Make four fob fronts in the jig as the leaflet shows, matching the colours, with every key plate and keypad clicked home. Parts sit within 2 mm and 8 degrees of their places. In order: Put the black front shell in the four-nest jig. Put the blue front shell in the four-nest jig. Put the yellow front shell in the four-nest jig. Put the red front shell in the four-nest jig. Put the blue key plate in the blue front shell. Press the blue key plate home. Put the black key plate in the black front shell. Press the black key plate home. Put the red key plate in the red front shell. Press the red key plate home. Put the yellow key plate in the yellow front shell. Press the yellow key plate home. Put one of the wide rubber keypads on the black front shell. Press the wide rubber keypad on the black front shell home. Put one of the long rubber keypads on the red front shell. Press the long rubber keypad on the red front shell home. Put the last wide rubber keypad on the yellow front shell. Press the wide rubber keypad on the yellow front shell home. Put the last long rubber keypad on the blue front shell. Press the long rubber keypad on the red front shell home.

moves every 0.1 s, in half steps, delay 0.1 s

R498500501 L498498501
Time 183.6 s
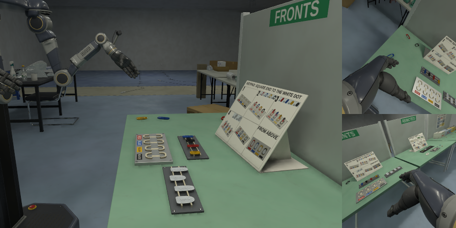C514 R371528465561563549567492427096t515488623i521606624m504606625r487607622l472604602e322544520 L445527613536555424435456438096t515512623i521394624m504394625r487393622l472396602e351540622

Lm500502500
R498498501 Li498500500m500519499r500511501l500502501
Li496500500m500544485r500542494l502524507
Li495500500m501555462r502564467l506554496
Lm502542456r503552448l507562468
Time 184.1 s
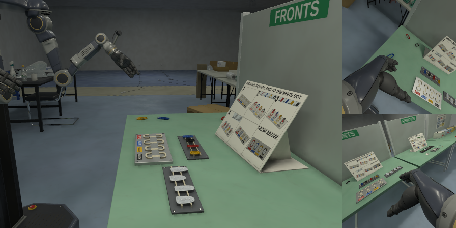C514 R371528465560563549567493427096t515488623i521606624m504606625r487607622l472604602e322544520 L445527613536555424435456438081t515512623i517394624m504438610r488436614l474422609e351540622

Li498500500m502519468r502525456l504538454
Lm501504487l502512462
Lm501501494r500500495l500500484
Lm500500495r500499495l501500495
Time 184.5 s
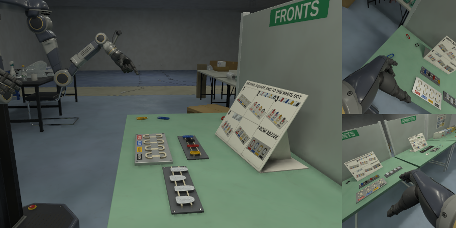C514 R371528465560563549567492427096t515488623i521606624m504606625r487607622l472604602e322544520 L445527613536555425435456438072t515512623i516395624m506456578r490461570l479461562e352540622

Rm500498500
Ri498500500m500481499r500489501l500498501 Lm500500498
Ri496500500m500456485r500458494l502476507 Ll500500499
Ri495500500m502444462r502436467l506446496
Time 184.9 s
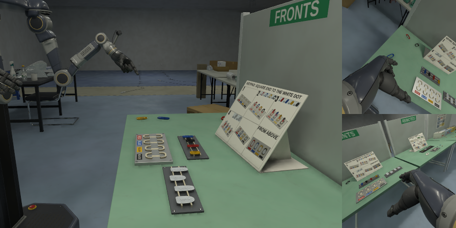C514 R371528465561563549567492427087t515488623i518605624m504573618r487578620l473590608e322544520 L445527613536555424435456438072t515512623i516395624m506456574r490460566l479461560e352540622

Rm502458456r503448447l507438468
Ri498500500m502481468r502475456l504462454
Rr501496479l502488462
Rm500499494l500500484
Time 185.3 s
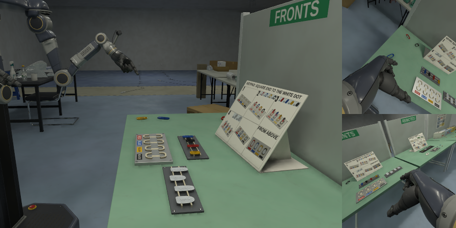C514 R371528465561563549567493427072t515488623i516605624m506543578r490539571l478539563e322544520 L445527613536555424435456438072t515512623i516395624m506456574r490460566l479461560e351540622

Rm500500495r500501495l501500495
Rl500500498 B502499502
Rr500500498 B508497509
Rr500500499 B517495518
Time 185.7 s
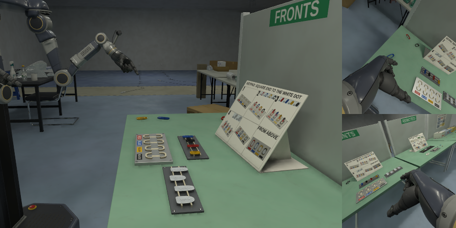C514 R375527465560562550569492428072t515488623i516605624m506543574r490539567l478539560e324544519 L445527615537555425436457436072t515512623i516395624m506456574r490460566l479461560e352540622

B525493527
Rr500501499 B533490535
B540488542
B546487549
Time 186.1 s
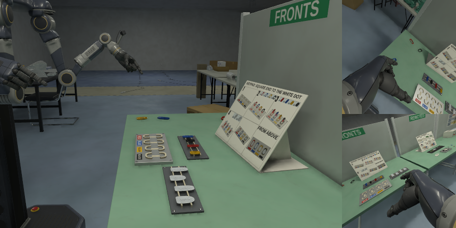C514 R402528469554562557577492436072t515488623i516605624m506543574r490540566l478539560e342544517 L455527625545555430444457430072t515512623i516395624m506456574r490460566l479461560e360540622

B551486554
B555485558
B557485561
B559485563
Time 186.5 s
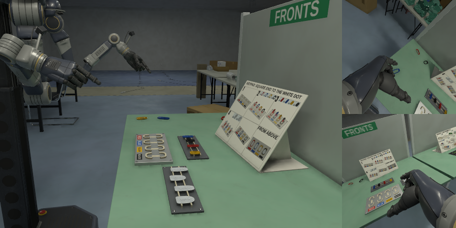C514 R443528481542563566587493451072t515488623i516605624m506543574r490540566l478539560e375544517 L467527644557555439458457421072t515512623i516395624m506456574r490460566l479461560e374540624

B560484564
B559484563
L496500501 B556485560
B553486556
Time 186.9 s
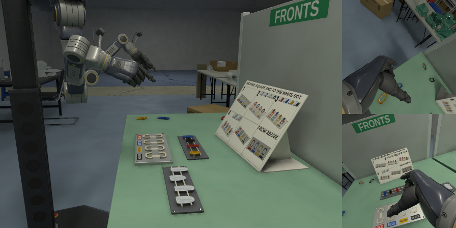C514 R479528499530563572594493466072t515488623i516605624m506543574r490540566l478539560e409544524 L475527664566555450472456415072t515512623i516395624m506456574r490460566l479461560e387540629

B548486552
B543488546
B536490539
B529491532
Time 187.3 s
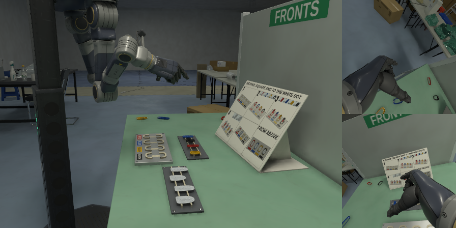C514 R508528520519563576598493481072t515488623i516605624m506543574r490540566l478539560e433544534 L479527683573555461485456411072t515512623i516395624m506456574r490460566l479461560e397540634

B522493524
B514496514
B505498505
hold
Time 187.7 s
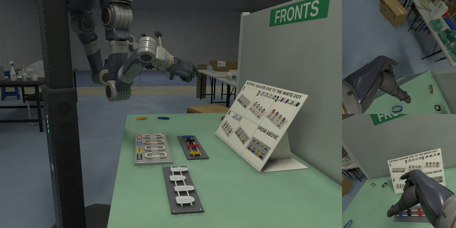C514 R515528526516563576599493485072t515488623i516605624m506543574r490540566l478539560e441544538 L479527687575555463488456411072t515512623i516395624m506456574r490460566l479461560e400541636

hold
hold
hold
hold
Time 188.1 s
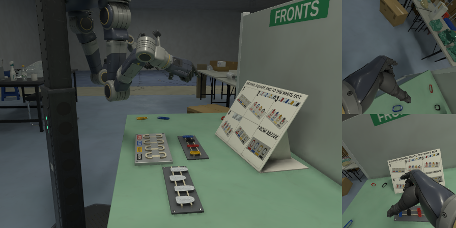C514 R514528526517563576599492485072t515488623i516605624m506543574r490540566l478539560e441544538 L478527687575555463488456411072t515512623i516395624m506456574r490460566l479461560e400540636

hold
hold
hold
hold
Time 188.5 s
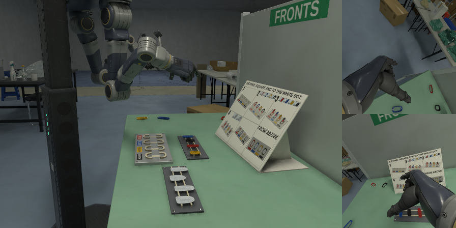C514 R514528526516563576599492485072t515488623i516605624m506543574r490540566l478539560e441544538 L479527687575555463488456411072t515512623i516395624m506456574r490460566l479461560e400540636

R510498512498498501500t500504501i500496501 Lt500496501i500504501
R522498525496496501500t500512501i500489501 Lt500488501i500511501
R534500538490492501500t500511501i500488501 Lt500489501i500512501
R546504549482486501500t500512499i500486495 Lt500488499i499514495
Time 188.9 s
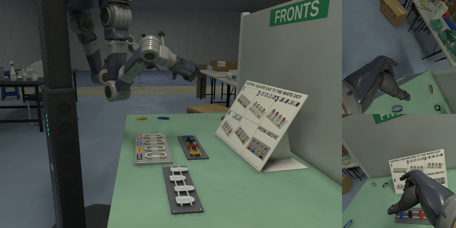C514 R520528532512567573599493490055t515499624i516593625m506543574r490540566l478539560e442544536 L479527687575555463488456411055t515501624i516407625m506456574r490460566l479461560e400540636

R553512560471478502500t500510494i500487488 Lt500490494i500513488
R559520566465472500500t500512487i500487483 Lt500488487i501513483
R561530572462470497500t501513489i500494495 Lt501489484i501507489
R561536574459468495500t500514496i500491499m500500498r500500498l501501498 Lt500495491i500503494
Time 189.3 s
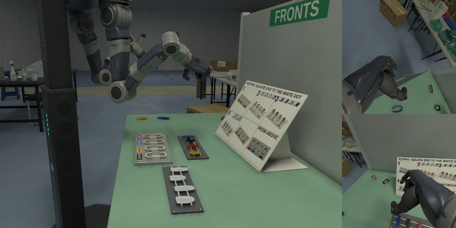C514 R531533544500582557599493511034t516512614i516579611m506543574r490540566l478539560e451544530 L479527687575555463488456411034t516488613i516422609m506456574r490460566l479461560e400540636

R559540572458468493500t500502494i500500497m500500501r500500499l501500500 Lt499498497i499499500
R556544571460470491500t500504496i501495496m500500499l500500499 Lt499495500i500504499m500500499r500500499l500500499
R554550570461470488500t501511494i502489495m500500498r500500498l500500498 Lt500498497i500501499m499500500r500500499l501500500
R551554568463468486500t499498501i500501500m500500501r500500501l500500501 Lt500496500i500504499m500500499
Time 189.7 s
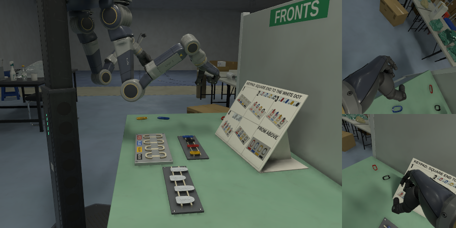C514 R544544559494596529593495536023t516521609i516572609m506543573r490540565l479539558e462542527 L479527687575555463488456411028t515483609i516424608m506456574r490460566l479461559e400540636

R551556566463468482500t500495498i499506498 Lt501489496i502511496m500500497r500500497l500499498
R550558565465468479500m500500502l500500502e535488498 Lt500500499i500499500m500500501r500500501l500500501
R548562563465468479500 Lr500500501l500500501
R547564559466470477500i500501500 Lm500500502
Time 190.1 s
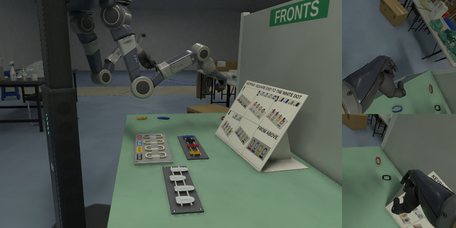C514 R556557573503600501581497559030t516516607i516578607m506543574r490540566l479539560e471539528 L479527687575555463488456411024t516480607i516426607m506457574r490460566l479461559e400540636

R544566558469470474500
R543568556471468471500
R543570554473468471500
R542572550474468468500
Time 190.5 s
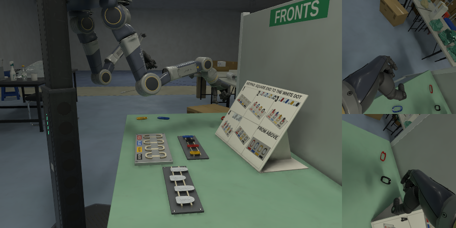C514 R568571585525595481564499577030t516516607i516578608m506543574r490540566l478539560e477536531 L479527687575555463488456411028t516483607i516423608m506456574r490460566l479461560e400540636

R538574545476470467500
R537572539480472468500
R532568530486476475500
R527560521490482480500
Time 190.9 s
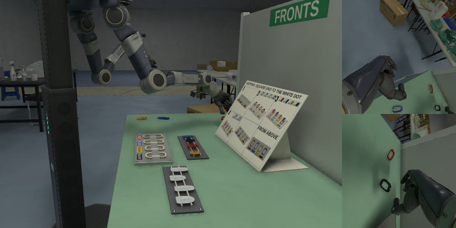C514 R577586594549583475546500589030t516516607i516578608m506543574r490540566l478539560e481534535 L479527687575555463488456411028t516483607i516423608m506456574r490460566l479461560e400540636

R520546511494490487500
R513532502
R506516498
hold
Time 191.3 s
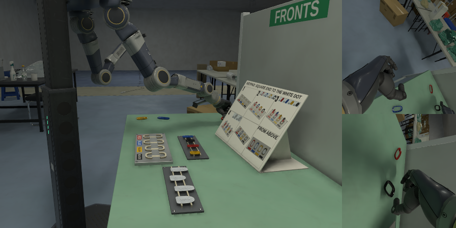C514 R581594596554580475542500591030t516516607i516578608m506543574r490540566l478539560e484532538 L479527687575555463488456411028t516483607i516423608m506456574r490460566l479461560e400540636

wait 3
L498498499
R498498499
hold
hold
R499514498500498500500
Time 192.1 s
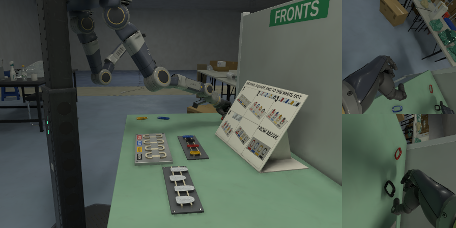C514 R581594596555580475542500591030t516516607i516578608m506543574r490540566l478539560e484532538 L479527687575555463488456411028t516483607i516423608m506456574r490460566l479461560e400540636

R503530497
R504534499
R500526500
R498518499
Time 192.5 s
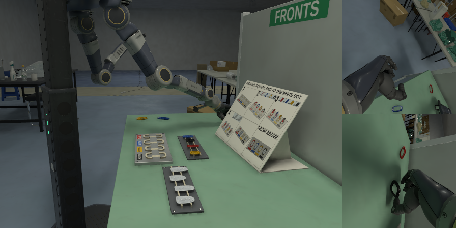C514 R582601595554580475541500591030t516516607i516578608m506543574r490540566l478539560e486531540 L479527687575555463488456411028t516483607i516423608m506456574r490460566l479461560e400540636

R498512499
hold
hold
Rt501499500
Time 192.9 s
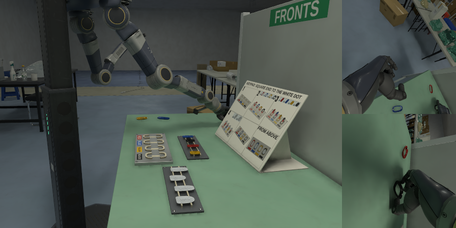C514 R582602596555580475541500591030t515516607i516578608m506543574r490540566l478539560e487530541 L479527687575555463488456411028t516483607i516423608m506456574r490460566l479461560e400540636

hold
Rt501503500i500496500
Rt502505499i501495500
hold
Rt501505500i500495500
Ri501495500
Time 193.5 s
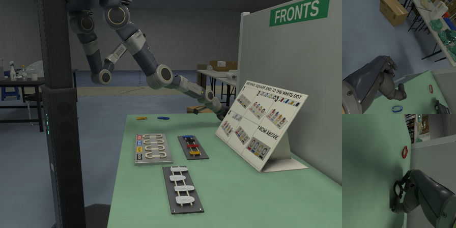C514 R582602596555580476541500591024t516520606i516574607m506543574r490540566l478539560e487530541 L479527687575555463488456411028t516483607i516423608m506456574r490460566l479461560e400540636

Rt500499500i500499500
Rt500501499i500498499m500500498r500500498l501500498
Rt501502499i501497499m500500497r500500497l501500497
R497500497t501504499m500500497
R497494497i501496500m500500497r500500497l501500497
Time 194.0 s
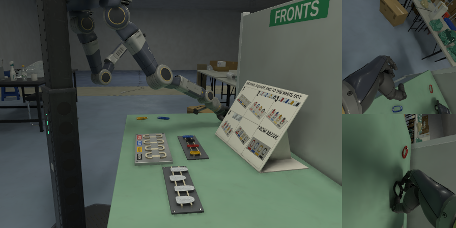C514 R582602596555580476541500591023t516521606i517573607m506543572r490540564l479539558e487530541 L479527687575555463488456411028t516483607i516423608m506456574r490460566l479461560e400540636

R495484497m500500497r500500497
R489470499t500502500m500500497l500500498
R476462497499502498500i500497499m500500497r500501498l500501498
R461460482500510500500l500501499
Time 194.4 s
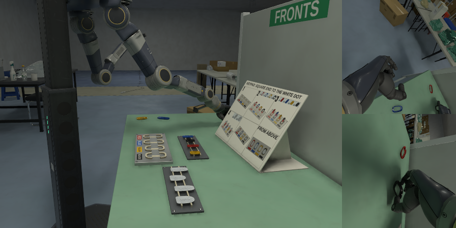C514 R579597595555580475542500591023t517521606i517573608m506543568r490540561l479539555e483533538 L479527687575555463488456411028t516483607i516423608m506456574r490460566l479461560e400540636

R448464465500520500500
R442470452500534500500
R440476445500544500500m500500501
R438482439498550501500t500503499m500501500
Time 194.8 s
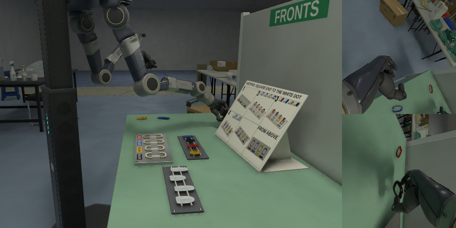C514 R569591587549580466558500582022t517521606i517572608m506543567r490541560l479540554e467541535 L479527687575555463488456411028t516483607i516423608m506456574r490460566l479461560e400540636

R435484434498554501500i500496499r499501499
R434486430498556499500t500504499m500501498r499501498l500501499
R434490430498556499500
R434492430500556500500m500500498r500501498l500501498
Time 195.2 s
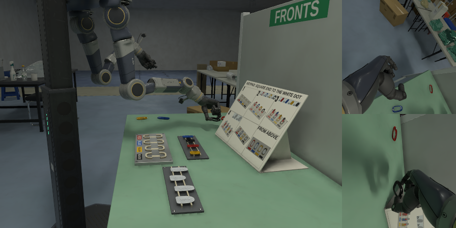C514 R552587570529580447588500548023t517521606i517572608m506545566r490542559l478541553e454544534 L479527687575555463488456411028t516483607i516423608m506456574r490460566l479461560e400540636

R435494427500556500500
R435494427498556501500
R435496427498554501500
R436498425498554501500
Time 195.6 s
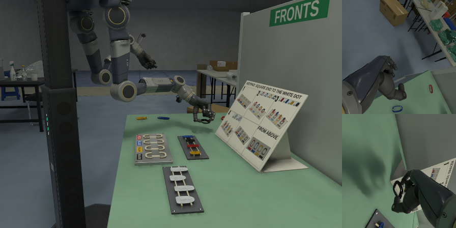C514 R537586554506580441600499509023t517521606i517572608m506544565r490542558l478541552e446544533 L479527687575555463488456411028t516483607i516423608m506456574r490460566l479461560e400540636

R436500425499556502500
R438500424499556502500
R438500422498554501500
R437502420498554501500
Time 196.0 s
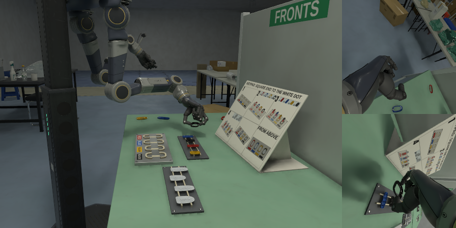C514 R522586537481580443595499468023t517521606i517572608m506544565r490542558l478541552e440544532 L479527687575555463488456411028t516483607i516423608m506456574r490460566l479461560e400540636

R437502420500556500500
R437504420500556500500
R437504420499554502500
R439504420499554502500
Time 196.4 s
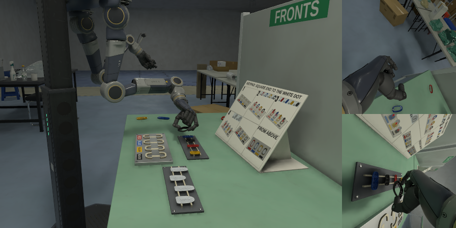C514 R508586520460580456573500432023t517521606i517572608m506544565r490542558l478541552e435544532 L479527687575555463488456411028t516483607i516423608m506456574r490460566l479461560e400540636

R439506420500554500500
R438508418500554500500
R438508418500552500500
R443510421500550500500
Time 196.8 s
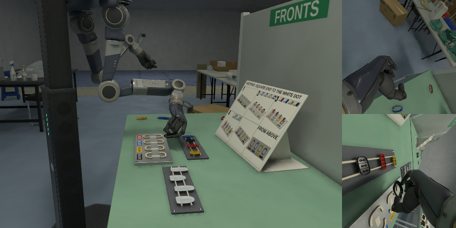C514 R494588503445580476540500408023t517521606i517572608m506544565r490542558l478541552e432543534 L479527687575555463488456411028t516483607i516423608m506456574r490460566l479461560e400540636

R446512424498546501500
R453514432498536501500
R462516440500524500500
R477518457500512500500
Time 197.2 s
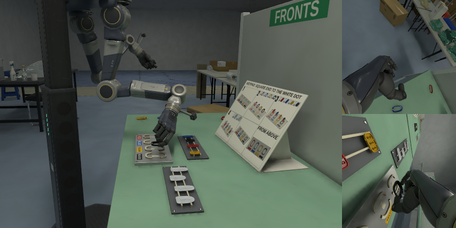C514 R484591490441580491514500401023t517521606i517572608m506544565r490542558l478541552e434544536 L479527687575555463488456411028t516483607i516423608m506456574r490460566l479461560e400540636

R488518474500506500500
R497512488
Rt500502499i500497499m500500501r500500501l500499501
Rm500500502r500499502l500499502
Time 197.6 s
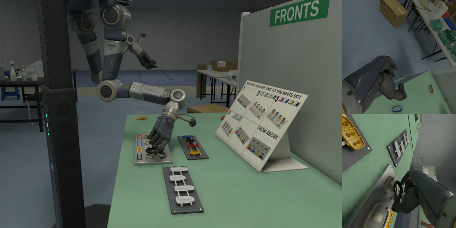C514 R482594485440580494510500400023t517521606i517572608m506544565r490542558l478541552e435544536 L479527687575555463488456411028t516483607i516423608m506456574r490460566l479461560e400540636

hold
R498500501m500500502
R501508502498498501500
R504516501
R504516501500498500500
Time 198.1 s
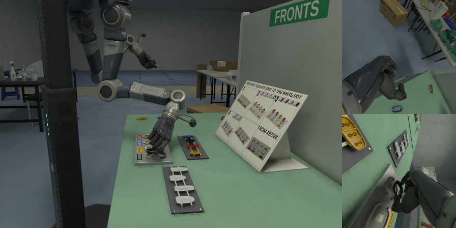C514 R483595486440580493511499401023t517521606i517573608m506544568r490541560l478540554e435544536 L479527687575555463488456411028t516483607i516423608m506456574r490460566l479461560e400540636

R502514499500498500500
R500510500
R500506500
hold
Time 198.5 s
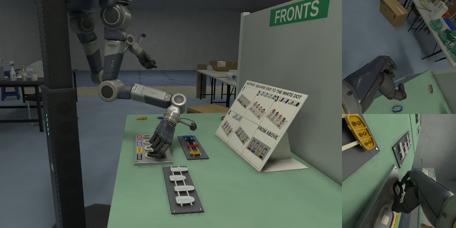C514 R483598486440580492512499401023t517521606i517573608m506544568r490541560l478540554e436544536 L479527687575555463488456411028t516483607i516423608m506456574r490460566l479461560e400540636

R498500499
hold
hold
Rt500501500i500498500
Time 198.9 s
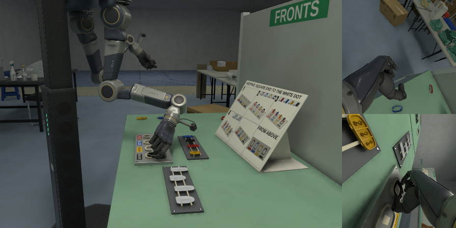C514 R483599486440580492512499401023t517521606i517573608m506544568r490541560l478540554e435544536 L479527687575555463488456411028t516483607i516423608m506456574r490460566l479461560e400540636

Rt500500501i500499500
Rt500498500i500502500
Rt498497500i499503500
Rt499496500i500504500
Ri500504499m500500501r500500501
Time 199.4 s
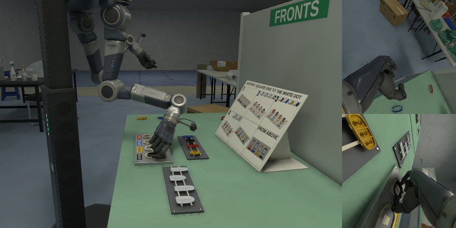C514 R483599486440580492512499401027t516519607i516575608m506544568r490541560l478540554e435544536 L479527687575555463488456411028t516483607i516423608m506456574r490460566l479461560e400540636

Rm500499503r500500502l500500502
Rt500499500m500499505r500501503
R499494504r500501503
R500482515m500500503r500500502l500500502
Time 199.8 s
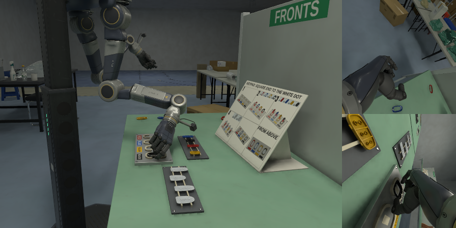C514 R483598486440580492512499401030t516516607i516578607m506543571r490542562l478540556e435544536 L479527687575555463488456411028t516483607i516423608m506456574r490460566l479461560e400540636

R499476534500496500500m500500502r500500502
R501476554500488500500
R502478570501476498500r500499502l501500501e463494502
R502482579503466497500r500499501
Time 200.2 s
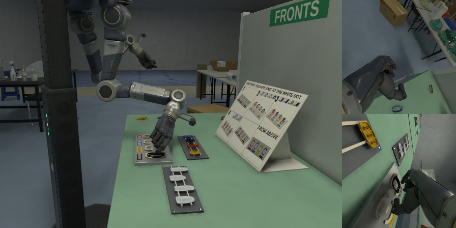C514 R484594495441580488519499402030t516516607i516578607m506543574r490542564l478540557e430543536 L479527687575555463488456411028t516483607i516423608m506456574r490460566l479461560e400540636

R500486585503456497500r500499501
R500490594503448495500r500499501l500499501
R500492598503446495500
R500492600503444495500
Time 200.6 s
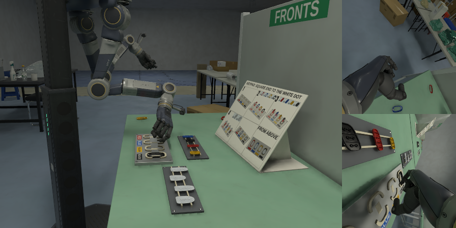C514 R485591517453582468556499417030t516516607i516578607m506543574r490540566l478539559e419540533 L479527687575555463488456411028t516483607i516423608m506456574r490460566l479461560e400540636

R500494600505444496500l501500501
R500496598505444496500
R500498598506444498500
R501498598508444498500
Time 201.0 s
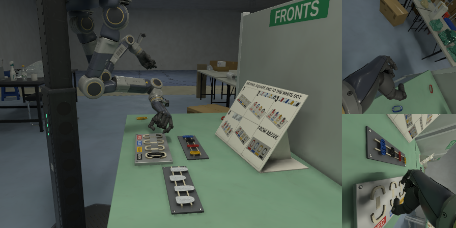C514 R486590536470584455583499444030t516516607i516578607m506543574r490540566l479539559e416539526 L479527687575555463488456411028t516483607i516423608m506456574r490460566l479461560e400540636

R501498596508446498500
R501500596506446498500
R501500598506444498500
R499500596506444500500
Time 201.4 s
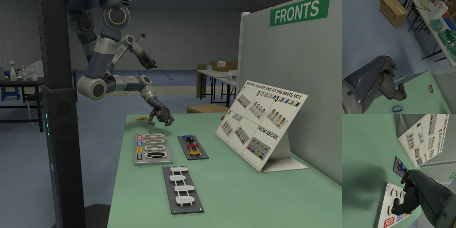C514 R487589557492586450599500483030t516516607i516578607m506543574r490540566l479539559e420540522 L479527687575555463488456411028t516483607i516423608m506456574r490460566l479461560e400540636

R500502594508444500500
R500502594509444502500
R501502596507444502500
R502502593507444502500
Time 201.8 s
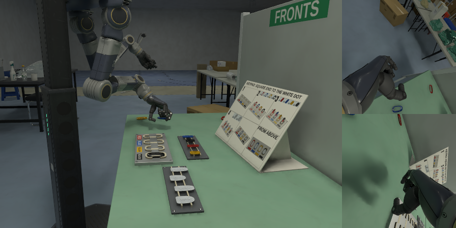C514 R488590579512589455597500526030t516516607i516578607m506543574r490540566l479539559e427542522 L479527687575555463488456411028t516483607i516423608m506456574r490460566l479461560e400540636

R502504593507444502500
R502504593507444502500
R502504593506444505500
R504504593506444505500
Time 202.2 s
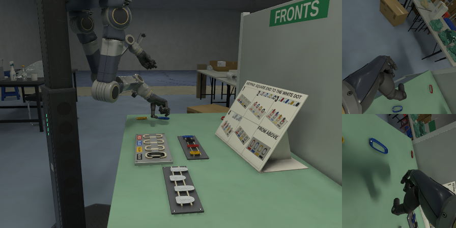C514 R489591601527590467577500564030t516516607i516578607m506543574r490540566l479539559e435543525 L479527687575555463488456411028t516483607i516423608m506456574r490460566l479461560e400540636

R506504590506446505500
R506506584506448505500
R504506578506456505500
R504504572503466503500
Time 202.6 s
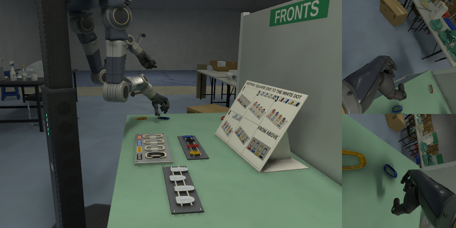C514 R490592621535592482546501589030t516516607i516578607m506543574r490540566l479539559e445544531 L479527687575555463488456411028t516483607i516423608m506456574r490460566l479461560e400540636

R505504561503478503500
R505504544502490501500
R503502524
R500500508
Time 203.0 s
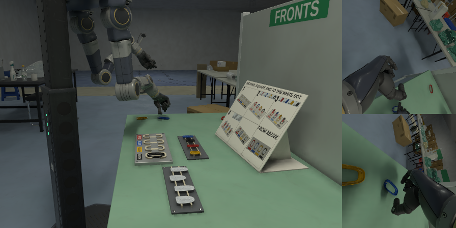C514 R491594634536592487533500595030t516516607i516578607m506543574r490540566l479539559e454543538 L479527687575555463488456411028t516483607i516423608m506456574r490460566l479461560e400540636

L497498497
hold
hold
hold
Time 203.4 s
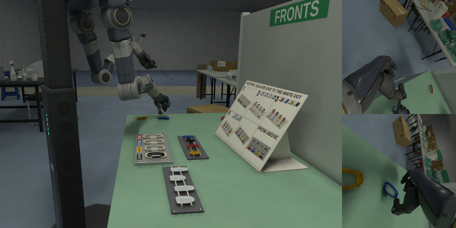C514 R492594634536593488533500594030t516516607i516578607m506543574r490540566l479539559e455543538 L478527687575555463488456411028t516483607i516423608m506456574r490460566l479461560e400540636

hold
hold
R499500498
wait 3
R499516498501498502500t500502500i500498500
R499532498t500504500i500496500m500500497r500500497l500500498
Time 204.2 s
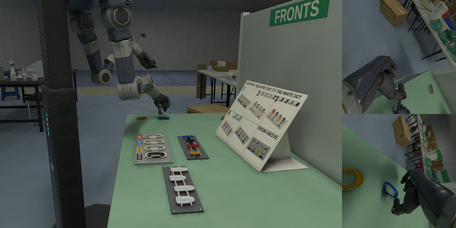C514 R492594634535593488533500595030t516516607i516578607m506543574r490540566l479539559e455543538 L478527687575555463488456411028t516483607i516423608m506456574r490460566l479461560e400540636

R501534498500498500500t501501500i500499500m500501500r500500499l500499500
R499528498i500500501m500500501r500500501
R499520498r500500502l500500501
R499514498
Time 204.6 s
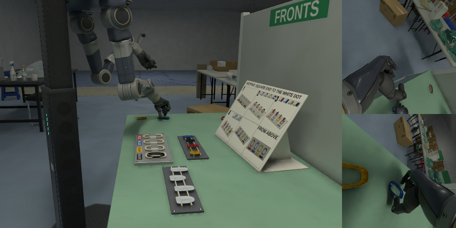C514 R492601634535593488532500595028t516517607i516577607m506544574r490540566l479539559e455543538 L479527687575555463488456411028t516483607i516423608m506456574r490460566l479461560e400540636

hold
Rt499500500
Ri500501500
hold
Rt501505499i501496500
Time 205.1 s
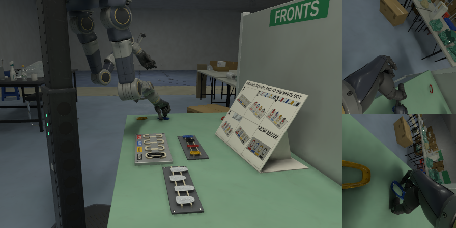C514 R492602634535593489531500595028t516517607i516576607m506543574r490540566l479539559e455543538 L478527687575555463488456411028t516483607i516423608m506456574r490460566l479461560e400540636

Rt501506500
Ri500495501
Ri500495501
Ri500496501
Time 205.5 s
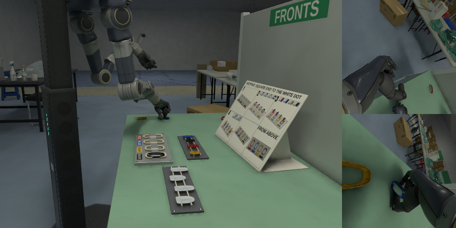C514 R492602634535593489531500595020t516523607i517572607m506543574r490540566l479539559e455543538 L478527687575555463488456411028t516483607i516423608m506456574r490460566l479461560e400540636

Ri500495500
Rt500497499i500499499
Rt500500499i500497499m500500498r500500498l500500498
R498500494t500502499m500500497r500500497
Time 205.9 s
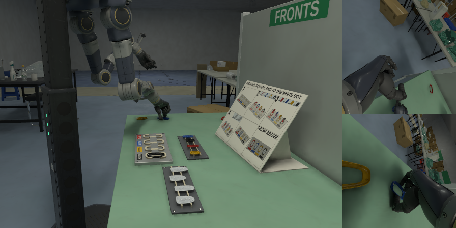C514 R492602634535593489531500595020t516521606i517569607m506543573r490540565l479539558e455543538 L478527687575555463488456411028t516483607i516423608m506456574r490460566l479461560e400540636

R497486490t500504499i500496499m500500497l501500497
R496472480m500500497r500500497
R495464456500498500500t500502500i500497500m500500497r500500497l501501498
R494462431500494500500t500501500m500500497l500501498
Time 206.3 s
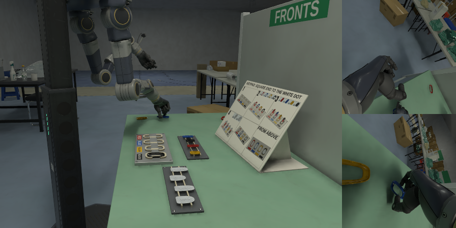C514 R491597627535593489530500595018t516523606i517569608m506543569r490540562l479540556e449544534 L479527687575555463488456411028t516483607i516423608m506456574r490460566l479461560e400540636

R491468413500490500500r500501498
R491474405500488500500
R492480400499488498500r500501499
R493484398499488498500t500502499i501496498m500501499
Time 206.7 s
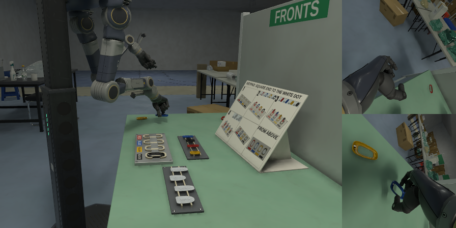C514 R489592609536593492523500597018t517523607i517569608m506543568r490541560l479540555e425541523 L478527687575555463488456411028t516483607i516423608m506456574r490460566l479461560e400540636

R493488398499488498500i501495498m500501498r499501499l500500499
R492490396499488498500t500503499i501494498r499501498
R491492396498488501500m500500498l500501498
R491496396498488501500r500501498e461464453
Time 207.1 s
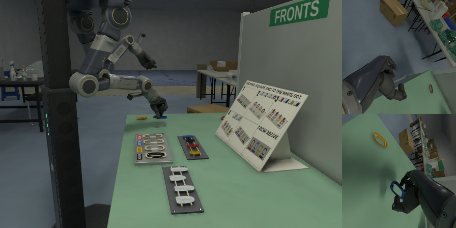C514 R488589587537593495514499599018t517523607i517568607m506544566r490542559l478541553e410533513 L478527687575555463488456411028t516483607i516423608m506456574r490460566l479461560e400540636

R491498396498488501500e468462449
R491498396500488500500e479460442
R491498398500488500500
R493500398499488498500
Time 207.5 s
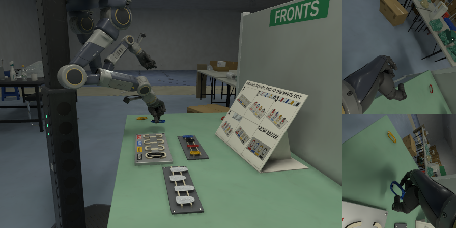C514 R486589565537593499505499600018t517523607i517568607m506544565r490542558l478541552e405524500 L478527687575555463488456411028t516483607i516423608m506456574r490460566l479461560e400541636

R491504396498488499500
R491506396498488501500e497450447
R491506398500488500500e496456459
R492508400500488500500i501496499
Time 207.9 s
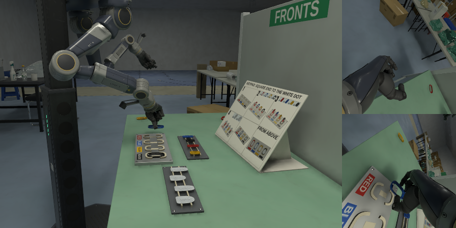C514 R484590539537593502494500600018t517523607i517568607m506544565r490542558l478541552e404513487 L479527687575555463488456411028t516483607i516423608m506456574r490460566l479461560e400540636

R492510409500490500500t500501499r500500501
R493512421499494498500m500500501l501499501
R494516443499496498500m500500502r500499502l501499502
R494518466
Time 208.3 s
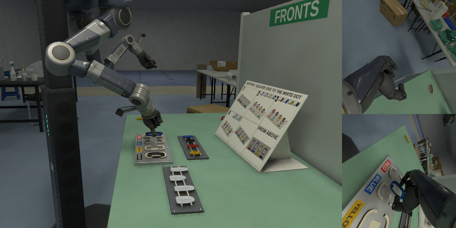C514 R482593525537593504489500599018t517523607i518568608m506544566r490542559l479541553e403509485 L479527687575555463488456411028t516483607i516423608m506456574r490460566l479461560e400540636

R498510486
R499502496
hold
hold
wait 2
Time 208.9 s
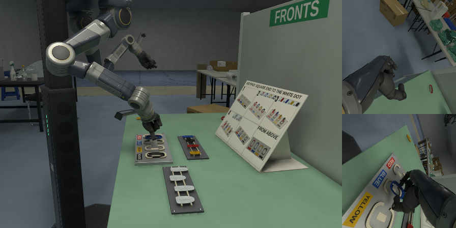C514 R482594523537593504489500599018t517523607i518568608m506544567r490541560l479540554e403509485 L479527687575555463488456411028t516483607i516423608m506456574r490460566l479461560e400540636

R496500501
hold
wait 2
R501510502
R501520502
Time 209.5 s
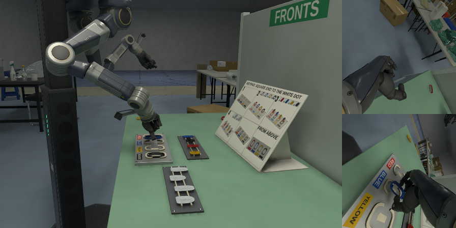C514 R482595524537593504489500599018t517523607i518568608m506544567r490541560l479540554e404510485 L479527687575555463488456411028t516483607i516423608m506456574r490460566l479461560e400540636

R501522502
R500518500
R500512500
R498506499
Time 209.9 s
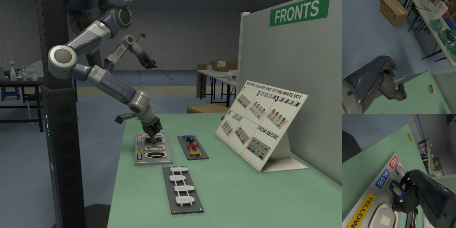C514 R483599524537593504489500599018t517523607i518568608m506544567r490541560l479540554e405512486 L479527687575555463488456411028t516483607i516423608m506456574r490460566l479461560e400540636

R498502499
R498500499501500502500
hold
R499500498500500500500
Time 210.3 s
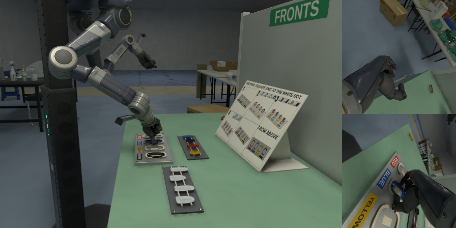C514 R482599524537593504489500599018t517523607i518568608m506544567r490541560l479540554e405512486 L479527687575555463488456411028t516483607i516423608m506456574r490460566l479461560e400540636

Ri500497499m500500501
Rt500501500i500499500m500500501
R498500501t500499500i500501500m500500499
Rt500497500i500502500m500500499
Rt500496501i500503500
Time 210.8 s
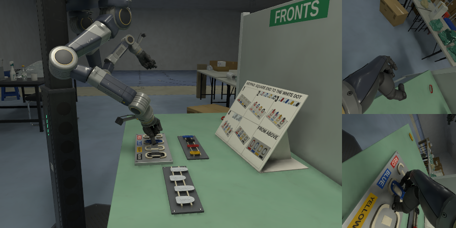C514 R482599524537593504489500599021t517521607i517570608m506544567r490541560l479540554e405512486 L479527687575555463488456411028t516483607i516423608m506456574r490460566l479461560e400540636

Rt498495500i500504500
Rt499496500i499508500m500500503r500500502l500500502
Ri498508500m500499505r500500503l500500503
Ri498507500m500500505r500501503
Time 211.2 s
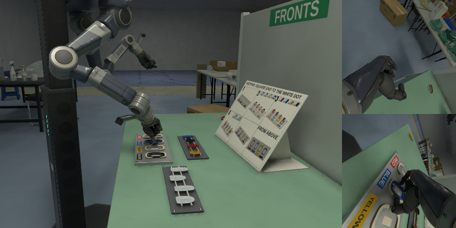C514 R482599524537593504489500599029t516517607i516577608m506544570r490541562l479540556e405512486 L479527687575555463488456411028t516483607i516423608m506456574r490460566l479461560e400540636

Rm500500504r500500502
R498498501i500500499r500500502l500500502
R496488507i500499500m500500502
R493476519i500497500r500500502
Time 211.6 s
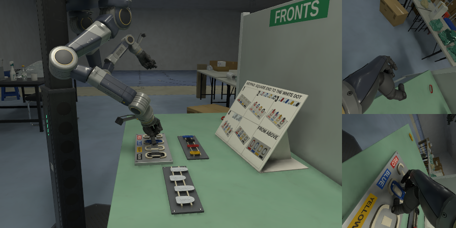C514 R482598525537593504489500599030t516517607i516579607m506544574r490541564l478540558e405512486 L479527687575555463488456411028t516483607i516423608m506456574r490460566l479461560e400540636

R490470543500498500500r500499501l500499501e492486494
R482470568500496500500r500499501e496488493
R479476585500494500500r500499501
R478482594500494500500
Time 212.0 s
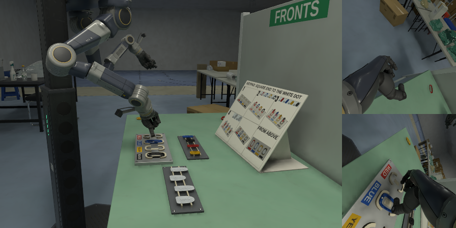C514 R479593538537593505486500599029t516517607i516577607m506544574r490540566l478539559e404510485 L479527687575555463488456411028t516483607i516423608m506456574r490460566l479461560e400541636

R478488596500492500500
R478490596502492499500
R476494597502492499500
R476496597500492500500
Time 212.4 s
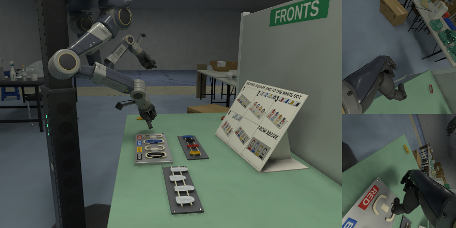C514 R474591563536593507480500598029t516517607i516577607m506544574r490540566l478539559e406516489 L479527687575555463488456411028t516483607i516423608m506456574r490460566l479461560e400540636

R476496597500492500500
R476498597500492500500
R476500597502492499500e514542548
R476500597502492499500
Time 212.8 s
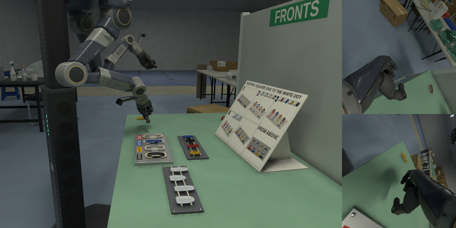C514 R470590582536593509475500597029t516517607i516577607m506544574r490540566l478539559e409526499 L479527687575555463488456411028t516483607i516423608m506456574r490460566l479461560e400540636

R476502595500492500500
R476502595500492500500
R478502596502492499500
R478504596502492499500
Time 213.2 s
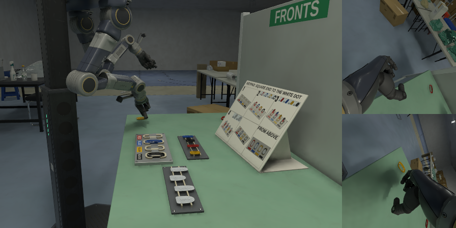C514 R465591606536593511469501595029t516517607i516577607m506544574r490540566l478539559e416535509 L478527687575555463488456411028t516483607i516423608m506456574r490460566l479461560e400540636

R476506595501492502500
R477508592501492502500
R480508587502494499500
R481508576502494499500
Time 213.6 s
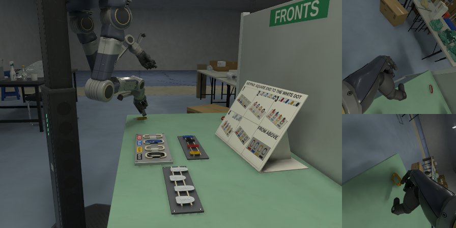C514 R461593624536593512465501594029t516517607i516577607m506544574r490540566l478539559e431542521 L479527687575555463488456411028t516483607i516423608m506456574r490460566l479461560e400540636

R483506555
R489504534
R492502517
hold
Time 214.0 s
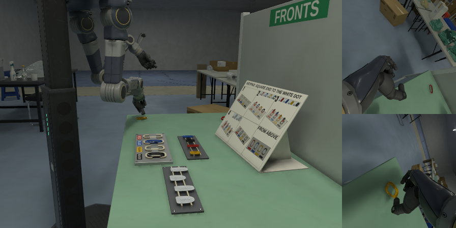C514 R459594633535593513463501593029t516517607i516577607m506544574r490540566l478539559e440544527 L478527687575555463488456411028t516483607i516423608m506456574r490460566l479461560e400540636

hold
hold
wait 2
R501498498
hold
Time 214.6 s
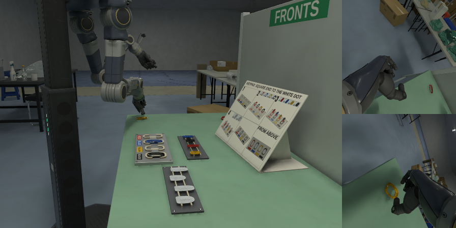C514 R459594633535593514463500593029t516517607i516577607m506544574r490540566l478539559e440544527 L478527687575555463488456411028t516483607i516423608m506456574r490460566l479461560e400540636

hold
hold
R502516499t500499500i500501500
R506532500
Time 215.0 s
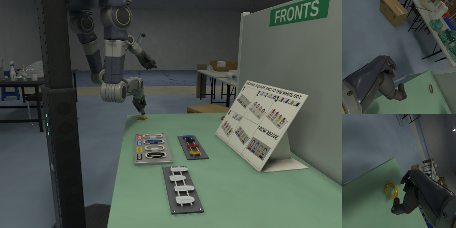C514 R459596633535593514463500593029t516516607i516577607m506544574r490540566l478539559e440544527 L478527687575555463488456411028t516483607i516423608m506456574r490460566l479461560e400540636

R506534500
R502528499
R499522498
R499514498
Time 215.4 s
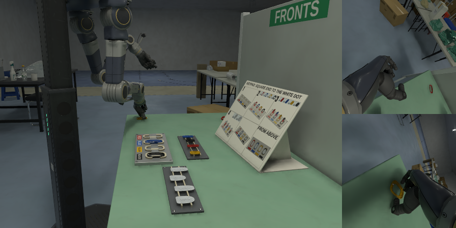C514 R460602634535593514463500593030t516516607i516578607m506544574r490540566l478539559e441544528 L478527687575555463488456411028t516483607i516423608m506456574r490460566l479461560e400540636

hold
hold
hold
Rt501505499i501495500
hold
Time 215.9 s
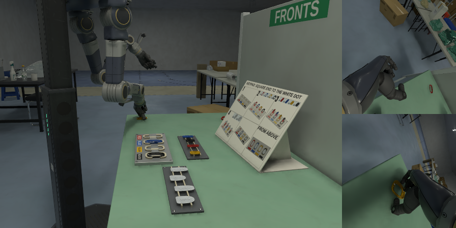C514 R460602634535593514463500593029t516516607i516577607m506544574r490540566l478539559e441544528 L478527687575555463488456411028t516483607i516423608m506456574r490460566l479461560e400540636

hold
Rt500503500i500496501
Rt500499500i500500501
Rt500501500i500498500m500500499r500500499l501500499
Rt500502499i500497499m500500497r500500497l501500497
R499504496i501496499
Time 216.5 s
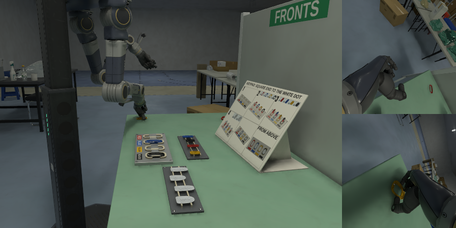C514 R460602634535593514463500593023t516520606i517573607m506544572r490540564l479539558e441544528 L478527687575555463488456411028t516483607i516423608m506456574r490460566l479461560e400540636

R500496492t500503500m500500497r500500497
R500482485t500503500i500496500m500500497r500500497l500500498
R504470470m500500497l500500498
R509464445500502500500t500502500i500498500m500500497r500501497l500501498
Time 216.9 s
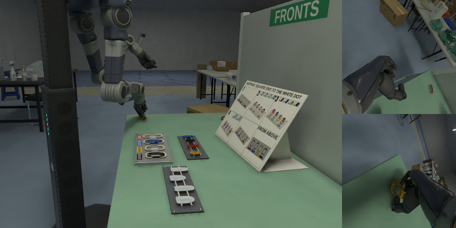C514 R461598629535593514463500593023t516521607i517572607m506544569r490540561l479539555e437544525 L479527687575555463488456411028t516483607i516423608m506456574r490460566l479461560e400540636

R513466423500504500500
R517472410500506500500r500501499
R518480405500506500500t501503499
R519484403500506500500t501504499i501496499e431464456
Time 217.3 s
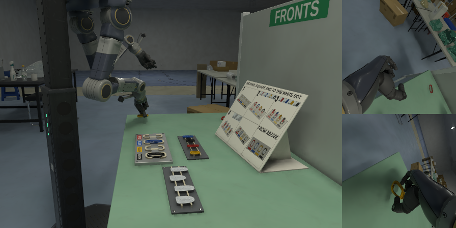C514 R464593612535593513467499594023t516521607i517572608m506544567r490541560l479540554e422538514 L478527687575555463488456411028t516483607i516423608m506456574r490460566l479461560e400540636

R519486403500506500500m500500499l500500499
R519490403498506501500t500504499m500500498r499501499
R519492401498506499500i500495499r499501498l500501499
R519494401499508498500m500501498l500501499
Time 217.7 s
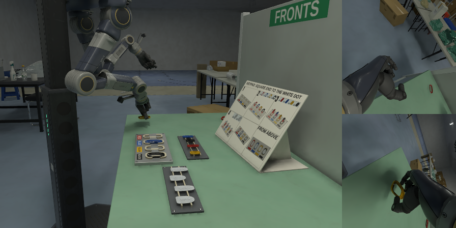C514 R468590591536593511471500596022t517521607i517572608m506544566r490542559l478540553e410529504 L478527687575555463488456411028t516483607i516423608m506456574r490460566l479461560e400540636

R517494401500508500500
R517496401498506501500e475460464
R519498403498506501500e478462467
R519498403500508500500e482462468
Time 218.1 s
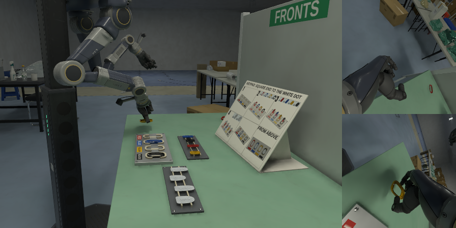C514 R473589566536593509477499597023t517521607i517572608m506545565r490542558l478541553e405520495 L479527687575555463488456411028t516483607i516423608m506456574r490460566l479461560e400540636

R519498401499508498500
R519500401499506498500
R517502401500506500500
R517502401498506501500
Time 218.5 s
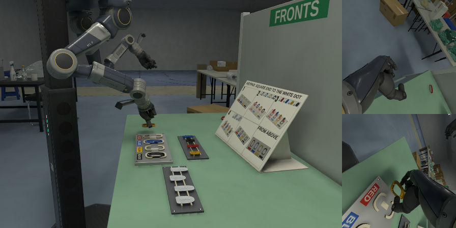C514 R477589544537593508481499598023t517521607i517572608m506545565r490542558l478541553e402512489 L479527687575555463488456411028t516483607i516423608m506456574r490460566l479461560e400540636

R518504403498508501500i500496499
R518506403500508500500t500503499i500497499m500500501
R518506403500506500500m500499502r500500501l501499501
R518508403500506500500
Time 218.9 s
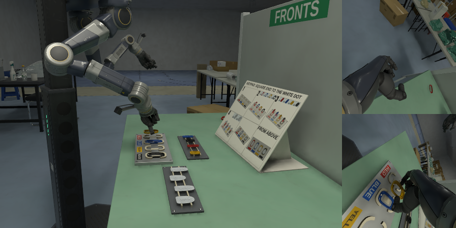C514 R481590526536593506486499599023t517521606i517572608m506545565r490542558l478541553e401509487 L479527687575555463488456411028t516483607i516423608m506456574r490460566l479461560e400540636

R517510408499506498500m500499502r500500502l501499502e504520515
R515512416498506499500e507526517
R511514436498504501500
R507516458
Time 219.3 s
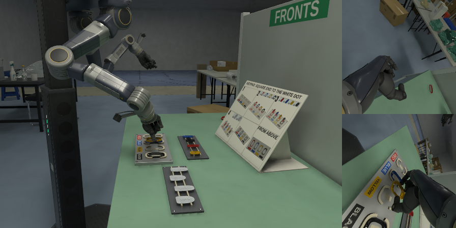C514 R484593508537593504489499599022t517521606i517572608m506544567r490542560l479540555e404513488 L479527687575555463488456411028t516483607i516423608m506456574r490460566l479461560e400541636

R503512476
hold
hold
hold
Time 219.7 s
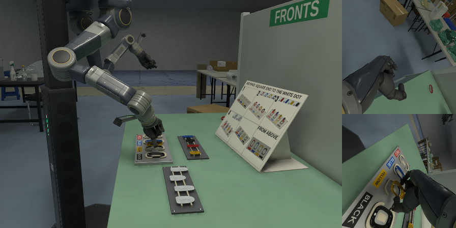C514 R485595505537593504489500599022t517521606i517572608m506544567r490542560l479540555e405514487 L479527687575555463488456411028t516483607i516423608m506456574r490460566l479461560e400541636

R498500501
R498502501
R498510501
R496516501
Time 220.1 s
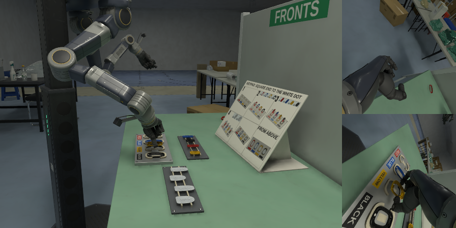C514 R485596505537593504489500599022t517521606i517572608m506544567r490542560l479540555e405514488 L479527687575555463488456411028t516483607i516423608m506456574r490460566l479461560e400541636

R497518503
R498516501
R498510499499500498500
R498506499
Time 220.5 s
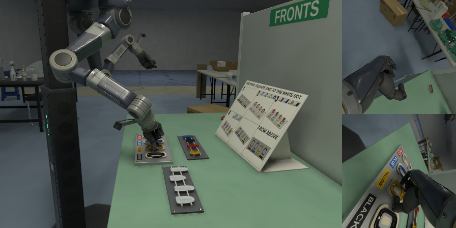C514 R484599505537593504489500599022t517521606i517572608m506544567r490542560l479540555e406516489 L479527687575555463488456411028t516483607i516423608m506456574r490460566l479461560e400541636

hold
R498502501
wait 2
Rt500502500i500497499
Rt500501500i500499500
Rt500499500i500501500
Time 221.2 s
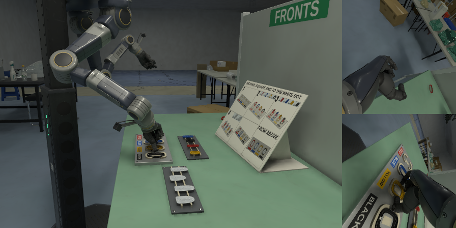C514 R484600505537593504489500599022t516521606i517572607m506544567r490542560l479540555e406516489 L479527687575555463488456411028t516483607i516423608m506456574r490460566l479461560e400541636

Rt500498500i500502500
Rt498497500i499503500
Rt498496500i499504500
Rt500496501i499505501m500500503r500500502l500500502
Ri499505500m500500505r500498503l500500503
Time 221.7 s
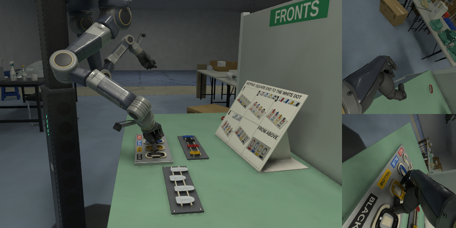C514 R484600505537593504489500599028t515517607i516576607m506544567r490542560l479540555e406516489 L479527687575555463488456411028t516483607i516423608m506456574r490460566l479461560e400541636

Rt501499500i499504500m500500505r500498503
Ri500503500m500500504r500499503
R499498498i500500501l500500502
R502486501r500500502
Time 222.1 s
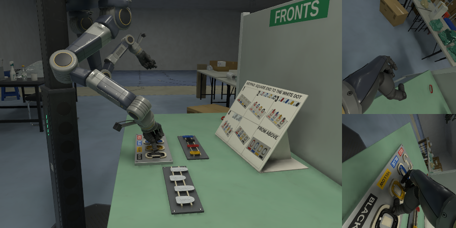C514 R484600505537593504489500599031t515516607i516580607m506543573r490540564l478540558e406516489 L479527687575555463488456411028t516483607i516423608m506456574r490460566l479461560e400541636

R506470505i500498500
R512450513501498498500r500500501l501499501
R521434521501496496500
R528426531500496494500e500482485
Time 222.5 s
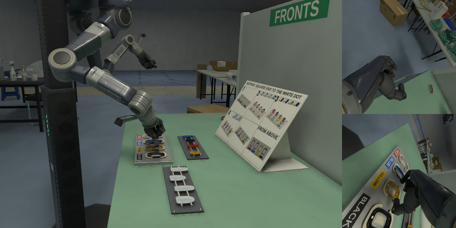C514 R488589508539592505488500599030t516516607i516578607m506543574r490540566l479539560e405513487 L479527687575555463488456411028t516483607i516423608m506456574r490460566l479461560e400541636

R534424538502494491500e503498497
R539426541504494491500e510518507
R544428543504494491500e519518501
R546430545501494489500
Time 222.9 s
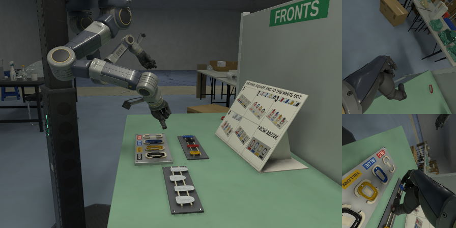C514 R497573517544589508484500599030t516516607i516578607m506543574r490540566l479539560e407515487 L479527687575555463488456411028t516483607i516423608m506456574r490460566l479461560e400541636

R546430545501492489500
R547434547504492491500
R548438551504494491500
R551442552503494489500
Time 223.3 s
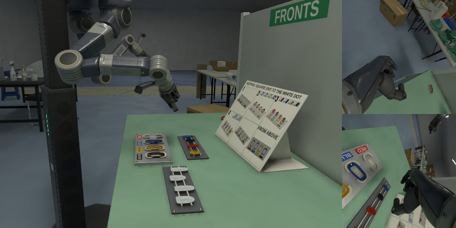C514 R508558528550586511478500598030t516516607i516578607m506543574r490540566l479539560e417517483 L479527687575555463488456411028t516483607i516423608m506456574r490460566l479461560e400540636

R553446553503494489500
R551458552502494491500
R545472547502496493500e568508489
R535488535e550504494
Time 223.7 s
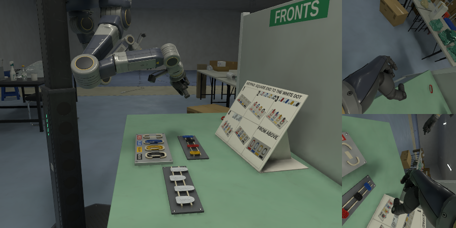C514 R518550538554583514474500597030t516516607i516578607m506543574r490540566l479539560e432520480 L479527687575555463488456411028t516483607i516423608m506456574r490460566l479461560e400541636

R523498522
R509500510
hold
hold
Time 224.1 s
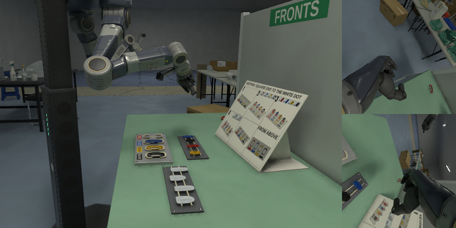C514 R523549542555582515474500597030t516516607i516578607m506543574r490540566l479539560e437520480 L479527687575555463488456411028t516483607i516423608m506456574r490460566l479461560e400540636

hold
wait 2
R496498501
hold
hold
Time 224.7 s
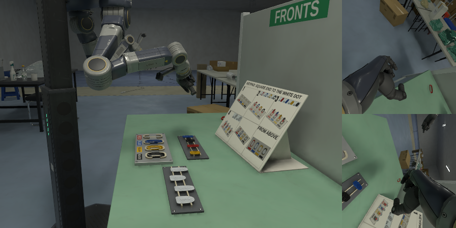C514 R523549542555582515474500597030t516516607i516578607m506543574r490540566l479539560e436520480 L479527687575555463488456411028t516483607i516423608m506456574r490460566l479461560e400540636

hold
R498500501 B499500497
B495499486
B489498471
B483498457
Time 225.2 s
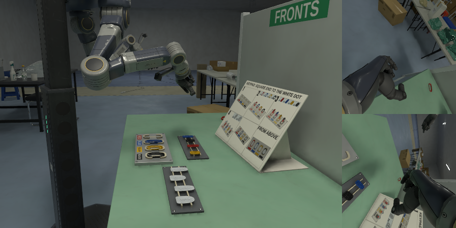C514 R520549536555582512479500598030t516516607i516578607m506543574r490540566l479539560e431520476 L483528682573555460484456411028t516483607i516423608m506456574r490460566l479461560e401540634

B479498446
B475497438
B473497432
B473497429
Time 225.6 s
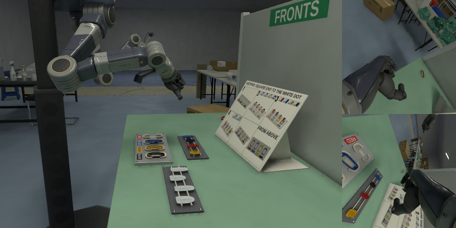C514 R501549502557582501500499600030t516516607i516578607m506543574r490540566l479539560e406520465 L495527653563555446466457417028t516483607i516423608m506456574r490460566l479461560e406540626

B473497430
B475497434
B478498442
B482498453
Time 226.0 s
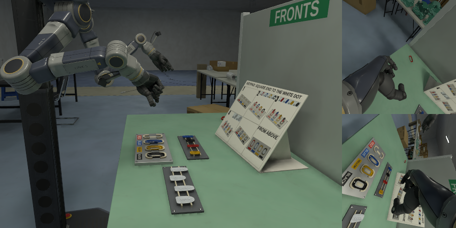C514 R479549477556582490519499598030t516516607i516578607m506543574r490540566l479539560e377520458 L502527626552555435451457425028t516483607i516423608m506456574r490460566l479461560e409540616

B487498466
B492499480
B499500493
B508499499
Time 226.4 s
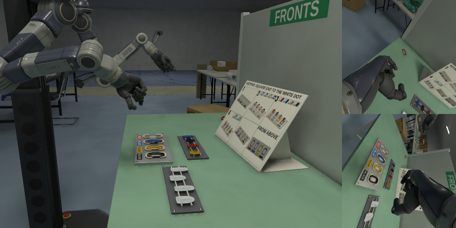C514 R472549471556582487524499597030t516516607i516578607m506543574r490540566l479539560e367520457 L503527618548555432447457427028t516483607i516423608m506456574r490460566l479461560e410540612

B519498501
B529498500
B539497500
B546496500
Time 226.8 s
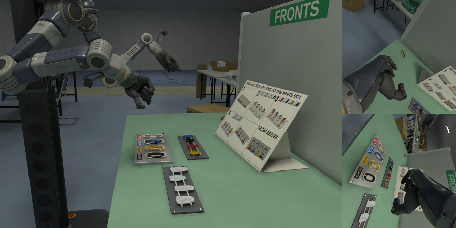C514 R487549472556582487524499597030t516516607i516578607m506543574r490540566l479539560e379520458 L517527619548555432447457427028t516483607i516423608m506456574r490460566l479461560e422540612

B551496500
B554496500
B555496500
B554496500
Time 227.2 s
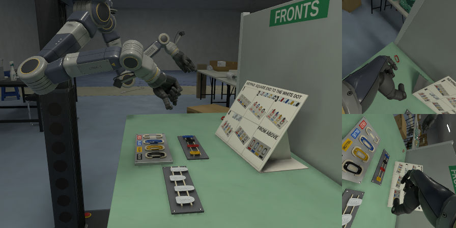C514 R508549472555582487524500597030t516516607i516578607m506543574r490540566l479539560e402520459 L539527620548555432447456427028t516483607i516423608m506456574r490460566l479461560e445540613

B550496500
B544496500
B536497500
B527498499
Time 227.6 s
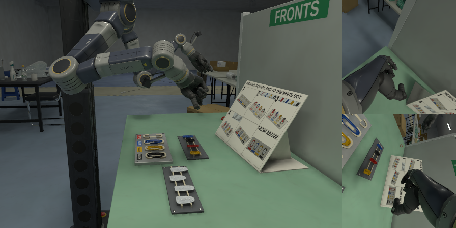C514 R530549473555582487524500597030t516516607i516578607m506543574r490540566l479539560e422520460 L561527621548555432447456427028t516483607i516423608m506456574r490460566l479461560e465540614

B517498499
hold
hold
L496498501 B500500500
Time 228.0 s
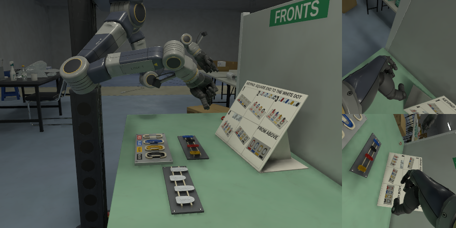C514 R532549473555582487524500597030t516516607i516578607m506543574r490540566l479539560e426520460 L563527621548555432447456427028t516483607i516423608m506456574r490460566l479461560e469540614

R496492501 L507504510502504501500
R502490499 L525512520506508505500
R502496499500498500500 L530522523511518509500
R498504499 L525530520517526514500
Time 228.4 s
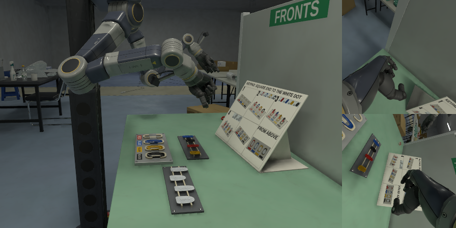C514 R532548473556582487523499597030t516516607i516578607m506543574r490540566l479539560e426520459 L567530624541560431443458430028t516483607i516423608m506456574r490460566l479461560e474538616

L520538519523536516500
R494500500 L520546519528542517500
L522550517532544516500
L523554516535544513500
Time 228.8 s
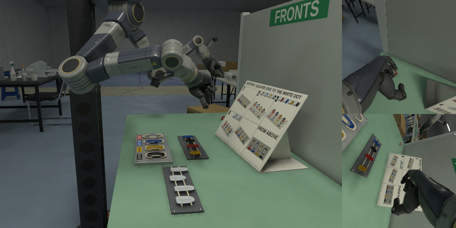C514 R532548472556582487523499597030t516516607i516578607m506543574r490540566l479539560e426520459 L571542628508579439426464443028t516483607i516423608m506456574r490460566l479461560e483533622

L523556514536544510500
L520556511536544508500
L517554510537544504500
L515556508535544500500
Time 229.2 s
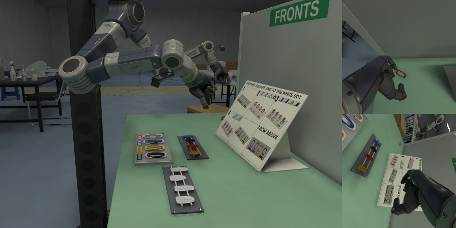C514 R532548472556582487523499597030t516516607i516578607m506543574r490540566l479539560e426520459 L576556632486592464411472463028t516483607i516423608m506456574r490460566l479461560e488530626

L512558507537546498500
L512558507536546496500
L510558507535544492500
L510560505536544487500
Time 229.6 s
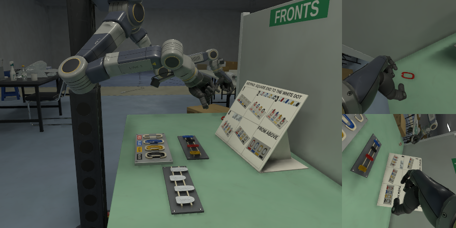C514 R532548472556582487523499597030t516516607i516578607m506543574r490540566l479539560e426520459 L578567634482598492403481486028t516483607i516423608m506456574r490460566l479461560e487530626

L507560504535544485500
L506560505533544484500
L504560505530544481500
L502560506527544479500
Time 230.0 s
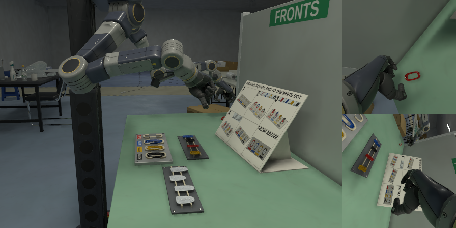C514 R532548472556582487523499597030t516516607i516578607m506543574r490540566l479539560e426520459 L581581636496598521402492516028t516483607i516423608m506456574r490460566l479461560e480534625

L501554504524538481500
L501546504518528484500
L499538504511518488500
L499530502505510494500
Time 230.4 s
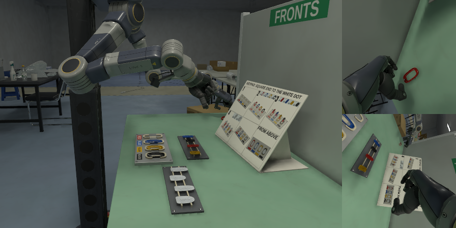C514 R532548472556582487523499597030t516516607i516578607m506543574r490540566l479539560e426520459 L582592637514593534408500538028t516483607i516423608m506456574r490460566l479461560e475537625

L498516501501504498500
hold
hold
hold
L498518499
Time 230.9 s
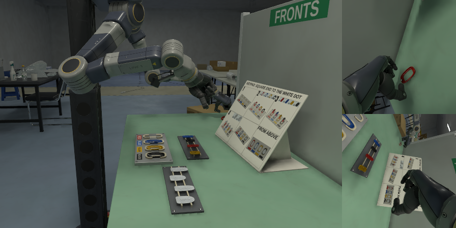C514 R532548472556582487523499597030t516516607i516578607m506543574r490540566l479539560e426520459 L582594637515593534408500539028t516483607i516423608m506456574r490460566l479461560e475537625

L498534494
L498536494500498500500
L499528498
L498520501
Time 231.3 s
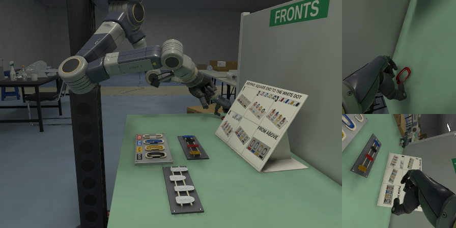C514 R532548472556582487523499597030t516516607i516578607m506543574r490540566l479539560e426520459 L582601637514593535408500538028t516483607i516423608m506456574r490460566l479461560e476536624

L498512501
L498506501
hold
hold
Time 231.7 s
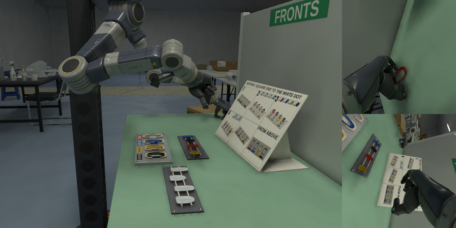C514 R532548472556582487523499597030t516516607i516578607m506543574r490540566l479539560e426520459 L582603637515593535408500538028t516483607i516424607m506456574r490460566l479461560e477536624

hold
Lt501494499i500505500
hold
hold
Li501505500
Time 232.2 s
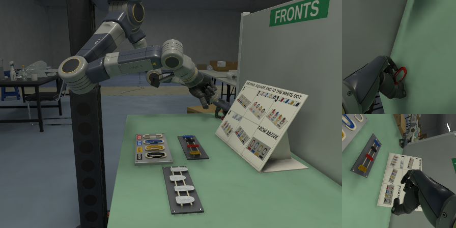C514 R532548472556582487523499597030t516516607i516578607m506543574r490540566l479539560e426520459 L582603636515593535408500538021t517478606i517428607m506456574r490460566l479461560e477536624

Lt500499500
Lt500501501i500504501
Lt500502500i500501500
Lt500499499i500502499m500500497r500500498l500500498
L496496501r500500497l501500497
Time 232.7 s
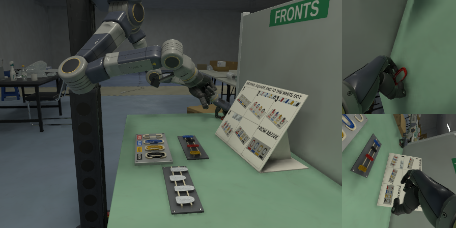C514 R532548472556582487523499597030t516516607i516578607m506543574r490540566l479539560e426520459 L582603636515593535408500538020t516478606i517431607m506456574r490460566l479461559e477536624

L496484501t501496499i501504499m500500497
L498466501i500503500m500500497r500500497l501499497
L498448501t500499500i500502500m500500497r500500497
L498440501m500500497
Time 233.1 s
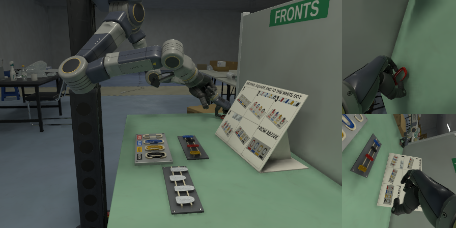C514 R532548472556582487523499597030t516516607i516578607m506543574r490540566l479539560e426520459 L582596636514593535408500539018t517477606i517431607m506456569r490460562l479460556e475537624

L498442501r500499498l500500499
L498454501
L501470502
L501484502
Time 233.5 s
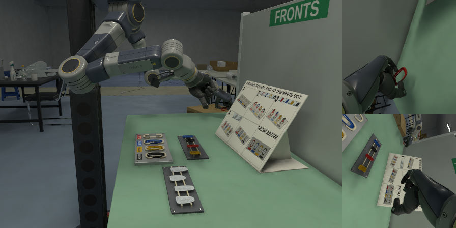C514 R532548472556582487523499597030t516516607i516578607m506543574r490540566l479539560e426520459 L582586637514593535408500538018t517477606i517431607m506456568r490459560l479460555e474537625

L498492501
hold
hold
hold
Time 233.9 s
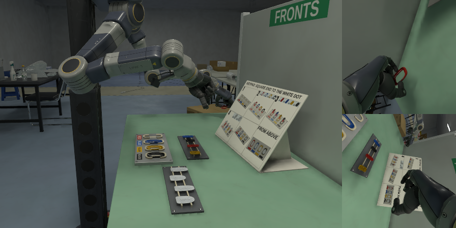C514 R532548472556582487523499597030t516516607i516578607m506543574r490540566l479539560e426520459 L582585637514593535408500538018t517477606i517431607m506456568r490459560l479460555e474537625

B498498500
B491492500
B482483500
R492500494499500498500 B473474499
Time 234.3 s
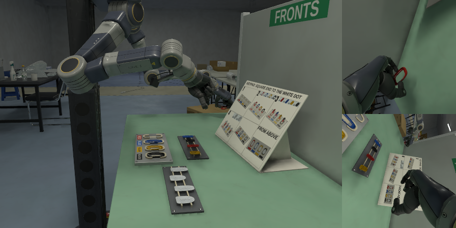C514 R528548468556582487523500597030t516516607i516578607m506543574r490540566l479539560e422520456 L578586632514593534408500538018t517477606i517431607m506456568r490459560l479460555e471537621

B466467499
B460462499
B456458499
B455457498
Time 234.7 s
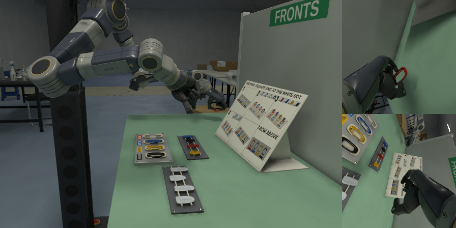C514 R510548447556582486524500597030t516516607i516578607m506543574r490540566l479539560e407520438 L561585611514593535408500539018t517477606i517431607m506456568r490459560l479460555e456537602

B456458499
B459460499
B463465499
B470471499
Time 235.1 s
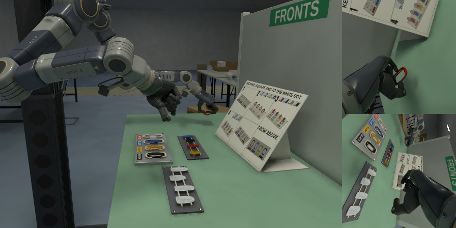C514 R495549428556582487524500597030t516516607i516578607m506543574r490540566l479539560e391520418 L546585591515593535408500539018t517477606i517431607m506456568r490459560l479460555e441537583

B478479499
B486487500
hold
hold
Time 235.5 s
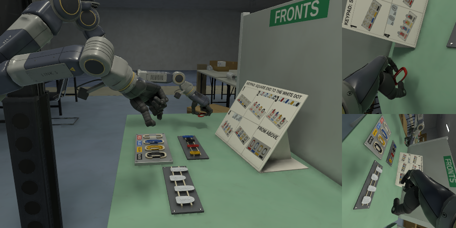C514 R490548423556582486524500597030t516516607i516578607m506543574r490540566l479539560e385520411 L542585587515593535408500539018t517477606i517431607m506456568r490459560l479460555e434537576

hold
hold
hold
hold
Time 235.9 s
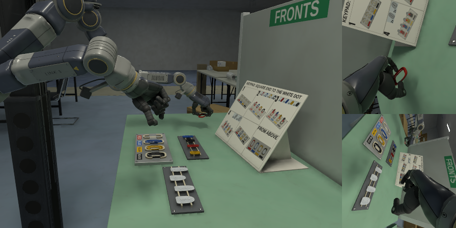C514 R491549423556582486524500597030t516516607i516578607m506543574r490540566l479539560e385520411 L542586587514593534408500539018t517477606i517431607m506456568r490459560l479460555e435537576

R496498499
hold
hold
hold
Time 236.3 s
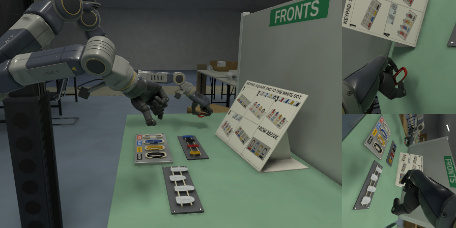C514 R491548423556582486524500597030t516516607i516578607m506543574r490540566l479539560e385520411 L542585587514593534408500539018t517477606i517431607m506456568r490459560l479460555e435537576

L485496492500496500500
L472492481500490500500
L463492473500480500500
L458492471500468500500
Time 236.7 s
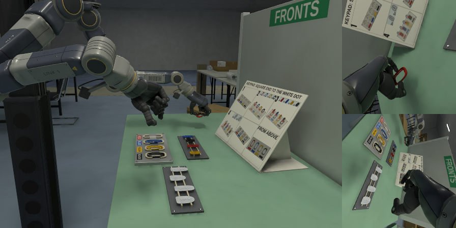C514 R491548423556582486524500597030t516516607i516578607m506543574r490540566l479539560e385520411 L537584583512593535405500531018t517477606i517431607m506456568r490459560l479460555e430539573

L453494468500454500500
L448496463500446500500
L445496460501444502500t500498499i501504499r500499500
L443496461501442502500
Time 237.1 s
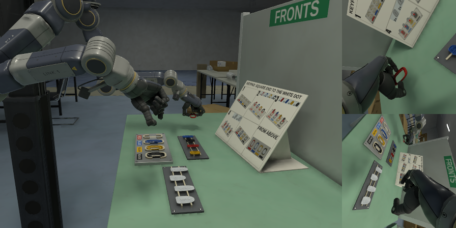C514 R491548423556582486524500597030t516516607i516578607m506543574r490540566l479539560e385520411 L524583574496593537401500489018t517477606i517431607m506456568r490459560l479460555e424542566

L443498461502440499500t500497499m500500499r500499499l500499499
L443500461502442499500i500505498m500499498r500499498
L443500461501442502500l500499498
L443502461499442502500m500499498
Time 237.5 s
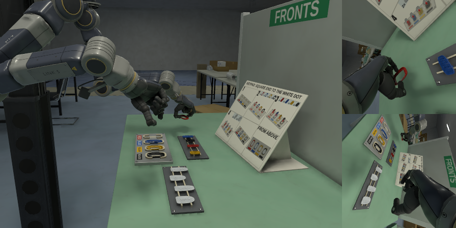C514 R491548423556582486524500597030t516516607i516578607m506543574r490540566l479539560e385520411 L511583565481593532415501447018t517476606i517431607m506455566r490458559l478459553e424542562

L443504461501442502500t499497499i501505499r499500499
L441506463501442502500
L441508463499442502500
L441508461499440502500
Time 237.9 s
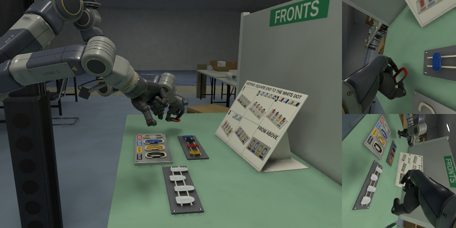C514 R491548423556582486524500597030t516516607i516578607m506543574r490540566l479539560e385520411 L500585558471593522441501419018t517476607i517431608m506455565r490458558l478459553e428541559

L441508461499440502500
L444510464499444502500
L454510472499456502500e506496471
L467510480499468502500e491498455
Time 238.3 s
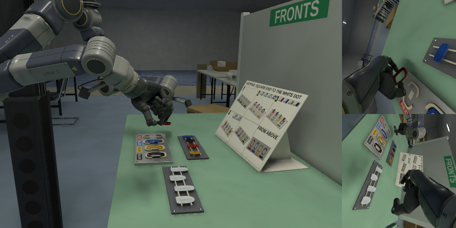C514 R491548423556582486524500597030t516516607i516578607m506543574r490540566l479539560e385520411 L488587549464593508480500402018t516476607i517431608m506455565r489458558l478459553e430540554

L472508483499472502500t500498499e485498442
L470510484499474502500t500499499i500503499m500501501e483496442
L468514482501472502500m500501502r500500501l501501501e484492446
L465520481500468500500r500500502l501501502e486492452
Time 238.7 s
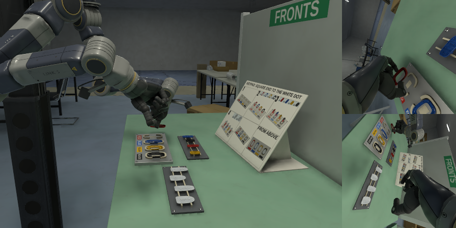C514 R491548423556582486524500597030t516516607i516578607m506543574r490540566l479539560e385520411 L482589545463593501499500400018t517476607i517431608m506456566r490458558l478459553e426539542

L470524484500476500500m500500502e489494470
L480524489500488500500
L489516497498494501500
hold
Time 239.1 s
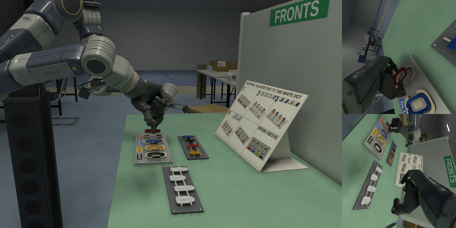C514 R491548423556582486524500597030t516516607i516578607m506543574r490540566l479539560e385520411 L478594542463593496511500401018t517476606i517431608m506456567r490458560l479460554e424539538

hold
hold
L500510500
L500520500502502499500
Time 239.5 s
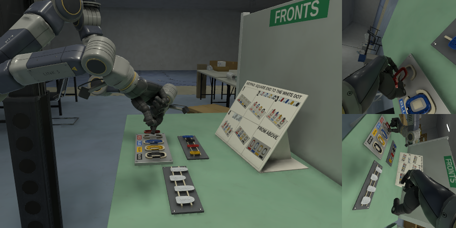C514 R491548423556582486524500597030t516516607i516578607m506543574r490540566l479539560e385520411 L478595542463593496511500401018t517476606i517431608m506456568r490458560l479460554e425539538

L500520500
L500516500
L498514501
L499508502
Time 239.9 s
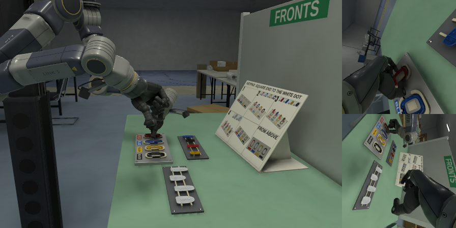C514 R491548423556582486524500597030t516516607i516578607m506543574r490540566l479539560e385520411 L478599542463593497510501401018t517476606i517431608m506456568r490458560l479460554e425538537

hold
hold
hold
Li500502500
Lt499500500i500501500
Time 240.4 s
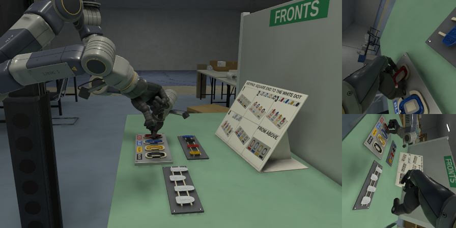C514 R491548423556582486524500597030t516516607i516578607m506543574r490540566l479539560e385520411 L478599542463593497510501401018t517476606i517431608m506456568r490458560l479460554e425538538

Lt500502500i500498500
Lt500503500i500497499
Lt500505501i500496500
Lt499506501i499494500m500500502r500501502l500500501
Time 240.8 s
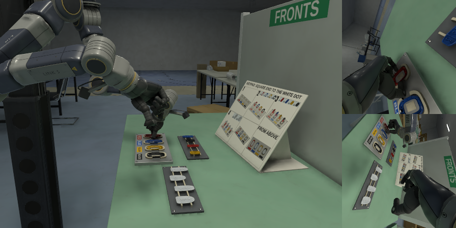C514 R491548423556582486524500597030t516516607i516578607m506543574r490540566l479539560e385520411 L478599542463593497510500401022t516479606i517428608m506456568r490458560l479460554e425538538

Lt499504500m500501504r500502503l500500502
L498500501m500501505r500501504
Lm500500504r500501503l500500502
hold
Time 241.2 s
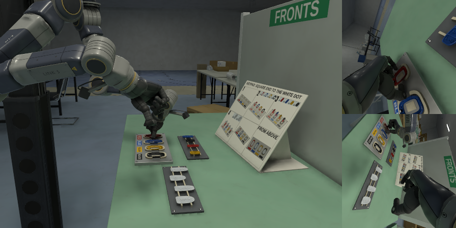C514 R491548423556582486524500597030t516516607i516578607m506543574r490540566l479539560e385520411 L478599542463593497510501401028t515483607i516423608m506457572r490460564l478460557e425538537

L501492502m500500502r500500502l500500502
L504478501m500500501
L509472502500508500500t501500500
L511476501500518500500
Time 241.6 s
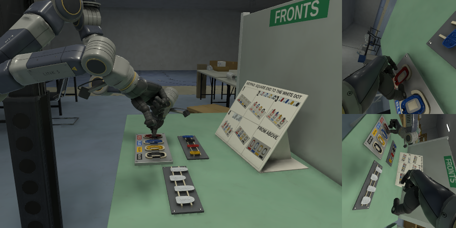C514 R491548423556582486524500597030t516516607i516578607m506543574r490540566l479539560e385520411 L480595542463593498506500400028t516483607i516423608m506457574r490460566l478460558e426538537

L512482499501530502500l501501501
L514484498501540502500
L518486499499550502500
L520488498501554504500
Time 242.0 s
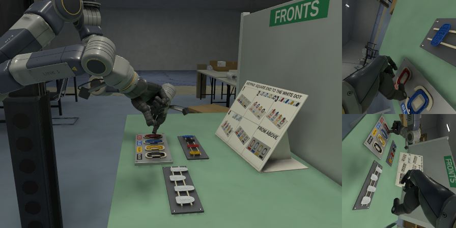C514 R491548423556582486524500597030t516516607i516578607m506543574r490540566l479539560e385520411 L483592542462592508479500402028t516483607i516423608m506457574r490460566l479461559e424540540

L520488498501556504500
L520488496501558502500
L522490496502558501500
L522492498502556501500
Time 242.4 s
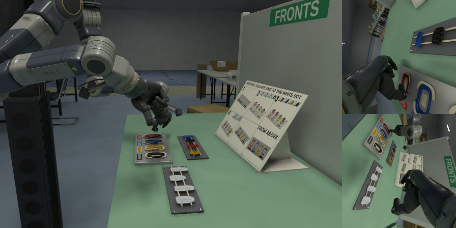C514 R491548423556582486524500597030t516516607i516578607m506543574r490540566l479539560e385520411 L489590541468591528435501424028t516483607i516423608m506457574r490460566l479461559e419542544

L521492500502556501500
L521494500502556501500
L520494498502556501500
L520496498502556501500
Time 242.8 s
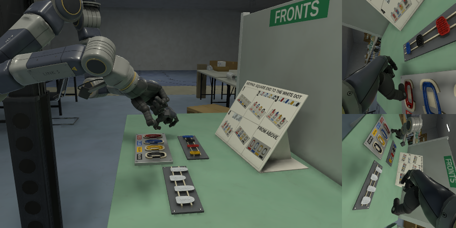C514 R491548423556582486524500597030t516516607i516578607m506543574r490540566l479539560e385520411 L494588541480590539411500453028t516483607i516423608m506457574r490460566l479461559e414543551

L520496498502556501500
L521496500502558499500
L521496500504558499500
L519498501504556499500
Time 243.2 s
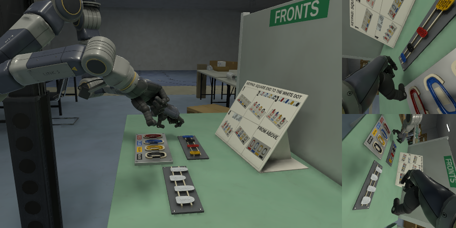C514 R491548423556582486524500597030t516516607i516578607m506543574r490540566l479539560e385520411 L501587541501588547400500501028t516483607i516423608m506457574r490460566l479461559e408544557

L520498503502556499500
L520498503502556499500
L521498502503556497500
L520500503503558497500
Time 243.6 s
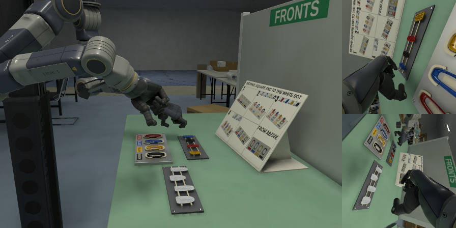C514 R491548423556582486524500597030t516516607i516578607m506543574r490540566l479539560e385520411 L506587541519587546407500538028t516483607i516423608m506457574r490460566l479461559e402544562

L520502505501558498500
L520502505501558498500
L520502505503556497500
L522502504503554497500
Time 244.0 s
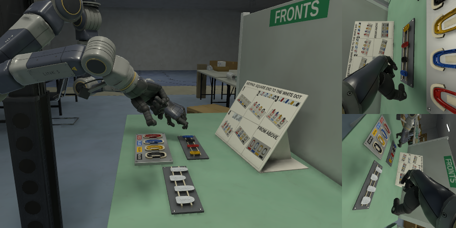C514 R491548423556582486524500597030t516516607i516578607m506543574r490540566l479539560e385520411 L511588541538586535432500573028t516483607i516423608m506457574r490460566l479461559e401544561

L522502504501556498500
L522502504501558496500
L522502504501554496500
L520504505501548496500
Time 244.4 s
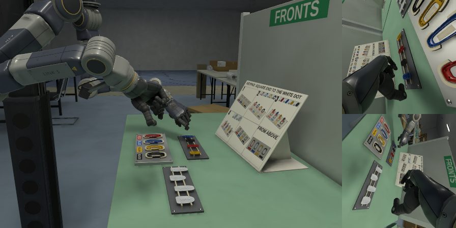C514 R491548423556582486524500597030t516516607i516578607m506543574r490540566l479539560e385520411 L518589541552584516471500596028t516483607i516423608m506457574r490460566l479461559e409544556

L520504503501538496500e552496477
L517504501501524498500
L512504499500514500500
L505502503
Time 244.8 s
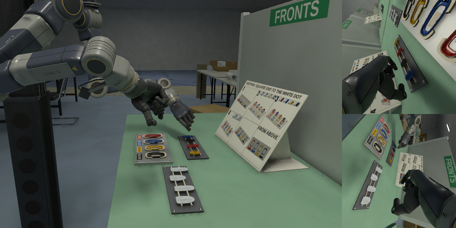C514 R491548423556582486524500597030t516516607i516578607m506543574r490540566l479539560e385520411 L521590541555583507487500599028t516483607i516423608m506457574r490460566l479461559e418543552

hold
hold
L498508501t500497500i501504500
L498516501t500495500i500505500
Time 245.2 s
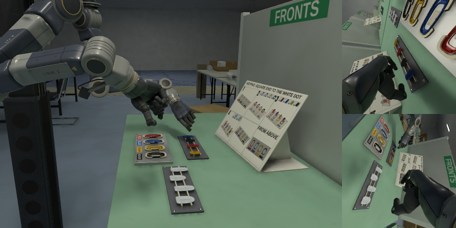C514 R491548423556582486524500597030t516516607i516578607m506543574r490540566l479539560e385520411 L521591541555584507487500599028t516483607i516424608m506457574r490460566l479461559e418543552

L499520502500502500500i500505500
L499522502t500496500i500505500
L497524503
L497522503i500503500
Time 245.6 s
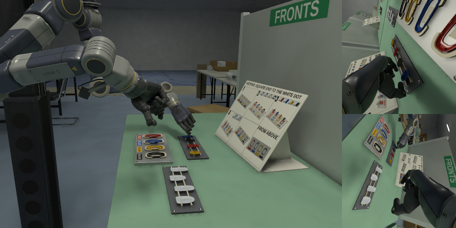C514 R491548423556582486524500597030t516516607i516578607m506543574r490540566l479539560e385520411 L521596541554584506488500599019t516477607i517431608m506457574r490460566l479461559e419543552

L499518502i500501500
L499512502t501499500
Lt500499499i500503499m500500499r500500499l500500499
Lt501498500i500500499m500500501r500500501l500500501
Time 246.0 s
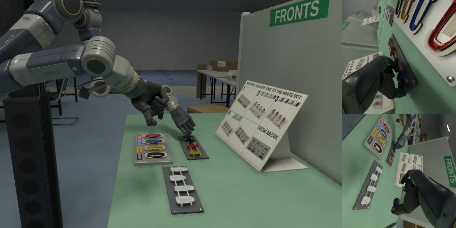C514 R491548423556582486524500597030t516516607i516578607m506543574r490540566l479539560e385520411 L521599541555584506488500599016t517476606i517432608m506457574r490460566l479461559e419543552

L498500501i500499500m500500501
Li500499500m500500501l500500501
Lt500497500i500504501
Lt500495500r500500499
Li500505500
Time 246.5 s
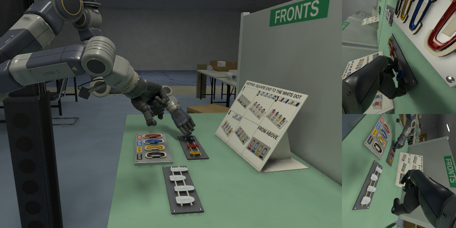C514 R491548423556582486524500597030t516516607i516578607m506543574r490540566l479539560e385520411 L521599541554584506488500599014t517474607i517433608m506457575r490460567l478461560e420543552

Li501506500
Lt500498500i501506500
Li501505500
Lt500501499i500501499m500500499l501500499
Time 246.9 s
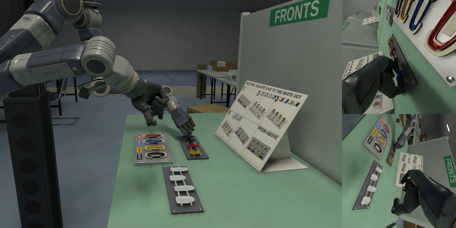C514 R491548423556582486524500597030t516516607i516578607m506543574r490540566l479539560e385520411 L521599541555584506488500599007t517470607i518439609m506457575r490460566l478461560e420543552

Lt500499498i500502498m500500497r500499498l501500498
L496498501r500500497l501500497
L494482500t501496499i501503499m500500497r500500497
L486464496m500500497r500500497l500500497
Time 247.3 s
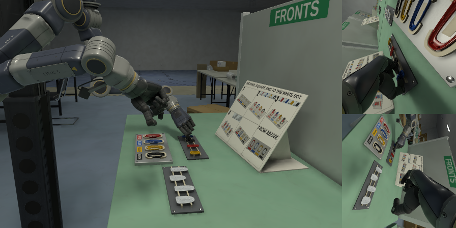C514 R491548423556582486524500597030t516516607i516578607m506543574r490540566l479539560e385520411 L521598541554584506488500599007t517470606i518439608m506457572r490460564l479461558e419543553

L464452485m500500497r500500497
L440450474t500499499m500500497r500499498l500499498
L418464463502502499500
L407480459
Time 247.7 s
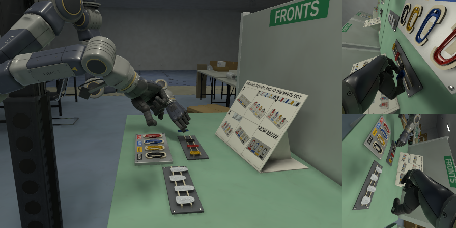C514 R491548423556582486524500597030t516516607i516578607m506543574r490540566l479539560e385520411 L512588537555583507488500599006t518469607i519439608m506457568r490460561l479460555e405544558

L404498457
L405514459t500498499
L414530463498502501500i500504498r500499499
L428540469
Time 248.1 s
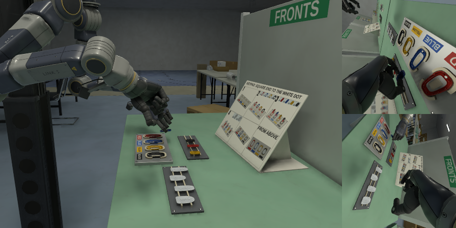C514 R491548423556582486524500597030t516516607i516578607m506543574r490540566l479539560e385520411 L491589527555583507489499599006t518469607i519439608m506457568r490459561l479460555e388541569

L455540480t500499499
L479534492
L493520498
hold
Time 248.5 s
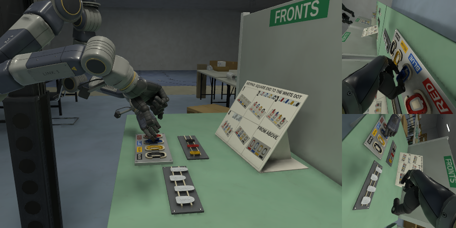C514 R491548423556582486524500597030t516516607i516578607m506543574r490540566l479539560e385520411 L483597523555583506489500599006t518470607i518439608m506457568r490458560l479460555e384540573

hold
hold
Lt500499499i500502499
Li500501500
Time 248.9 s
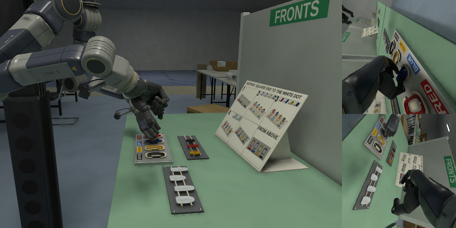C514 R491548423556582486524500597030t516516607i516578607m506543574r490540566l479539560e385520411 L483597523555583506489500599007t518470607i518439608m506457568r490458560l479460555e384540573

Lt500501500i500499500
Lt500503500i500498500
Lt500504500i500496500
Lt500506502i499495500
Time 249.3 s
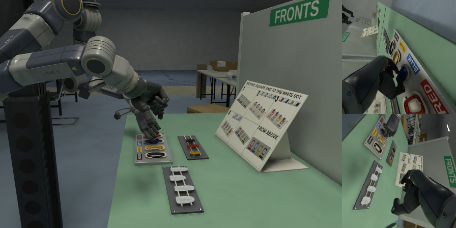C514 R491548423556582486524500597030t516516607i516578607m506543574r490540566l479539560e385520411 L483597523555584506489500599008t517471606i518438608m506457568r490458560l479460555e384540573

Lt500506500i499492500m500500503r500500502l500500502
Lt500505500i499493500m500500505r500501504l500501503
Lt500504500i499494500m500500505r500501505l500501504
L499500502i500498500r500501503
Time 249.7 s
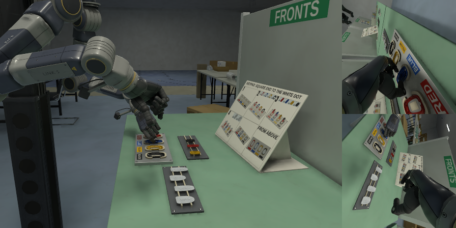C514 R491548423556582486524500597030t516516607i516578607m506543574r490540566l479539560e385520411 L483597523554584506489500599018t517477606i517430608m506457571r490459563l478460557e384540573

Li500501500m500500502r500500502
Lt500497500i500503500r500500501l501500501
hold
hold
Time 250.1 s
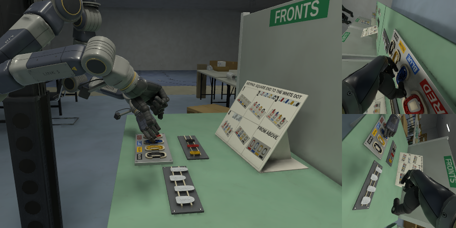C514 R491548423556582486524500597030t516516607i516578607m506543574r490540566l479539560e385520411 L483597524554584506489500599018t517477607i517431608m506457574r490459565l479461559e384540573

L499498502
L499494511
L497490520499502498500i500502499
L497496524t500499499i501503499m500500497r500500498l500500498
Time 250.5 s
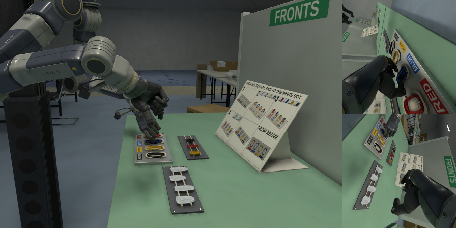C514 R491548423556582486524500597030t516516607i516578607m506543574r490540566l479539560e385520411 L483596526555583506490500599016t517475607i517432608m506457574r490459566l479461559e383539573

L498506521500500500500t500501500i500501500m500499500r500500501l499500500
L498510513t500500499i500499501m500500501l500500501
L497508505t500500501l500500501
L498506501t500499500
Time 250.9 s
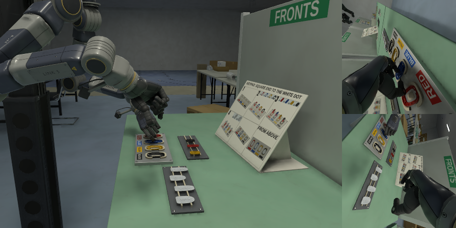C514 R491548423556582486524500597030t516516607i516578607m506543574r490540566l479539560e385520411 L483597528555583506490500599015t517475606i517433607m506457574r490459566l479461560e383539573

L498506501i500498500
L498506501
L498506501
L496508501i499498501
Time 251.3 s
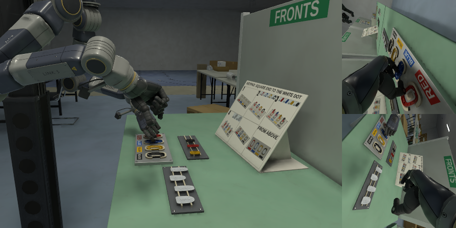C514 R491548423556582486524500597030t516516607i516578607m506543574r490540566l479539560e385520411 L483598528555583506490500599014t517474606i517432606m506457574r490459566l478461560e383539573

L496506501i499498502
L496496501
L498486501
L504472501
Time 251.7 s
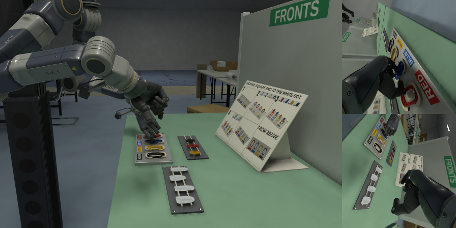C514 R491548423556582486524500597030t516516607i516578607m506543574r490540566l479539560e385520411 L483597528555583506490500599015t517474606i517431608m506457574r490459566l478461560e383539573

L515462500
L540458501i500501499
L563462500
L579474500
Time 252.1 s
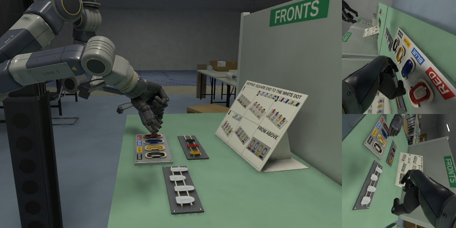C514 R490548423556582486524500597030t516516607i516578607m506543574r490540566l479539560e385520411 L491589528555583506490500600015t517474606i517431608m506457574r490459566l478461560e389542568

L589484499
L591494496500502500500
L589502497
L579508500
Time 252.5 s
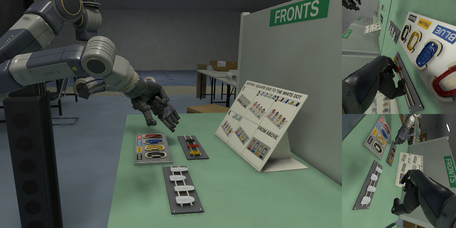C514 R491548423556582486524500597030t516516607i516578607m506543574r490540566l479539560e385520411 L511587527555584505491500600015t517474606i517431607m506457574r490459566l478461560e408544556

L565512502500500500500
L546510501
L527508500
L511504501e515496487
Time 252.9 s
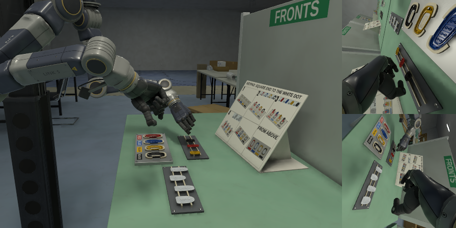C514 R491548423556582486524500597030t516516607i516578607m506543574r490540566l479539560e385520411 L522590527554584505491500600015t517474606i517431607m506457574r490459566l478461560e419543551

hold
L498498501
hold
hold
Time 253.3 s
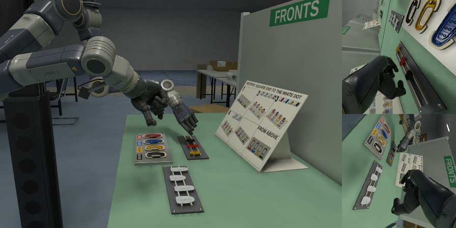C514 R491548423556582486524500597030t516516607i516578607m506543574r490540566l479539560e385520411 L523590527555584505491500600015t517474606i517431607m506457574r490459566l478461560e420543550

hold
L499500502
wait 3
L499516502t500502500i500498500
L499532502
L499534502498498501500i500499500
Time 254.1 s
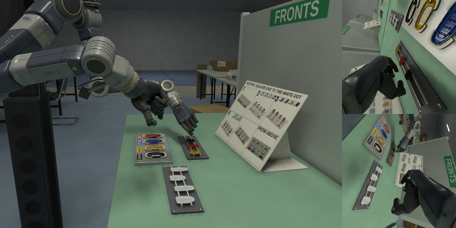C514 R491548423556582486524500597030t516516607i516578607m506543574r490540566l479539560e385520411 L523593527555584505491500600016t517475606i517430607m506457574r490459566l478461560e420543550

L498526501
L496518501
L496512501
hold
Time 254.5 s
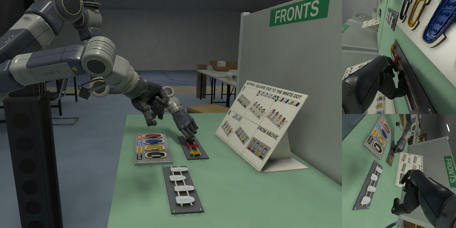C514 R491548423556582486524500597030t516516607i516578607m506543574r490540566l479539560e385520411 L523598527554584505490500600018t517476606i517430607m506457574r490459566l478461560e420542550

hold
L499500502
hold
Lt500496500i500504500
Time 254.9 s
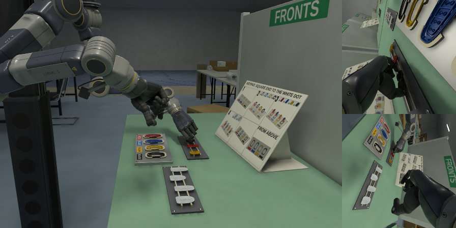C514 R491548423556582486524500597030t516516607i516578607m506543574r490540566l479539560e385520411 L523599527554584505490500600018t517476606i517430607m506457574r490459566l478461560e420542550

Lt500495500i500505500
L498498501
Li500505500
Li500505500
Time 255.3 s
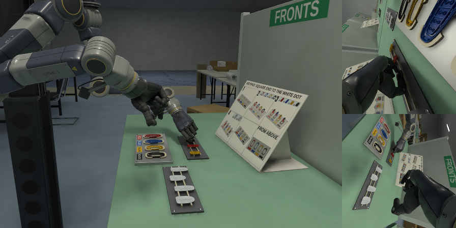C514 R491548423556582486524500597030t516516607i516578607m506543574r490540566l479539560e385520411 L523599527554584505490500600011t517472606i517434607m506457574r490459566l478461560e420542550

Lt500499500
Lt500501499i500501499r500500499
Lt500499499i500501499m500500498r500500497l500500498
L498496501m500500497l501500497
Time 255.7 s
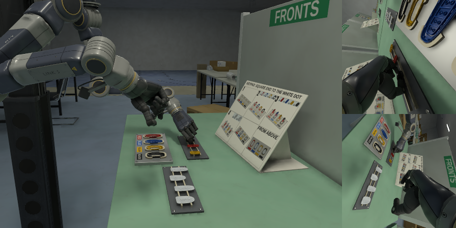C514 R491548423556582486524500597030t516516607i516578607m506543574r490540566l479539560e385520411 L523599527554584505490500600010t517472606i518437607m506457574r490459565l478461559e420542550

L495482497t501497499i501503499m500500497r500500497
L489468491m500500497r500500497l501499497
L473456472t500498500m500500497
L454452451i500503499r500499498
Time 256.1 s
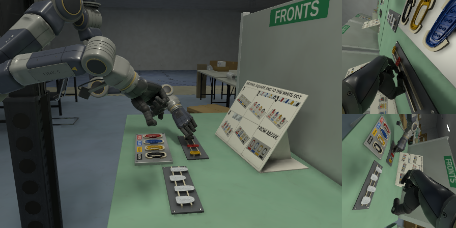C514 R491548423556582486524500597030t516516607i516578607m506543574r490540566l479539560e385520411 L520593524554584505490500600009t518470606i518437608m506457570r490459562l479460555e417543551

L439462434
L432476426
L429490423
L429500423
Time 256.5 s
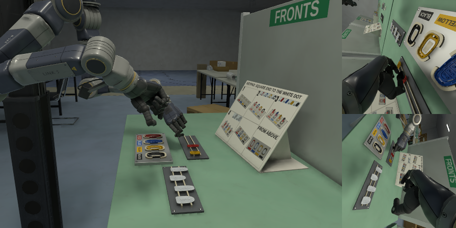C514 R491548423556582486524500597030t516516607i516578607m506543574r490540566l479539560e385520411 L504587506554584505490500600009t517471607i518437608m506457569r490459561l479460555e407544557

L429510423
L430518425
L436528431500500500500
L448536442
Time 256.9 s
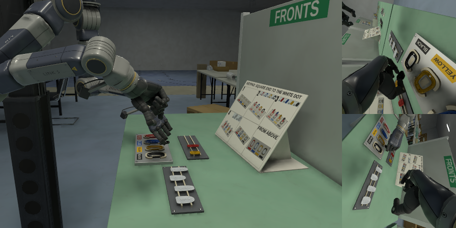C514 R491548423556582486524500597030t516516607i516578607m506543574r490540566l479539560e385520411 L492591492554584506490500600009t517471607i518437608m506457569r490459561l479460555e403544562

L465536465
L483530484
L493516496
hold
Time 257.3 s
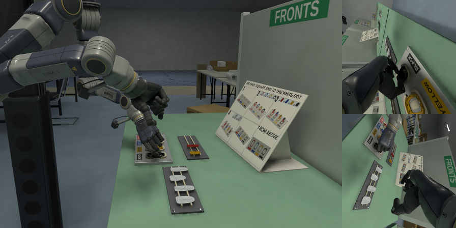C514 R491548423556582486524500597030t516516607i516578607m506543574r490540566l479539560e385520411 L487597486554584506490500599008t517470607i518437608m506457569r490459561l479460555e403544562

hold
L498502501499498498500
L498506501
hold
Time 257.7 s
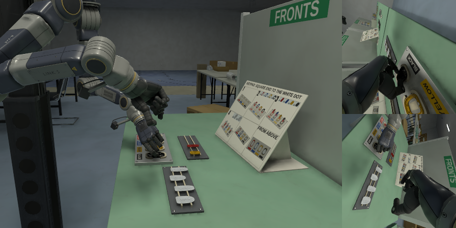C514 R491548423556582486524500597030t516516607i516578607m506543574r490540566l479539560e385520411 L487597486555583506489500599008t517470607i518437608m506457569r490459561l479460555e403544562

L497506503
hold
hold
L498500501500500500500m500499499
hold
Lr499500499
L499500502
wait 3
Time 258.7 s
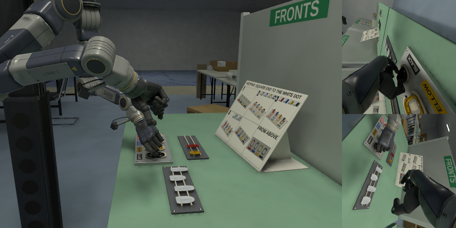C514 R491548423556582486524500597030t516516607i516578607m506543574r490540566l479539560e385520411 L487597486555583506489500599009t517470607i518437608m506456568r490459560l479460555e403544563

hold
Lt501499499i500502499
Lt500499500i500501500
Lt500501500i500499500
Lt500503500i500498500
L498500501t500505501i500496500
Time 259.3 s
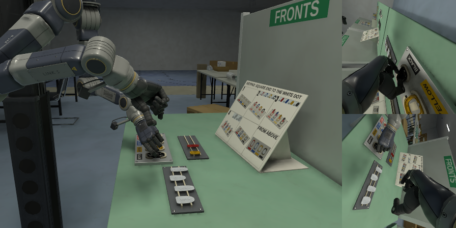C514 R491548423556582486524500597030t516516607i516578607m506543574r490540566l479539560e385520411 L487597486555583506489500599010t517471606i518436608m506456568r490459560l479460555e403544563

Lt499505501i499494500r500500501
Lt500506501i499493500m500500503r500500502l500500502
Lt500505500i499494500m500501505r500501504l500500503
Lt501504499i499496500m500501505
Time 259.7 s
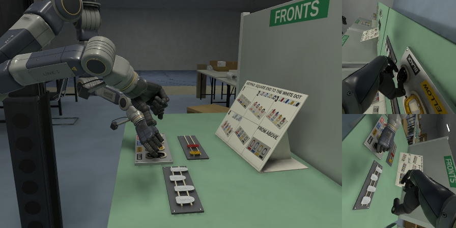C514 R491548423556582486524500597030t516516607i516578607m506543574r490540566l479539560e385520411 L487597486555583506489500599020t516477607i517429608m506456570r490459562l479460556e403544562

Li500499500r500501503
L499496504t501500499i500501500m500500502r500500502l500500501
L498494513501500502500t500498500i500502500
L494496523l500501501
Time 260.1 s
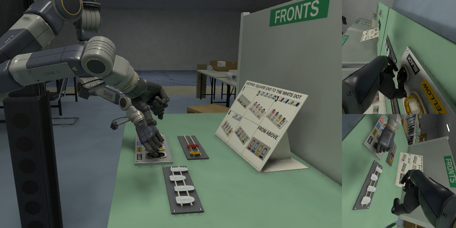C514 R491548423556582486524500597030t516516607i516578607m506543574r490540566l479539560e385520411 L487597487554584506489500599020t517478606i517429608m506457574r490460566l478460558e403544563

L493504527501502502500
L497512524t500499500
L498512513500500500500l501500501
L496512507
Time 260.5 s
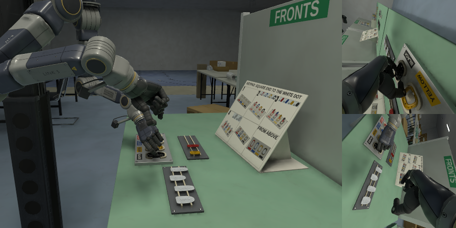C514 R491548423556582486524500597030t516516607i516578607m506543574r490540566l479539560e385520411 L486598491554584505490500599019t517477606i517429607m506457574r490460566l478461559e401544565

L498512507
L498514507i500502501
hold
L496516507
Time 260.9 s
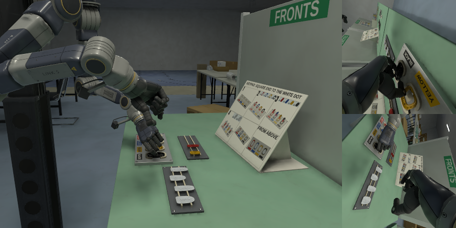C514 R490548423556582486524500597030t516516607i516578607m506543574r490540566l479539560e385520411 L486598490555584505490501599019t517477606i517429606m506457574r490460566l479461560e401544565

Li500502502
hold
L496506507
L498494509
L505480511i500502502
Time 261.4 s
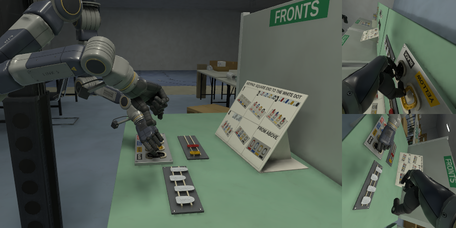C514 R491549423556582486524500597030t516516607i516578607m506543574r490540566l479539560e385520411 L486598491554584505490500599018t517477606i517430608m506457574r490460566l479461560e401544565

L518464513i500501501
L540458522i500499499
L561462532
L576474540
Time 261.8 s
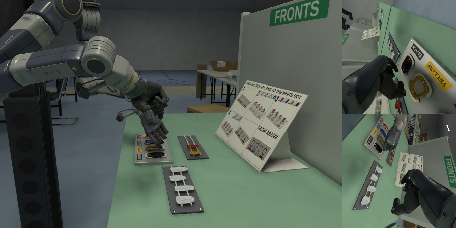C514 R491548423556582486524500597030t516516607i516578607m506543574r490540566l479539560e385520411 L497589497554584506490500599018t517477606i517430608m506457574r490460566l479461560e403544561

L582486545
L584496546500502500500
L582504547
L575510543
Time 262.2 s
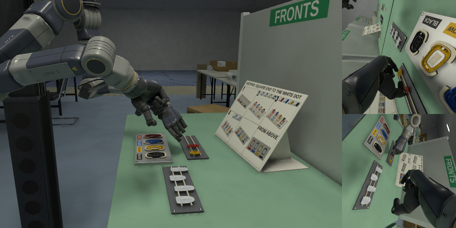C514 R491548423556582486524500597030t516516607i516578607m506543574r490540566l479539560e385520411 L513589505554584505491500600018t517477606i517430608m506457574r490460566l479461560e414544552

L560512535
L543510525
L525508515
L510504507
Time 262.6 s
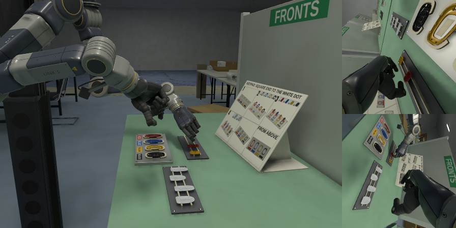C514 R491548423556582486524500597030t516516607i516578607m506543574r490540566l479539560e385520411 L524591511554584505491500600018t517477606i517430608m506457574r490460566l479461560e422542549

L501500504
hold
hold
L498516501
L500530500499500498500t500497500i500503499m500500499r500500499l500500499
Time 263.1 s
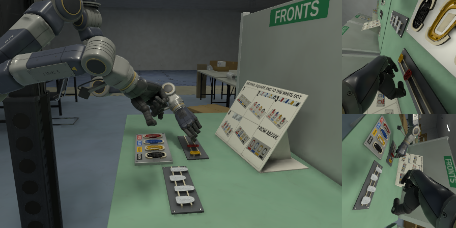C514 R491548423556582486524500597030t516516607i516578607m506543574r490540566l479539560e385520411 L525594511554584505491500600018t517477606i517430608m506457574r490460566l479461560e423542549

L500530500t500498500i500502500m500499500r500500501l500501500
L498524501i500502500m500500499r500500499l500500499
L498518501m500500501r500500501l500500501
L498512501
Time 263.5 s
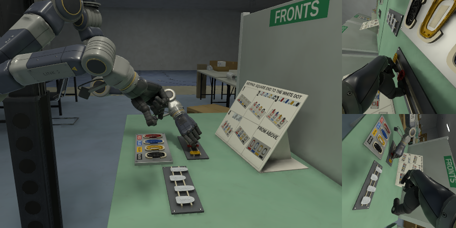C514 R491548423556582486524500597030t516516607i516578607m506543574r490540566l479539560e385520411 L525599511554584505491500600015t517475606i517432607m506457574r490460566l479461559e423542548

hold
L499500502500502500500i500499500
hold
hold
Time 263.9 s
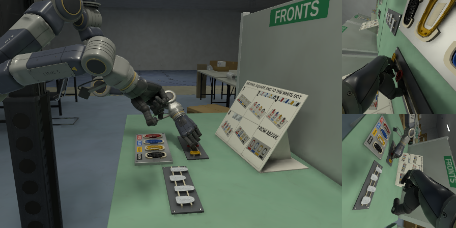C514 R491548423556582486524500597030t516516607i516578607m506543574r490540566l479539560e385520411 L525600511554584505492500600016t517475606i517431608m506457574r490460567l479461560e424541548

Lt501496500i501504500
hold
Lt501496500i501505500
Li500505500
Lt500498500i500505500
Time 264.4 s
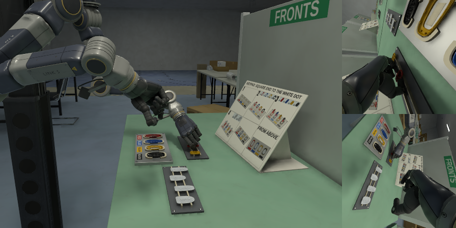C514 R491548423556582486524500597030t516516607i516578607m506543574r490540566l479539560e385520411 L525600511554584505492500600009t518470606i518437608m506457574r490460567l479461560e424541548

Lt500498500i500505500
Lt500501499i500501499m500500499r500500499l500500499
Lt500499499i500502499m500500497r500500497l501500497
L496496501
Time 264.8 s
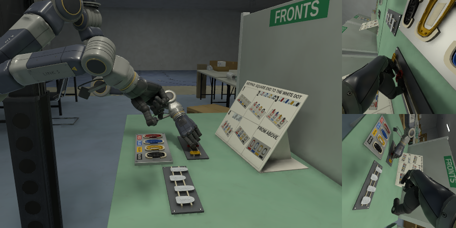C514 R491548423556582486524500597030t516516607i516578607m506543574r490540566l479539560e385520411 L525600511554584505492500600008t517471606i518438608m506457574r490460566l478461560e424541548

L493484504t500496499i500503499m500500497r500500497
L486468508m500500497r500500497l500500498
L467456522m500500497l500500498
L447454539i501504498m500500497r500500497l500500498
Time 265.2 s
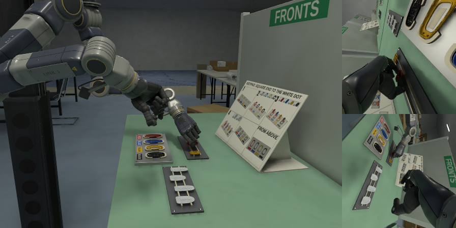C514 R491549423556582486524500597030t516516607i516578607m506543574r490540566l479539560e385520411 L523595512555584505492500600007t518469606i518438608m506456570r490460562l479461556e419543551

L430462552m500500497r500499498l500499498
L417474560500498500500
L414488563
L414500563r500499499
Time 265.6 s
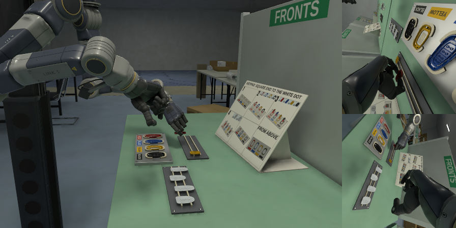C514 R491548423556582486524500597030t516516607i516578607m506543574r490540566l479539560e385520411 L505587525555584505491500600006t518469606i518438608m507456566r490459560l478460554e402544560

L414510563
L415520560e417480549
L425530555
L436536546
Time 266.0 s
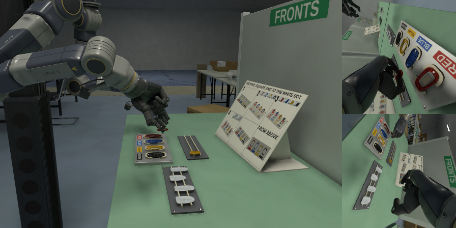C514 R491548423556582486524500597030t516516607i516578607m506543574r490540566l479539560e385520411 L487592538555584505491500600006t518469606i518438608m507456566r490459559l478460554e384540570

L459536531
L481532514
L493518506
hold
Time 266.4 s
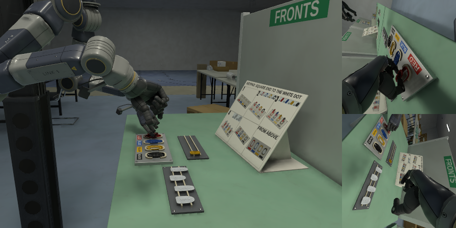C514 R491548423556582486524500597030t516516607i516578607m506543574r490540566l479539560e385520411 L481597542555583505491500600006t518469606i518438607m507456566r490459559l478460554e380538572

hold
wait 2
L497506503
L495506506
L495506506501498502500
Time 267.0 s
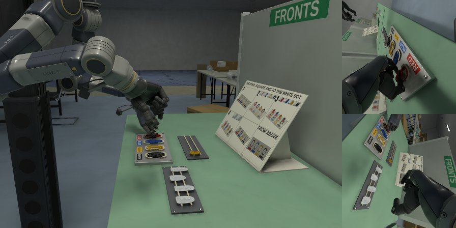C514 R491548423556582486524500597030t516516607i516578607m506543574r490540566l479539560e385520411 L481597542555583505491500600006t518469606i518438607m507456566r490459559l478460554e379538572

hold
hold
L499500502500500500500
hold
hold
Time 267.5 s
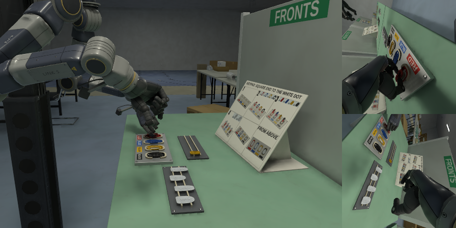C514 R491548423556582486524500597030t516516607i516578607m506543574r490540566l479539560e385520411 L481597542554584505490501599006t518469606i518438608m507456566r490459559l478460554e379538572

L500500500
L498500501
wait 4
Lt500499500i500502500
Lt500501500i500499500
Lt500502500i500498500
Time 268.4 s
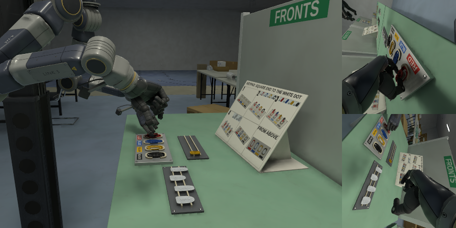C514 R491548423556582486524500597030t516516607i516578607m506543574r490540566l479539560e385520411 L481597542554584505490500599007t518469606i518438608m507456566r490459559l478460554e379538572

Lt500503500i500497500
Lt500504501i500496500
Lt499505501i499495500m500500502r500500502l500500502
Lt500505501i499495500m500500505r500502503l500501503
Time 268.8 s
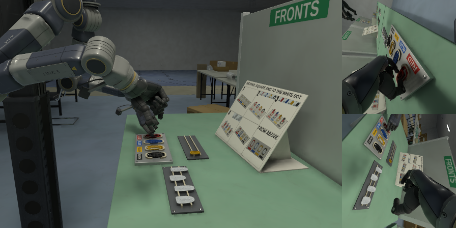C514 R491548423556582486524500597030t516516607i516578607m506543574r490540566l479539560e385520411 L481597542554584505490500599013t517473606i518433607m507456567r490459560l478460554e379538572

Lt500504500i499496500m500500506r500502503l500501504
L498498507i499499500m500500505r500501503l501501503
L499496517502502499500i500501500
L497500524t500499500m500500502r500500502l501500502
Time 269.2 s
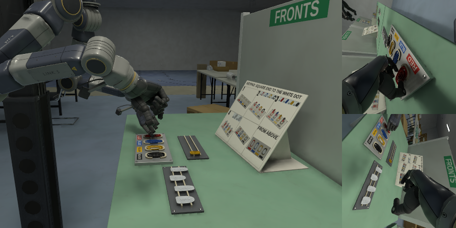C514 R491548423556582486524500597030t516516607i516578607m506543574r490540566l479539560e385520411 L481597543554584505490500599018t517477607i517430607m506457573r490460563l479461558e379538572

L497506524t500498500r500500502l500500501
L497510518
L498510509r500499501
L499510504
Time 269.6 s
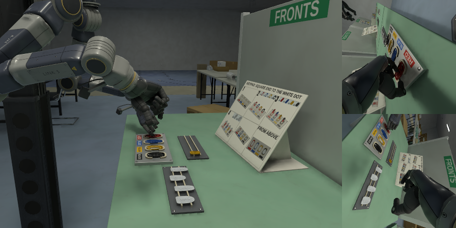C514 R491548423556582486524500597030t516516607i516578607m506543574r490540566l479539560e385520411 L481598547555584505491500600016t517475607i517431607m506457574r490460565l479461559e379538572

L499510504i500501501
L497512505
L497512505i500501502
L497514505
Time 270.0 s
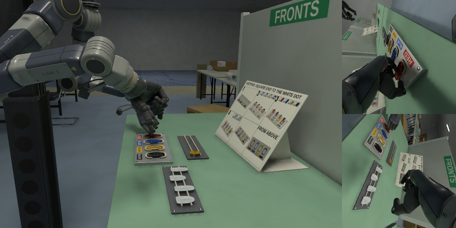C514 R490548423556582486524500597030t516516607i516578607m506543574r490540566l479539560e385520411 L481598547555583505490501600015t517475606i517432606m506457574r490460566l479461559e379538572

hold
L497508505i500500503
L498498507
L502484501
L512470490
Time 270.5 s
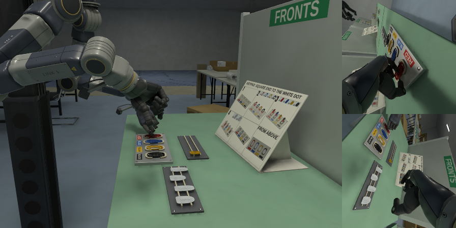C514 R491548423556582486524500597030t516516607i516578607m506543574r490540566l479539560e385520411 L481597547554584506490500600015t517475606i517431609m506457574r490460566l479461559e379538572

L525462465i500500499
L542466444
L555472430500498500500
L559480424
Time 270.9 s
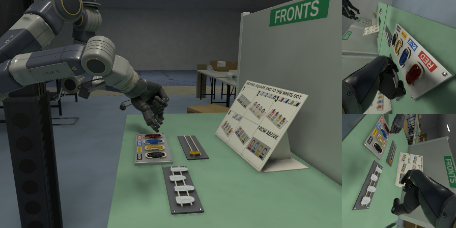C514 R491548423556582486524500597030t516516607i516578607m506543574r490540566l479539560e385520411 L489590536554584506490500599015t517475606i517432608m506457574r490460566l479461559e387541569

L562488421500498500500
L562494421
L562496421499498498500
L560500422
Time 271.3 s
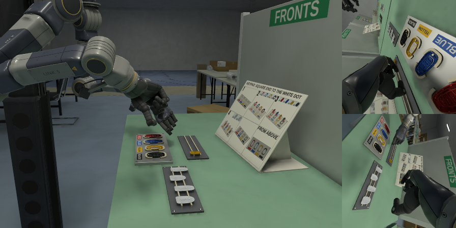C514 R491548423556582486524500597030t516516607i516578607m506543574r490540566l479539560e385520411 L504588518554584507488499599015t517475606i517431608m506457574r490460566l479461559e402544560

L560502422499498498500
L560504422
L558508427
L551510433500498500500
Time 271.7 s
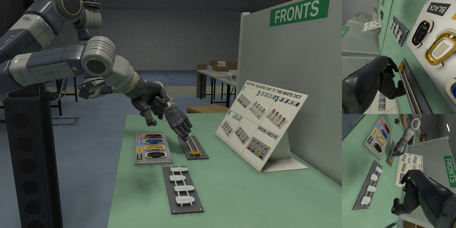C514 R491548423556582486524500597030t516516607i516578607m506543574r490540566l479539560e385520411 L518590501554584508487499599015t517475606i517431608m506457574r490460566l479461559e418543550

L539510449
L525508465
L512506484
L503500495
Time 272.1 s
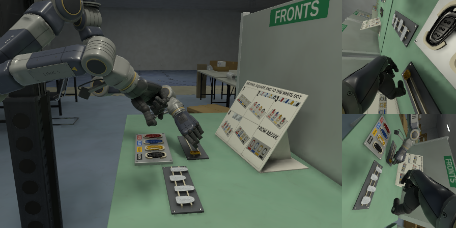C514 R491548423556582486524500597030t516516607i516578607m506543574r490540566l479539560e385520411 L525592492554584508486499599015t517475606i517431608m506457574r490460566l479461559e426540544

hold
hold
L499502502t500501500
L499516502498500499500t500502500i500498500
L501526504
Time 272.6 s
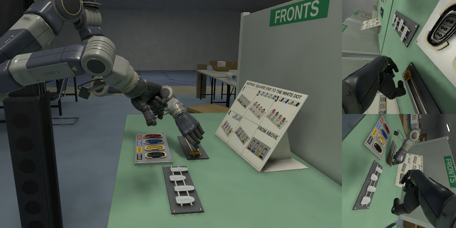C514 R491548423556582486524500597030t516516607i516578607m506543574r490540566l479539560e385520411 L525593492554584507487500599016t517475606i517431608m506457574r490460566l479461559e426540544

L499530504499500498500
L501524502
L498518501
L498510501
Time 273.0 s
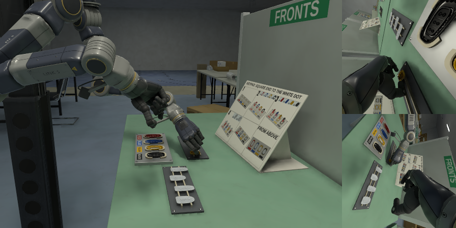C514 R491548423556582486524500597030t516516607i516578607m506543574r490540566l479539560e385520411 L525598492555583507487500599018t517476606i517430608m506457574r490460566l479461559e427540544

hold
hold
Lt501496500i500505500
Lt501495500
Li500505500
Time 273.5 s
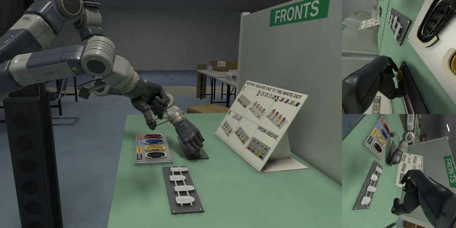C514 R491548423556582486524500597030t516516607i516578607m506543574r490540566l479539560e385520411 L525599492555583507487500599014t517474606i517433608m506457574r490460566l479461559e427540544

Li501506500
hold
Lt501500500
Lt501500499i500502498m500500499
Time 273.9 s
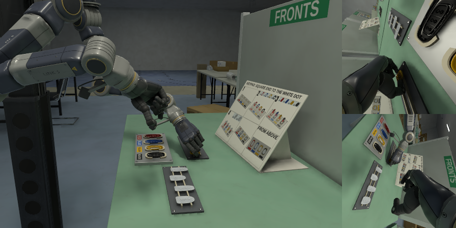C514 R491548423556582486524500597030t516516607i516578607m506543574r490540566l479539560e385520411 L525599492555583507487500599011t517473606i518437609m507457574r490460566l479461559e427540544

Lt501499499m500500497r500500497l500500498
L497498503t501497499i501504498l501500497
L495482504i500503499m500500497e490502495
L487466504m500500497r500500497l501499498
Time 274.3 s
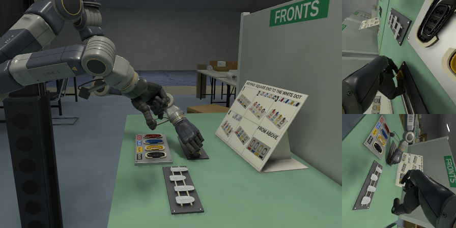C514 R491549423556582486524500597030t516516607i516578607m506543574r490540566l479539560e385520411 L525598493555583507487500599009t518471606i518437608m507457571r490460563l479461557e426540544

L464452511m500500497
L437450520500502500500r499499498l500499499
L416462527
L403478531500502500500
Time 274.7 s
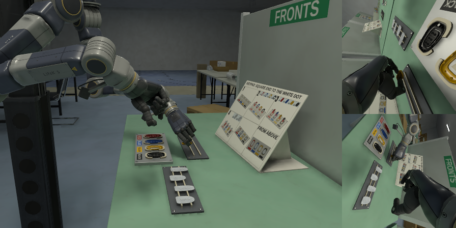C514 R491548423556582486524500597030t516516607i516578607m506543574r490540566l479539560e385520411 L510588497555583507488500599009t518471606i518437608m507457568r490459561l479460555e414544551

L397498532500502500500
L399514534500502500500
L410528528500504500500i501504499l500500499
L428538523t499498499m500499499r500499499
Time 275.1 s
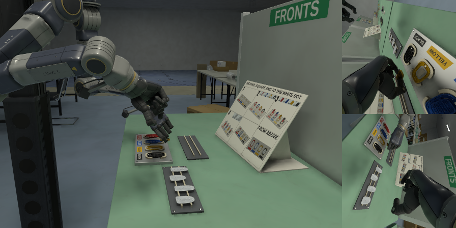C514 R491548423556582486524500597030t516516607i516578607m506543574r490540566l479539560e385520411 L489592503555583505490500599009t518471606i518437608m507457568r490459561l479460555e398544567

L452540514t499499499
L478534509i500503499
L491520505
hold
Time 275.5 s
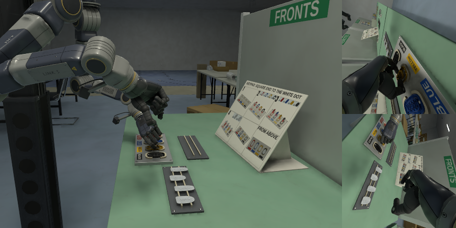C514 R491548423556582486524500597030t516516607i516578607m506543574r490540566l479539560e385520411 L485597505555583505490501599010t517471606i518437608m507456567r490458560l478460554e394542571

Lm500501501
hold
L498500501500500500500
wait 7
Rt500501500i500499500 Lr500501501
Li500502500r500500501
Rt500504499i500496499m500500498r500501498l500500498 Lt500501500i500499500r500499500
Rt500501500i500499500m500500501r500501500l500500499 Lt500502500i500498500r500499499
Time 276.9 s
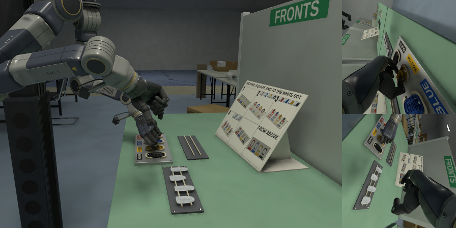C514 R491548423556582486524500597028t516517607i516577607m506543573r490540566l479539559e385520411 L485597505555583505490501599010t517471606i518437608m507457568r490458560l478460554e394542571

Rt501504499i501496499m500500499r500500499l500500499 Lt500504501i500497500
Rt501500500i500500501m500500501r500500501l500500501 Lt499505501i499495500
Lt499505500i499492500m500500502r500501502l500500502
Rm500500501r500500501 Lt500505501i499493500m500500504r500502503
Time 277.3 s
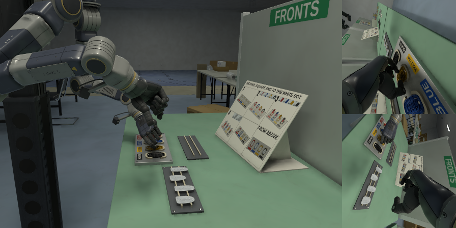C514 R491548423556582486524500597026t517519606i516575608m506543574r490540566l478539559e385520411 L485597505555583505490501599017t516476607i517432608m507457569r490458560l478460555e394542571

Lt500504500i499494500m500500504r500501504l500500503
R505500496 L498496507t500501500m500500503r500501503
R519504488500496500500 L497494518501502502500i500499500m500500503r500500503l501501503
R532524480500490500500 L497496524t501496499i501504499m499500500r500500501l501501501
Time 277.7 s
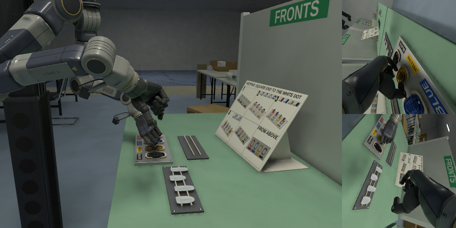C514 R493549422556582487523500597026t517519606i516575608m506543574r490540566l478539559e387520409 L485597506555583505490500600022t516479607i516427608m507457573r490460564l478460558e393542572

R540550474501486502500 L497506526501500502500i501505499m500500497r500499498l501500498
R544570473501482502500 L497510520t500499500i500501500m500500501r500500501l500500501
R542582473500478500500 L498508509t500497500i500502500m500500499r500500499l500500499
R536590475498478501500 L499508502t500501500i500501500m500500502r500501502l500501502
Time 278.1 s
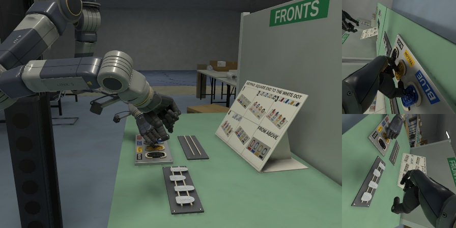C514 R502564416556583496509499600026t517519606i516575608m506543574r490540566l478539559e400522404 L484598510554584505490500600017t517476606i517430607m506457573r490460565l479461558e392542572

R531594478498478501500 L499508502t500499499i500503500m500500499r500500499l500500499
R527590484498480501500 L499508502t500501500i500499501m500500502r500500502l500500502
R521584488498482501500 L497508505
R514566490498486501500 L497510505i499497503
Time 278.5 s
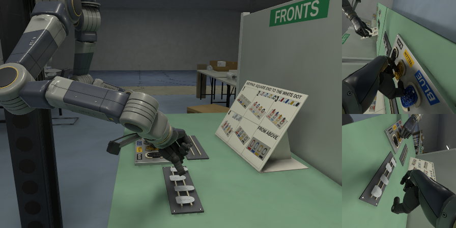C514 R508582412555583503495500600026t517519606i516575608m506543574r490540566l478539559e414523403 L485598509554584505490501600016t517476606i517432606m506457573r490460565l478461559e392542572

R505546494498492501500
R499526498 L497504505i499497503
R498508501500500500500 L497494505
L496480509i499497503
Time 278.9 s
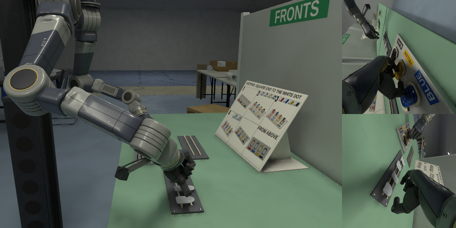C514 R509591411555583506489500599026t517519606i516575608m506543574r490540566l478539559e419524403 L484598510554584505490500600018t517476606i517429608m506457574r490460566l478461560e392542573

L497462518i500499501
L494446537500498500500i500501499
L490438559500494500500
L488436572499490498500
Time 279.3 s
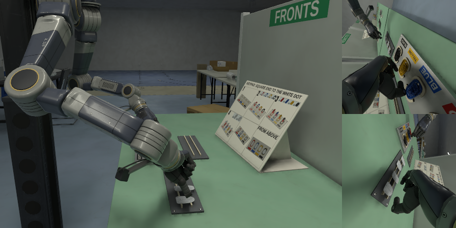C514 R510591411555583506489500599026t517519606i516575608m506543574r490540566l478539559e419523403 L484589516554584506489500599018t517476606i517429608m506457574r490460566l478461560e387540575

L489438582501490498500
R499500502 L490440586502490499500
L488444589500488500500
L487446589500488500500
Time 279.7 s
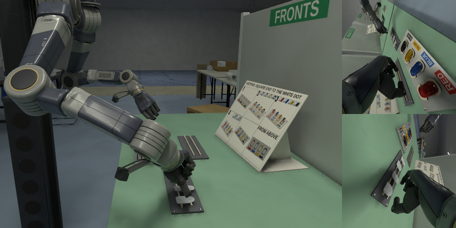C514 R509591411555583506489500599026t517519606i516575608m506543574r490540566l478539559e419524403 L481574536554584511480500598018t517476606i517429608m506457574r490460566l478461560e378536579

L487448591502490499500
L488452593501490498500e474486505
L488454593499488498500e478488502
L486456594500488500500
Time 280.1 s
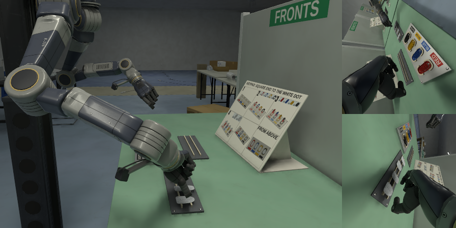C514 R509591411555583506489500599026t517519606i516575608m506543574r490540566l478539559e419524403 L479564554554583515474500596018t517476606i517429608m506457574r490460566l478461560e372533580

L486458596502488499500
L487462598502490499500
L487464598500490500500
L487468598500488500500e517508501
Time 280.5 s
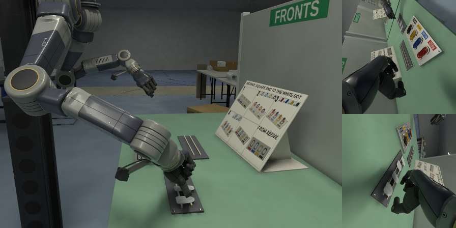C514 R509591411555583506489500599026t517519606i516575608m506543574r490540566l478539559e419524403 L476554578553583520465500594018t517476606i517429608m506457574r490460566l478461560e373534578

L486472600502488499500e517504514
L485478598502490499500
L487486591502490499500
L490494574
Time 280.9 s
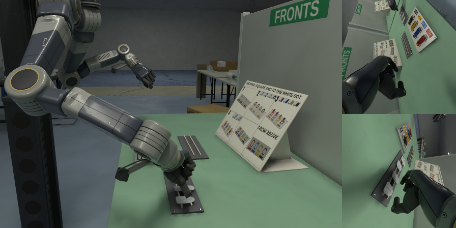C514 R509591411555583506489500599026t517519606i516575608m506543574r490540566l478539559e419524403 L473549597551582524459500591018t517476606i517429608m506457574r490460566l478461560e376534582

R498498501 L492500552
L494502531500498500500
hold
hold
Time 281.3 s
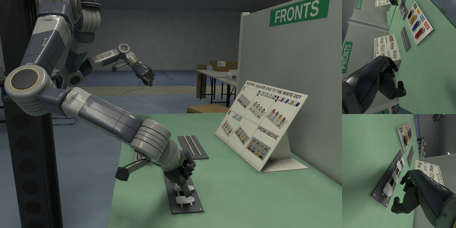C514 R509591411555583506489500599026t517519606i516575608m506543574r490540566l478539559e419524403 L472549607551583525457500590018t517476606i517429608m506457574r490460566l478461560e376532586

hold
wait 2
L498500499
hold
hold
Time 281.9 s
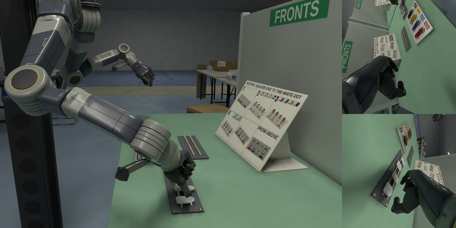C514 R509591411555583506489500599026t517519606i516575608m506543574r490540566l478539559e419523403 L472549606551583525456500590018t517476606i517429608m506457574r490460566l478461560e376532586

R498502501
R500516500
R501530498500502500500
R501534498
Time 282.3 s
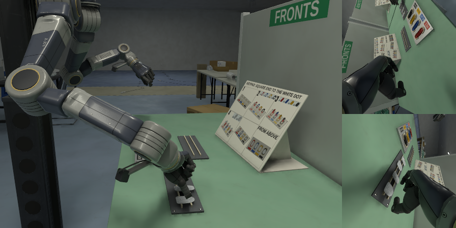C514 R510593411555583506489500599026t517519606i516575608m506543574r490540566l478539559e420524404 L472549606551583525456500590018t517476606i517429608m506457574r490460566l478461560e376532586

R500530500
R498520501
R498512501
R498506501
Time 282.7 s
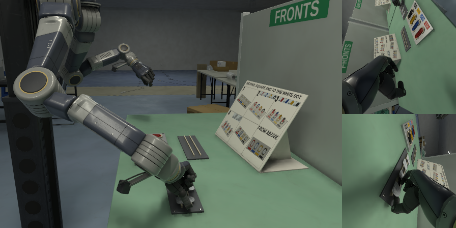C514 R510599411555584506490500600026t517519606i516575608m506543574r490540566l478539559e423525405 L472549606551583525456499590018t517476606i517429608m506457574r490460566l478461560e376532586

hold
hold
Rt500504500i500495500
Rt500505500
Ri501495500
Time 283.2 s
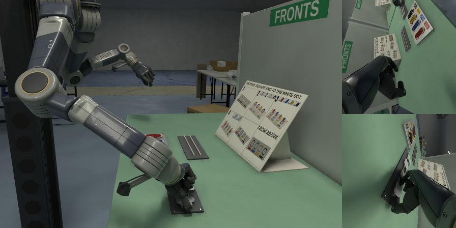C514 R510600411555584505490500600022t517521606i517572608m506543574r490540566l478539559e423525405 L472549606551583525456499590018t517476606i517429608m506457574r490460566l478461560e376532586

Ri501495500
Ri501495500
Rt500501500i500495500
Rt500499499i500499499
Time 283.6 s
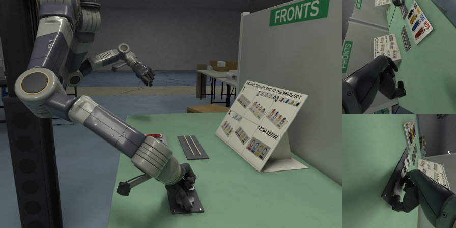C514 R510600411555584505490500600018t516523607i517568608m506543574r490540566l478539559e423525405 L472549606551583525456499590018t517476606i517429608m506457574r490460566l478461560e376532586

Rt500501499i500498498m500500498r500500498l501500498
R498496501m500500497r500500497
R495484506t501504500i501497500m500500497l501500497
R492468515m500500497r500500497
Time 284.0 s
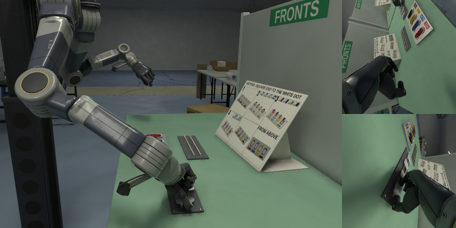C514 R510598412555584505490500600017t517524606i517567607m506543571r490540564l479539557e422525405 L472549606551583525456499590018t517476606i517429608m506457574r490460566l478461560e376532586

R484458538i500497500m500500497r500500497l500500498
R479456564t500503499i500496499m500500497l500501498
R474462583m500500497r500501498
R471468594l500501499
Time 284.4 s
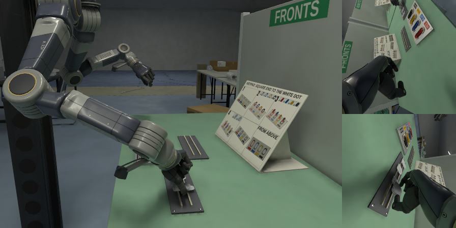C514 R506590424555583505490500600016t517525607i517567608m506544568r490540561l479540555e411527408 L472549606551583525456499590018t517476606i517429608m506457574r490460566l478461560e375532586

R468476599e455514526
R467482599i501496498m500500501
R468488599
R468492599
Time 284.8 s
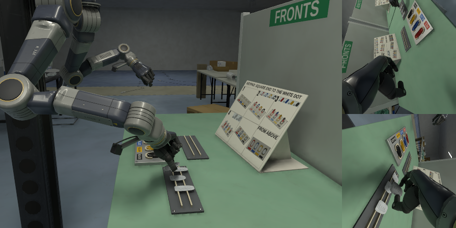C514 R500586446555583505491500600016t517525607i517567608m506543568r490541560l478540554e402530414 L472549606551583525456500590018t517476606i517429608m506457574r490460566l478461560e376533586

R467496599
R467498599e483502513
R468500599e492500507
R468506597500498500500
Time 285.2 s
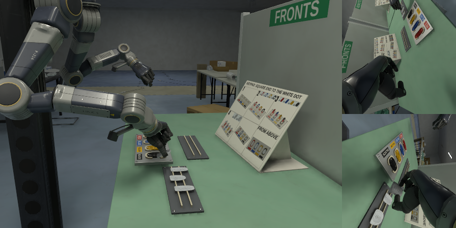C514 R493585468555583505491500600016t517525607i517567608m506544568r490541560l478540554e398531418 L472549606551583525456500590018t517476606i517429608m506457574r490460566l478461560e376532586

R470510590
R475514578
R481516556
R488518531
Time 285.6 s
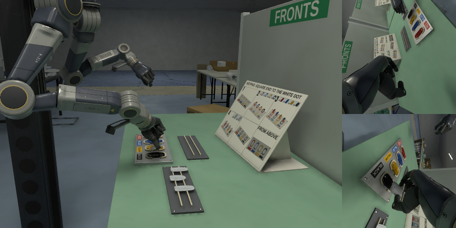C514 R488588484555583505490500599016t517525607i517567608m506544568r490541560l478540554e398533421 L472549607551583525456500590018t517476606i517429608m506457574r490460566l478461560e376532586

R493512510
hold
hold
hold
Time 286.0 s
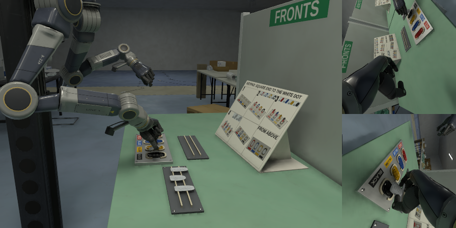C514 R487590487555583505490500599016t517525607i517567608m506544568r490541560l478540554e399534421 L472549606551583525456500590018t517476606i517429608m506457574r490460566l478461560e376532586

hold
hold
R499500498
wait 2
R500514500
R502528499
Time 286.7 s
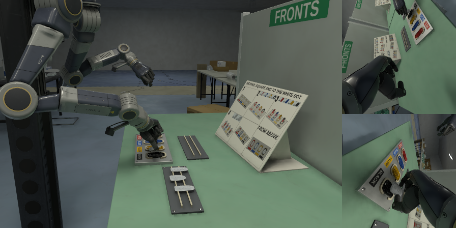C514 R487591486555583505490500599016t517525607i517567608m506544568r490541560l478540554e399534421 L472549606551583525456500590018t517476606i517429608m506457574r490460566l478461560e376532586

R500530500
R499524498
R498516499501498502500
R498510499
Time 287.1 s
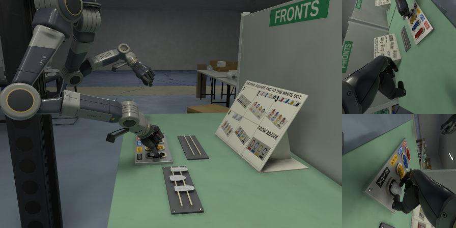C514 R488597487555584506489500599016t517525607i517567608m506544568r490541560l478540554e400535422 L472549607551583525456500590018t517476606i517429608m506457574r490460566l478461560e376532586

R499506498500500500500
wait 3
R500500500
hold
hold
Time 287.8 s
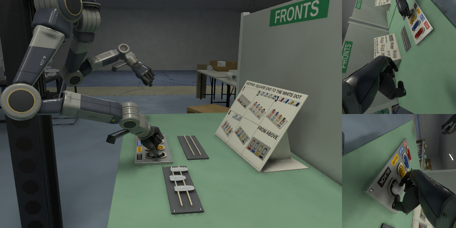C514 R488597487554584506489500599016t517525607i517567608m506544568r490541560l478540554e400535423 L472549607551583525456500590018t517476606i517429608m506457574r490460566l478461560e376532586

hold
hold
Rt499501499
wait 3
Ri500498499
Rt501500500i500500501
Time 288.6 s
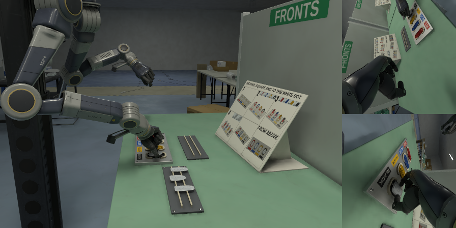C514 R488597487554584506489500599016t517525607i517567608m506544568r490541560l478540554e400535423 L472549607551583525456500590018t517476606i517429608m506457574r490460566l478461560e376532586

Rt500498500i500502500
Rt500497500i500503500
Rt499495500i499505500
Rt498494500i499508500m500500502r500500502l500500501
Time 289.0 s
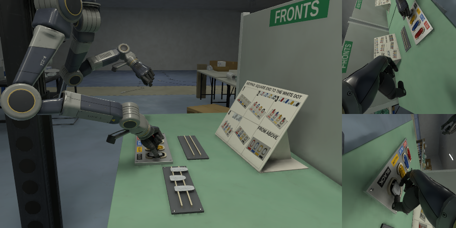C514 R488597487554584506489500599020t517522607i517570608m506544568r490541560l478540554e400535423 L472549606551583525456500590018t517476606i517429608m506457574r490460566l478461560e376532586

Rt499496500i499508500m500500504r500499503l500500502
Rm500500505r500499504l500500503
Rt501500500i500501500r500499503l500500502
Ri500499500m500500502r500500502l500500502
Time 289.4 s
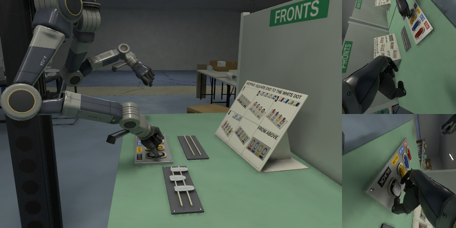C514 R488597487554584506489500599028t516518607i516577608m506543573r490540564l478540557e400535423 L472549607551583525456500590018t517476606i517429608m506457574r490460566l478461560e376532586

R498494492i500498500m500500501r500500502
R496488480m500500501
R495492470l501499502
R495500468
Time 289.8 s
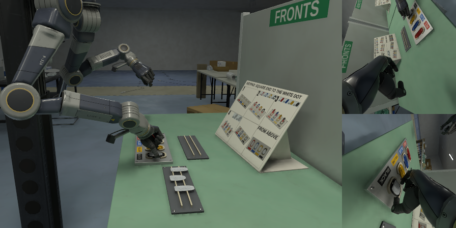C514 R487596484554584506489500599027t516518607i516575608m506543574r490540566l478540558e399533421 L472549607551583525456500590018t517476606i517429608m506457574r490460566l478461560e376532586

R497504476l500499501
R500504487
R503504497
R502504501l501500500
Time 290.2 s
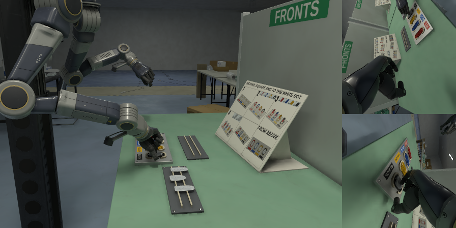C514 R487597480554584506489500599026t516518607i516575608m506543574r490540566l478539560e398533420 L472549606551583525456500590018t517476606i517429608m506457574r490460566l478461560e376532586

R502502501
R502502501
R502504499
hold
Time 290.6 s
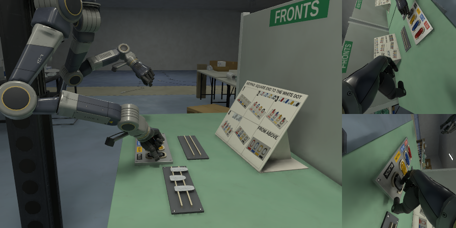C514 R488597480554584506489500599026t516518607i516574607m506543574r490540566l479539560e399533421 L472549606551583525456500590018t517476606i517429608m506457574r490460566l478461560e376532586

R502504499
Ri500501501
R499500498
R499492498i500502501
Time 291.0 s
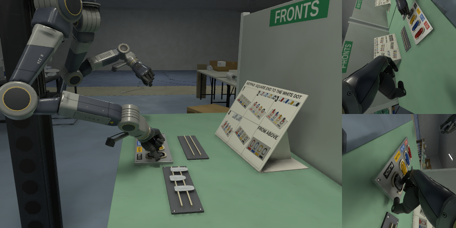C514 R488597480554584506489500599026t516518607i516574607m506543574r490540566l479539560e399533421 L472549606551583525456500590018t517476606i517429608m506457574r490460566l478461560e376532586

R502478493
R506464484
R512462463501500502500i500499500
R521466438500500506500i500499500
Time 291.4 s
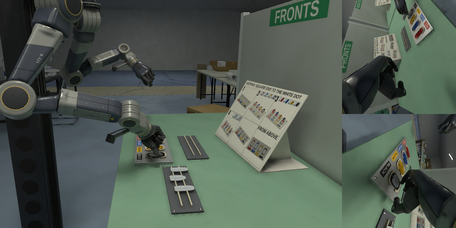C514 R489592478554584506489500599027t516518607i516576608m506543574r490540566l479539560e398533420 L472549607551583525456500590018t517476606i517429608m506457574r490460566l478461560e376532586

R531472420498500509500e518500491
R536482410499500511500e530500487
R537494406499500511500e539500482
R536500404499500511500e543494475
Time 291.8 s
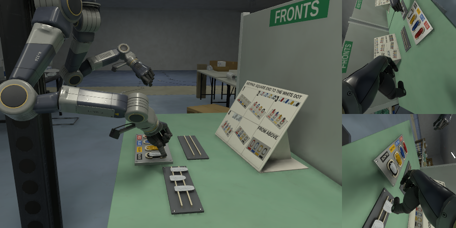C514 R496587460548587506489500599026t517518607i516575608m506543574r490540566l479539560e405533417 L472549606551583525456500590018t517476606i517429608m506457574r490460566l478461560e376532586

R536502404498502509500e548486465
R535506406498502509500
R534510411498500509500
R532512418498500509500
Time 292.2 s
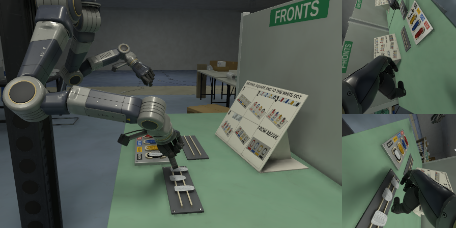C514 R504588439541591505489499599026t517518607i516575608m506543574r490540566l479539560e416528409 L472549606551583525456500590018t517476606i517429608m506457574r490460566l478461560e376532586

R525512434498500507500
R516510456
R507506475
hold
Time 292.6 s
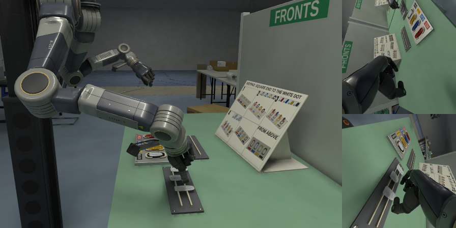C514 R509591426537593504489500599026t517518607i516575608m506543574r490540566l479539560e423525405 L472549606551583525456499590018t517476606i517429608m506457574r490460566l478461560e375532586

hold
hold
hold
hold
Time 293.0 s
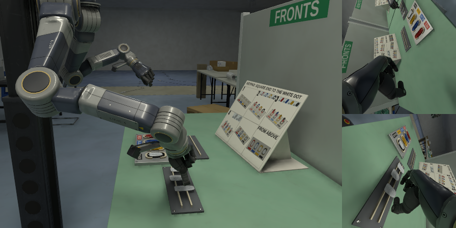C514 R509591426537593504489500599026t517518607i516575608m506543574r490540566l479539560e423525405 L472549606551583525456500590018t517476606i517429608m506457574r490460566l478461560e375532586

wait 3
R496516501500502500500t500501500i500499500
R496532501t500503499i500496499m500500498r500501498l500500498
R496536501t500501500i500499500m501500500r500501500l500499500
R498528501t500503499i500497499m500500498r500500499l500500499
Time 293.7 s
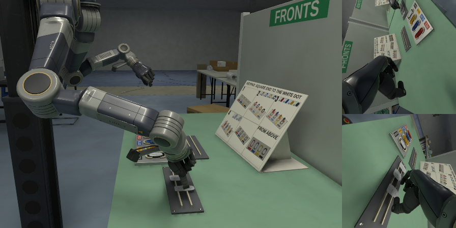C514 R508597426537593504490500599023t517520606i517573607m506543573r490541565l479539559e424526406 L472549606551583525456500590018t517476606i517429608m506457574r490460566l478461560e376532586

R498520501t500499500i500499500m500500501r500500501l500500501
R498512501t500502499i500497499m500500499r500500499l500501499
Rt500501500i500500501m500500502r500500501l500500501
R498500501t500501500i500499500m500500501
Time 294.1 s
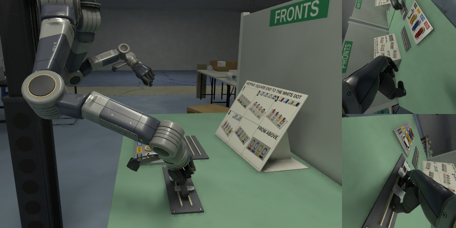C514 R508600426537593504490500599022t516521606i517571607m506543573r490541565l479539559e425527407 L472549606551583525456500590018t517476606i517429608m506457574r490460566l478461560e375532586

Rt500500501i500501501
Ri500501500
Rt501504500i501496500
Rt501505500
Ri501495500
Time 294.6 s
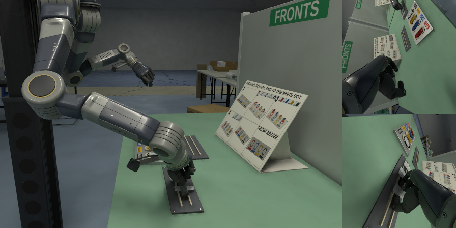C514 R508600426537593504490500599016t517525606i518568607m506543574r490540566l479539560e425527407 L472549606551583525456500590018t517476606i517429608m506457574r490460566l478461560e376532586

Rt500503500i500495500
Ri500495500
Rt500498500i500499500
Rt500500499i500498499m500500497r500500498l500500498
Rt500501499r500500497l501500497
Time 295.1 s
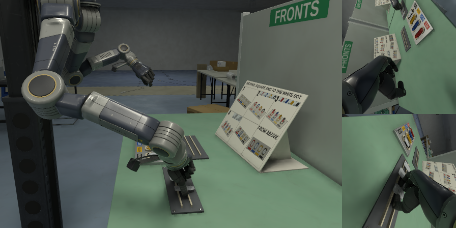C514 R508600426537593504490500599015t517525606i517565608m506543573r490540565l479539559e425527407 L472549606551583525456500590018t517476606i517429608m506457574r490460566l478461560e376532586

R498498501t500504499i500497499m500500497
R497486505m500500497r500500497l501500497
R494472516m500500497r500500497
R487464541m500500497
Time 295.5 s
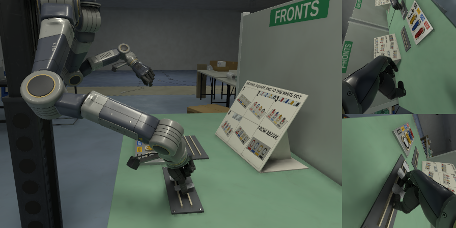C514 R508597427537593504490500599013t517527607i517565608m506543569r491540562l479539556e423527407 L472549606551583525456499590018t517476606i517429608m506457574r490460566l478461560e376532586

R482462566t500501499r499501498l500501499
R478468581
R476474590
R476478595
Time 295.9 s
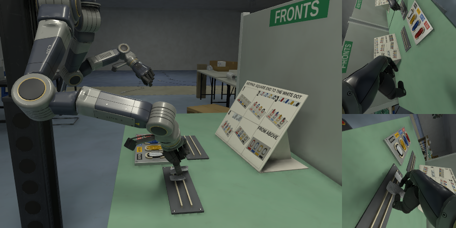C514 R503590447537593503490500599013t517527606i517566608m506543568r490541560l479540555e417530410 L472549606551583525456500590018t517476606i517429608m506457574r490460566l478461560e376532586

R476482595
R474486595
R474488595
R474490595
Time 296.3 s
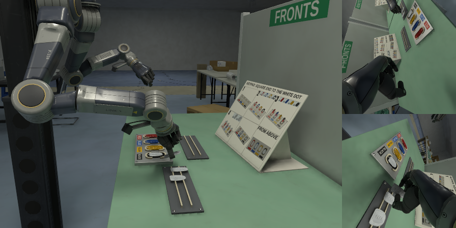C514 R498587468537593503490500600013t517527606i517566608m506543568r490541560l479540555e413533416 L472549606551583525456500590018t517476606i517429608m506457574r490460566l478461560e376532586

R474490597
R474492597
R474494595
R474496595
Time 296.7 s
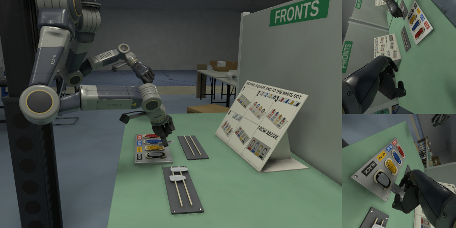C514 R494585487537593503490500600013t517527606i517566608m506543568r490541560l479540555e413537423 L472549607551583525456500590018t517476606i517429608m506457574r490460566l478461560e376532586

R474496597
R474498597
R474500595
R474502595
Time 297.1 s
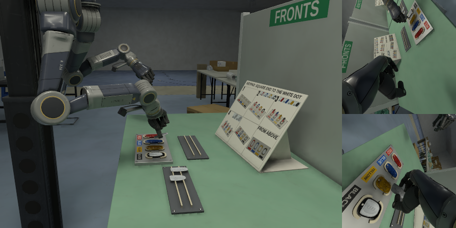C514 R488585511537593503490500600013t517527606i517566608m506543568r490541560l479540555e415541434 L472549607551583525456500590018t517476606i517429608m506457574r490460566l478461560e376532586

R474502595
R474504595
R473506593
R477508586
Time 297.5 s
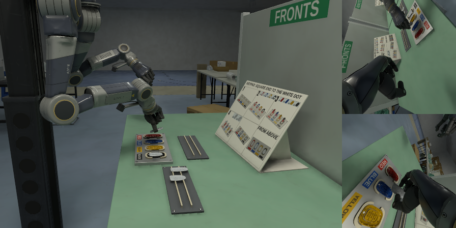C514 R483587532537593503490500600013t517527606i517566608m506543568r490541560l479540555e415544449 L472549607551583525456500590018t517476606i517429608m506457574r490460566l478461560e376532586

R480510573
R485514550
R489514528
R495508510
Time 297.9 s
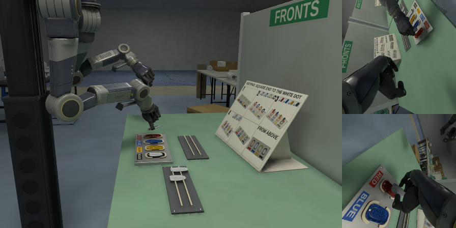C514 R480590542537593503490500600013t517527606i517566608m506543568r490541560l479540555e414544459 L472549607551583525456500590018t517476606i517429608m506457574r490460566l478461560e376532586

R496502501
hold
hold
hold
hold
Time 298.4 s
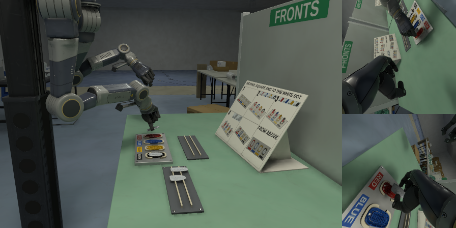C514 R480590543538593504490500600013t517527606i517566608m506543568r490541560l479540555e414544459 L472549607551583525456500590018t517476606i517429608m506457574r490460566l478461560e376532586

R499498496
R500498494
hold
hold
hold
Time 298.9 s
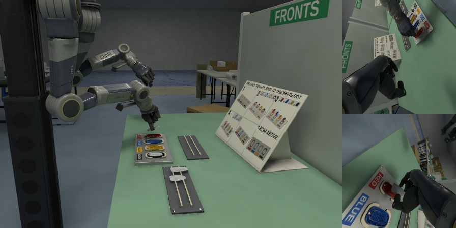C514 R480590542538593504490500600013t517527606i517566608m506543568r490541560l479540555e414544459 L472549607551583525456500590018t517476606i517429608m506457574r490460566l478461560e376532586

R496514499501498502500
R495528497
R497530497
R497526497500498500500
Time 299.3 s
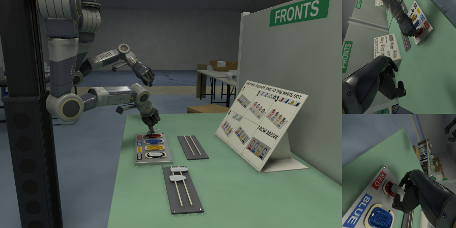C514 R480595542537593504489500599013t517527606i517566608m506543568r490541560l479540555e414544459 L472549607551583525456500590018t517476606i517429608m506457574r490460566l478461560e376532586

R498518499
R498512499
R498506499
hold
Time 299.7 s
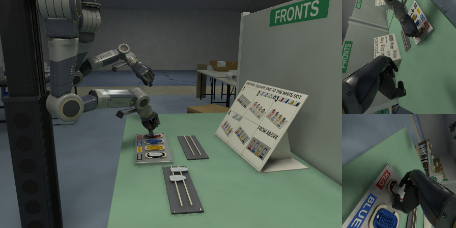C514 R480597542537593504488500599013t517526607i517565608m506543568r490541560l479540555e414544459 L472549607551583525456500590018t517476606i517429608m506457574r490460566l478461560e376532586

hold
Ri500498500
Rt500501500i500499500
Rt500498500i500502500
Rt500496501i500503500
Rt499495501i499505500
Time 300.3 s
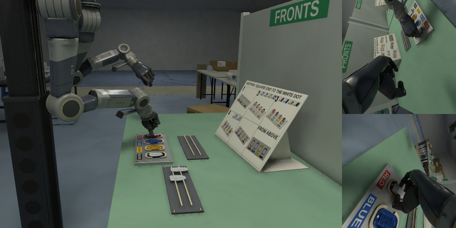C514 R480598542536593504488500599016t517524607i517567607m506543568r490541560l479540555e414544459 L472549607551583525456500590018t517476606i517429608m506457574r490460566l478461560e376532586

Rt499495500i499507500m500500502r500500501l500500501
Rt500498499i499506500m500500504r500499503l500499502
Rt500500499m500500505r500499504l500499504
R500494492i500501500m500500504r500500504
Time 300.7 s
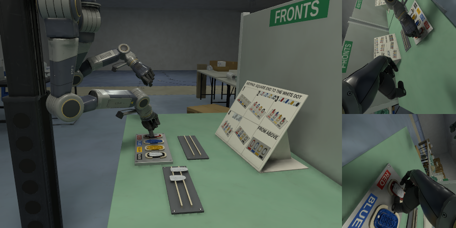C514 R480598542536593504488500599022t517521606i516573607m506543572r490540563l478539557e414544459 L472549607551583525456500590018t517476606i517429608m506457574r490460566l478461560e376532586

R501486481501500498500i500499500m500500503r500500502
R501488475r500500502l501500501
R502496472 L497498497
R503504476
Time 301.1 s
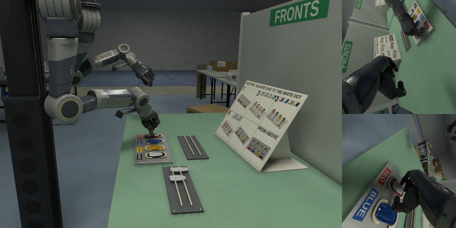C514 R480596538537593505488500599022t517522606i517572607m506543574r490540566l479539559e414544454 L472549607551583525456500590018t517476606i517429608m506457574r490460566l478461560e375532586

R503504489l500500501
R503502497
R502502501
R502502499
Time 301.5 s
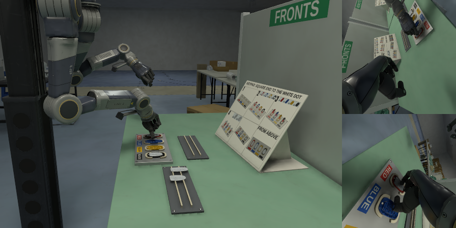C514 R481597537537593505488500599021t517522606i517572607m506543574r490540566l479539560e414544454 L472549607551583525456500590018t517476606i517429608m506457574r490460566l478461560e375532586

R501504498
R501504498
R501504498i500501501
R501504498
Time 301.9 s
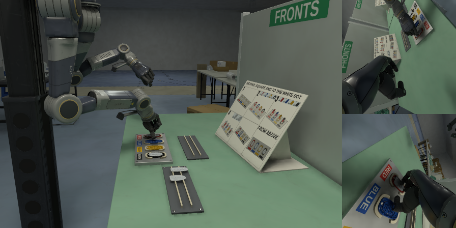C514 R482597537537593505488499599021t517522606i517571607m506543574r490540566l479539560e414544455 L472549607551583525456500590018t517476606i517429608m506457574r490460566l478461560e375532586

hold
R499500496
R499492496i499502502
R502480491
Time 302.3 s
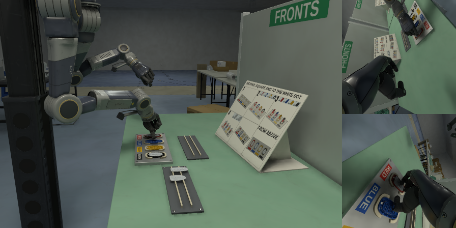C514 R482597537537593505488500599022t517522606i517572608m506543574r490540566l479539560e414544454 L472549607551583525456500590018t517476606i517429608m506457574r490460566l478461560e375532586

R504468478i500500501
R509464454499500498500i500499499
R516468427499500496500
R522474406501500496500
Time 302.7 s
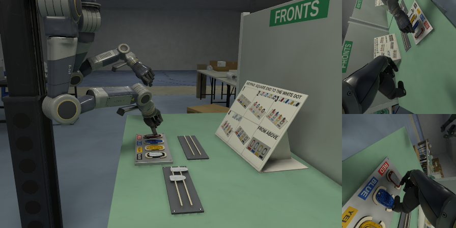C514 R484590527539592504488500599021t517522606i517572608m506543574r490540566l479539560e414544447 L472549607551583525456500590018t517476606i517429608m506457574r490460566l478461560e375532586

R525482399502500493500e501484416
R524488397500500494500e501480416
R524492397500500494500e496476424
R524496397500500494500e491474432
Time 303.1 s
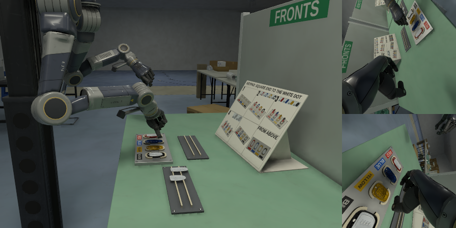C514 R491587502543590505488500599021t517522606i517572607m506543574r490540566l479539560e414540429 L472549607551583525456500590018t517476606i517429608m506457574r490460566l478461560e375532586

R526498397500500494500e488472439
R525500395500500494500
R525502395500500494500
R524504397500500494500
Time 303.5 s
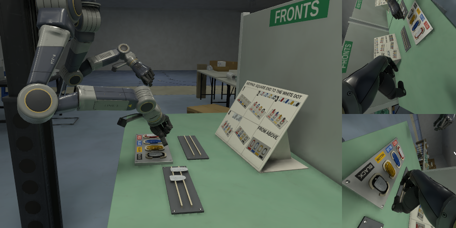C514 R496587482547588506488500599021t517522606i517572607m506543574r490540566l479539560e411534417 L472549606551583525456500590018t517476606i517429608m506457574r490460566l478461560e375532586

R524506397500502494500
R524506397502502493500
R524508397500500494500
R523510402500500494500e505488480
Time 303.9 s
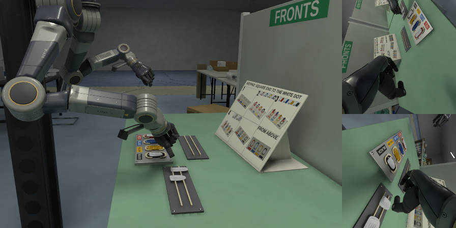C514 R502588459551586506489500599021t517522606i517572607m506543574r490540566l479539560e409530412 L472549606551583525456500590018t517476606i517429608m506457574r490460566l478461560e375532586

R522512410500500494500
R518510426
R512506449499500498500
R506504471
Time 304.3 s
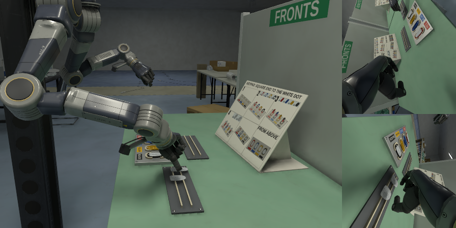C514 R506590443554584507488500599021t517522606i517572607m506543574r490540566l479539560e411528409 L472549606551583525456499590018t517476606i517429608m506457574r490460566l478461560e375532586

R501502489
hold
hold
hold
hold
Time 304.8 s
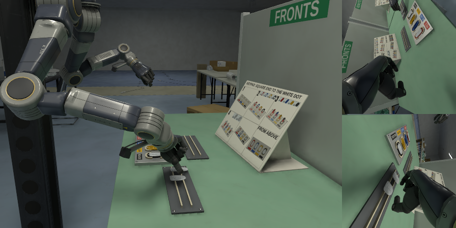C514 R506591442554584506489500599021t517522606i517572607m506543574r490540566l479539560e411528409 L472549606551583525456500590018t517476606i517429608m506457574r490460566l478461560e375532586

R496500501
hold
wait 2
R494496516
R489494534
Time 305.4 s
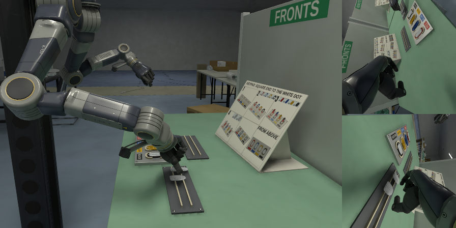C514 R506591442554584506489500599021t517522606i517572607m506543574r490540566l479539560e411529409 L472549606551583525456500590018t517476606i517429608m506457574r490460566l478461560e375533586

R483492557501500502500
R481490576499500504500
R476490588499500504500
R474490595499500504500e501506510
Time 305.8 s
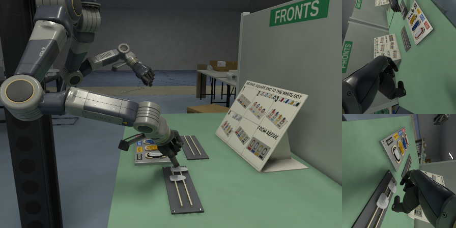C514 R502589459552585506489500599021t517522606i517572607m506543574r490540566l479539560e409530412 L472549606551583525456500590018t517476606i517429608m506457574r490460566l478461560e375532586

R474492597500500506500e507508510
R474494597500498506500
R474496597499500504500
R472496598499500504500
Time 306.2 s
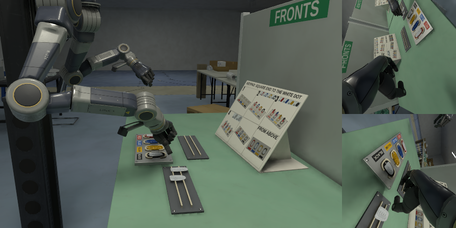C514 R497588477548587505488500599021t517522606i517572607m506543574r490540566l479539560e411533416 L472549606551583525456500590018t517476606i517429608m506457574r490460566l478461560e375532586

R472498598502500506500
R474500597500500506500
R474502597500500506500
R474502597500500506500
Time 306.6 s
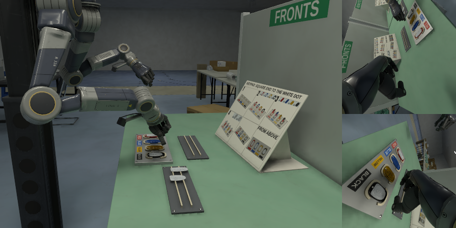C514 R492588499545589505489500599021t517522606i517572607m506543574r490540566l479539560e413539428 L472549607551583525456500590018t517476606i517429608m506457574r490460566l478461560e375532586

R474504597
R472506598499500504500
R474508595500500506500
R473508593500500506500
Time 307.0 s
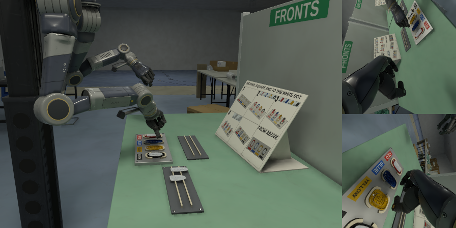C514 R486589521541591504489500599021t517522606i517572607m506543574r490540566l479539560e414544444 L472549607551583525456500590018t517476606i517429608m506457574r490460566l478461560e375532586

R475508586
R478510575501498504500
R483508555
R489504534
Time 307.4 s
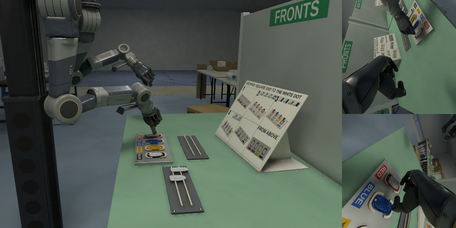C514 R481592539537593504488500599021t517522606i517572607m506543574r490540566l479539560e414544458 L472549607551583525456500590018t517476606i517429608m506457574r490460566l478461560e375532586

R494502516
R497500503
hold
hold
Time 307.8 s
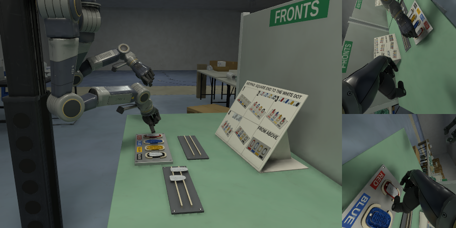C514 R481592543537593505488500599021t517522606i517572607m506543574r490540566l479539560e414544459 L472549607551583525456500590018t517476606i517429608m506457574r490460566l478461560e375532586

hold
hold
R499498496
hold
hold
R499500496
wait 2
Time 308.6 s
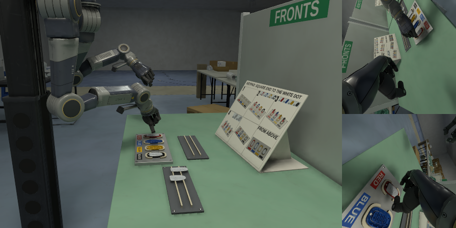C514 R481592542537593505488500599021t517522606i517572607m506543574r490540566l479539560e414544459 L472549607551583525456500590018t517476606i517429608m506457574r490460566l478461560e375532586

R497508474500502500500
R495516456
R496518466
R499516488
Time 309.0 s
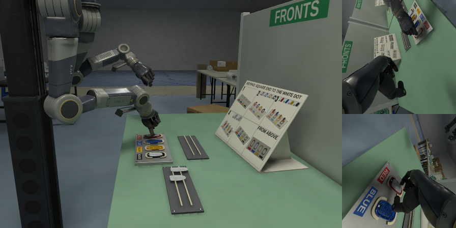C514 R480596536537593504489500599021t517522606i517572607m506543574r490540566l479539560e415544452 L472549606551583525456500590018t517476606i517429608m506457574r490460566l478461560e375532586

R499510498
R501504502
R502502499
R501502498
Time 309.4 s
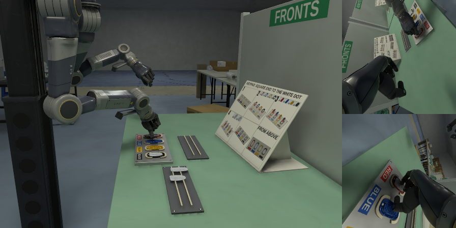C514 R481597537537593504489500599021t517522606i517572607m506543574r490540566l479539560e415544453 L472549607551583525456500590018t517476606i517429608m506457574r490460566l478461560e375532586

R501502498
hold
R501502498
R501502498
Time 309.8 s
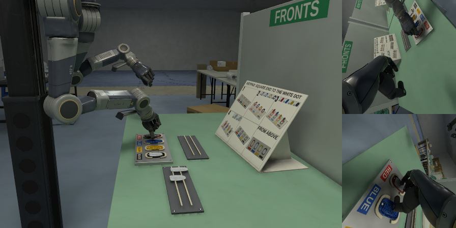C514 R481597537537593505489500599021t517522606i517572607m506543574r490540566l479539560e414544454 L472549607551583525456500590018t517476606i517429608m506457574r490460566l478461560e375532586

R501502498i500501501
R501502498
hold
hold
R500502500i499501502
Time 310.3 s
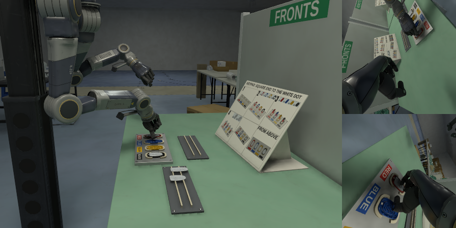C514 R481597537537593505489499599021t517522606i517572607m506543574r490540566l479539560e414544454 L472549607551583525456500590018t517476606i517429608m506457574r490460566l478461560e375532586

hold
hold
R498504499
R496504499i499502502
R495504497
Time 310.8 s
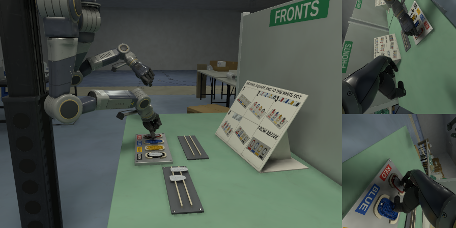C514 R482597537537593505489499599021t517522606i517571607m506543574r490540566l479539560e414544454 L472549607551583525456500590018t517476606i517429608m506457574r490460566l478461560e375532586

R494504495498500501500
R494504495i499503501
hold
hold
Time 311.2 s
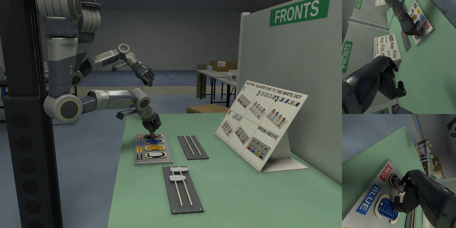C514 R481597537537593504489499599022t517522606i516573608m506543574r490540566l479539560e415544454 L472549607551583525456500590018t517476606i517429608m506457574r490460566l478461560e375532586

R495504497
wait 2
Ri500501501
hold
R495498497
R496488495
R502474485
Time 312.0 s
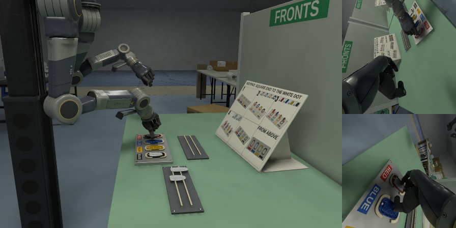C514 R481596536537593504489500599022t517522606i516574609m506543574r490540566l479539560e415544453 L472549607551583525456500590018t517476606i517429608m506457574r490460566l478461560e375532586

R507464469499500498500i500499499
R514466440
R519472415501500496500e504492428
R523478402502500493500i500499500e506486413
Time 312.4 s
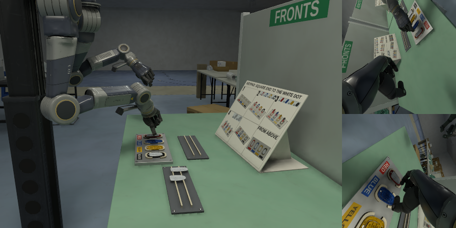C514 R484588522540592504489500599022t517522606i516573608m506543574r490540566l479539560e415544443 L472549607551583525456500590018t517476606i517429608m506457574r490460566l478461560e375532586

R527484398502500493500e502480416
R527490394500500494500e496476422
R526494397500500494500e493472427
R524496397500500494500
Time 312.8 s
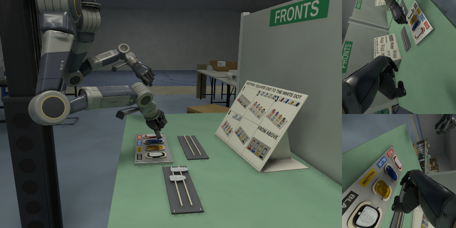C514 R490586502543590505489500599021t517522606i517572608m506543574r490540566l479539560e414538425 L472549607551583525456500590018t517476606i517429608m506457574r490460566l478461560e375532586

R524498397500500494500
R526502397500500494500
R526504397500500494500
R526504397500500494500
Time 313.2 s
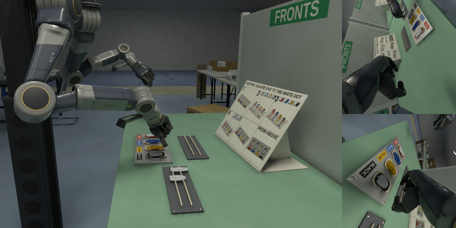C514 R497587476548587505489500599021t517522606i517572608m506543574r490540566l479539560e411532414 L472549606551583525456500590018t517476606i517429608m506457574r490460566l478461560e375532586

R524504397500500494500e489476468
R524506397500500494500e493480475
R525508399500500494500e495486483
R524510405500500494500e501492489
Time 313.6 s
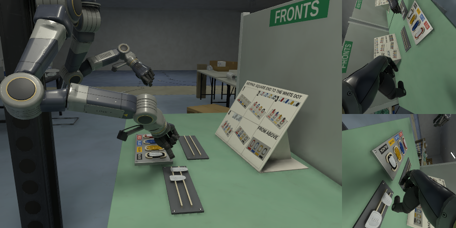C514 R502588456552585506489500599021t517522606i517572608m506543574r490540566l479539560e409528408 L472549606551583525456500590018t517476606i517429608m506457574r490460566l478461560e375532586

R521512415500500494500e506494492
R515510437
R509506460
R503502480
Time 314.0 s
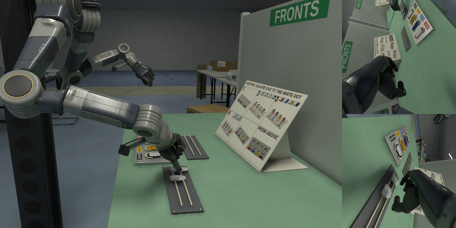C514 R506590442554584506489500599021t517522606i517572608m506543574r490540566l479539560e411527407 L472549606551583525456499590018t517476606i517429608m506457574r490460566l478461560e375532586

hold
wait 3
R498500501
R499500502
hold
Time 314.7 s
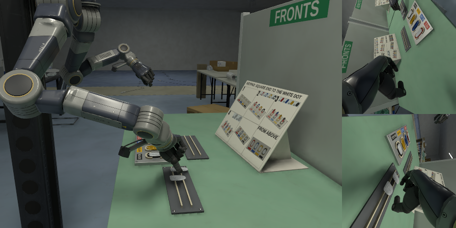C514 R506590441554584506489500599021t517522606i517572608m506543574r490540566l479539560e411527407 L472549606551583525456500590018t517476606i517429608m506457574r490460566l478461560e375532586

hold
hold
R494496514
R489494534
R483492557501500502500
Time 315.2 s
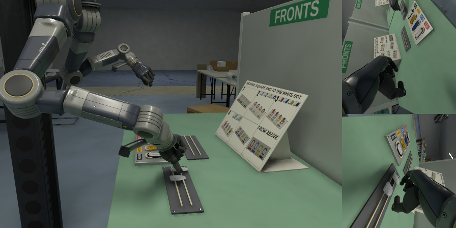C514 R505590445554584506489500599021t517522606i517572608m506543574r490540566l479539560e410527408 L472549606551583525456499590018t517476606i517429608m506457574r490460566l478461560e375532586

R479490577499500504500
R476490588499500504500
R476490595499500504500e506508507
R476492597500500506500e512510511
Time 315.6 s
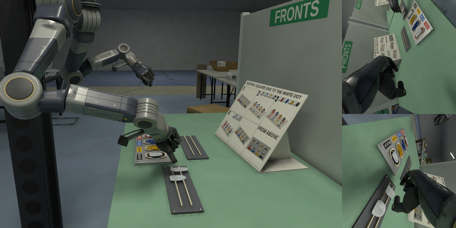C514 R500588464551586505489501599021t517522606i517572608m506543574r490540566l479539560e410529410 L472549606551583525456500590018t517476606i517429608m506457574r490460566l478461560e375533586

R475494599500500506500e514516521
R475496599500500506500e515520529
R472498598e515526535
R474500597501500504500e513528544
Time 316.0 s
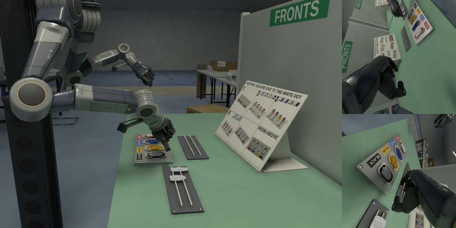C514 R495587486547588505489501599021t517522606i517572608m506543574r490540566l479539560e413533416 L472549606551583525456500590018t517476606i517429608m506457574r490460566l478461560e375532586

R474500597500500506500
R474502597500500506500
R474504597500500506500
R474504595500500506500
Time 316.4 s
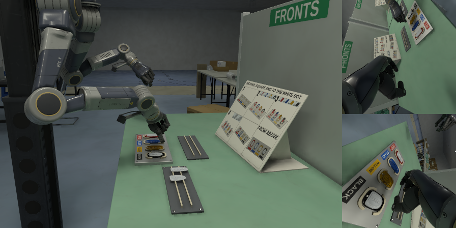C514 R490588507543590504489500599021t517522606i517572608m506543574r490540566l479539560e415540430 L472549607551583525456500590018t517476606i517429608m506457574r490460566l478461560e375532586

R474506597500500506500
R474508595499500504500
R474508595501500504500
R475510586501500504500
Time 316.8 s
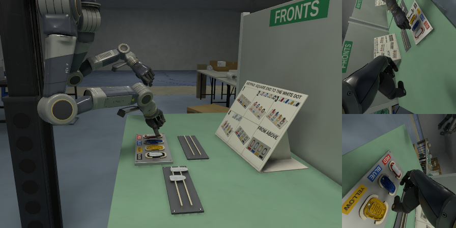C514 R485590526540592504489500599021t517522606i517572608m506543574r490540566l479539560e415544448 L472549607551583525456500590018t517476606i517429608m506457574r490460566l478461560e375532586

R478510575499500504500
R485506554
R490504536
R494502516
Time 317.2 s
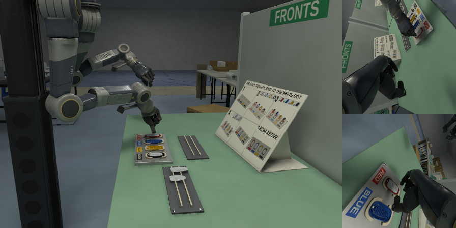C514 R481592542537593503489501599021t517522606i517572608m506543574r490540566l479539560e414544460 L472549607551583525456500590018t517476606i517429608m506457574r490460566l478461560e375532586

hold
hold
hold
hold
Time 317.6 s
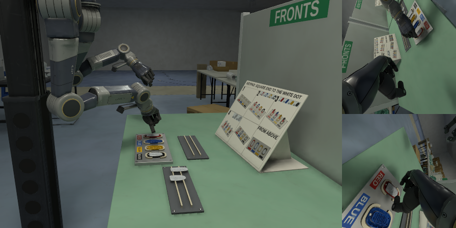C514 R481592543537593504489500599021t517522606i517572608m506543574r490540566l479539560e414544460 L472549607551583525456500590018t517476606i517429608m506457574r490460566l478461560e375532586

hold
hold
R499498496
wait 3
R498508471502498499500
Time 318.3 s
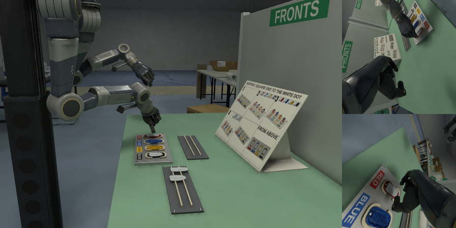C514 R481592542537593504489500599021t517522606i517572608m506543574r490540566l479539560e414544460 L472549607551583525456500590018t517476606i517429608m506457574r490460566l478461560e375532586

R497518449
R498520459
R500516485
R500510500
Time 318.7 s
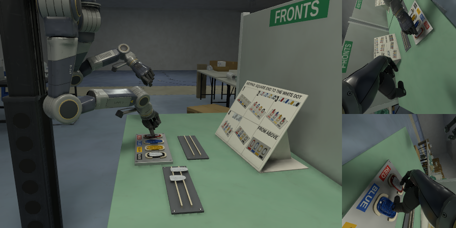C514 R481596535537593505488500599021t517522606i517572608m506543574r490540566l479539560e414544452 L472549606551583525456500590018t517476606i517429608m506457574r490460566l478461560e375532586

R499506504
hold
R500500500
R500502500i500501500
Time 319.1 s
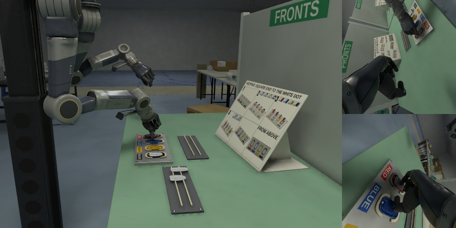C514 R481597536537593505488500599021t517522606i517571608m506543574r490540566l479539560e414544453 L472549607551583525456500590018t517476606i517429608m506457574r490460566l478461560e375532586

R500502500
R500502500
R500502500
R500502500i500502501
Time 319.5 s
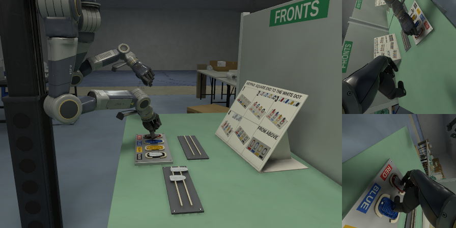C514 R481597537537593505488499599021t517522606i517571607m506543574r490540566l479539560e414544454 L472549607551583525456500590018t517476606i517429608m506457574r490460566l478461560e375532586

R500502500
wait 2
Ri499502502
R499502498
hold
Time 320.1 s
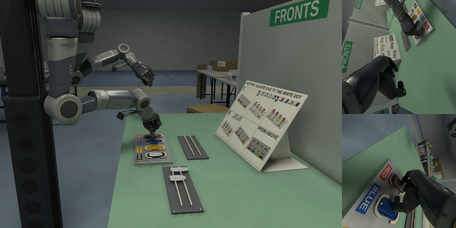C514 R482597537537593505488499599021t517522606i517572608m506543574r490540566l479539560e414544455 L472549607551583525456500590018t517476606i517429608m506457574r490460566l478461560e375532586

hold
Ri499502502
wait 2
R498504499i499503501
hold
R495504497
hold
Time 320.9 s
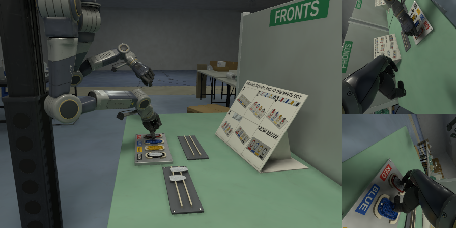C514 R481597537537593505489499599022t517522606i516573608m506543574r490540566l479539560e414544454 L472549607551583525456500590018t517476606i517429608m506457574r490460566l478461560e375532586

R494502495
hold
Ri500500501
R497504497
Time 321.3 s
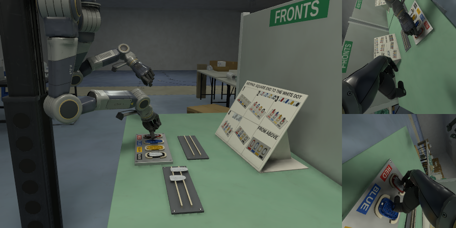C514 R481597537537593505489499599022t517522606i516574608m506543574r490540566l479539560e414544454 L472549607551583525456500590018t517476606i517429608m506457574r490460566l478461560e375532586

hold
Ri500499501
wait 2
R497498497
R496492495i500499500
R500478485
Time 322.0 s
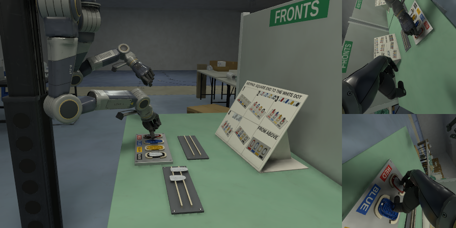C514 R481596536537593505488499599022t517522606i516573609m506543574r490540566l479539560e414544453 L472549607551583525456500590018t517476606i517429608m506457574r490460566l478461560e375532586

R506466471
R513464446499500498500i500500499
R520470419501500496500
R524478403502500493500
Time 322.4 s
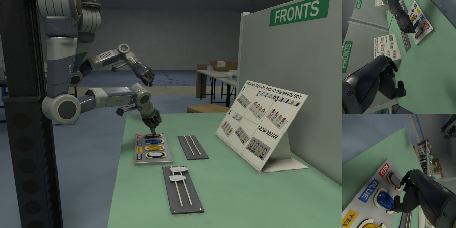C514 R484589525539592505488500599021t517522606i517572608m506543574r490540566l479539560e415544444 L472549607551583525456500590018t517476606i517429608m506457574r490460566l478461560e375532586

R526484397500500494500e499482419
R526490397500500494500
R526494397500500494500
R526496397500500494500
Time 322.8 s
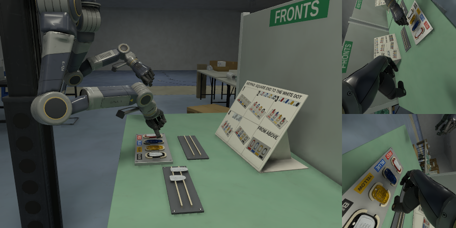C514 R490587503543590505488500599021t517522606i517572607m506543574r490540566l479539560e414539427 L472549606551583525456500590018t517476606i517429608m506457574r490460566l478461560e375532586

R526498397500500494500
R526502397500500494500
R526504397500500494500
R526504397500500494500e491476461
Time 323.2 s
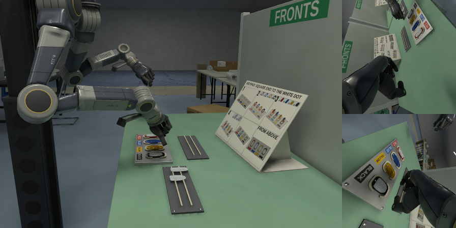C514 R495587483547588506488500599021t517522606i517572607m506543574r490540566l479539560e410533417 L472549607551583525456500590018t517476606i517429608m506457574r490460566l478461560e375532586

R526506397500500494500e492478467
R526508397502500493500e495484476
R527510398502500493500
R524510403500500494500
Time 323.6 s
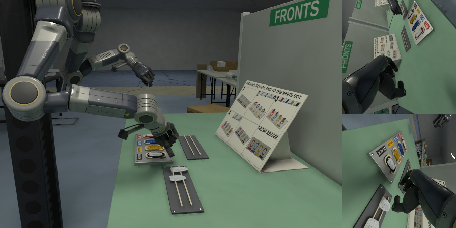C514 R501588460551586507488499599021t517522606i517572607m506543574r490540566l479539560e409530411 L472549606551583525456500590018t517476606i517429608m506457574r490460566l478461560e375532586

R522510412498500494500
R518510432
R510508455
R504504478
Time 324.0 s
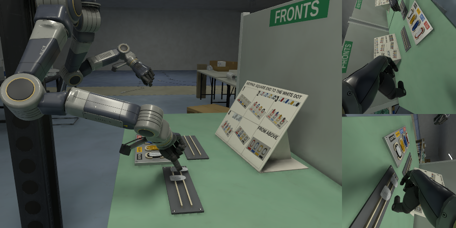C514 R506591442554584507488500599021t517522606i517572607m506543574r490540566l479539560e412528409 L472549606551583525456499590018t517476606i517429608m506457574r490460566l478461560e375532586

hold
hold
R498498501
hold
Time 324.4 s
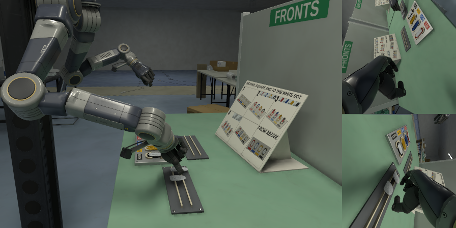C514 R506591442554584507488500599021t517522606i517572607m506543574r490540566l479539560e412528409 L472549606551583525456500590018t517476606i517429608m506457574r490460566l478461560e375532586

hold
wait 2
R494496516
R490494536
R484492559501500502500
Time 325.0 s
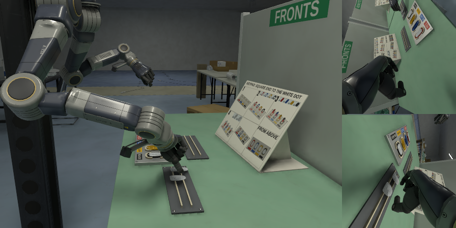C514 R506590445554584507488500599021t517522606i517572607m506543574r490540566l479539560e411529410 L472549606551583525456499590018t517476606i517429608m506457574r490460566l478461560e375532586

R478490575501500504500e490504509
R476488588499500504500e494504508
R474490595499502504500e499508511
R473492600500500506500
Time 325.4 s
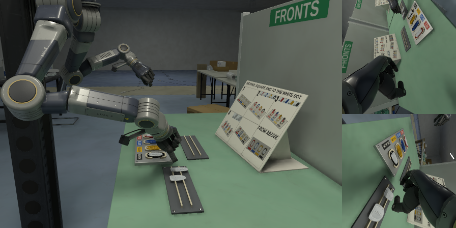C514 R501588464551586506488500599021t517522606i517572607m506543574r490540566l479539560e410530412 L472549606551583525456500590018t517476606i517429608m506457574r490460566l478461560e375532586

R474494597500500506500
R474494597500500506500
R474496597
R474498597501500504500
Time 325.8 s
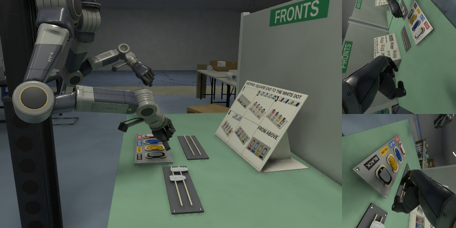C514 R495588488547588506488500599021t517522606i517572607m506543574r490540566l479539560e412535418 L472549606551583525456500590018t517476606i517429608m506457574r490460566l478461560e375532586

R472500598500500506500
R472500598500500506500
R474502597500500506500
R474504595500500506500
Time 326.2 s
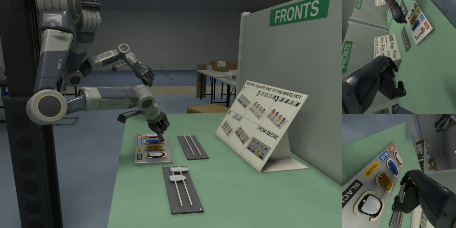C514 R489588510542590505489500599021t517522606i517572607m506543574r490540566l479539560e414541431 L472549607551583525456500590018t517476606i517429608m506457574r490460566l478461560e375532586

R472506598499500504500
R474506597499500504500
R474508595500500506500
R475508586
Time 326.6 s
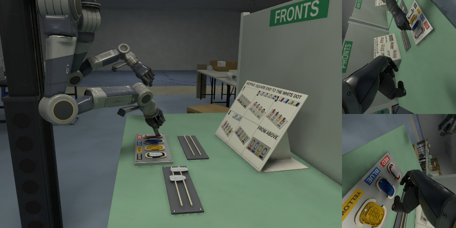C514 R485590529539592504489500599021t517522606i517572607m506543574r490540566l479539560e414544449 L472549607551583525456500590018t517476606i517429608m506457574r490460566l478461560e375532586

R478508575501500502500
R483508555501500502500
R487504535
R494500516
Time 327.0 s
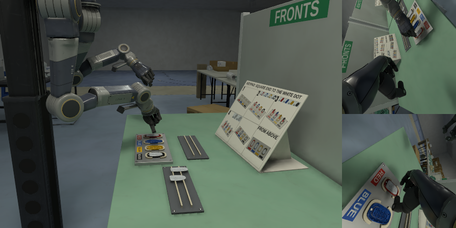C514 R481592542537593504489500599022t517522606i517572607m506543574r490540566l479539560e414544460 L472549607551583525456500590018t517476606i517429608m506457574r490460566l478461560e375532586

hold
hold
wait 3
R499500496
hold
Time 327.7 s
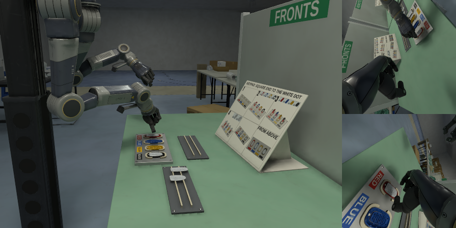C514 R481592543538593504489500599022t517522606i517572607m506543574r490540566l479539560e414544460 L472549607551583525456500590018t517476606i517429608m506457574r490460566l478461560e375532586

hold
hold
R496510478
R493520462
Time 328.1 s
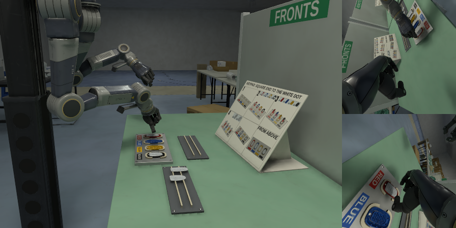C514 R481594540538593504489500599022t517522606i517572607m506543574r490540566l479539560e414544458 L472549607551583525456500590018t517476606i517429608m506457574r490460566l478461560e375532586

R493520471
R497516488
R499512496
R501506498
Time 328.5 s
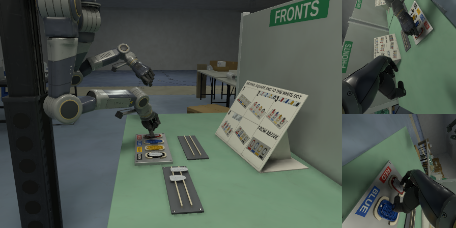C514 R480597537538593505489500599022t517522606i517572607m506543574r490540566l479539560e414544454 L472549607551583525456500590018t517476606i517429608m506457574r490460566l478461560e375532586

hold
R501500496
hold
R501502496
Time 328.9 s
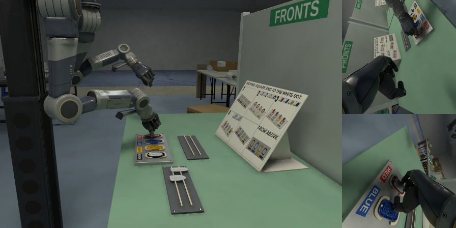C514 R481597537538593505489500599021t517522606i517572607m506543574r490540566l479539560e414544454 L472549607551583525456500590018t517476606i517429608m506457574r490460566l478461560e375532586

R501502496
R501502496
R501502496
R501502496i500499501
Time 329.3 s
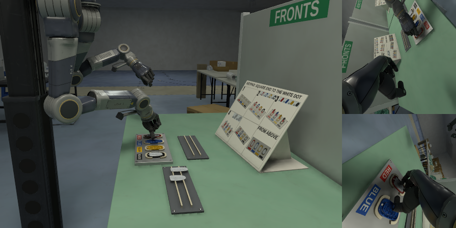C514 R481597537538593505489499599021t517522606i517572607m506543574r490540566l479539560e414544454 L472549607551583525456500590018t517476606i517429608m506457574r490460566l478461560e375532586

R501502496
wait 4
R499496496i500500501
R500488494
R504474484
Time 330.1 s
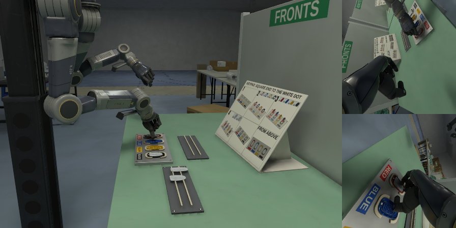C514 R481596536537593504489500599021t517522606i517572608m506543574r490540566l479539560e414544454 L472549607551583525456500590018t517476606i517429608m506457574r490460566l478461560e375532586

R507464469
R514466440i500500499
R519472415501500496500
R521478402500500494500
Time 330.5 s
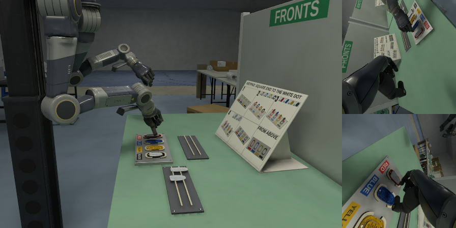C514 R485589524539592505489500599021t517522606i517572608m506543574r490540566l479539560e414544445 L472549607551583525456500590018t517476606i517429608m506457574r490460566l478461560e375532586

R524484397500500494500e495484424
R526490397500500494500e493480427
R526494397500500494500
R526498397502500493500
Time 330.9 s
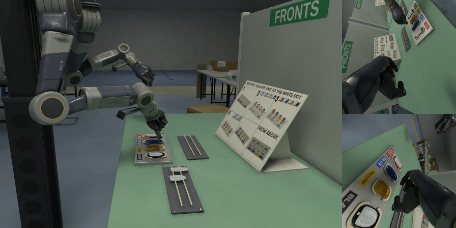C514 R491587499544590505489500599021t517522606i517572607m506543574r490540566l479539560e412539429 L472549607551583525456500590018t517476606i517429608m506457574r490460566l478461560e375532586

R524500397502500493500
R524502395500500494500
R525502395500500494500
R526504397500500494500
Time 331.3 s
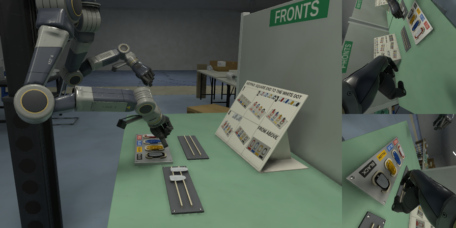C514 R496587479548588506488499599021t517522606i517572607m506543574r490540566l479539560e409534419 L472549606551583525456500590018t517476606i517429608m506457574r490460566l478461560e375532586

R524506397500500494500e495482470
R524508397500500494500
R525510399500500494500
R522510406500500494500
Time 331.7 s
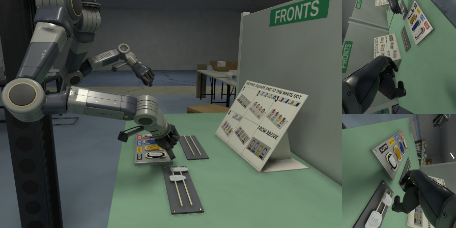C514 R502589456552585507488499599021t517522606i517572607m506543574r490540566l479539560e408531413 L472549606551583525456500590018t517476606i517429608m506457574r490460566l478461560e375533586

R521510415
R515508437499500498500
R509506460499500498500
R503504480
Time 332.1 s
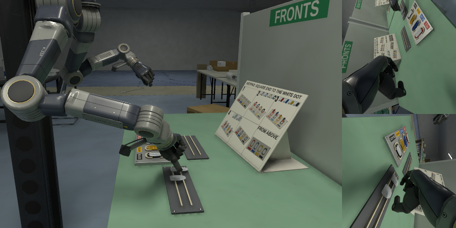C514 R506590442554584507488499599021t517522606i517572607m506543574r490540566l479539560e411530411 L472549606551583525456499590018t517476606i517429608m506457574r490460566l478461560e375532586

hold
hold
hold
hold
hold
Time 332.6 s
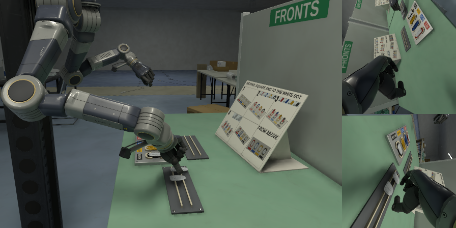C514 R506591442554584507488500599021t517522606i517572607m506543574r490540566l479539560e411530411 L472549606551583525456500590018t517476606i517429608m506457574r490460566l478461560e375532586

hold
R499500502
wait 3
R498514499t500497500i500503500
R498530499
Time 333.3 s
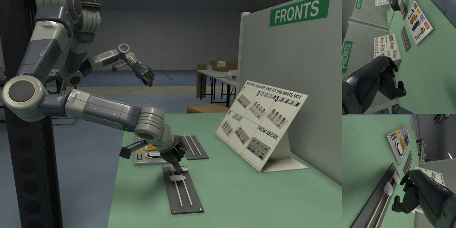C514 R506591442554584507488500599021t517522606i517572607m506543574r490540566l479539560e411530411 L472549606551583525456500590018t517476606i517429608m506457574r490460566l478461560e375532586

R498534501498502499500
R498528501
R498520499500500500500
R498512499
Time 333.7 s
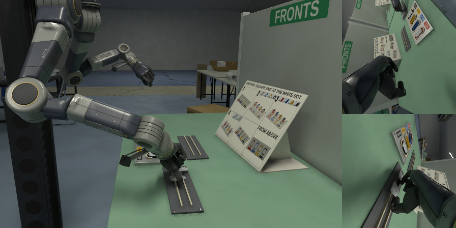C514 R506598442554584505489501599026t517519606i517575607m506543574r490540566l479539560e412532414 L472549606551583525456500590018t517476606i517429608m506457574r490460566l478461560e375532586

hold
R498502501
R498500501
hold
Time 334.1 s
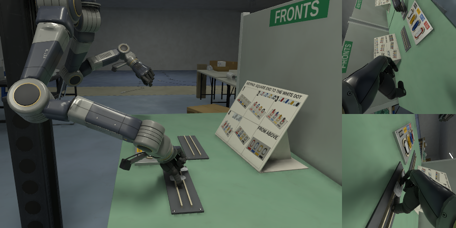C514 R506599442554584506489500599026t517519606i517575607m506543574r490540566l479539560e412532414 L472549606551583525456500590018t517476606i517429608m506457574r490460566l478461560e375532586

Rt500504500i500496500
Rt500505500i500495500
Ri500495500
Ri500495500
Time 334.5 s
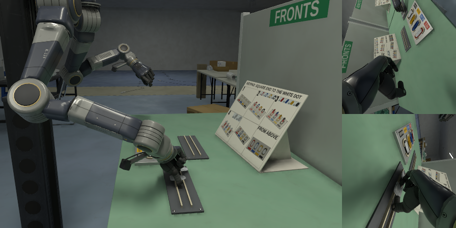C514 R506599442554584506489500599019t517523606i517570607m506543574r490540566l479539560e412532414 L472549606551583525456500590018t517476606i517429608m506457574r490460566l478461560e375532586

Ri500495500
Rt501502500i501495500
Rt500499500i500499500
Rt500501499i500498499m500500499r500500499l500500499
R498498501m500500497r500500497l501500497
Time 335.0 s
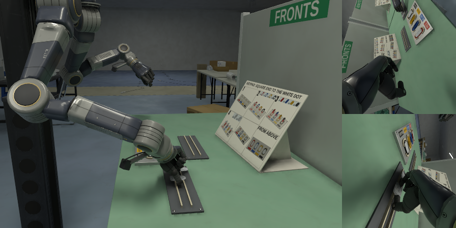C514 R506599442554584506489500599017t517523607i517567608m506543574r490540566l479539560e412532414 L472549606551583525456500590018t517476606i517429608m506457574r490460566l478461560e375532586

R497484505t500503499i500497499
R493468512m500500497r500500497
R485456536m500500497r500501497l500501498e477494494
R478452561e473496500
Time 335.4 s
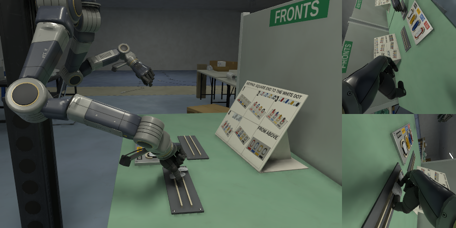C514 R505594446554584506489500599016t517525606i517567608m506543570r490540562l479539557e410531413 L472549606551583525456499590018t517476606i517429608m506457574r490460566l478461560e375533586

R472458581e471500508
R469468593e475502514
R466478597e479504514
R466484597e485506513
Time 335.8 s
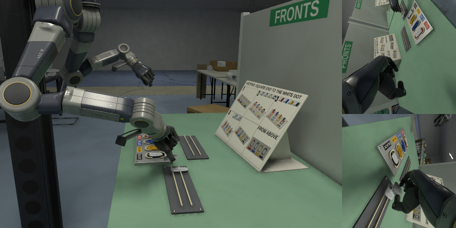C514 R499587462554584506489500599016t517525606i517567608m506543569r490541561l479540555e404531415 L472549606551583525456500590018t517476606i517429608m506457574r490460566l478461560e375532586

R466488597e492508515
R466494597e497510518
R466500597500502500500e502514522
R466504597
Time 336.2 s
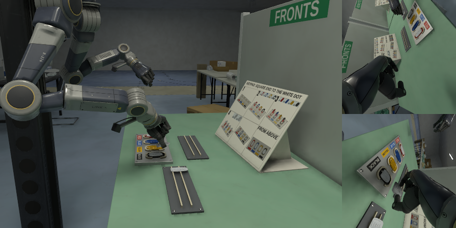C514 R491585487554584505490501599016t517525606i517567608m506543569r490541561l479540555e404534420 L472549606551583525456500590018t517476606i517429608m506457574r490460566l478461560e375532586

R468508591
R471514577
R480518552
R488518529
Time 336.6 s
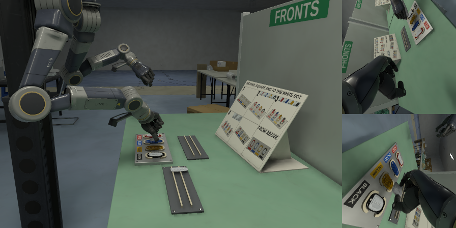C514 R486587503554584505490501599016t517525606i517567608m506543569r490541561l479540555e405537426 L472549607551583525456500590018t517476606i517429608m506457574r490460566l478461560e375532586

R493510512
R496504501
hold
hold
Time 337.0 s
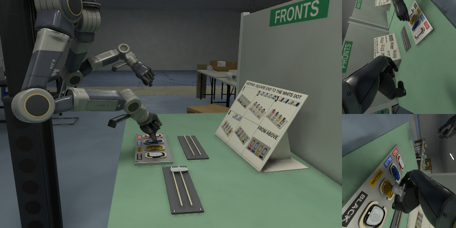C514 R485589505554584505490501599016t517525606i517567608m506543569r490541561l479540555e405538426 L472549607551583525456500590018t517476606i517429608m506457574r490460566l478461560e375532586

hold
hold
R499500498
hold
R499498498
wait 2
R499516498
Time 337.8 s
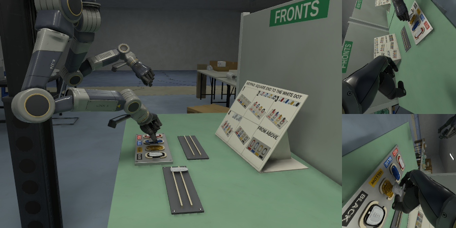C514 R485590505554584505490500599016t517525606i517567608m506543569r490541561l479540555e406538426 L472549607551583525456500590018t517476606i517429608m506457574r490460566l478461560e375532586

R499530498502502499500
R500530500
R498526501500502500500
R498518499
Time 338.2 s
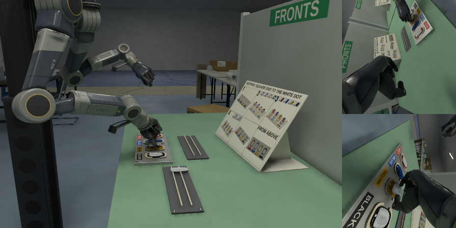C514 R485596505554584505491500600016t517525606i517567608m506543569r490541561l479540555e406538427 L472549607551583525456500590018t517476606i517429608m506457574r490460566l478461560e375532586

R499510498
R499504498
hold
hold
Rt500501500i501498499
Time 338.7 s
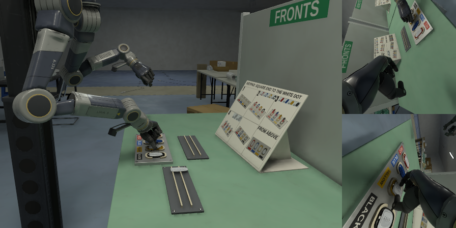C514 R485597505554584505491500600016t517525606i517567608m506543569r490541561l479540555e406538427 L472549607551583525456500590018t517476606i517429608m506457574r490460566l478461560e375532586

Rt500499500i500499500
Rt500498500i500502500
Rt500497500i500503500
Rt499495501i499505500
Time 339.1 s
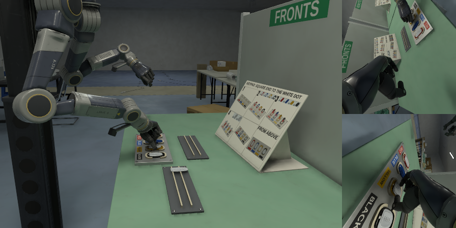C514 R485597505554584505491500600019t517523606i517569607m506543569r490541561l479540555e406538427 L472549607551583525456500590018t517476606i517429608m506457574r490460566l478461560e375532586

Rt499494501i499508500m500500501r500500501l500500501
Rt499495500i499508500m500500503r500500502l500500502
Rt500499499i499506500m500500504l500499503
Ri500501500m500500504r500500502
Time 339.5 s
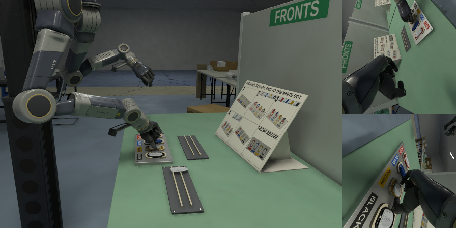C514 R485597505554584505491500600028t516517607i516577608m506543571r490541563l478540557e406538427 L472549607551583525456500590018t517476606i517429608m506457574r490460566l478461560e375532586

Ri500498500r500500502
R498494494r500500502l501500501
R497488482502498499500r500500502
R496488472
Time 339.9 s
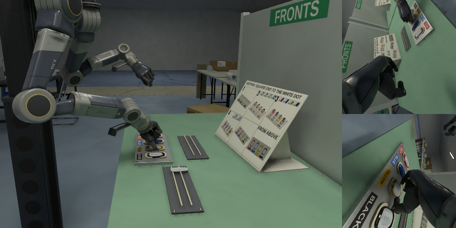C514 R485596503554584505491500600026t516519606i516575608m506543574r490541565l479539559e406537425 L472549607551583525456500590018t517476606i517429608m506457574r490460566l478461560e375532586

R497498468500498500500
R499504475
R501504489
R501504498
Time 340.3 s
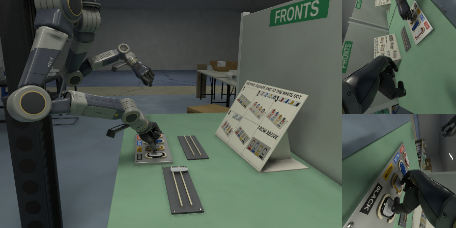C514 R485596499554584506490500599026t516519606i516575608m506543574r490541566l479539559e405536422 L472549606551583525456500590018t517476606i517429608m506457574r490460566l478461560e375532586

R502504499
R502502499
R502502499
R502502499
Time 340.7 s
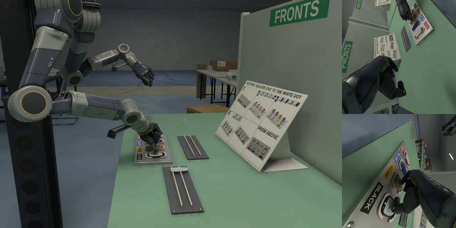C514 R486597499554584506490500599026t516519606i516575607m506543574r490541566l479539559e406536423 L472549607551583525456500590018t517476606i517429608m506457574r490460566l478461560e375532586

R502504499
R502504499
Ri500501501
R501498498
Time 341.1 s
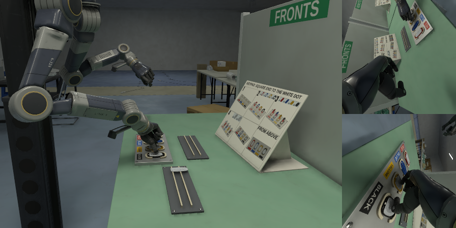C514 R486597499554584506490499599026t516519606i516574607m506543574r490541566l479539559e406536423 L472549607551583525456500590018t517476606i517429608m506457574r490460566l478461560e375532586

R499490498
R503478495
R505464488
R513460467
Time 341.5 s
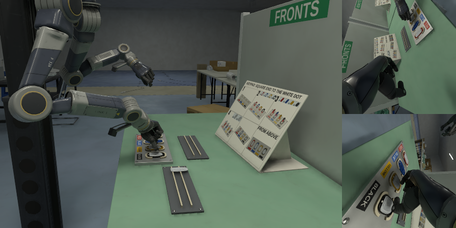C514 R487591497554584506490500599026t516519606i516575608m506543574r490541566l479539559e405536422 L472549607551583525456500590018t517476606i517429608m506457574r490460566l478461560e375532586

R526462440
R535472421e503488476
R541484411e508488477
R543498406
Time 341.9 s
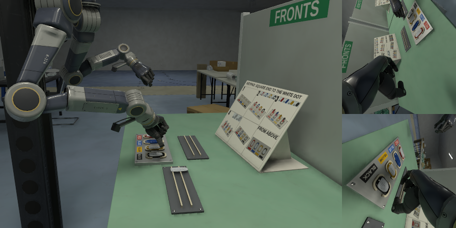C514 R495586479554584506490500599026t516519606i516575608m506543574r490541566l479539559e405533418 L472549606551583525456500590018t517476606i517429608m506457574r490460566l478461560e375532586

R542504409
R539510413
R537514420
R529514435
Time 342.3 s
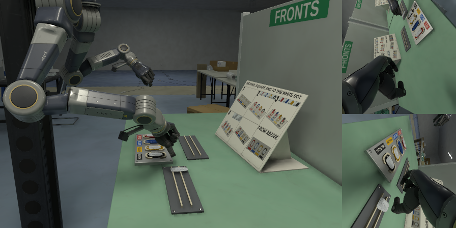C514 R504589461554584506490499599026t516519606i516575608m506543574r490541566l479539559e409533416 L472549606551583525456500590018t517476606i517429608m506457574r490460566l478461560e375532586

R519512457
R510508476
R502502491
hold
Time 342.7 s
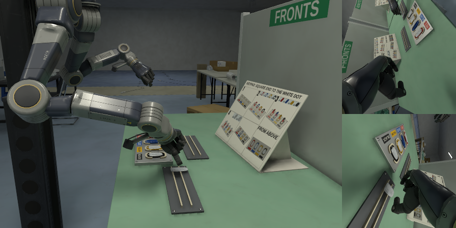C514 R506591457554584506490499599026t516519606i516575608m506543574r490541566l479539559e411533415 L472549606551583525456500590018t517476606i517429608m506457574r490460566l478461560e375532586

R498500499
hold
R498500501500498500500
hold
hold
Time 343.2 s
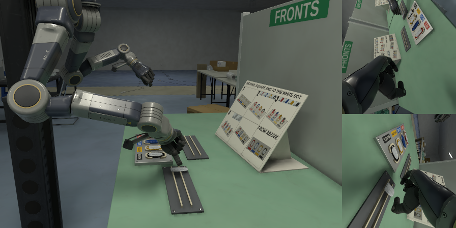C514 R506591457554584506489500599026t516519606i516575608m506543574r490541566l479539559e411533415 L472549606551583525456500590018t517476606i517429608m506457574r490460566l478461560e375532586

R498516499i500499499
R496532499500502500500t500503500i500496499m500500498r500500498l500500499
R496534501t500500501i500499500m500500501r500499500l500500501
R498528501t500503500i500497500m500500499r500500499l500500499
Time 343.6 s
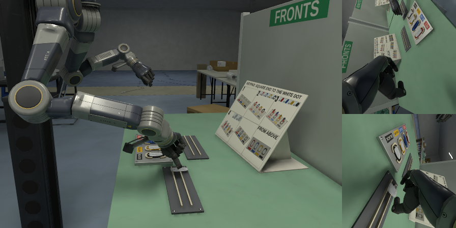C514 R506596456554584506490500599024t516520606i517573607m506543573r490540565l479539559e411534417 L472549606551583525456500590018t517476606i517429608m506457574r490460566l478461560e375532586

R498520501t501502500i500499501m500500501r500500501l500500501
R498512499t500501500i500498500
Rt500501500i500500501m500500501r500500501
Ri500501500
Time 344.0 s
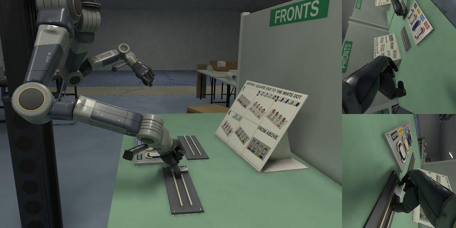C514 R506599457554584506490500599021t516521607i517572608m506543574r490540566l479539560e412535418 L472549606551583525456500590018t517476606i517429608m506457574r490460566l478461560e375532586

R498500501i500501500
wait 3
Rt501505500i500495500
hold
Ri501495500
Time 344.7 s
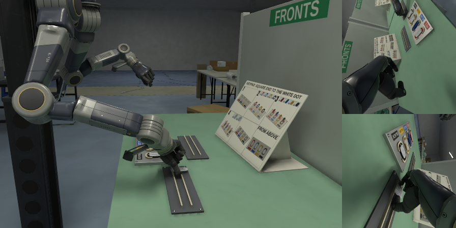C514 R506599457554584506490500599016t517525606i517569608m506543574r490540566l479539560e412535418 L472549606551583525456500590018t517476606i517429608m506457574r490460566l478461560e375532586

Ri501495500
Ri501495500
Rt500497500i500499500
Rt500500499i500499499m500500498r500500499l500500498
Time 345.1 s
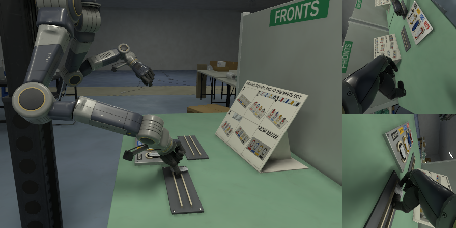C514 R506599457554584506490500599015t517525606i518566608m506543574r490540566l479539559e412535418 L472549606551583525456500590018t517476606i517429608m506457574r490460566l478461560e375532586

Rm500500497r500500497
R498492501t500503499i500496499m500500497l501500497
R497478505m500500497r500500497
R492466521m500500497r500500497l501501498e490492488
R481458543r500501498l500501498
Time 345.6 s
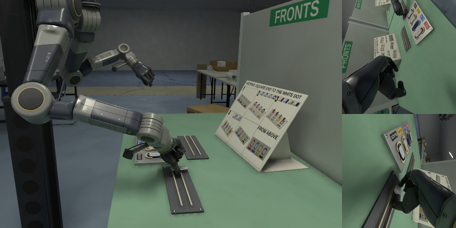C514 R506596458554584506490500599013t517526606i517565608m506543570r490540562l479539557e411534417 L472549606551583525456500590018t517476606i517429608m506457574r490460566l478461560e375532586

R474458562
R471462577
R467472587
R466480589
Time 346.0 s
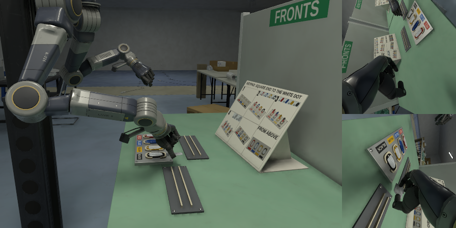C514 R499588475554584506490500599013t517527606i517565608m506543569r490541561l479540555e407534418 L472549606551583525456500590018t517476606i517429608m506457574r490460566l478461560e375532586

R464484590
R464488590
R464492590
R466496589499500498500t500502500i500498500
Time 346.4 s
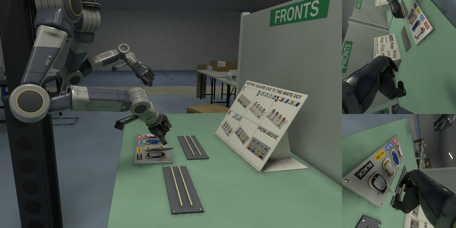C514 R492585495554584505490500600010t517528606i518562607m506543568r490541561l479540555e407536423 L472549607551583525456500590018t517476606i517429608m506457574r490460566l478461560e375532586

R467500587t500503501i500498501m500500506r500499505l500499505
R478500554t500504501i500496501
R490500515t501504500i501495500
Rt501504500i501495500
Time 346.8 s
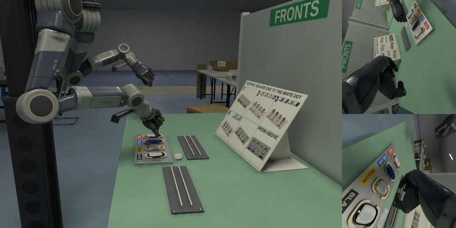C514 R488585507555584505490501600004t517532606i518559608m506543574r490540566l479539560e408538428 L472549607551583525456500590018t517476606i517429608m506457574r490460566l478461560e375532586

R499500496t501504500i501495500
Rt500503500i500495500
Rt500503500i500495500
Rt499503500
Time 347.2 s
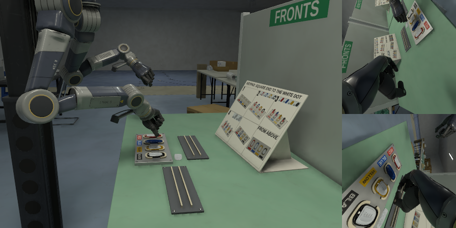C514 R488585507554584505490500600000t518536606i519553608m506543574r490540566l479539560e408538428 L472549607551583525456500590018t517476606i517429608m506457574r490460566l478461560e375532586

R501498498t500495500i499510500
R512498490499502504500t499487500i498519499
R526502482499504511500t500486500i498519499
R541512476497508520500t499490500
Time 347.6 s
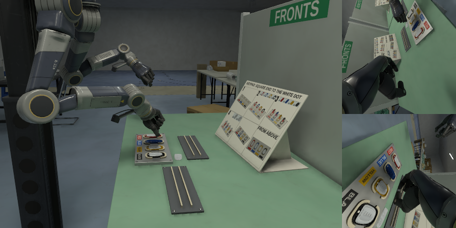C514 R490585505552585504491501600011t517529607i518565608m506543574r490540566l479539560e408540431 L472549607551583525456500590018t517476606i517429608m506457574r490460566l478461560e375532586

R552524470497512526500
R554534472496512530500
R548540473497512532500
R543540475498512530500
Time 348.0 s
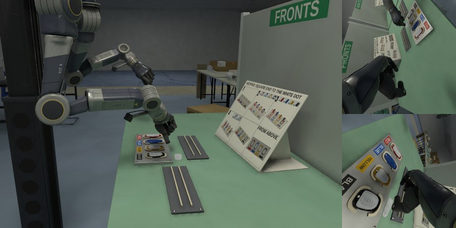C514 R501593499531595499500501600021t516522606i517572607m506543574r490540566l479539560e414544458 L472549607551583525456500590018t517476606i517429608m506457574r490460566l478461560e375532586

R539534476499510525500
R530524481499506517500
R519516486498504509500
R508516491
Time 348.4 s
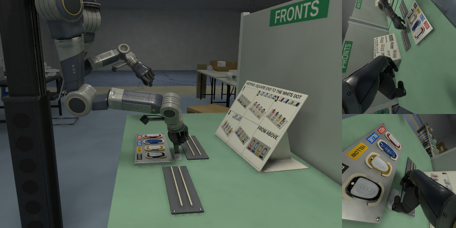C514 R508599495517598497505502600021t516522606i517572607m506543574r490540566l479539560e426542474 L472549607551583525456500590018t517476606i517429608m506457574r490460566l478461560e375532586

R501516496
R498514499
R498512499
R498508499
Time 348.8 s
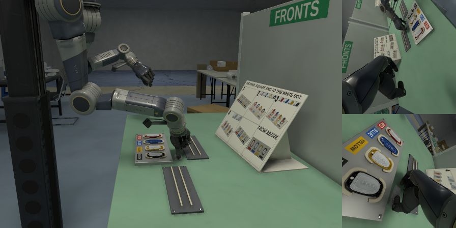C514 R508602494517598497505502600021t516522606i517572607m506543574r490540566l479539560e426541474 L472549607551583525456500590018t517476606i517429608m506457574r490460566l478461560e375532586

R499504498
R499504496500498500500
R500504494502496499500
R501504489502492499500t500499501
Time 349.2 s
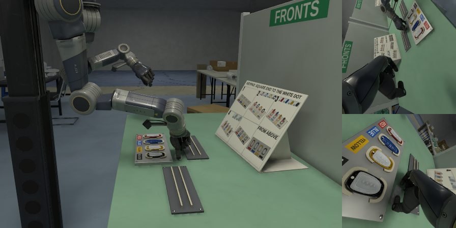C514 R508603494517598497504502600020t517523606i517572607m506543574r490540566l479539560e427541475 L472549607551583525456500590018t517476606i517429608m506457574r490460566l478461560e375532586

R502504485500490500500i499500501
R501504483500488500500
R500504479500486500500t500497502
R502504477500484500500
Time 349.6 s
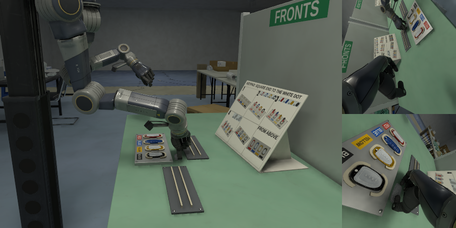C514 R509603492518598499496502600020t517523606i517572607m506543574r490540566l479539560e431541475 L472549607551583525456500590018t517476606i517429608m506457574r490460566l478461560e375532586

R502504477500484500500
R500506477500484500500t500497501
R500506477498486501500
R500506479498488501500i500498500
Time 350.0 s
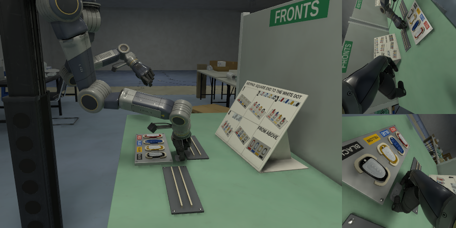C514 R509602488518598501483502599023t516521606i516574608m506543574r490540566l479539560e435539476 L472549607551583525456500590018t517476606i517429608m506457574r490460566l478461560e375532586

R499504484500490500500i500499500
R499506488500492500500t500502500i500497499m500500499l500500499
R499506490t500503500i500496499m500500497r500500497l501500497
R498504492t500503500
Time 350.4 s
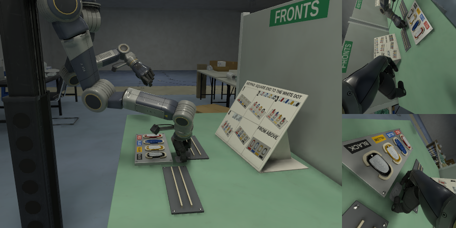C514 R510603487518598502478502598023t517521606i516574608m506543574r490540566l478539559e438539475 L472549607551583525456500590018t517476606i517429608m506457574r490460566l478461560e375532586

Rm500500497r500500497
Rt501502500m500500497r500500497l500500498
hold
R497504497496500499500m500500497l500501498
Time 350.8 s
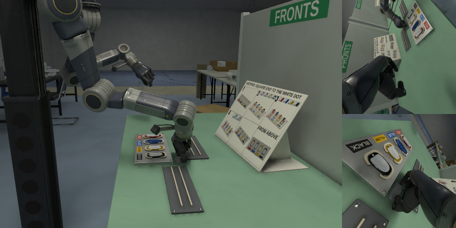C514 R510603486518598502478502597019t517524606i517572607m506543569r491540561l479539556e438539475 L472549607551583525456500590018t517476606i517429608m506457574r490460566l478461560e375532586

R498500499487502498500i500498500r499501499
R496496501480504495500t500499500m500500499
R496496499477504494500t500497501i500502501m500500506r499501504l500499505
R493496496480506495500r500501504
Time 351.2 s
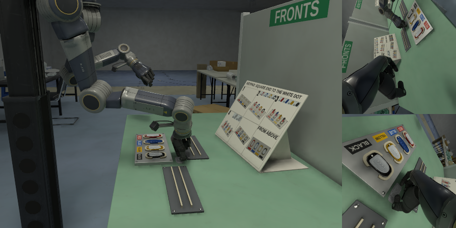C514 R509602486520597489480515597019t517523606i517570607m506543569r490541561l479540556e434540475 L472549607551583525456500590018t517476606i517429608m506457574r490460566l478461560e375532586

R492498494489504497500i500503501
R494500495496502499500r500500502
Ri500502501e500498506
hold
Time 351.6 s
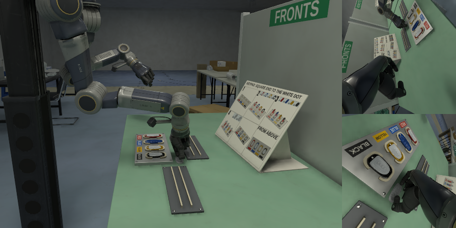C514 R509601485521596483483521596021t517522607i517572607m506543574r490541565l479539560e431541475 L472549607551583525456500590018t517476606i517429608m506457574r490460566l478461560e375532586

Rr500499501
R498500499i499502501
hold
hold
R499500498
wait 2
R497500497
R494502495500502500500
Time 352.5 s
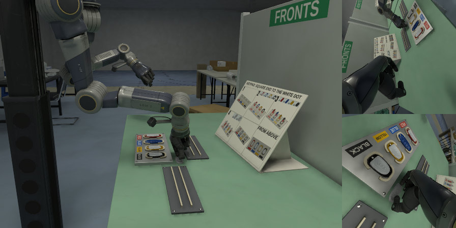C514 R508601485521596483483520596022t517522607i516573608m506543574r490540566l479539560e431540475 L472549607551583525456500590018t517476606i517429608m506457574r490460566l478461560e375532586

R491502492500504500500
R488502489500504500500i500500501
R487502485500506500500
R487502483500508500500
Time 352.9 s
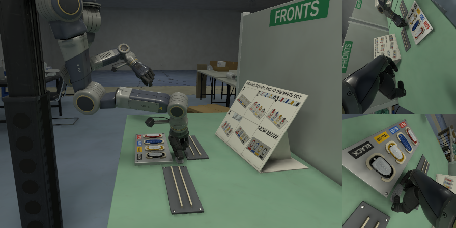C514 R506601483520596483487520597022t517521607i516573608m506543574r490540566l479539560e429541474 L472549607551583525456500590018t517476606i517429608m506457574r490460566l478461560e375532586

R488502481498508501500
R492502479498506501500i500499500
R496502478
R498504478
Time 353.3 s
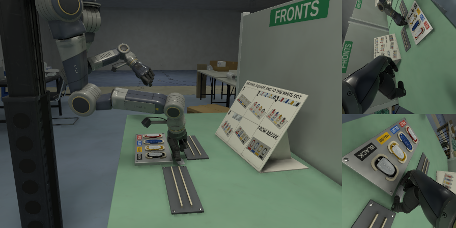C514 R505601480519596482490521597022t517521607i516573608m506543574r490540566l479539560e427542472 L472549607551583525456500590018t517476606i517429608m506457574r490460566l478461560e375532586

R499502482i500499500
R499502484
R499502488
R498502492
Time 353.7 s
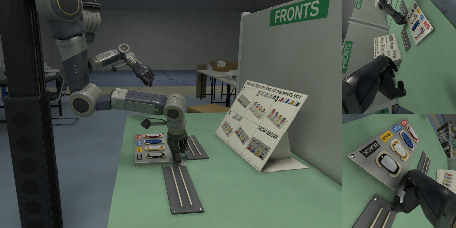C514 R505601477519596482490521597022t517521607i517572608m506543574r490540566l479539560e428542471 L472549607551583525456500590018t517476606i517429608m506457574r490460566l478461560e375532586

R498502492
R498502494
hold
hold
R499500504
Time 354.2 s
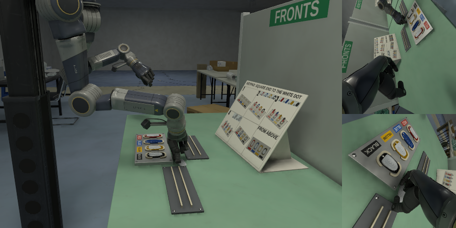C514 R505601477519596482490521597022t517521607i517572608m506543574r490540566l479539560e428542471 L472549607551583525456500590018t517476606i517429608m506457574r490460566l478461560e375532586

R501498512
R505498517
R508500514i500501500
R508500506
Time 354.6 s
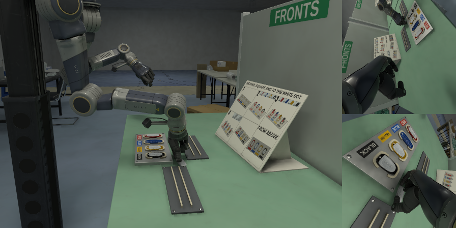C514 R507601480519596481490521597021t517521607i517571608m506543574r490540566l479539560e428542472 L472549607551583525456500590018t517476606i517429608m506457574r490460566l478461560e375532586

R506502500
R504502493
R502502487
R502502485
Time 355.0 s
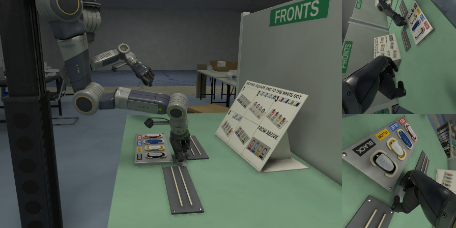C514 R508601479519596482490521597022t517521607i517572607m506543574r490540566l479539560e430541473 L472549607551583525456500590018t517476606i517429608m506457574r490460566l478461560e375532586

R500502485
R500502487
R500500492
R498494499
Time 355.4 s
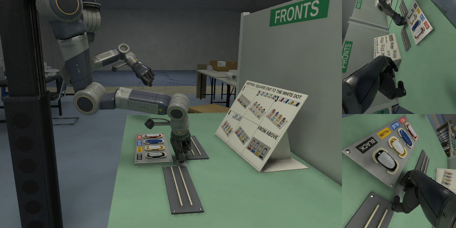C514 R508601477519596482490521597022t517521607i517572607m506543574r490540566l479539560e431541473 L472549607551583525456500590018t517476606i517429608m506457574r490460566l478461560e375532586

R497486503
R499480502502504499500
R499480498502510501500
R501486496503522503500
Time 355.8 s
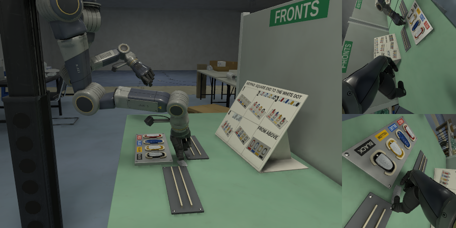C514 R508598477517597481495520598022t517521607i517573608m506543574r490540566l479539560e430541473 L472549607551583525456500590018t517476606i517429608m506457574r490460566l478461560e375532586

R503492495505534503500e492500507
R503494495507546504500
R503494495510554505500
R502494493512556505500
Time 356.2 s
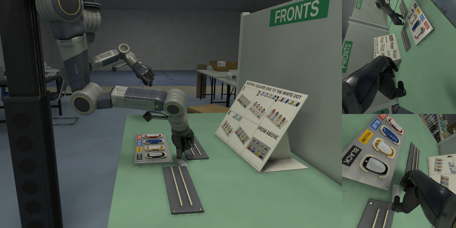C514 R509596477507598483530514594022t517521607i517573608m506543574r490540566l479539560e427542473 L472549607551583525456500590018t517476606i517429608m506457574r490460566l478461560e375532586

R504494493513558502500
R504496493513558500500
R502496493513558500500
R502498491512558499500
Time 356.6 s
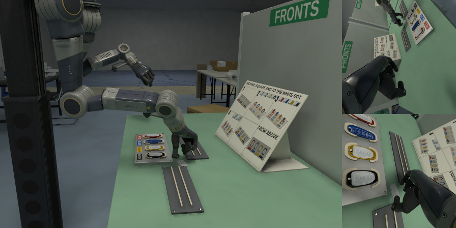C514 R509596476500600491568506573022t517521607i517573608m506543574r490540566l479539560e419544467 L472549607551583525456500590018t517476606i517429608m506457574r490460566l478461560e375532586

R504500491512558499500
R504500491512556497500
R502500493511550495500e477494400
R501500496509538495500
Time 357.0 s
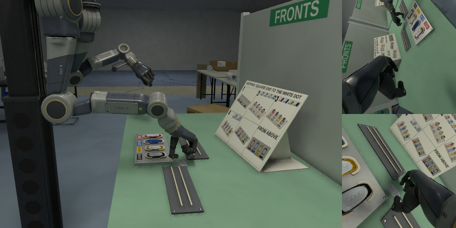C514 R510596474501600498589500545022t517521607i517573608m506543574r490540566l479539560e412544448 L472549607551583525456500590018t517476606i517429608m506457574r490460566l478461560e375532586

R499502498507526496500
hold
R498500499502504499500
hold
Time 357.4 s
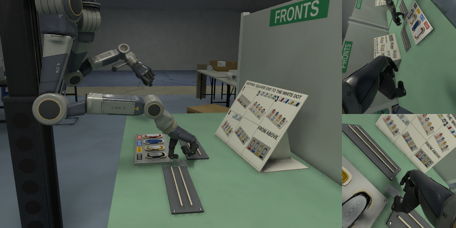C514 R510596474502600501594498534022t517521607i517573608m506543574r490540566l479539560e411543443 L472549607551583525456500590018t517476606i517429608m506457574r490460566l478461560e375532586

hold
R498512501498500501500
R499526502
R499530502500502500500
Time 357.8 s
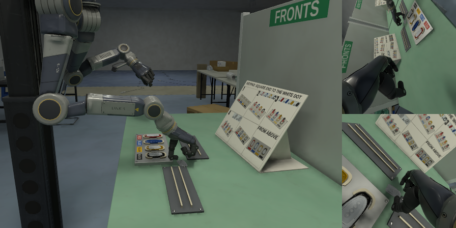C514 R510599475502600500594498534022t517521607i517573608m506543574r490540566l479539560e411543444 L472549607551583525456500590018t517476606i517429608m506457574r490460566l478461560e375532586

R499524502
R498516501
R498510499
hold
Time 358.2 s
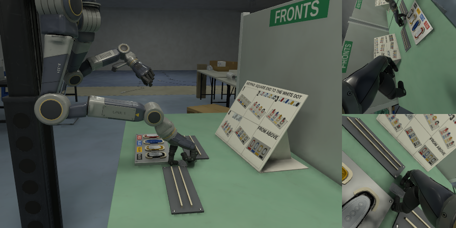C514 R510603475502600501594498533022t517522606i517572608m506543574r490540566l479539560e411543445 L472549607551583525456500590018t517476606i517429608m506457574r490460566l478461560e375532586

hold
hold
Rt500505500i500495500
hold
Ri500495500
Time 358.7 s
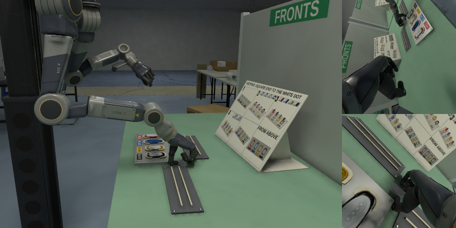C514 R510603475502600501594498533017t517524606i517569608m506543574r490540566l479539560e411543445 L472549607551583525456500590018t517476606i517429608m506457574r490460566l478461560e375532586

Ri501495500
Ri501495500
Rt501502500i501495500
Rt500499500i500499500
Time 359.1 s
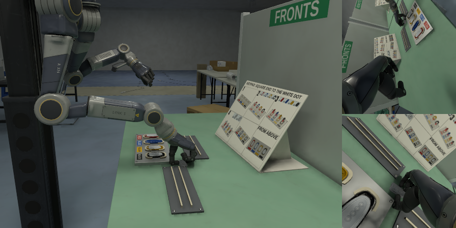C514 R511603475502600501594498533014t517526606i518565608m506543574r490540566l479539560e411543445 L472549607551583525456500590018t517476606i517429608m506457574r490460566l478461560e375532586

Rt500501499i500498499m500500498r500500498l500500498
R497500497m500500497r500500497l501500497
R497494497t500503499i500496499m500500497
R499486498m500500497r500500497l501501497
R499480498m500500497r500500497
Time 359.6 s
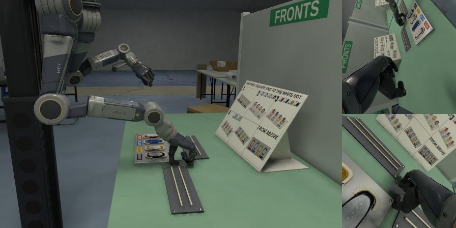C514 R511602475502600501594498533013t517527606i517565608m506543570r490540563l479539557e411543445 L472549607551583525456500590018t517476606i517429608m506457574r490460566l478461560e375532586

R495474504m500500497l500500498
R491464511500498500500m500500497r500501498l500501498
R487464518500490500500
R483470526500480500500
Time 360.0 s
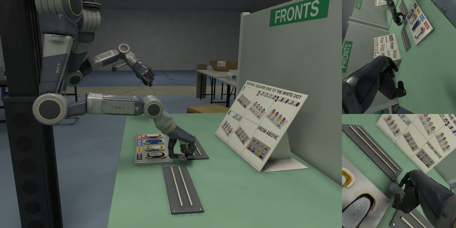C514 R509594478502600500593498538013t517527607i517565609m507544567r490541560l479541554e410543443 L472549607551583525456500590018t517476606i517429608m506457574r490460566l478461560e375532586

R477474536500468500500r500501499e505500488
R470476548501456502500e508500493
R465478558501448502500
R462482563500444500500
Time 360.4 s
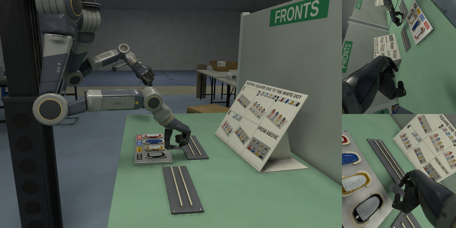C514 R503590488501600501578499563013t517527607i517565609m507544566r490541559l479541554e412543442 L472549606551583525456500590018t517476606i517429608m506457574r490460566l478461560e375532586

R460488564500444500500
R459490566501444502500
R459494566499444502500
R459498566498444501500
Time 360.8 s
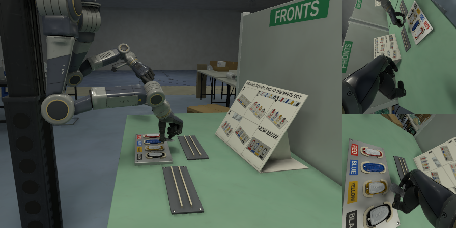C514 R494588504500600500540500592013t517527607i517565609m507544566r490541559l479541554e413544454 L472549607551583525456500590018t517476606i517429608m506457574r490460566l478461560e375532586

R458500564500444500500
R460504562500444500500
R463504559500450500500
R470504548500458500500
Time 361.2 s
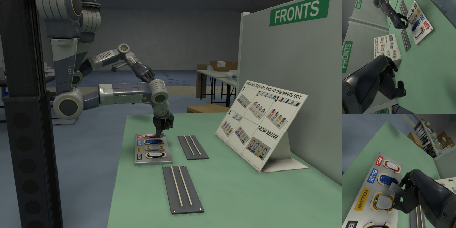C514 R486589518500600500501500600013t517527607i517565609m507544566r490541559l479541554e416543469 L472549607551583525456500590018t517476606i517429608m506457574r490460566l478461560e375532586

R475506536500470500500
R481508526500484500500e502496522
R486506517500492500500
R492502509
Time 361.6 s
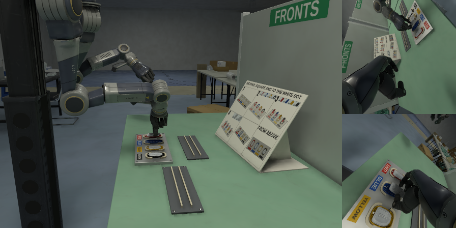C514 R482590524500600500489500599013t517527607i517565609m507544566r490541559l479541554e417542474 L472549607551583525456500590018t517476606i517429608m506457574r490460566l478461560e375532586

hold
hold
hold
R499514498501496502500
R499528498501492502500
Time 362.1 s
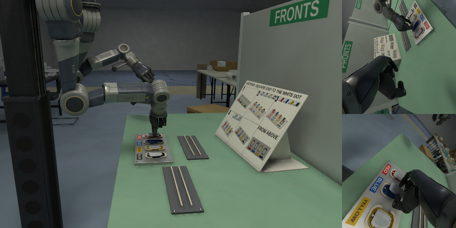C514 R482592524499600500488500599013t517527607i517565609m507544566r490541559l479541554e417542475 L472549607551583525456500590018t517476606i517429608m506457574r490460566l478461560e375532586

R499528498502492499500t499501499i501495497m500501500
R499524498
R499518496499498498500
R499510496
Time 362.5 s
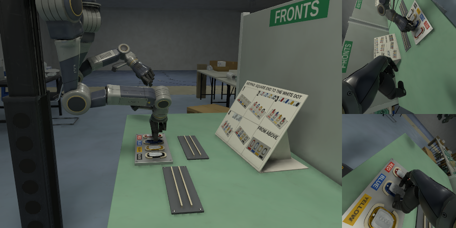C514 R482597524500600500484500599014t517526607i518565608m507544566r490541559l479541554e418542475 L472549607551583525456500590018t517476606i517429608m506457574r490460566l478461560e375532586

R498504499
hold
hold
hold
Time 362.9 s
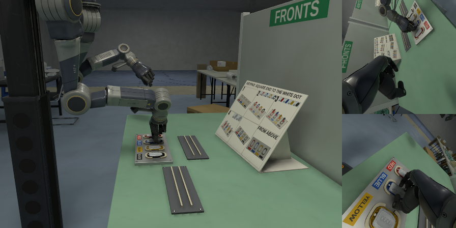C514 R482598524500600500484500599014t517526607i518565608m507544566r490541559l479541554e418542475 L472549607551583525456500590018t517476606i517429608m506457574r490460566l478461560e375532586

Rt499501499i500498499
Rt500500499i500499500
Rt500498500i500502500
Rt500497500i500503500
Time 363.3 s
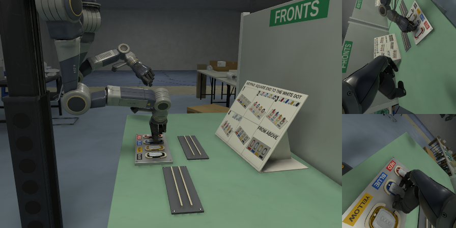C514 R482598524500600500484500599014t517526606i517565608m507544566r490541559l479541554e418542475 L472549607551583525456500590018t517476606i517429608m506457574r490460566l478461560e375532586

Rt499495501i499506500
Rt500497500i499506500m500499504r500500502l500500502
Rm500499505l500500503
Rm500500506
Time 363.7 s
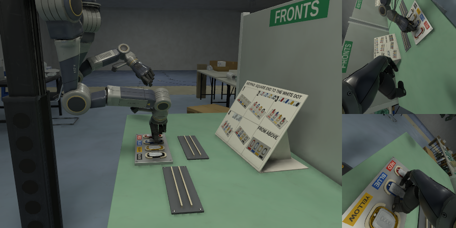C514 R482598524500600500484500599021t517522607i517572608m507543570r490541561l478541555e418542475 L472549607551583525456500590018t517476606i517429608m506457574r490460566l478461560e375532586

R498494492500504500500m500500504r500500502
R496488480500510500500l500500502
R494488473502510499500r500500502
R493496471m500500501r500500502
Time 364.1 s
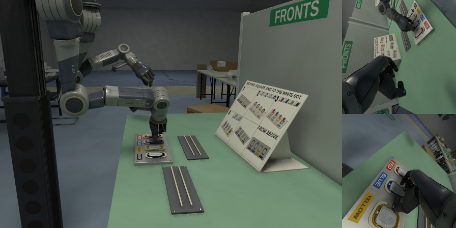C514 R482596520500600500489500599022t517522607i517572608m506543574r490541563l478541558e416543471 L472549607551583525456500590018t517476606i517429608m506457574r490460566l478461560e375532586

R496504478r500500502l500499501
R499504490
R501504498r500499501
R502502499r500499501l501499501
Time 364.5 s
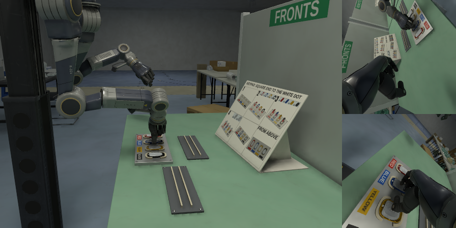C514 R482597518500600501489499599022t517522607i517572608m506544574r490541565l478540559e416543469 L472549607551583525456500590018t517476606i517429608m506457574r490460566l478461560e375532586

R502502499
R502502499
hold
R501502498
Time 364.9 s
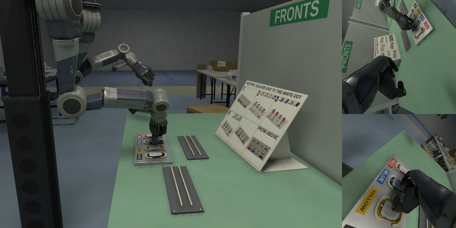C514 R483597518500600501489499599022t517522607i517572608m506544574r490540566l479539560e416543470 L472549607551583525456500590018t517476606i517429608m506457574r490460566l478461560e375532586

hold
R499502498
R499498498
R499490498
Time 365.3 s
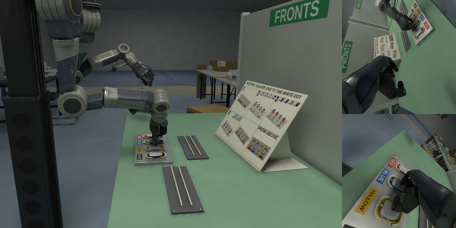C514 R483598518500600501489499599022t517522607i517572607m506544574r490540566l479539560e417543471 L472549607551583525456500590018t517476606i517429608m506457574r490460566l478461560e375532586

R496482507
R493480525501500496500
R491482546501500489500
R490484565502500485500e488496510
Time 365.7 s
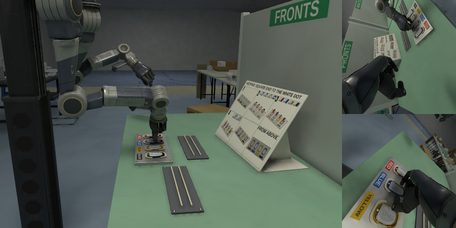C514 R482594524504600501489500599022t517522607i517572608m506544574r490540566l479539560e416543470 L472549607551583525456500590018t517476606i517429608m506457574r490460566l478461560e375532586

R488488574501500483500
R488494572501500483500
R492498557502500487500
R493498540502500493500
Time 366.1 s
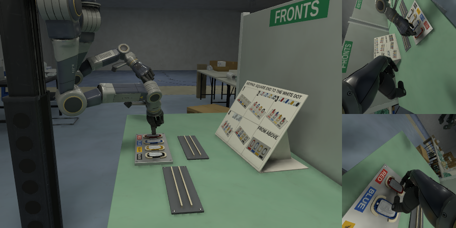C514 R481592540516599502489500599022t517522607i517572608m506544574r490540566l479539560e414542473 L472549607551583525456500590018t517476606i517429608m506457574r490460566l478461560e375532586

R496498522503500495500
R498500507
hold
hold
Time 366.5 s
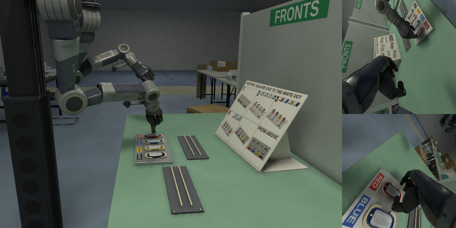C514 R480593543517598502489499599022t517522607i517572608m506544574r490540566l479539560e414542474 L472549607551583525456500590018t517476606i517429608m506457574r490460566l478461560e375532586

R493510496504500501500
R488520493509500502500
R490520495
R495516497
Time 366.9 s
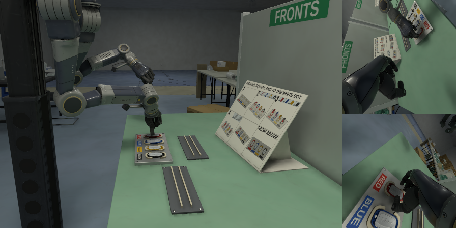C514 R479596542517598506489496599022t517522607i517572608m506544574r490540566l479539560e413543471 L472549607551583525456500590018t517476606i517429608m506457574r490460566l478461560e375532586

R496510501502498499500
R499506502
R499500502
R499500502
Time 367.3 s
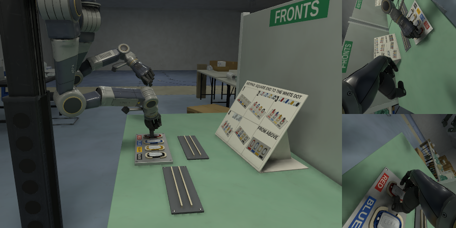C514 R479598543516598507488495599022t517522607i517572608m506544574r490540566l479539560e413543471 L472549607551583525456500590018t517476606i517429608m506457574r490460566l478461560e375532586

R497500503
hold
hold
hold
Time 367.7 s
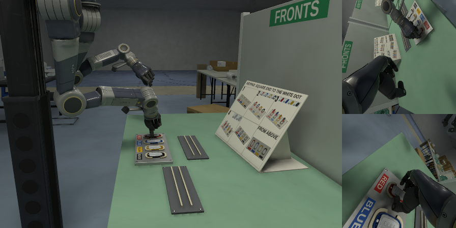C514 R479598544517598507488495599022t517522607i517572608m506544574r490540566l479539560e414542471 L472549607551583525456500590018t517476606i517429608m506457574r490460566l478461560e375532586

R500498500
hold
R498498499
hold
R498498499
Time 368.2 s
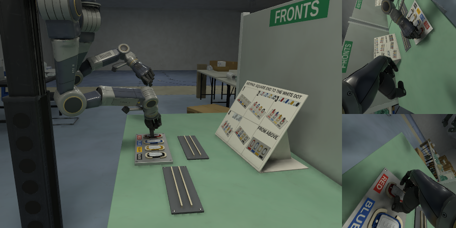C514 R479597544517598507488495599022t517522607i517572608m506544574r490540566l479539560e414542471 L472549607551583525456500590018t517476606i517429608m506457574r490460566l478461560e375532586

hold
hold
R499496498
R499492498
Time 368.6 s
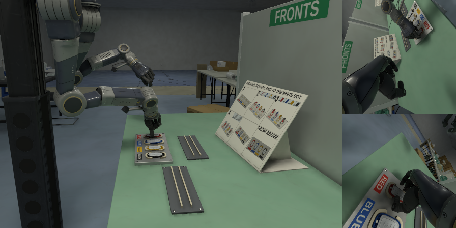C514 R479597544517598507488495599022t517521607i517572608m506544574r490540566l479539560e414542472 L472549607551583525456500590018t517476606i517429608m506457574r490460566l478461560e375532586

R501490502
R502492508
R504494515
R504498520
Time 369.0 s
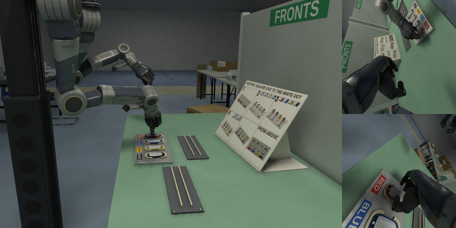C514 R479596546517598507488495599022t517521607i517572608m506544574r490540566l479539560e414542474 L472549607551583525456500590018t517476606i517429608m506457574r490460566l478461560e375532586

R503502516
R501502510e499494519
R501502504
R499502502
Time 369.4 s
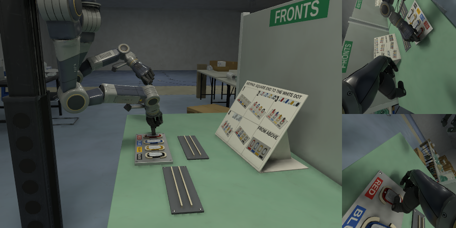C514 R480596549517598507488495599022t517521607i517572608m506544574r490540566l479539560e414541478 L472549607551583525456500590018t517476606i517429608m506457574r490460566l478461560e375532586

R499504498
hold
R501502498
hold
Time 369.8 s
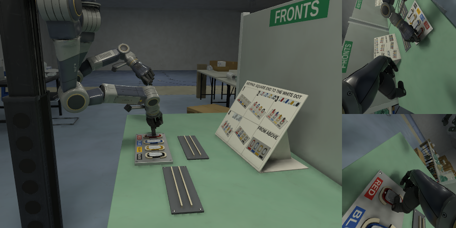C514 R481597549517598507488495599022t517522607i517572608m506544574r490540566l479539560e414540478 L472549607551583525456500590018t517476606i517429608m506457574r490460566l478461560e375532586

hold
hold
R499496498
R499492498
R498486494
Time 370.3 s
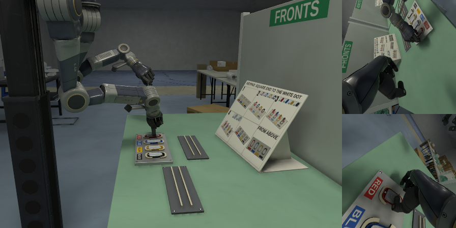C514 R481597549517598507488495599022t517522607i517572608m506544574r490540566l479539560e415540479 L472549607551583525456500590018t517476606i517429608m506457574r490460566l478461560e375532586

R497482490
R497478484
R497478482
R497486488
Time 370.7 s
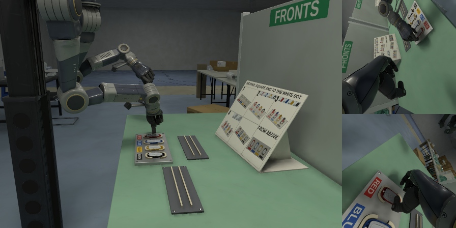C514 R480592546517598507488495599022t517522607i517572608m506544574r490540566l479539560e414541476 L472549607551583525456500590018t517476606i517429608m506457574r490460566l478461560e375532586

hold
hold
hold
R499498496
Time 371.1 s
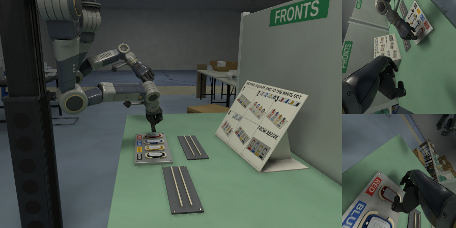C514 R480592546517598507488495599022t517522607i517572608m506544574r490540566l479539560e414541476 L472549607551583525456500590018t517476606i517429608m506457574r490460566l478461560e375532586

R501490481499500498500
R502482464500500494500
R501468446500502487500
R503452430501502481500
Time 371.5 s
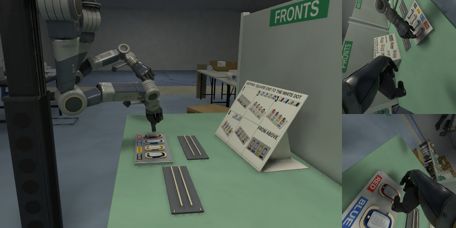C514 R481589541520598507489495599022t517522607i517572608m506544574r490540566l479539560e413543467 L472549607551583525456500590018t517476606i517429608m506457574r490460566l478461560e375532586

R504440422499500475500
R503436418500500473500e513498375
R502438416501500475500
R500442415500500477500
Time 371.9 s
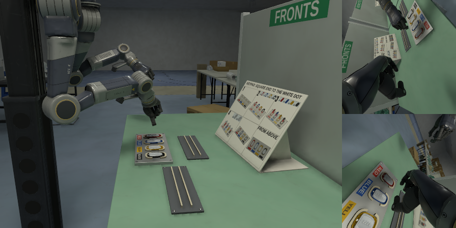C514 R482576524538592507489498599022t517522607i517572608m506544574r490540566l479539560e415543440 L472549607551583525456500590018t517476606i517429608m506457574r490460566l478461560e375533586

R501452416500500477500
R502468420500500479500
R503486439500500485500
R503498460
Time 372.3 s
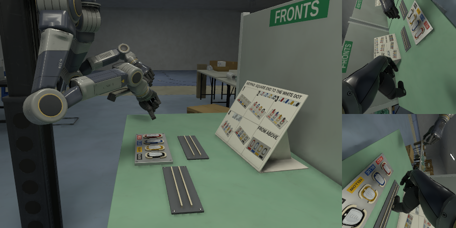C514 R484567506552585507488500599022t517522607i517572608m506544574r490540566l479539560e413535419 L472549607551583525456500590018t517476606i517429608m506457574r490460566l478461560e375532586

R500502479499502498500
hold
hold
hold
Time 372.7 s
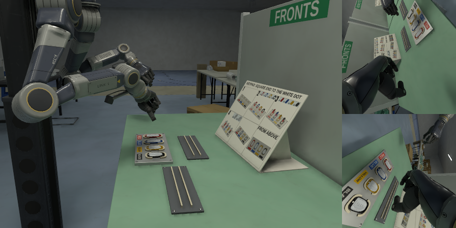C514 R484567503554584506489500599022t517522607i517572608m506544574r490540566l479539560e412534417 L472549607551583525456500590018t517476606i517429608m506457574r490460566l478461560e375532586

hold
hold
hold
hold
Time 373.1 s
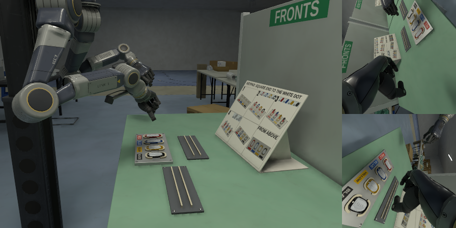C514 R484567503554584506489500599022t517522607i517572608m506544574r490540566l479539560e412534417 L472549607551583525456500590018t517476606i517429608m506457574r490460566l478461560e375532586

hold
hold
hold
hold
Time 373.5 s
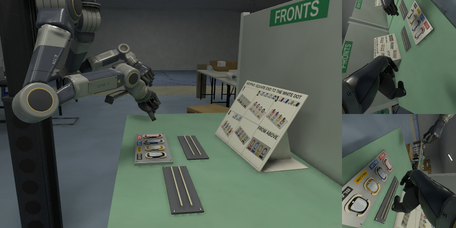C514 R484567503554584506489500599022t517522607i517572608m506544574r490540566l479539560e412534417 L472549607551583525456500590018t517476606i517429608m506457574r490460566l478461560e375532586

done
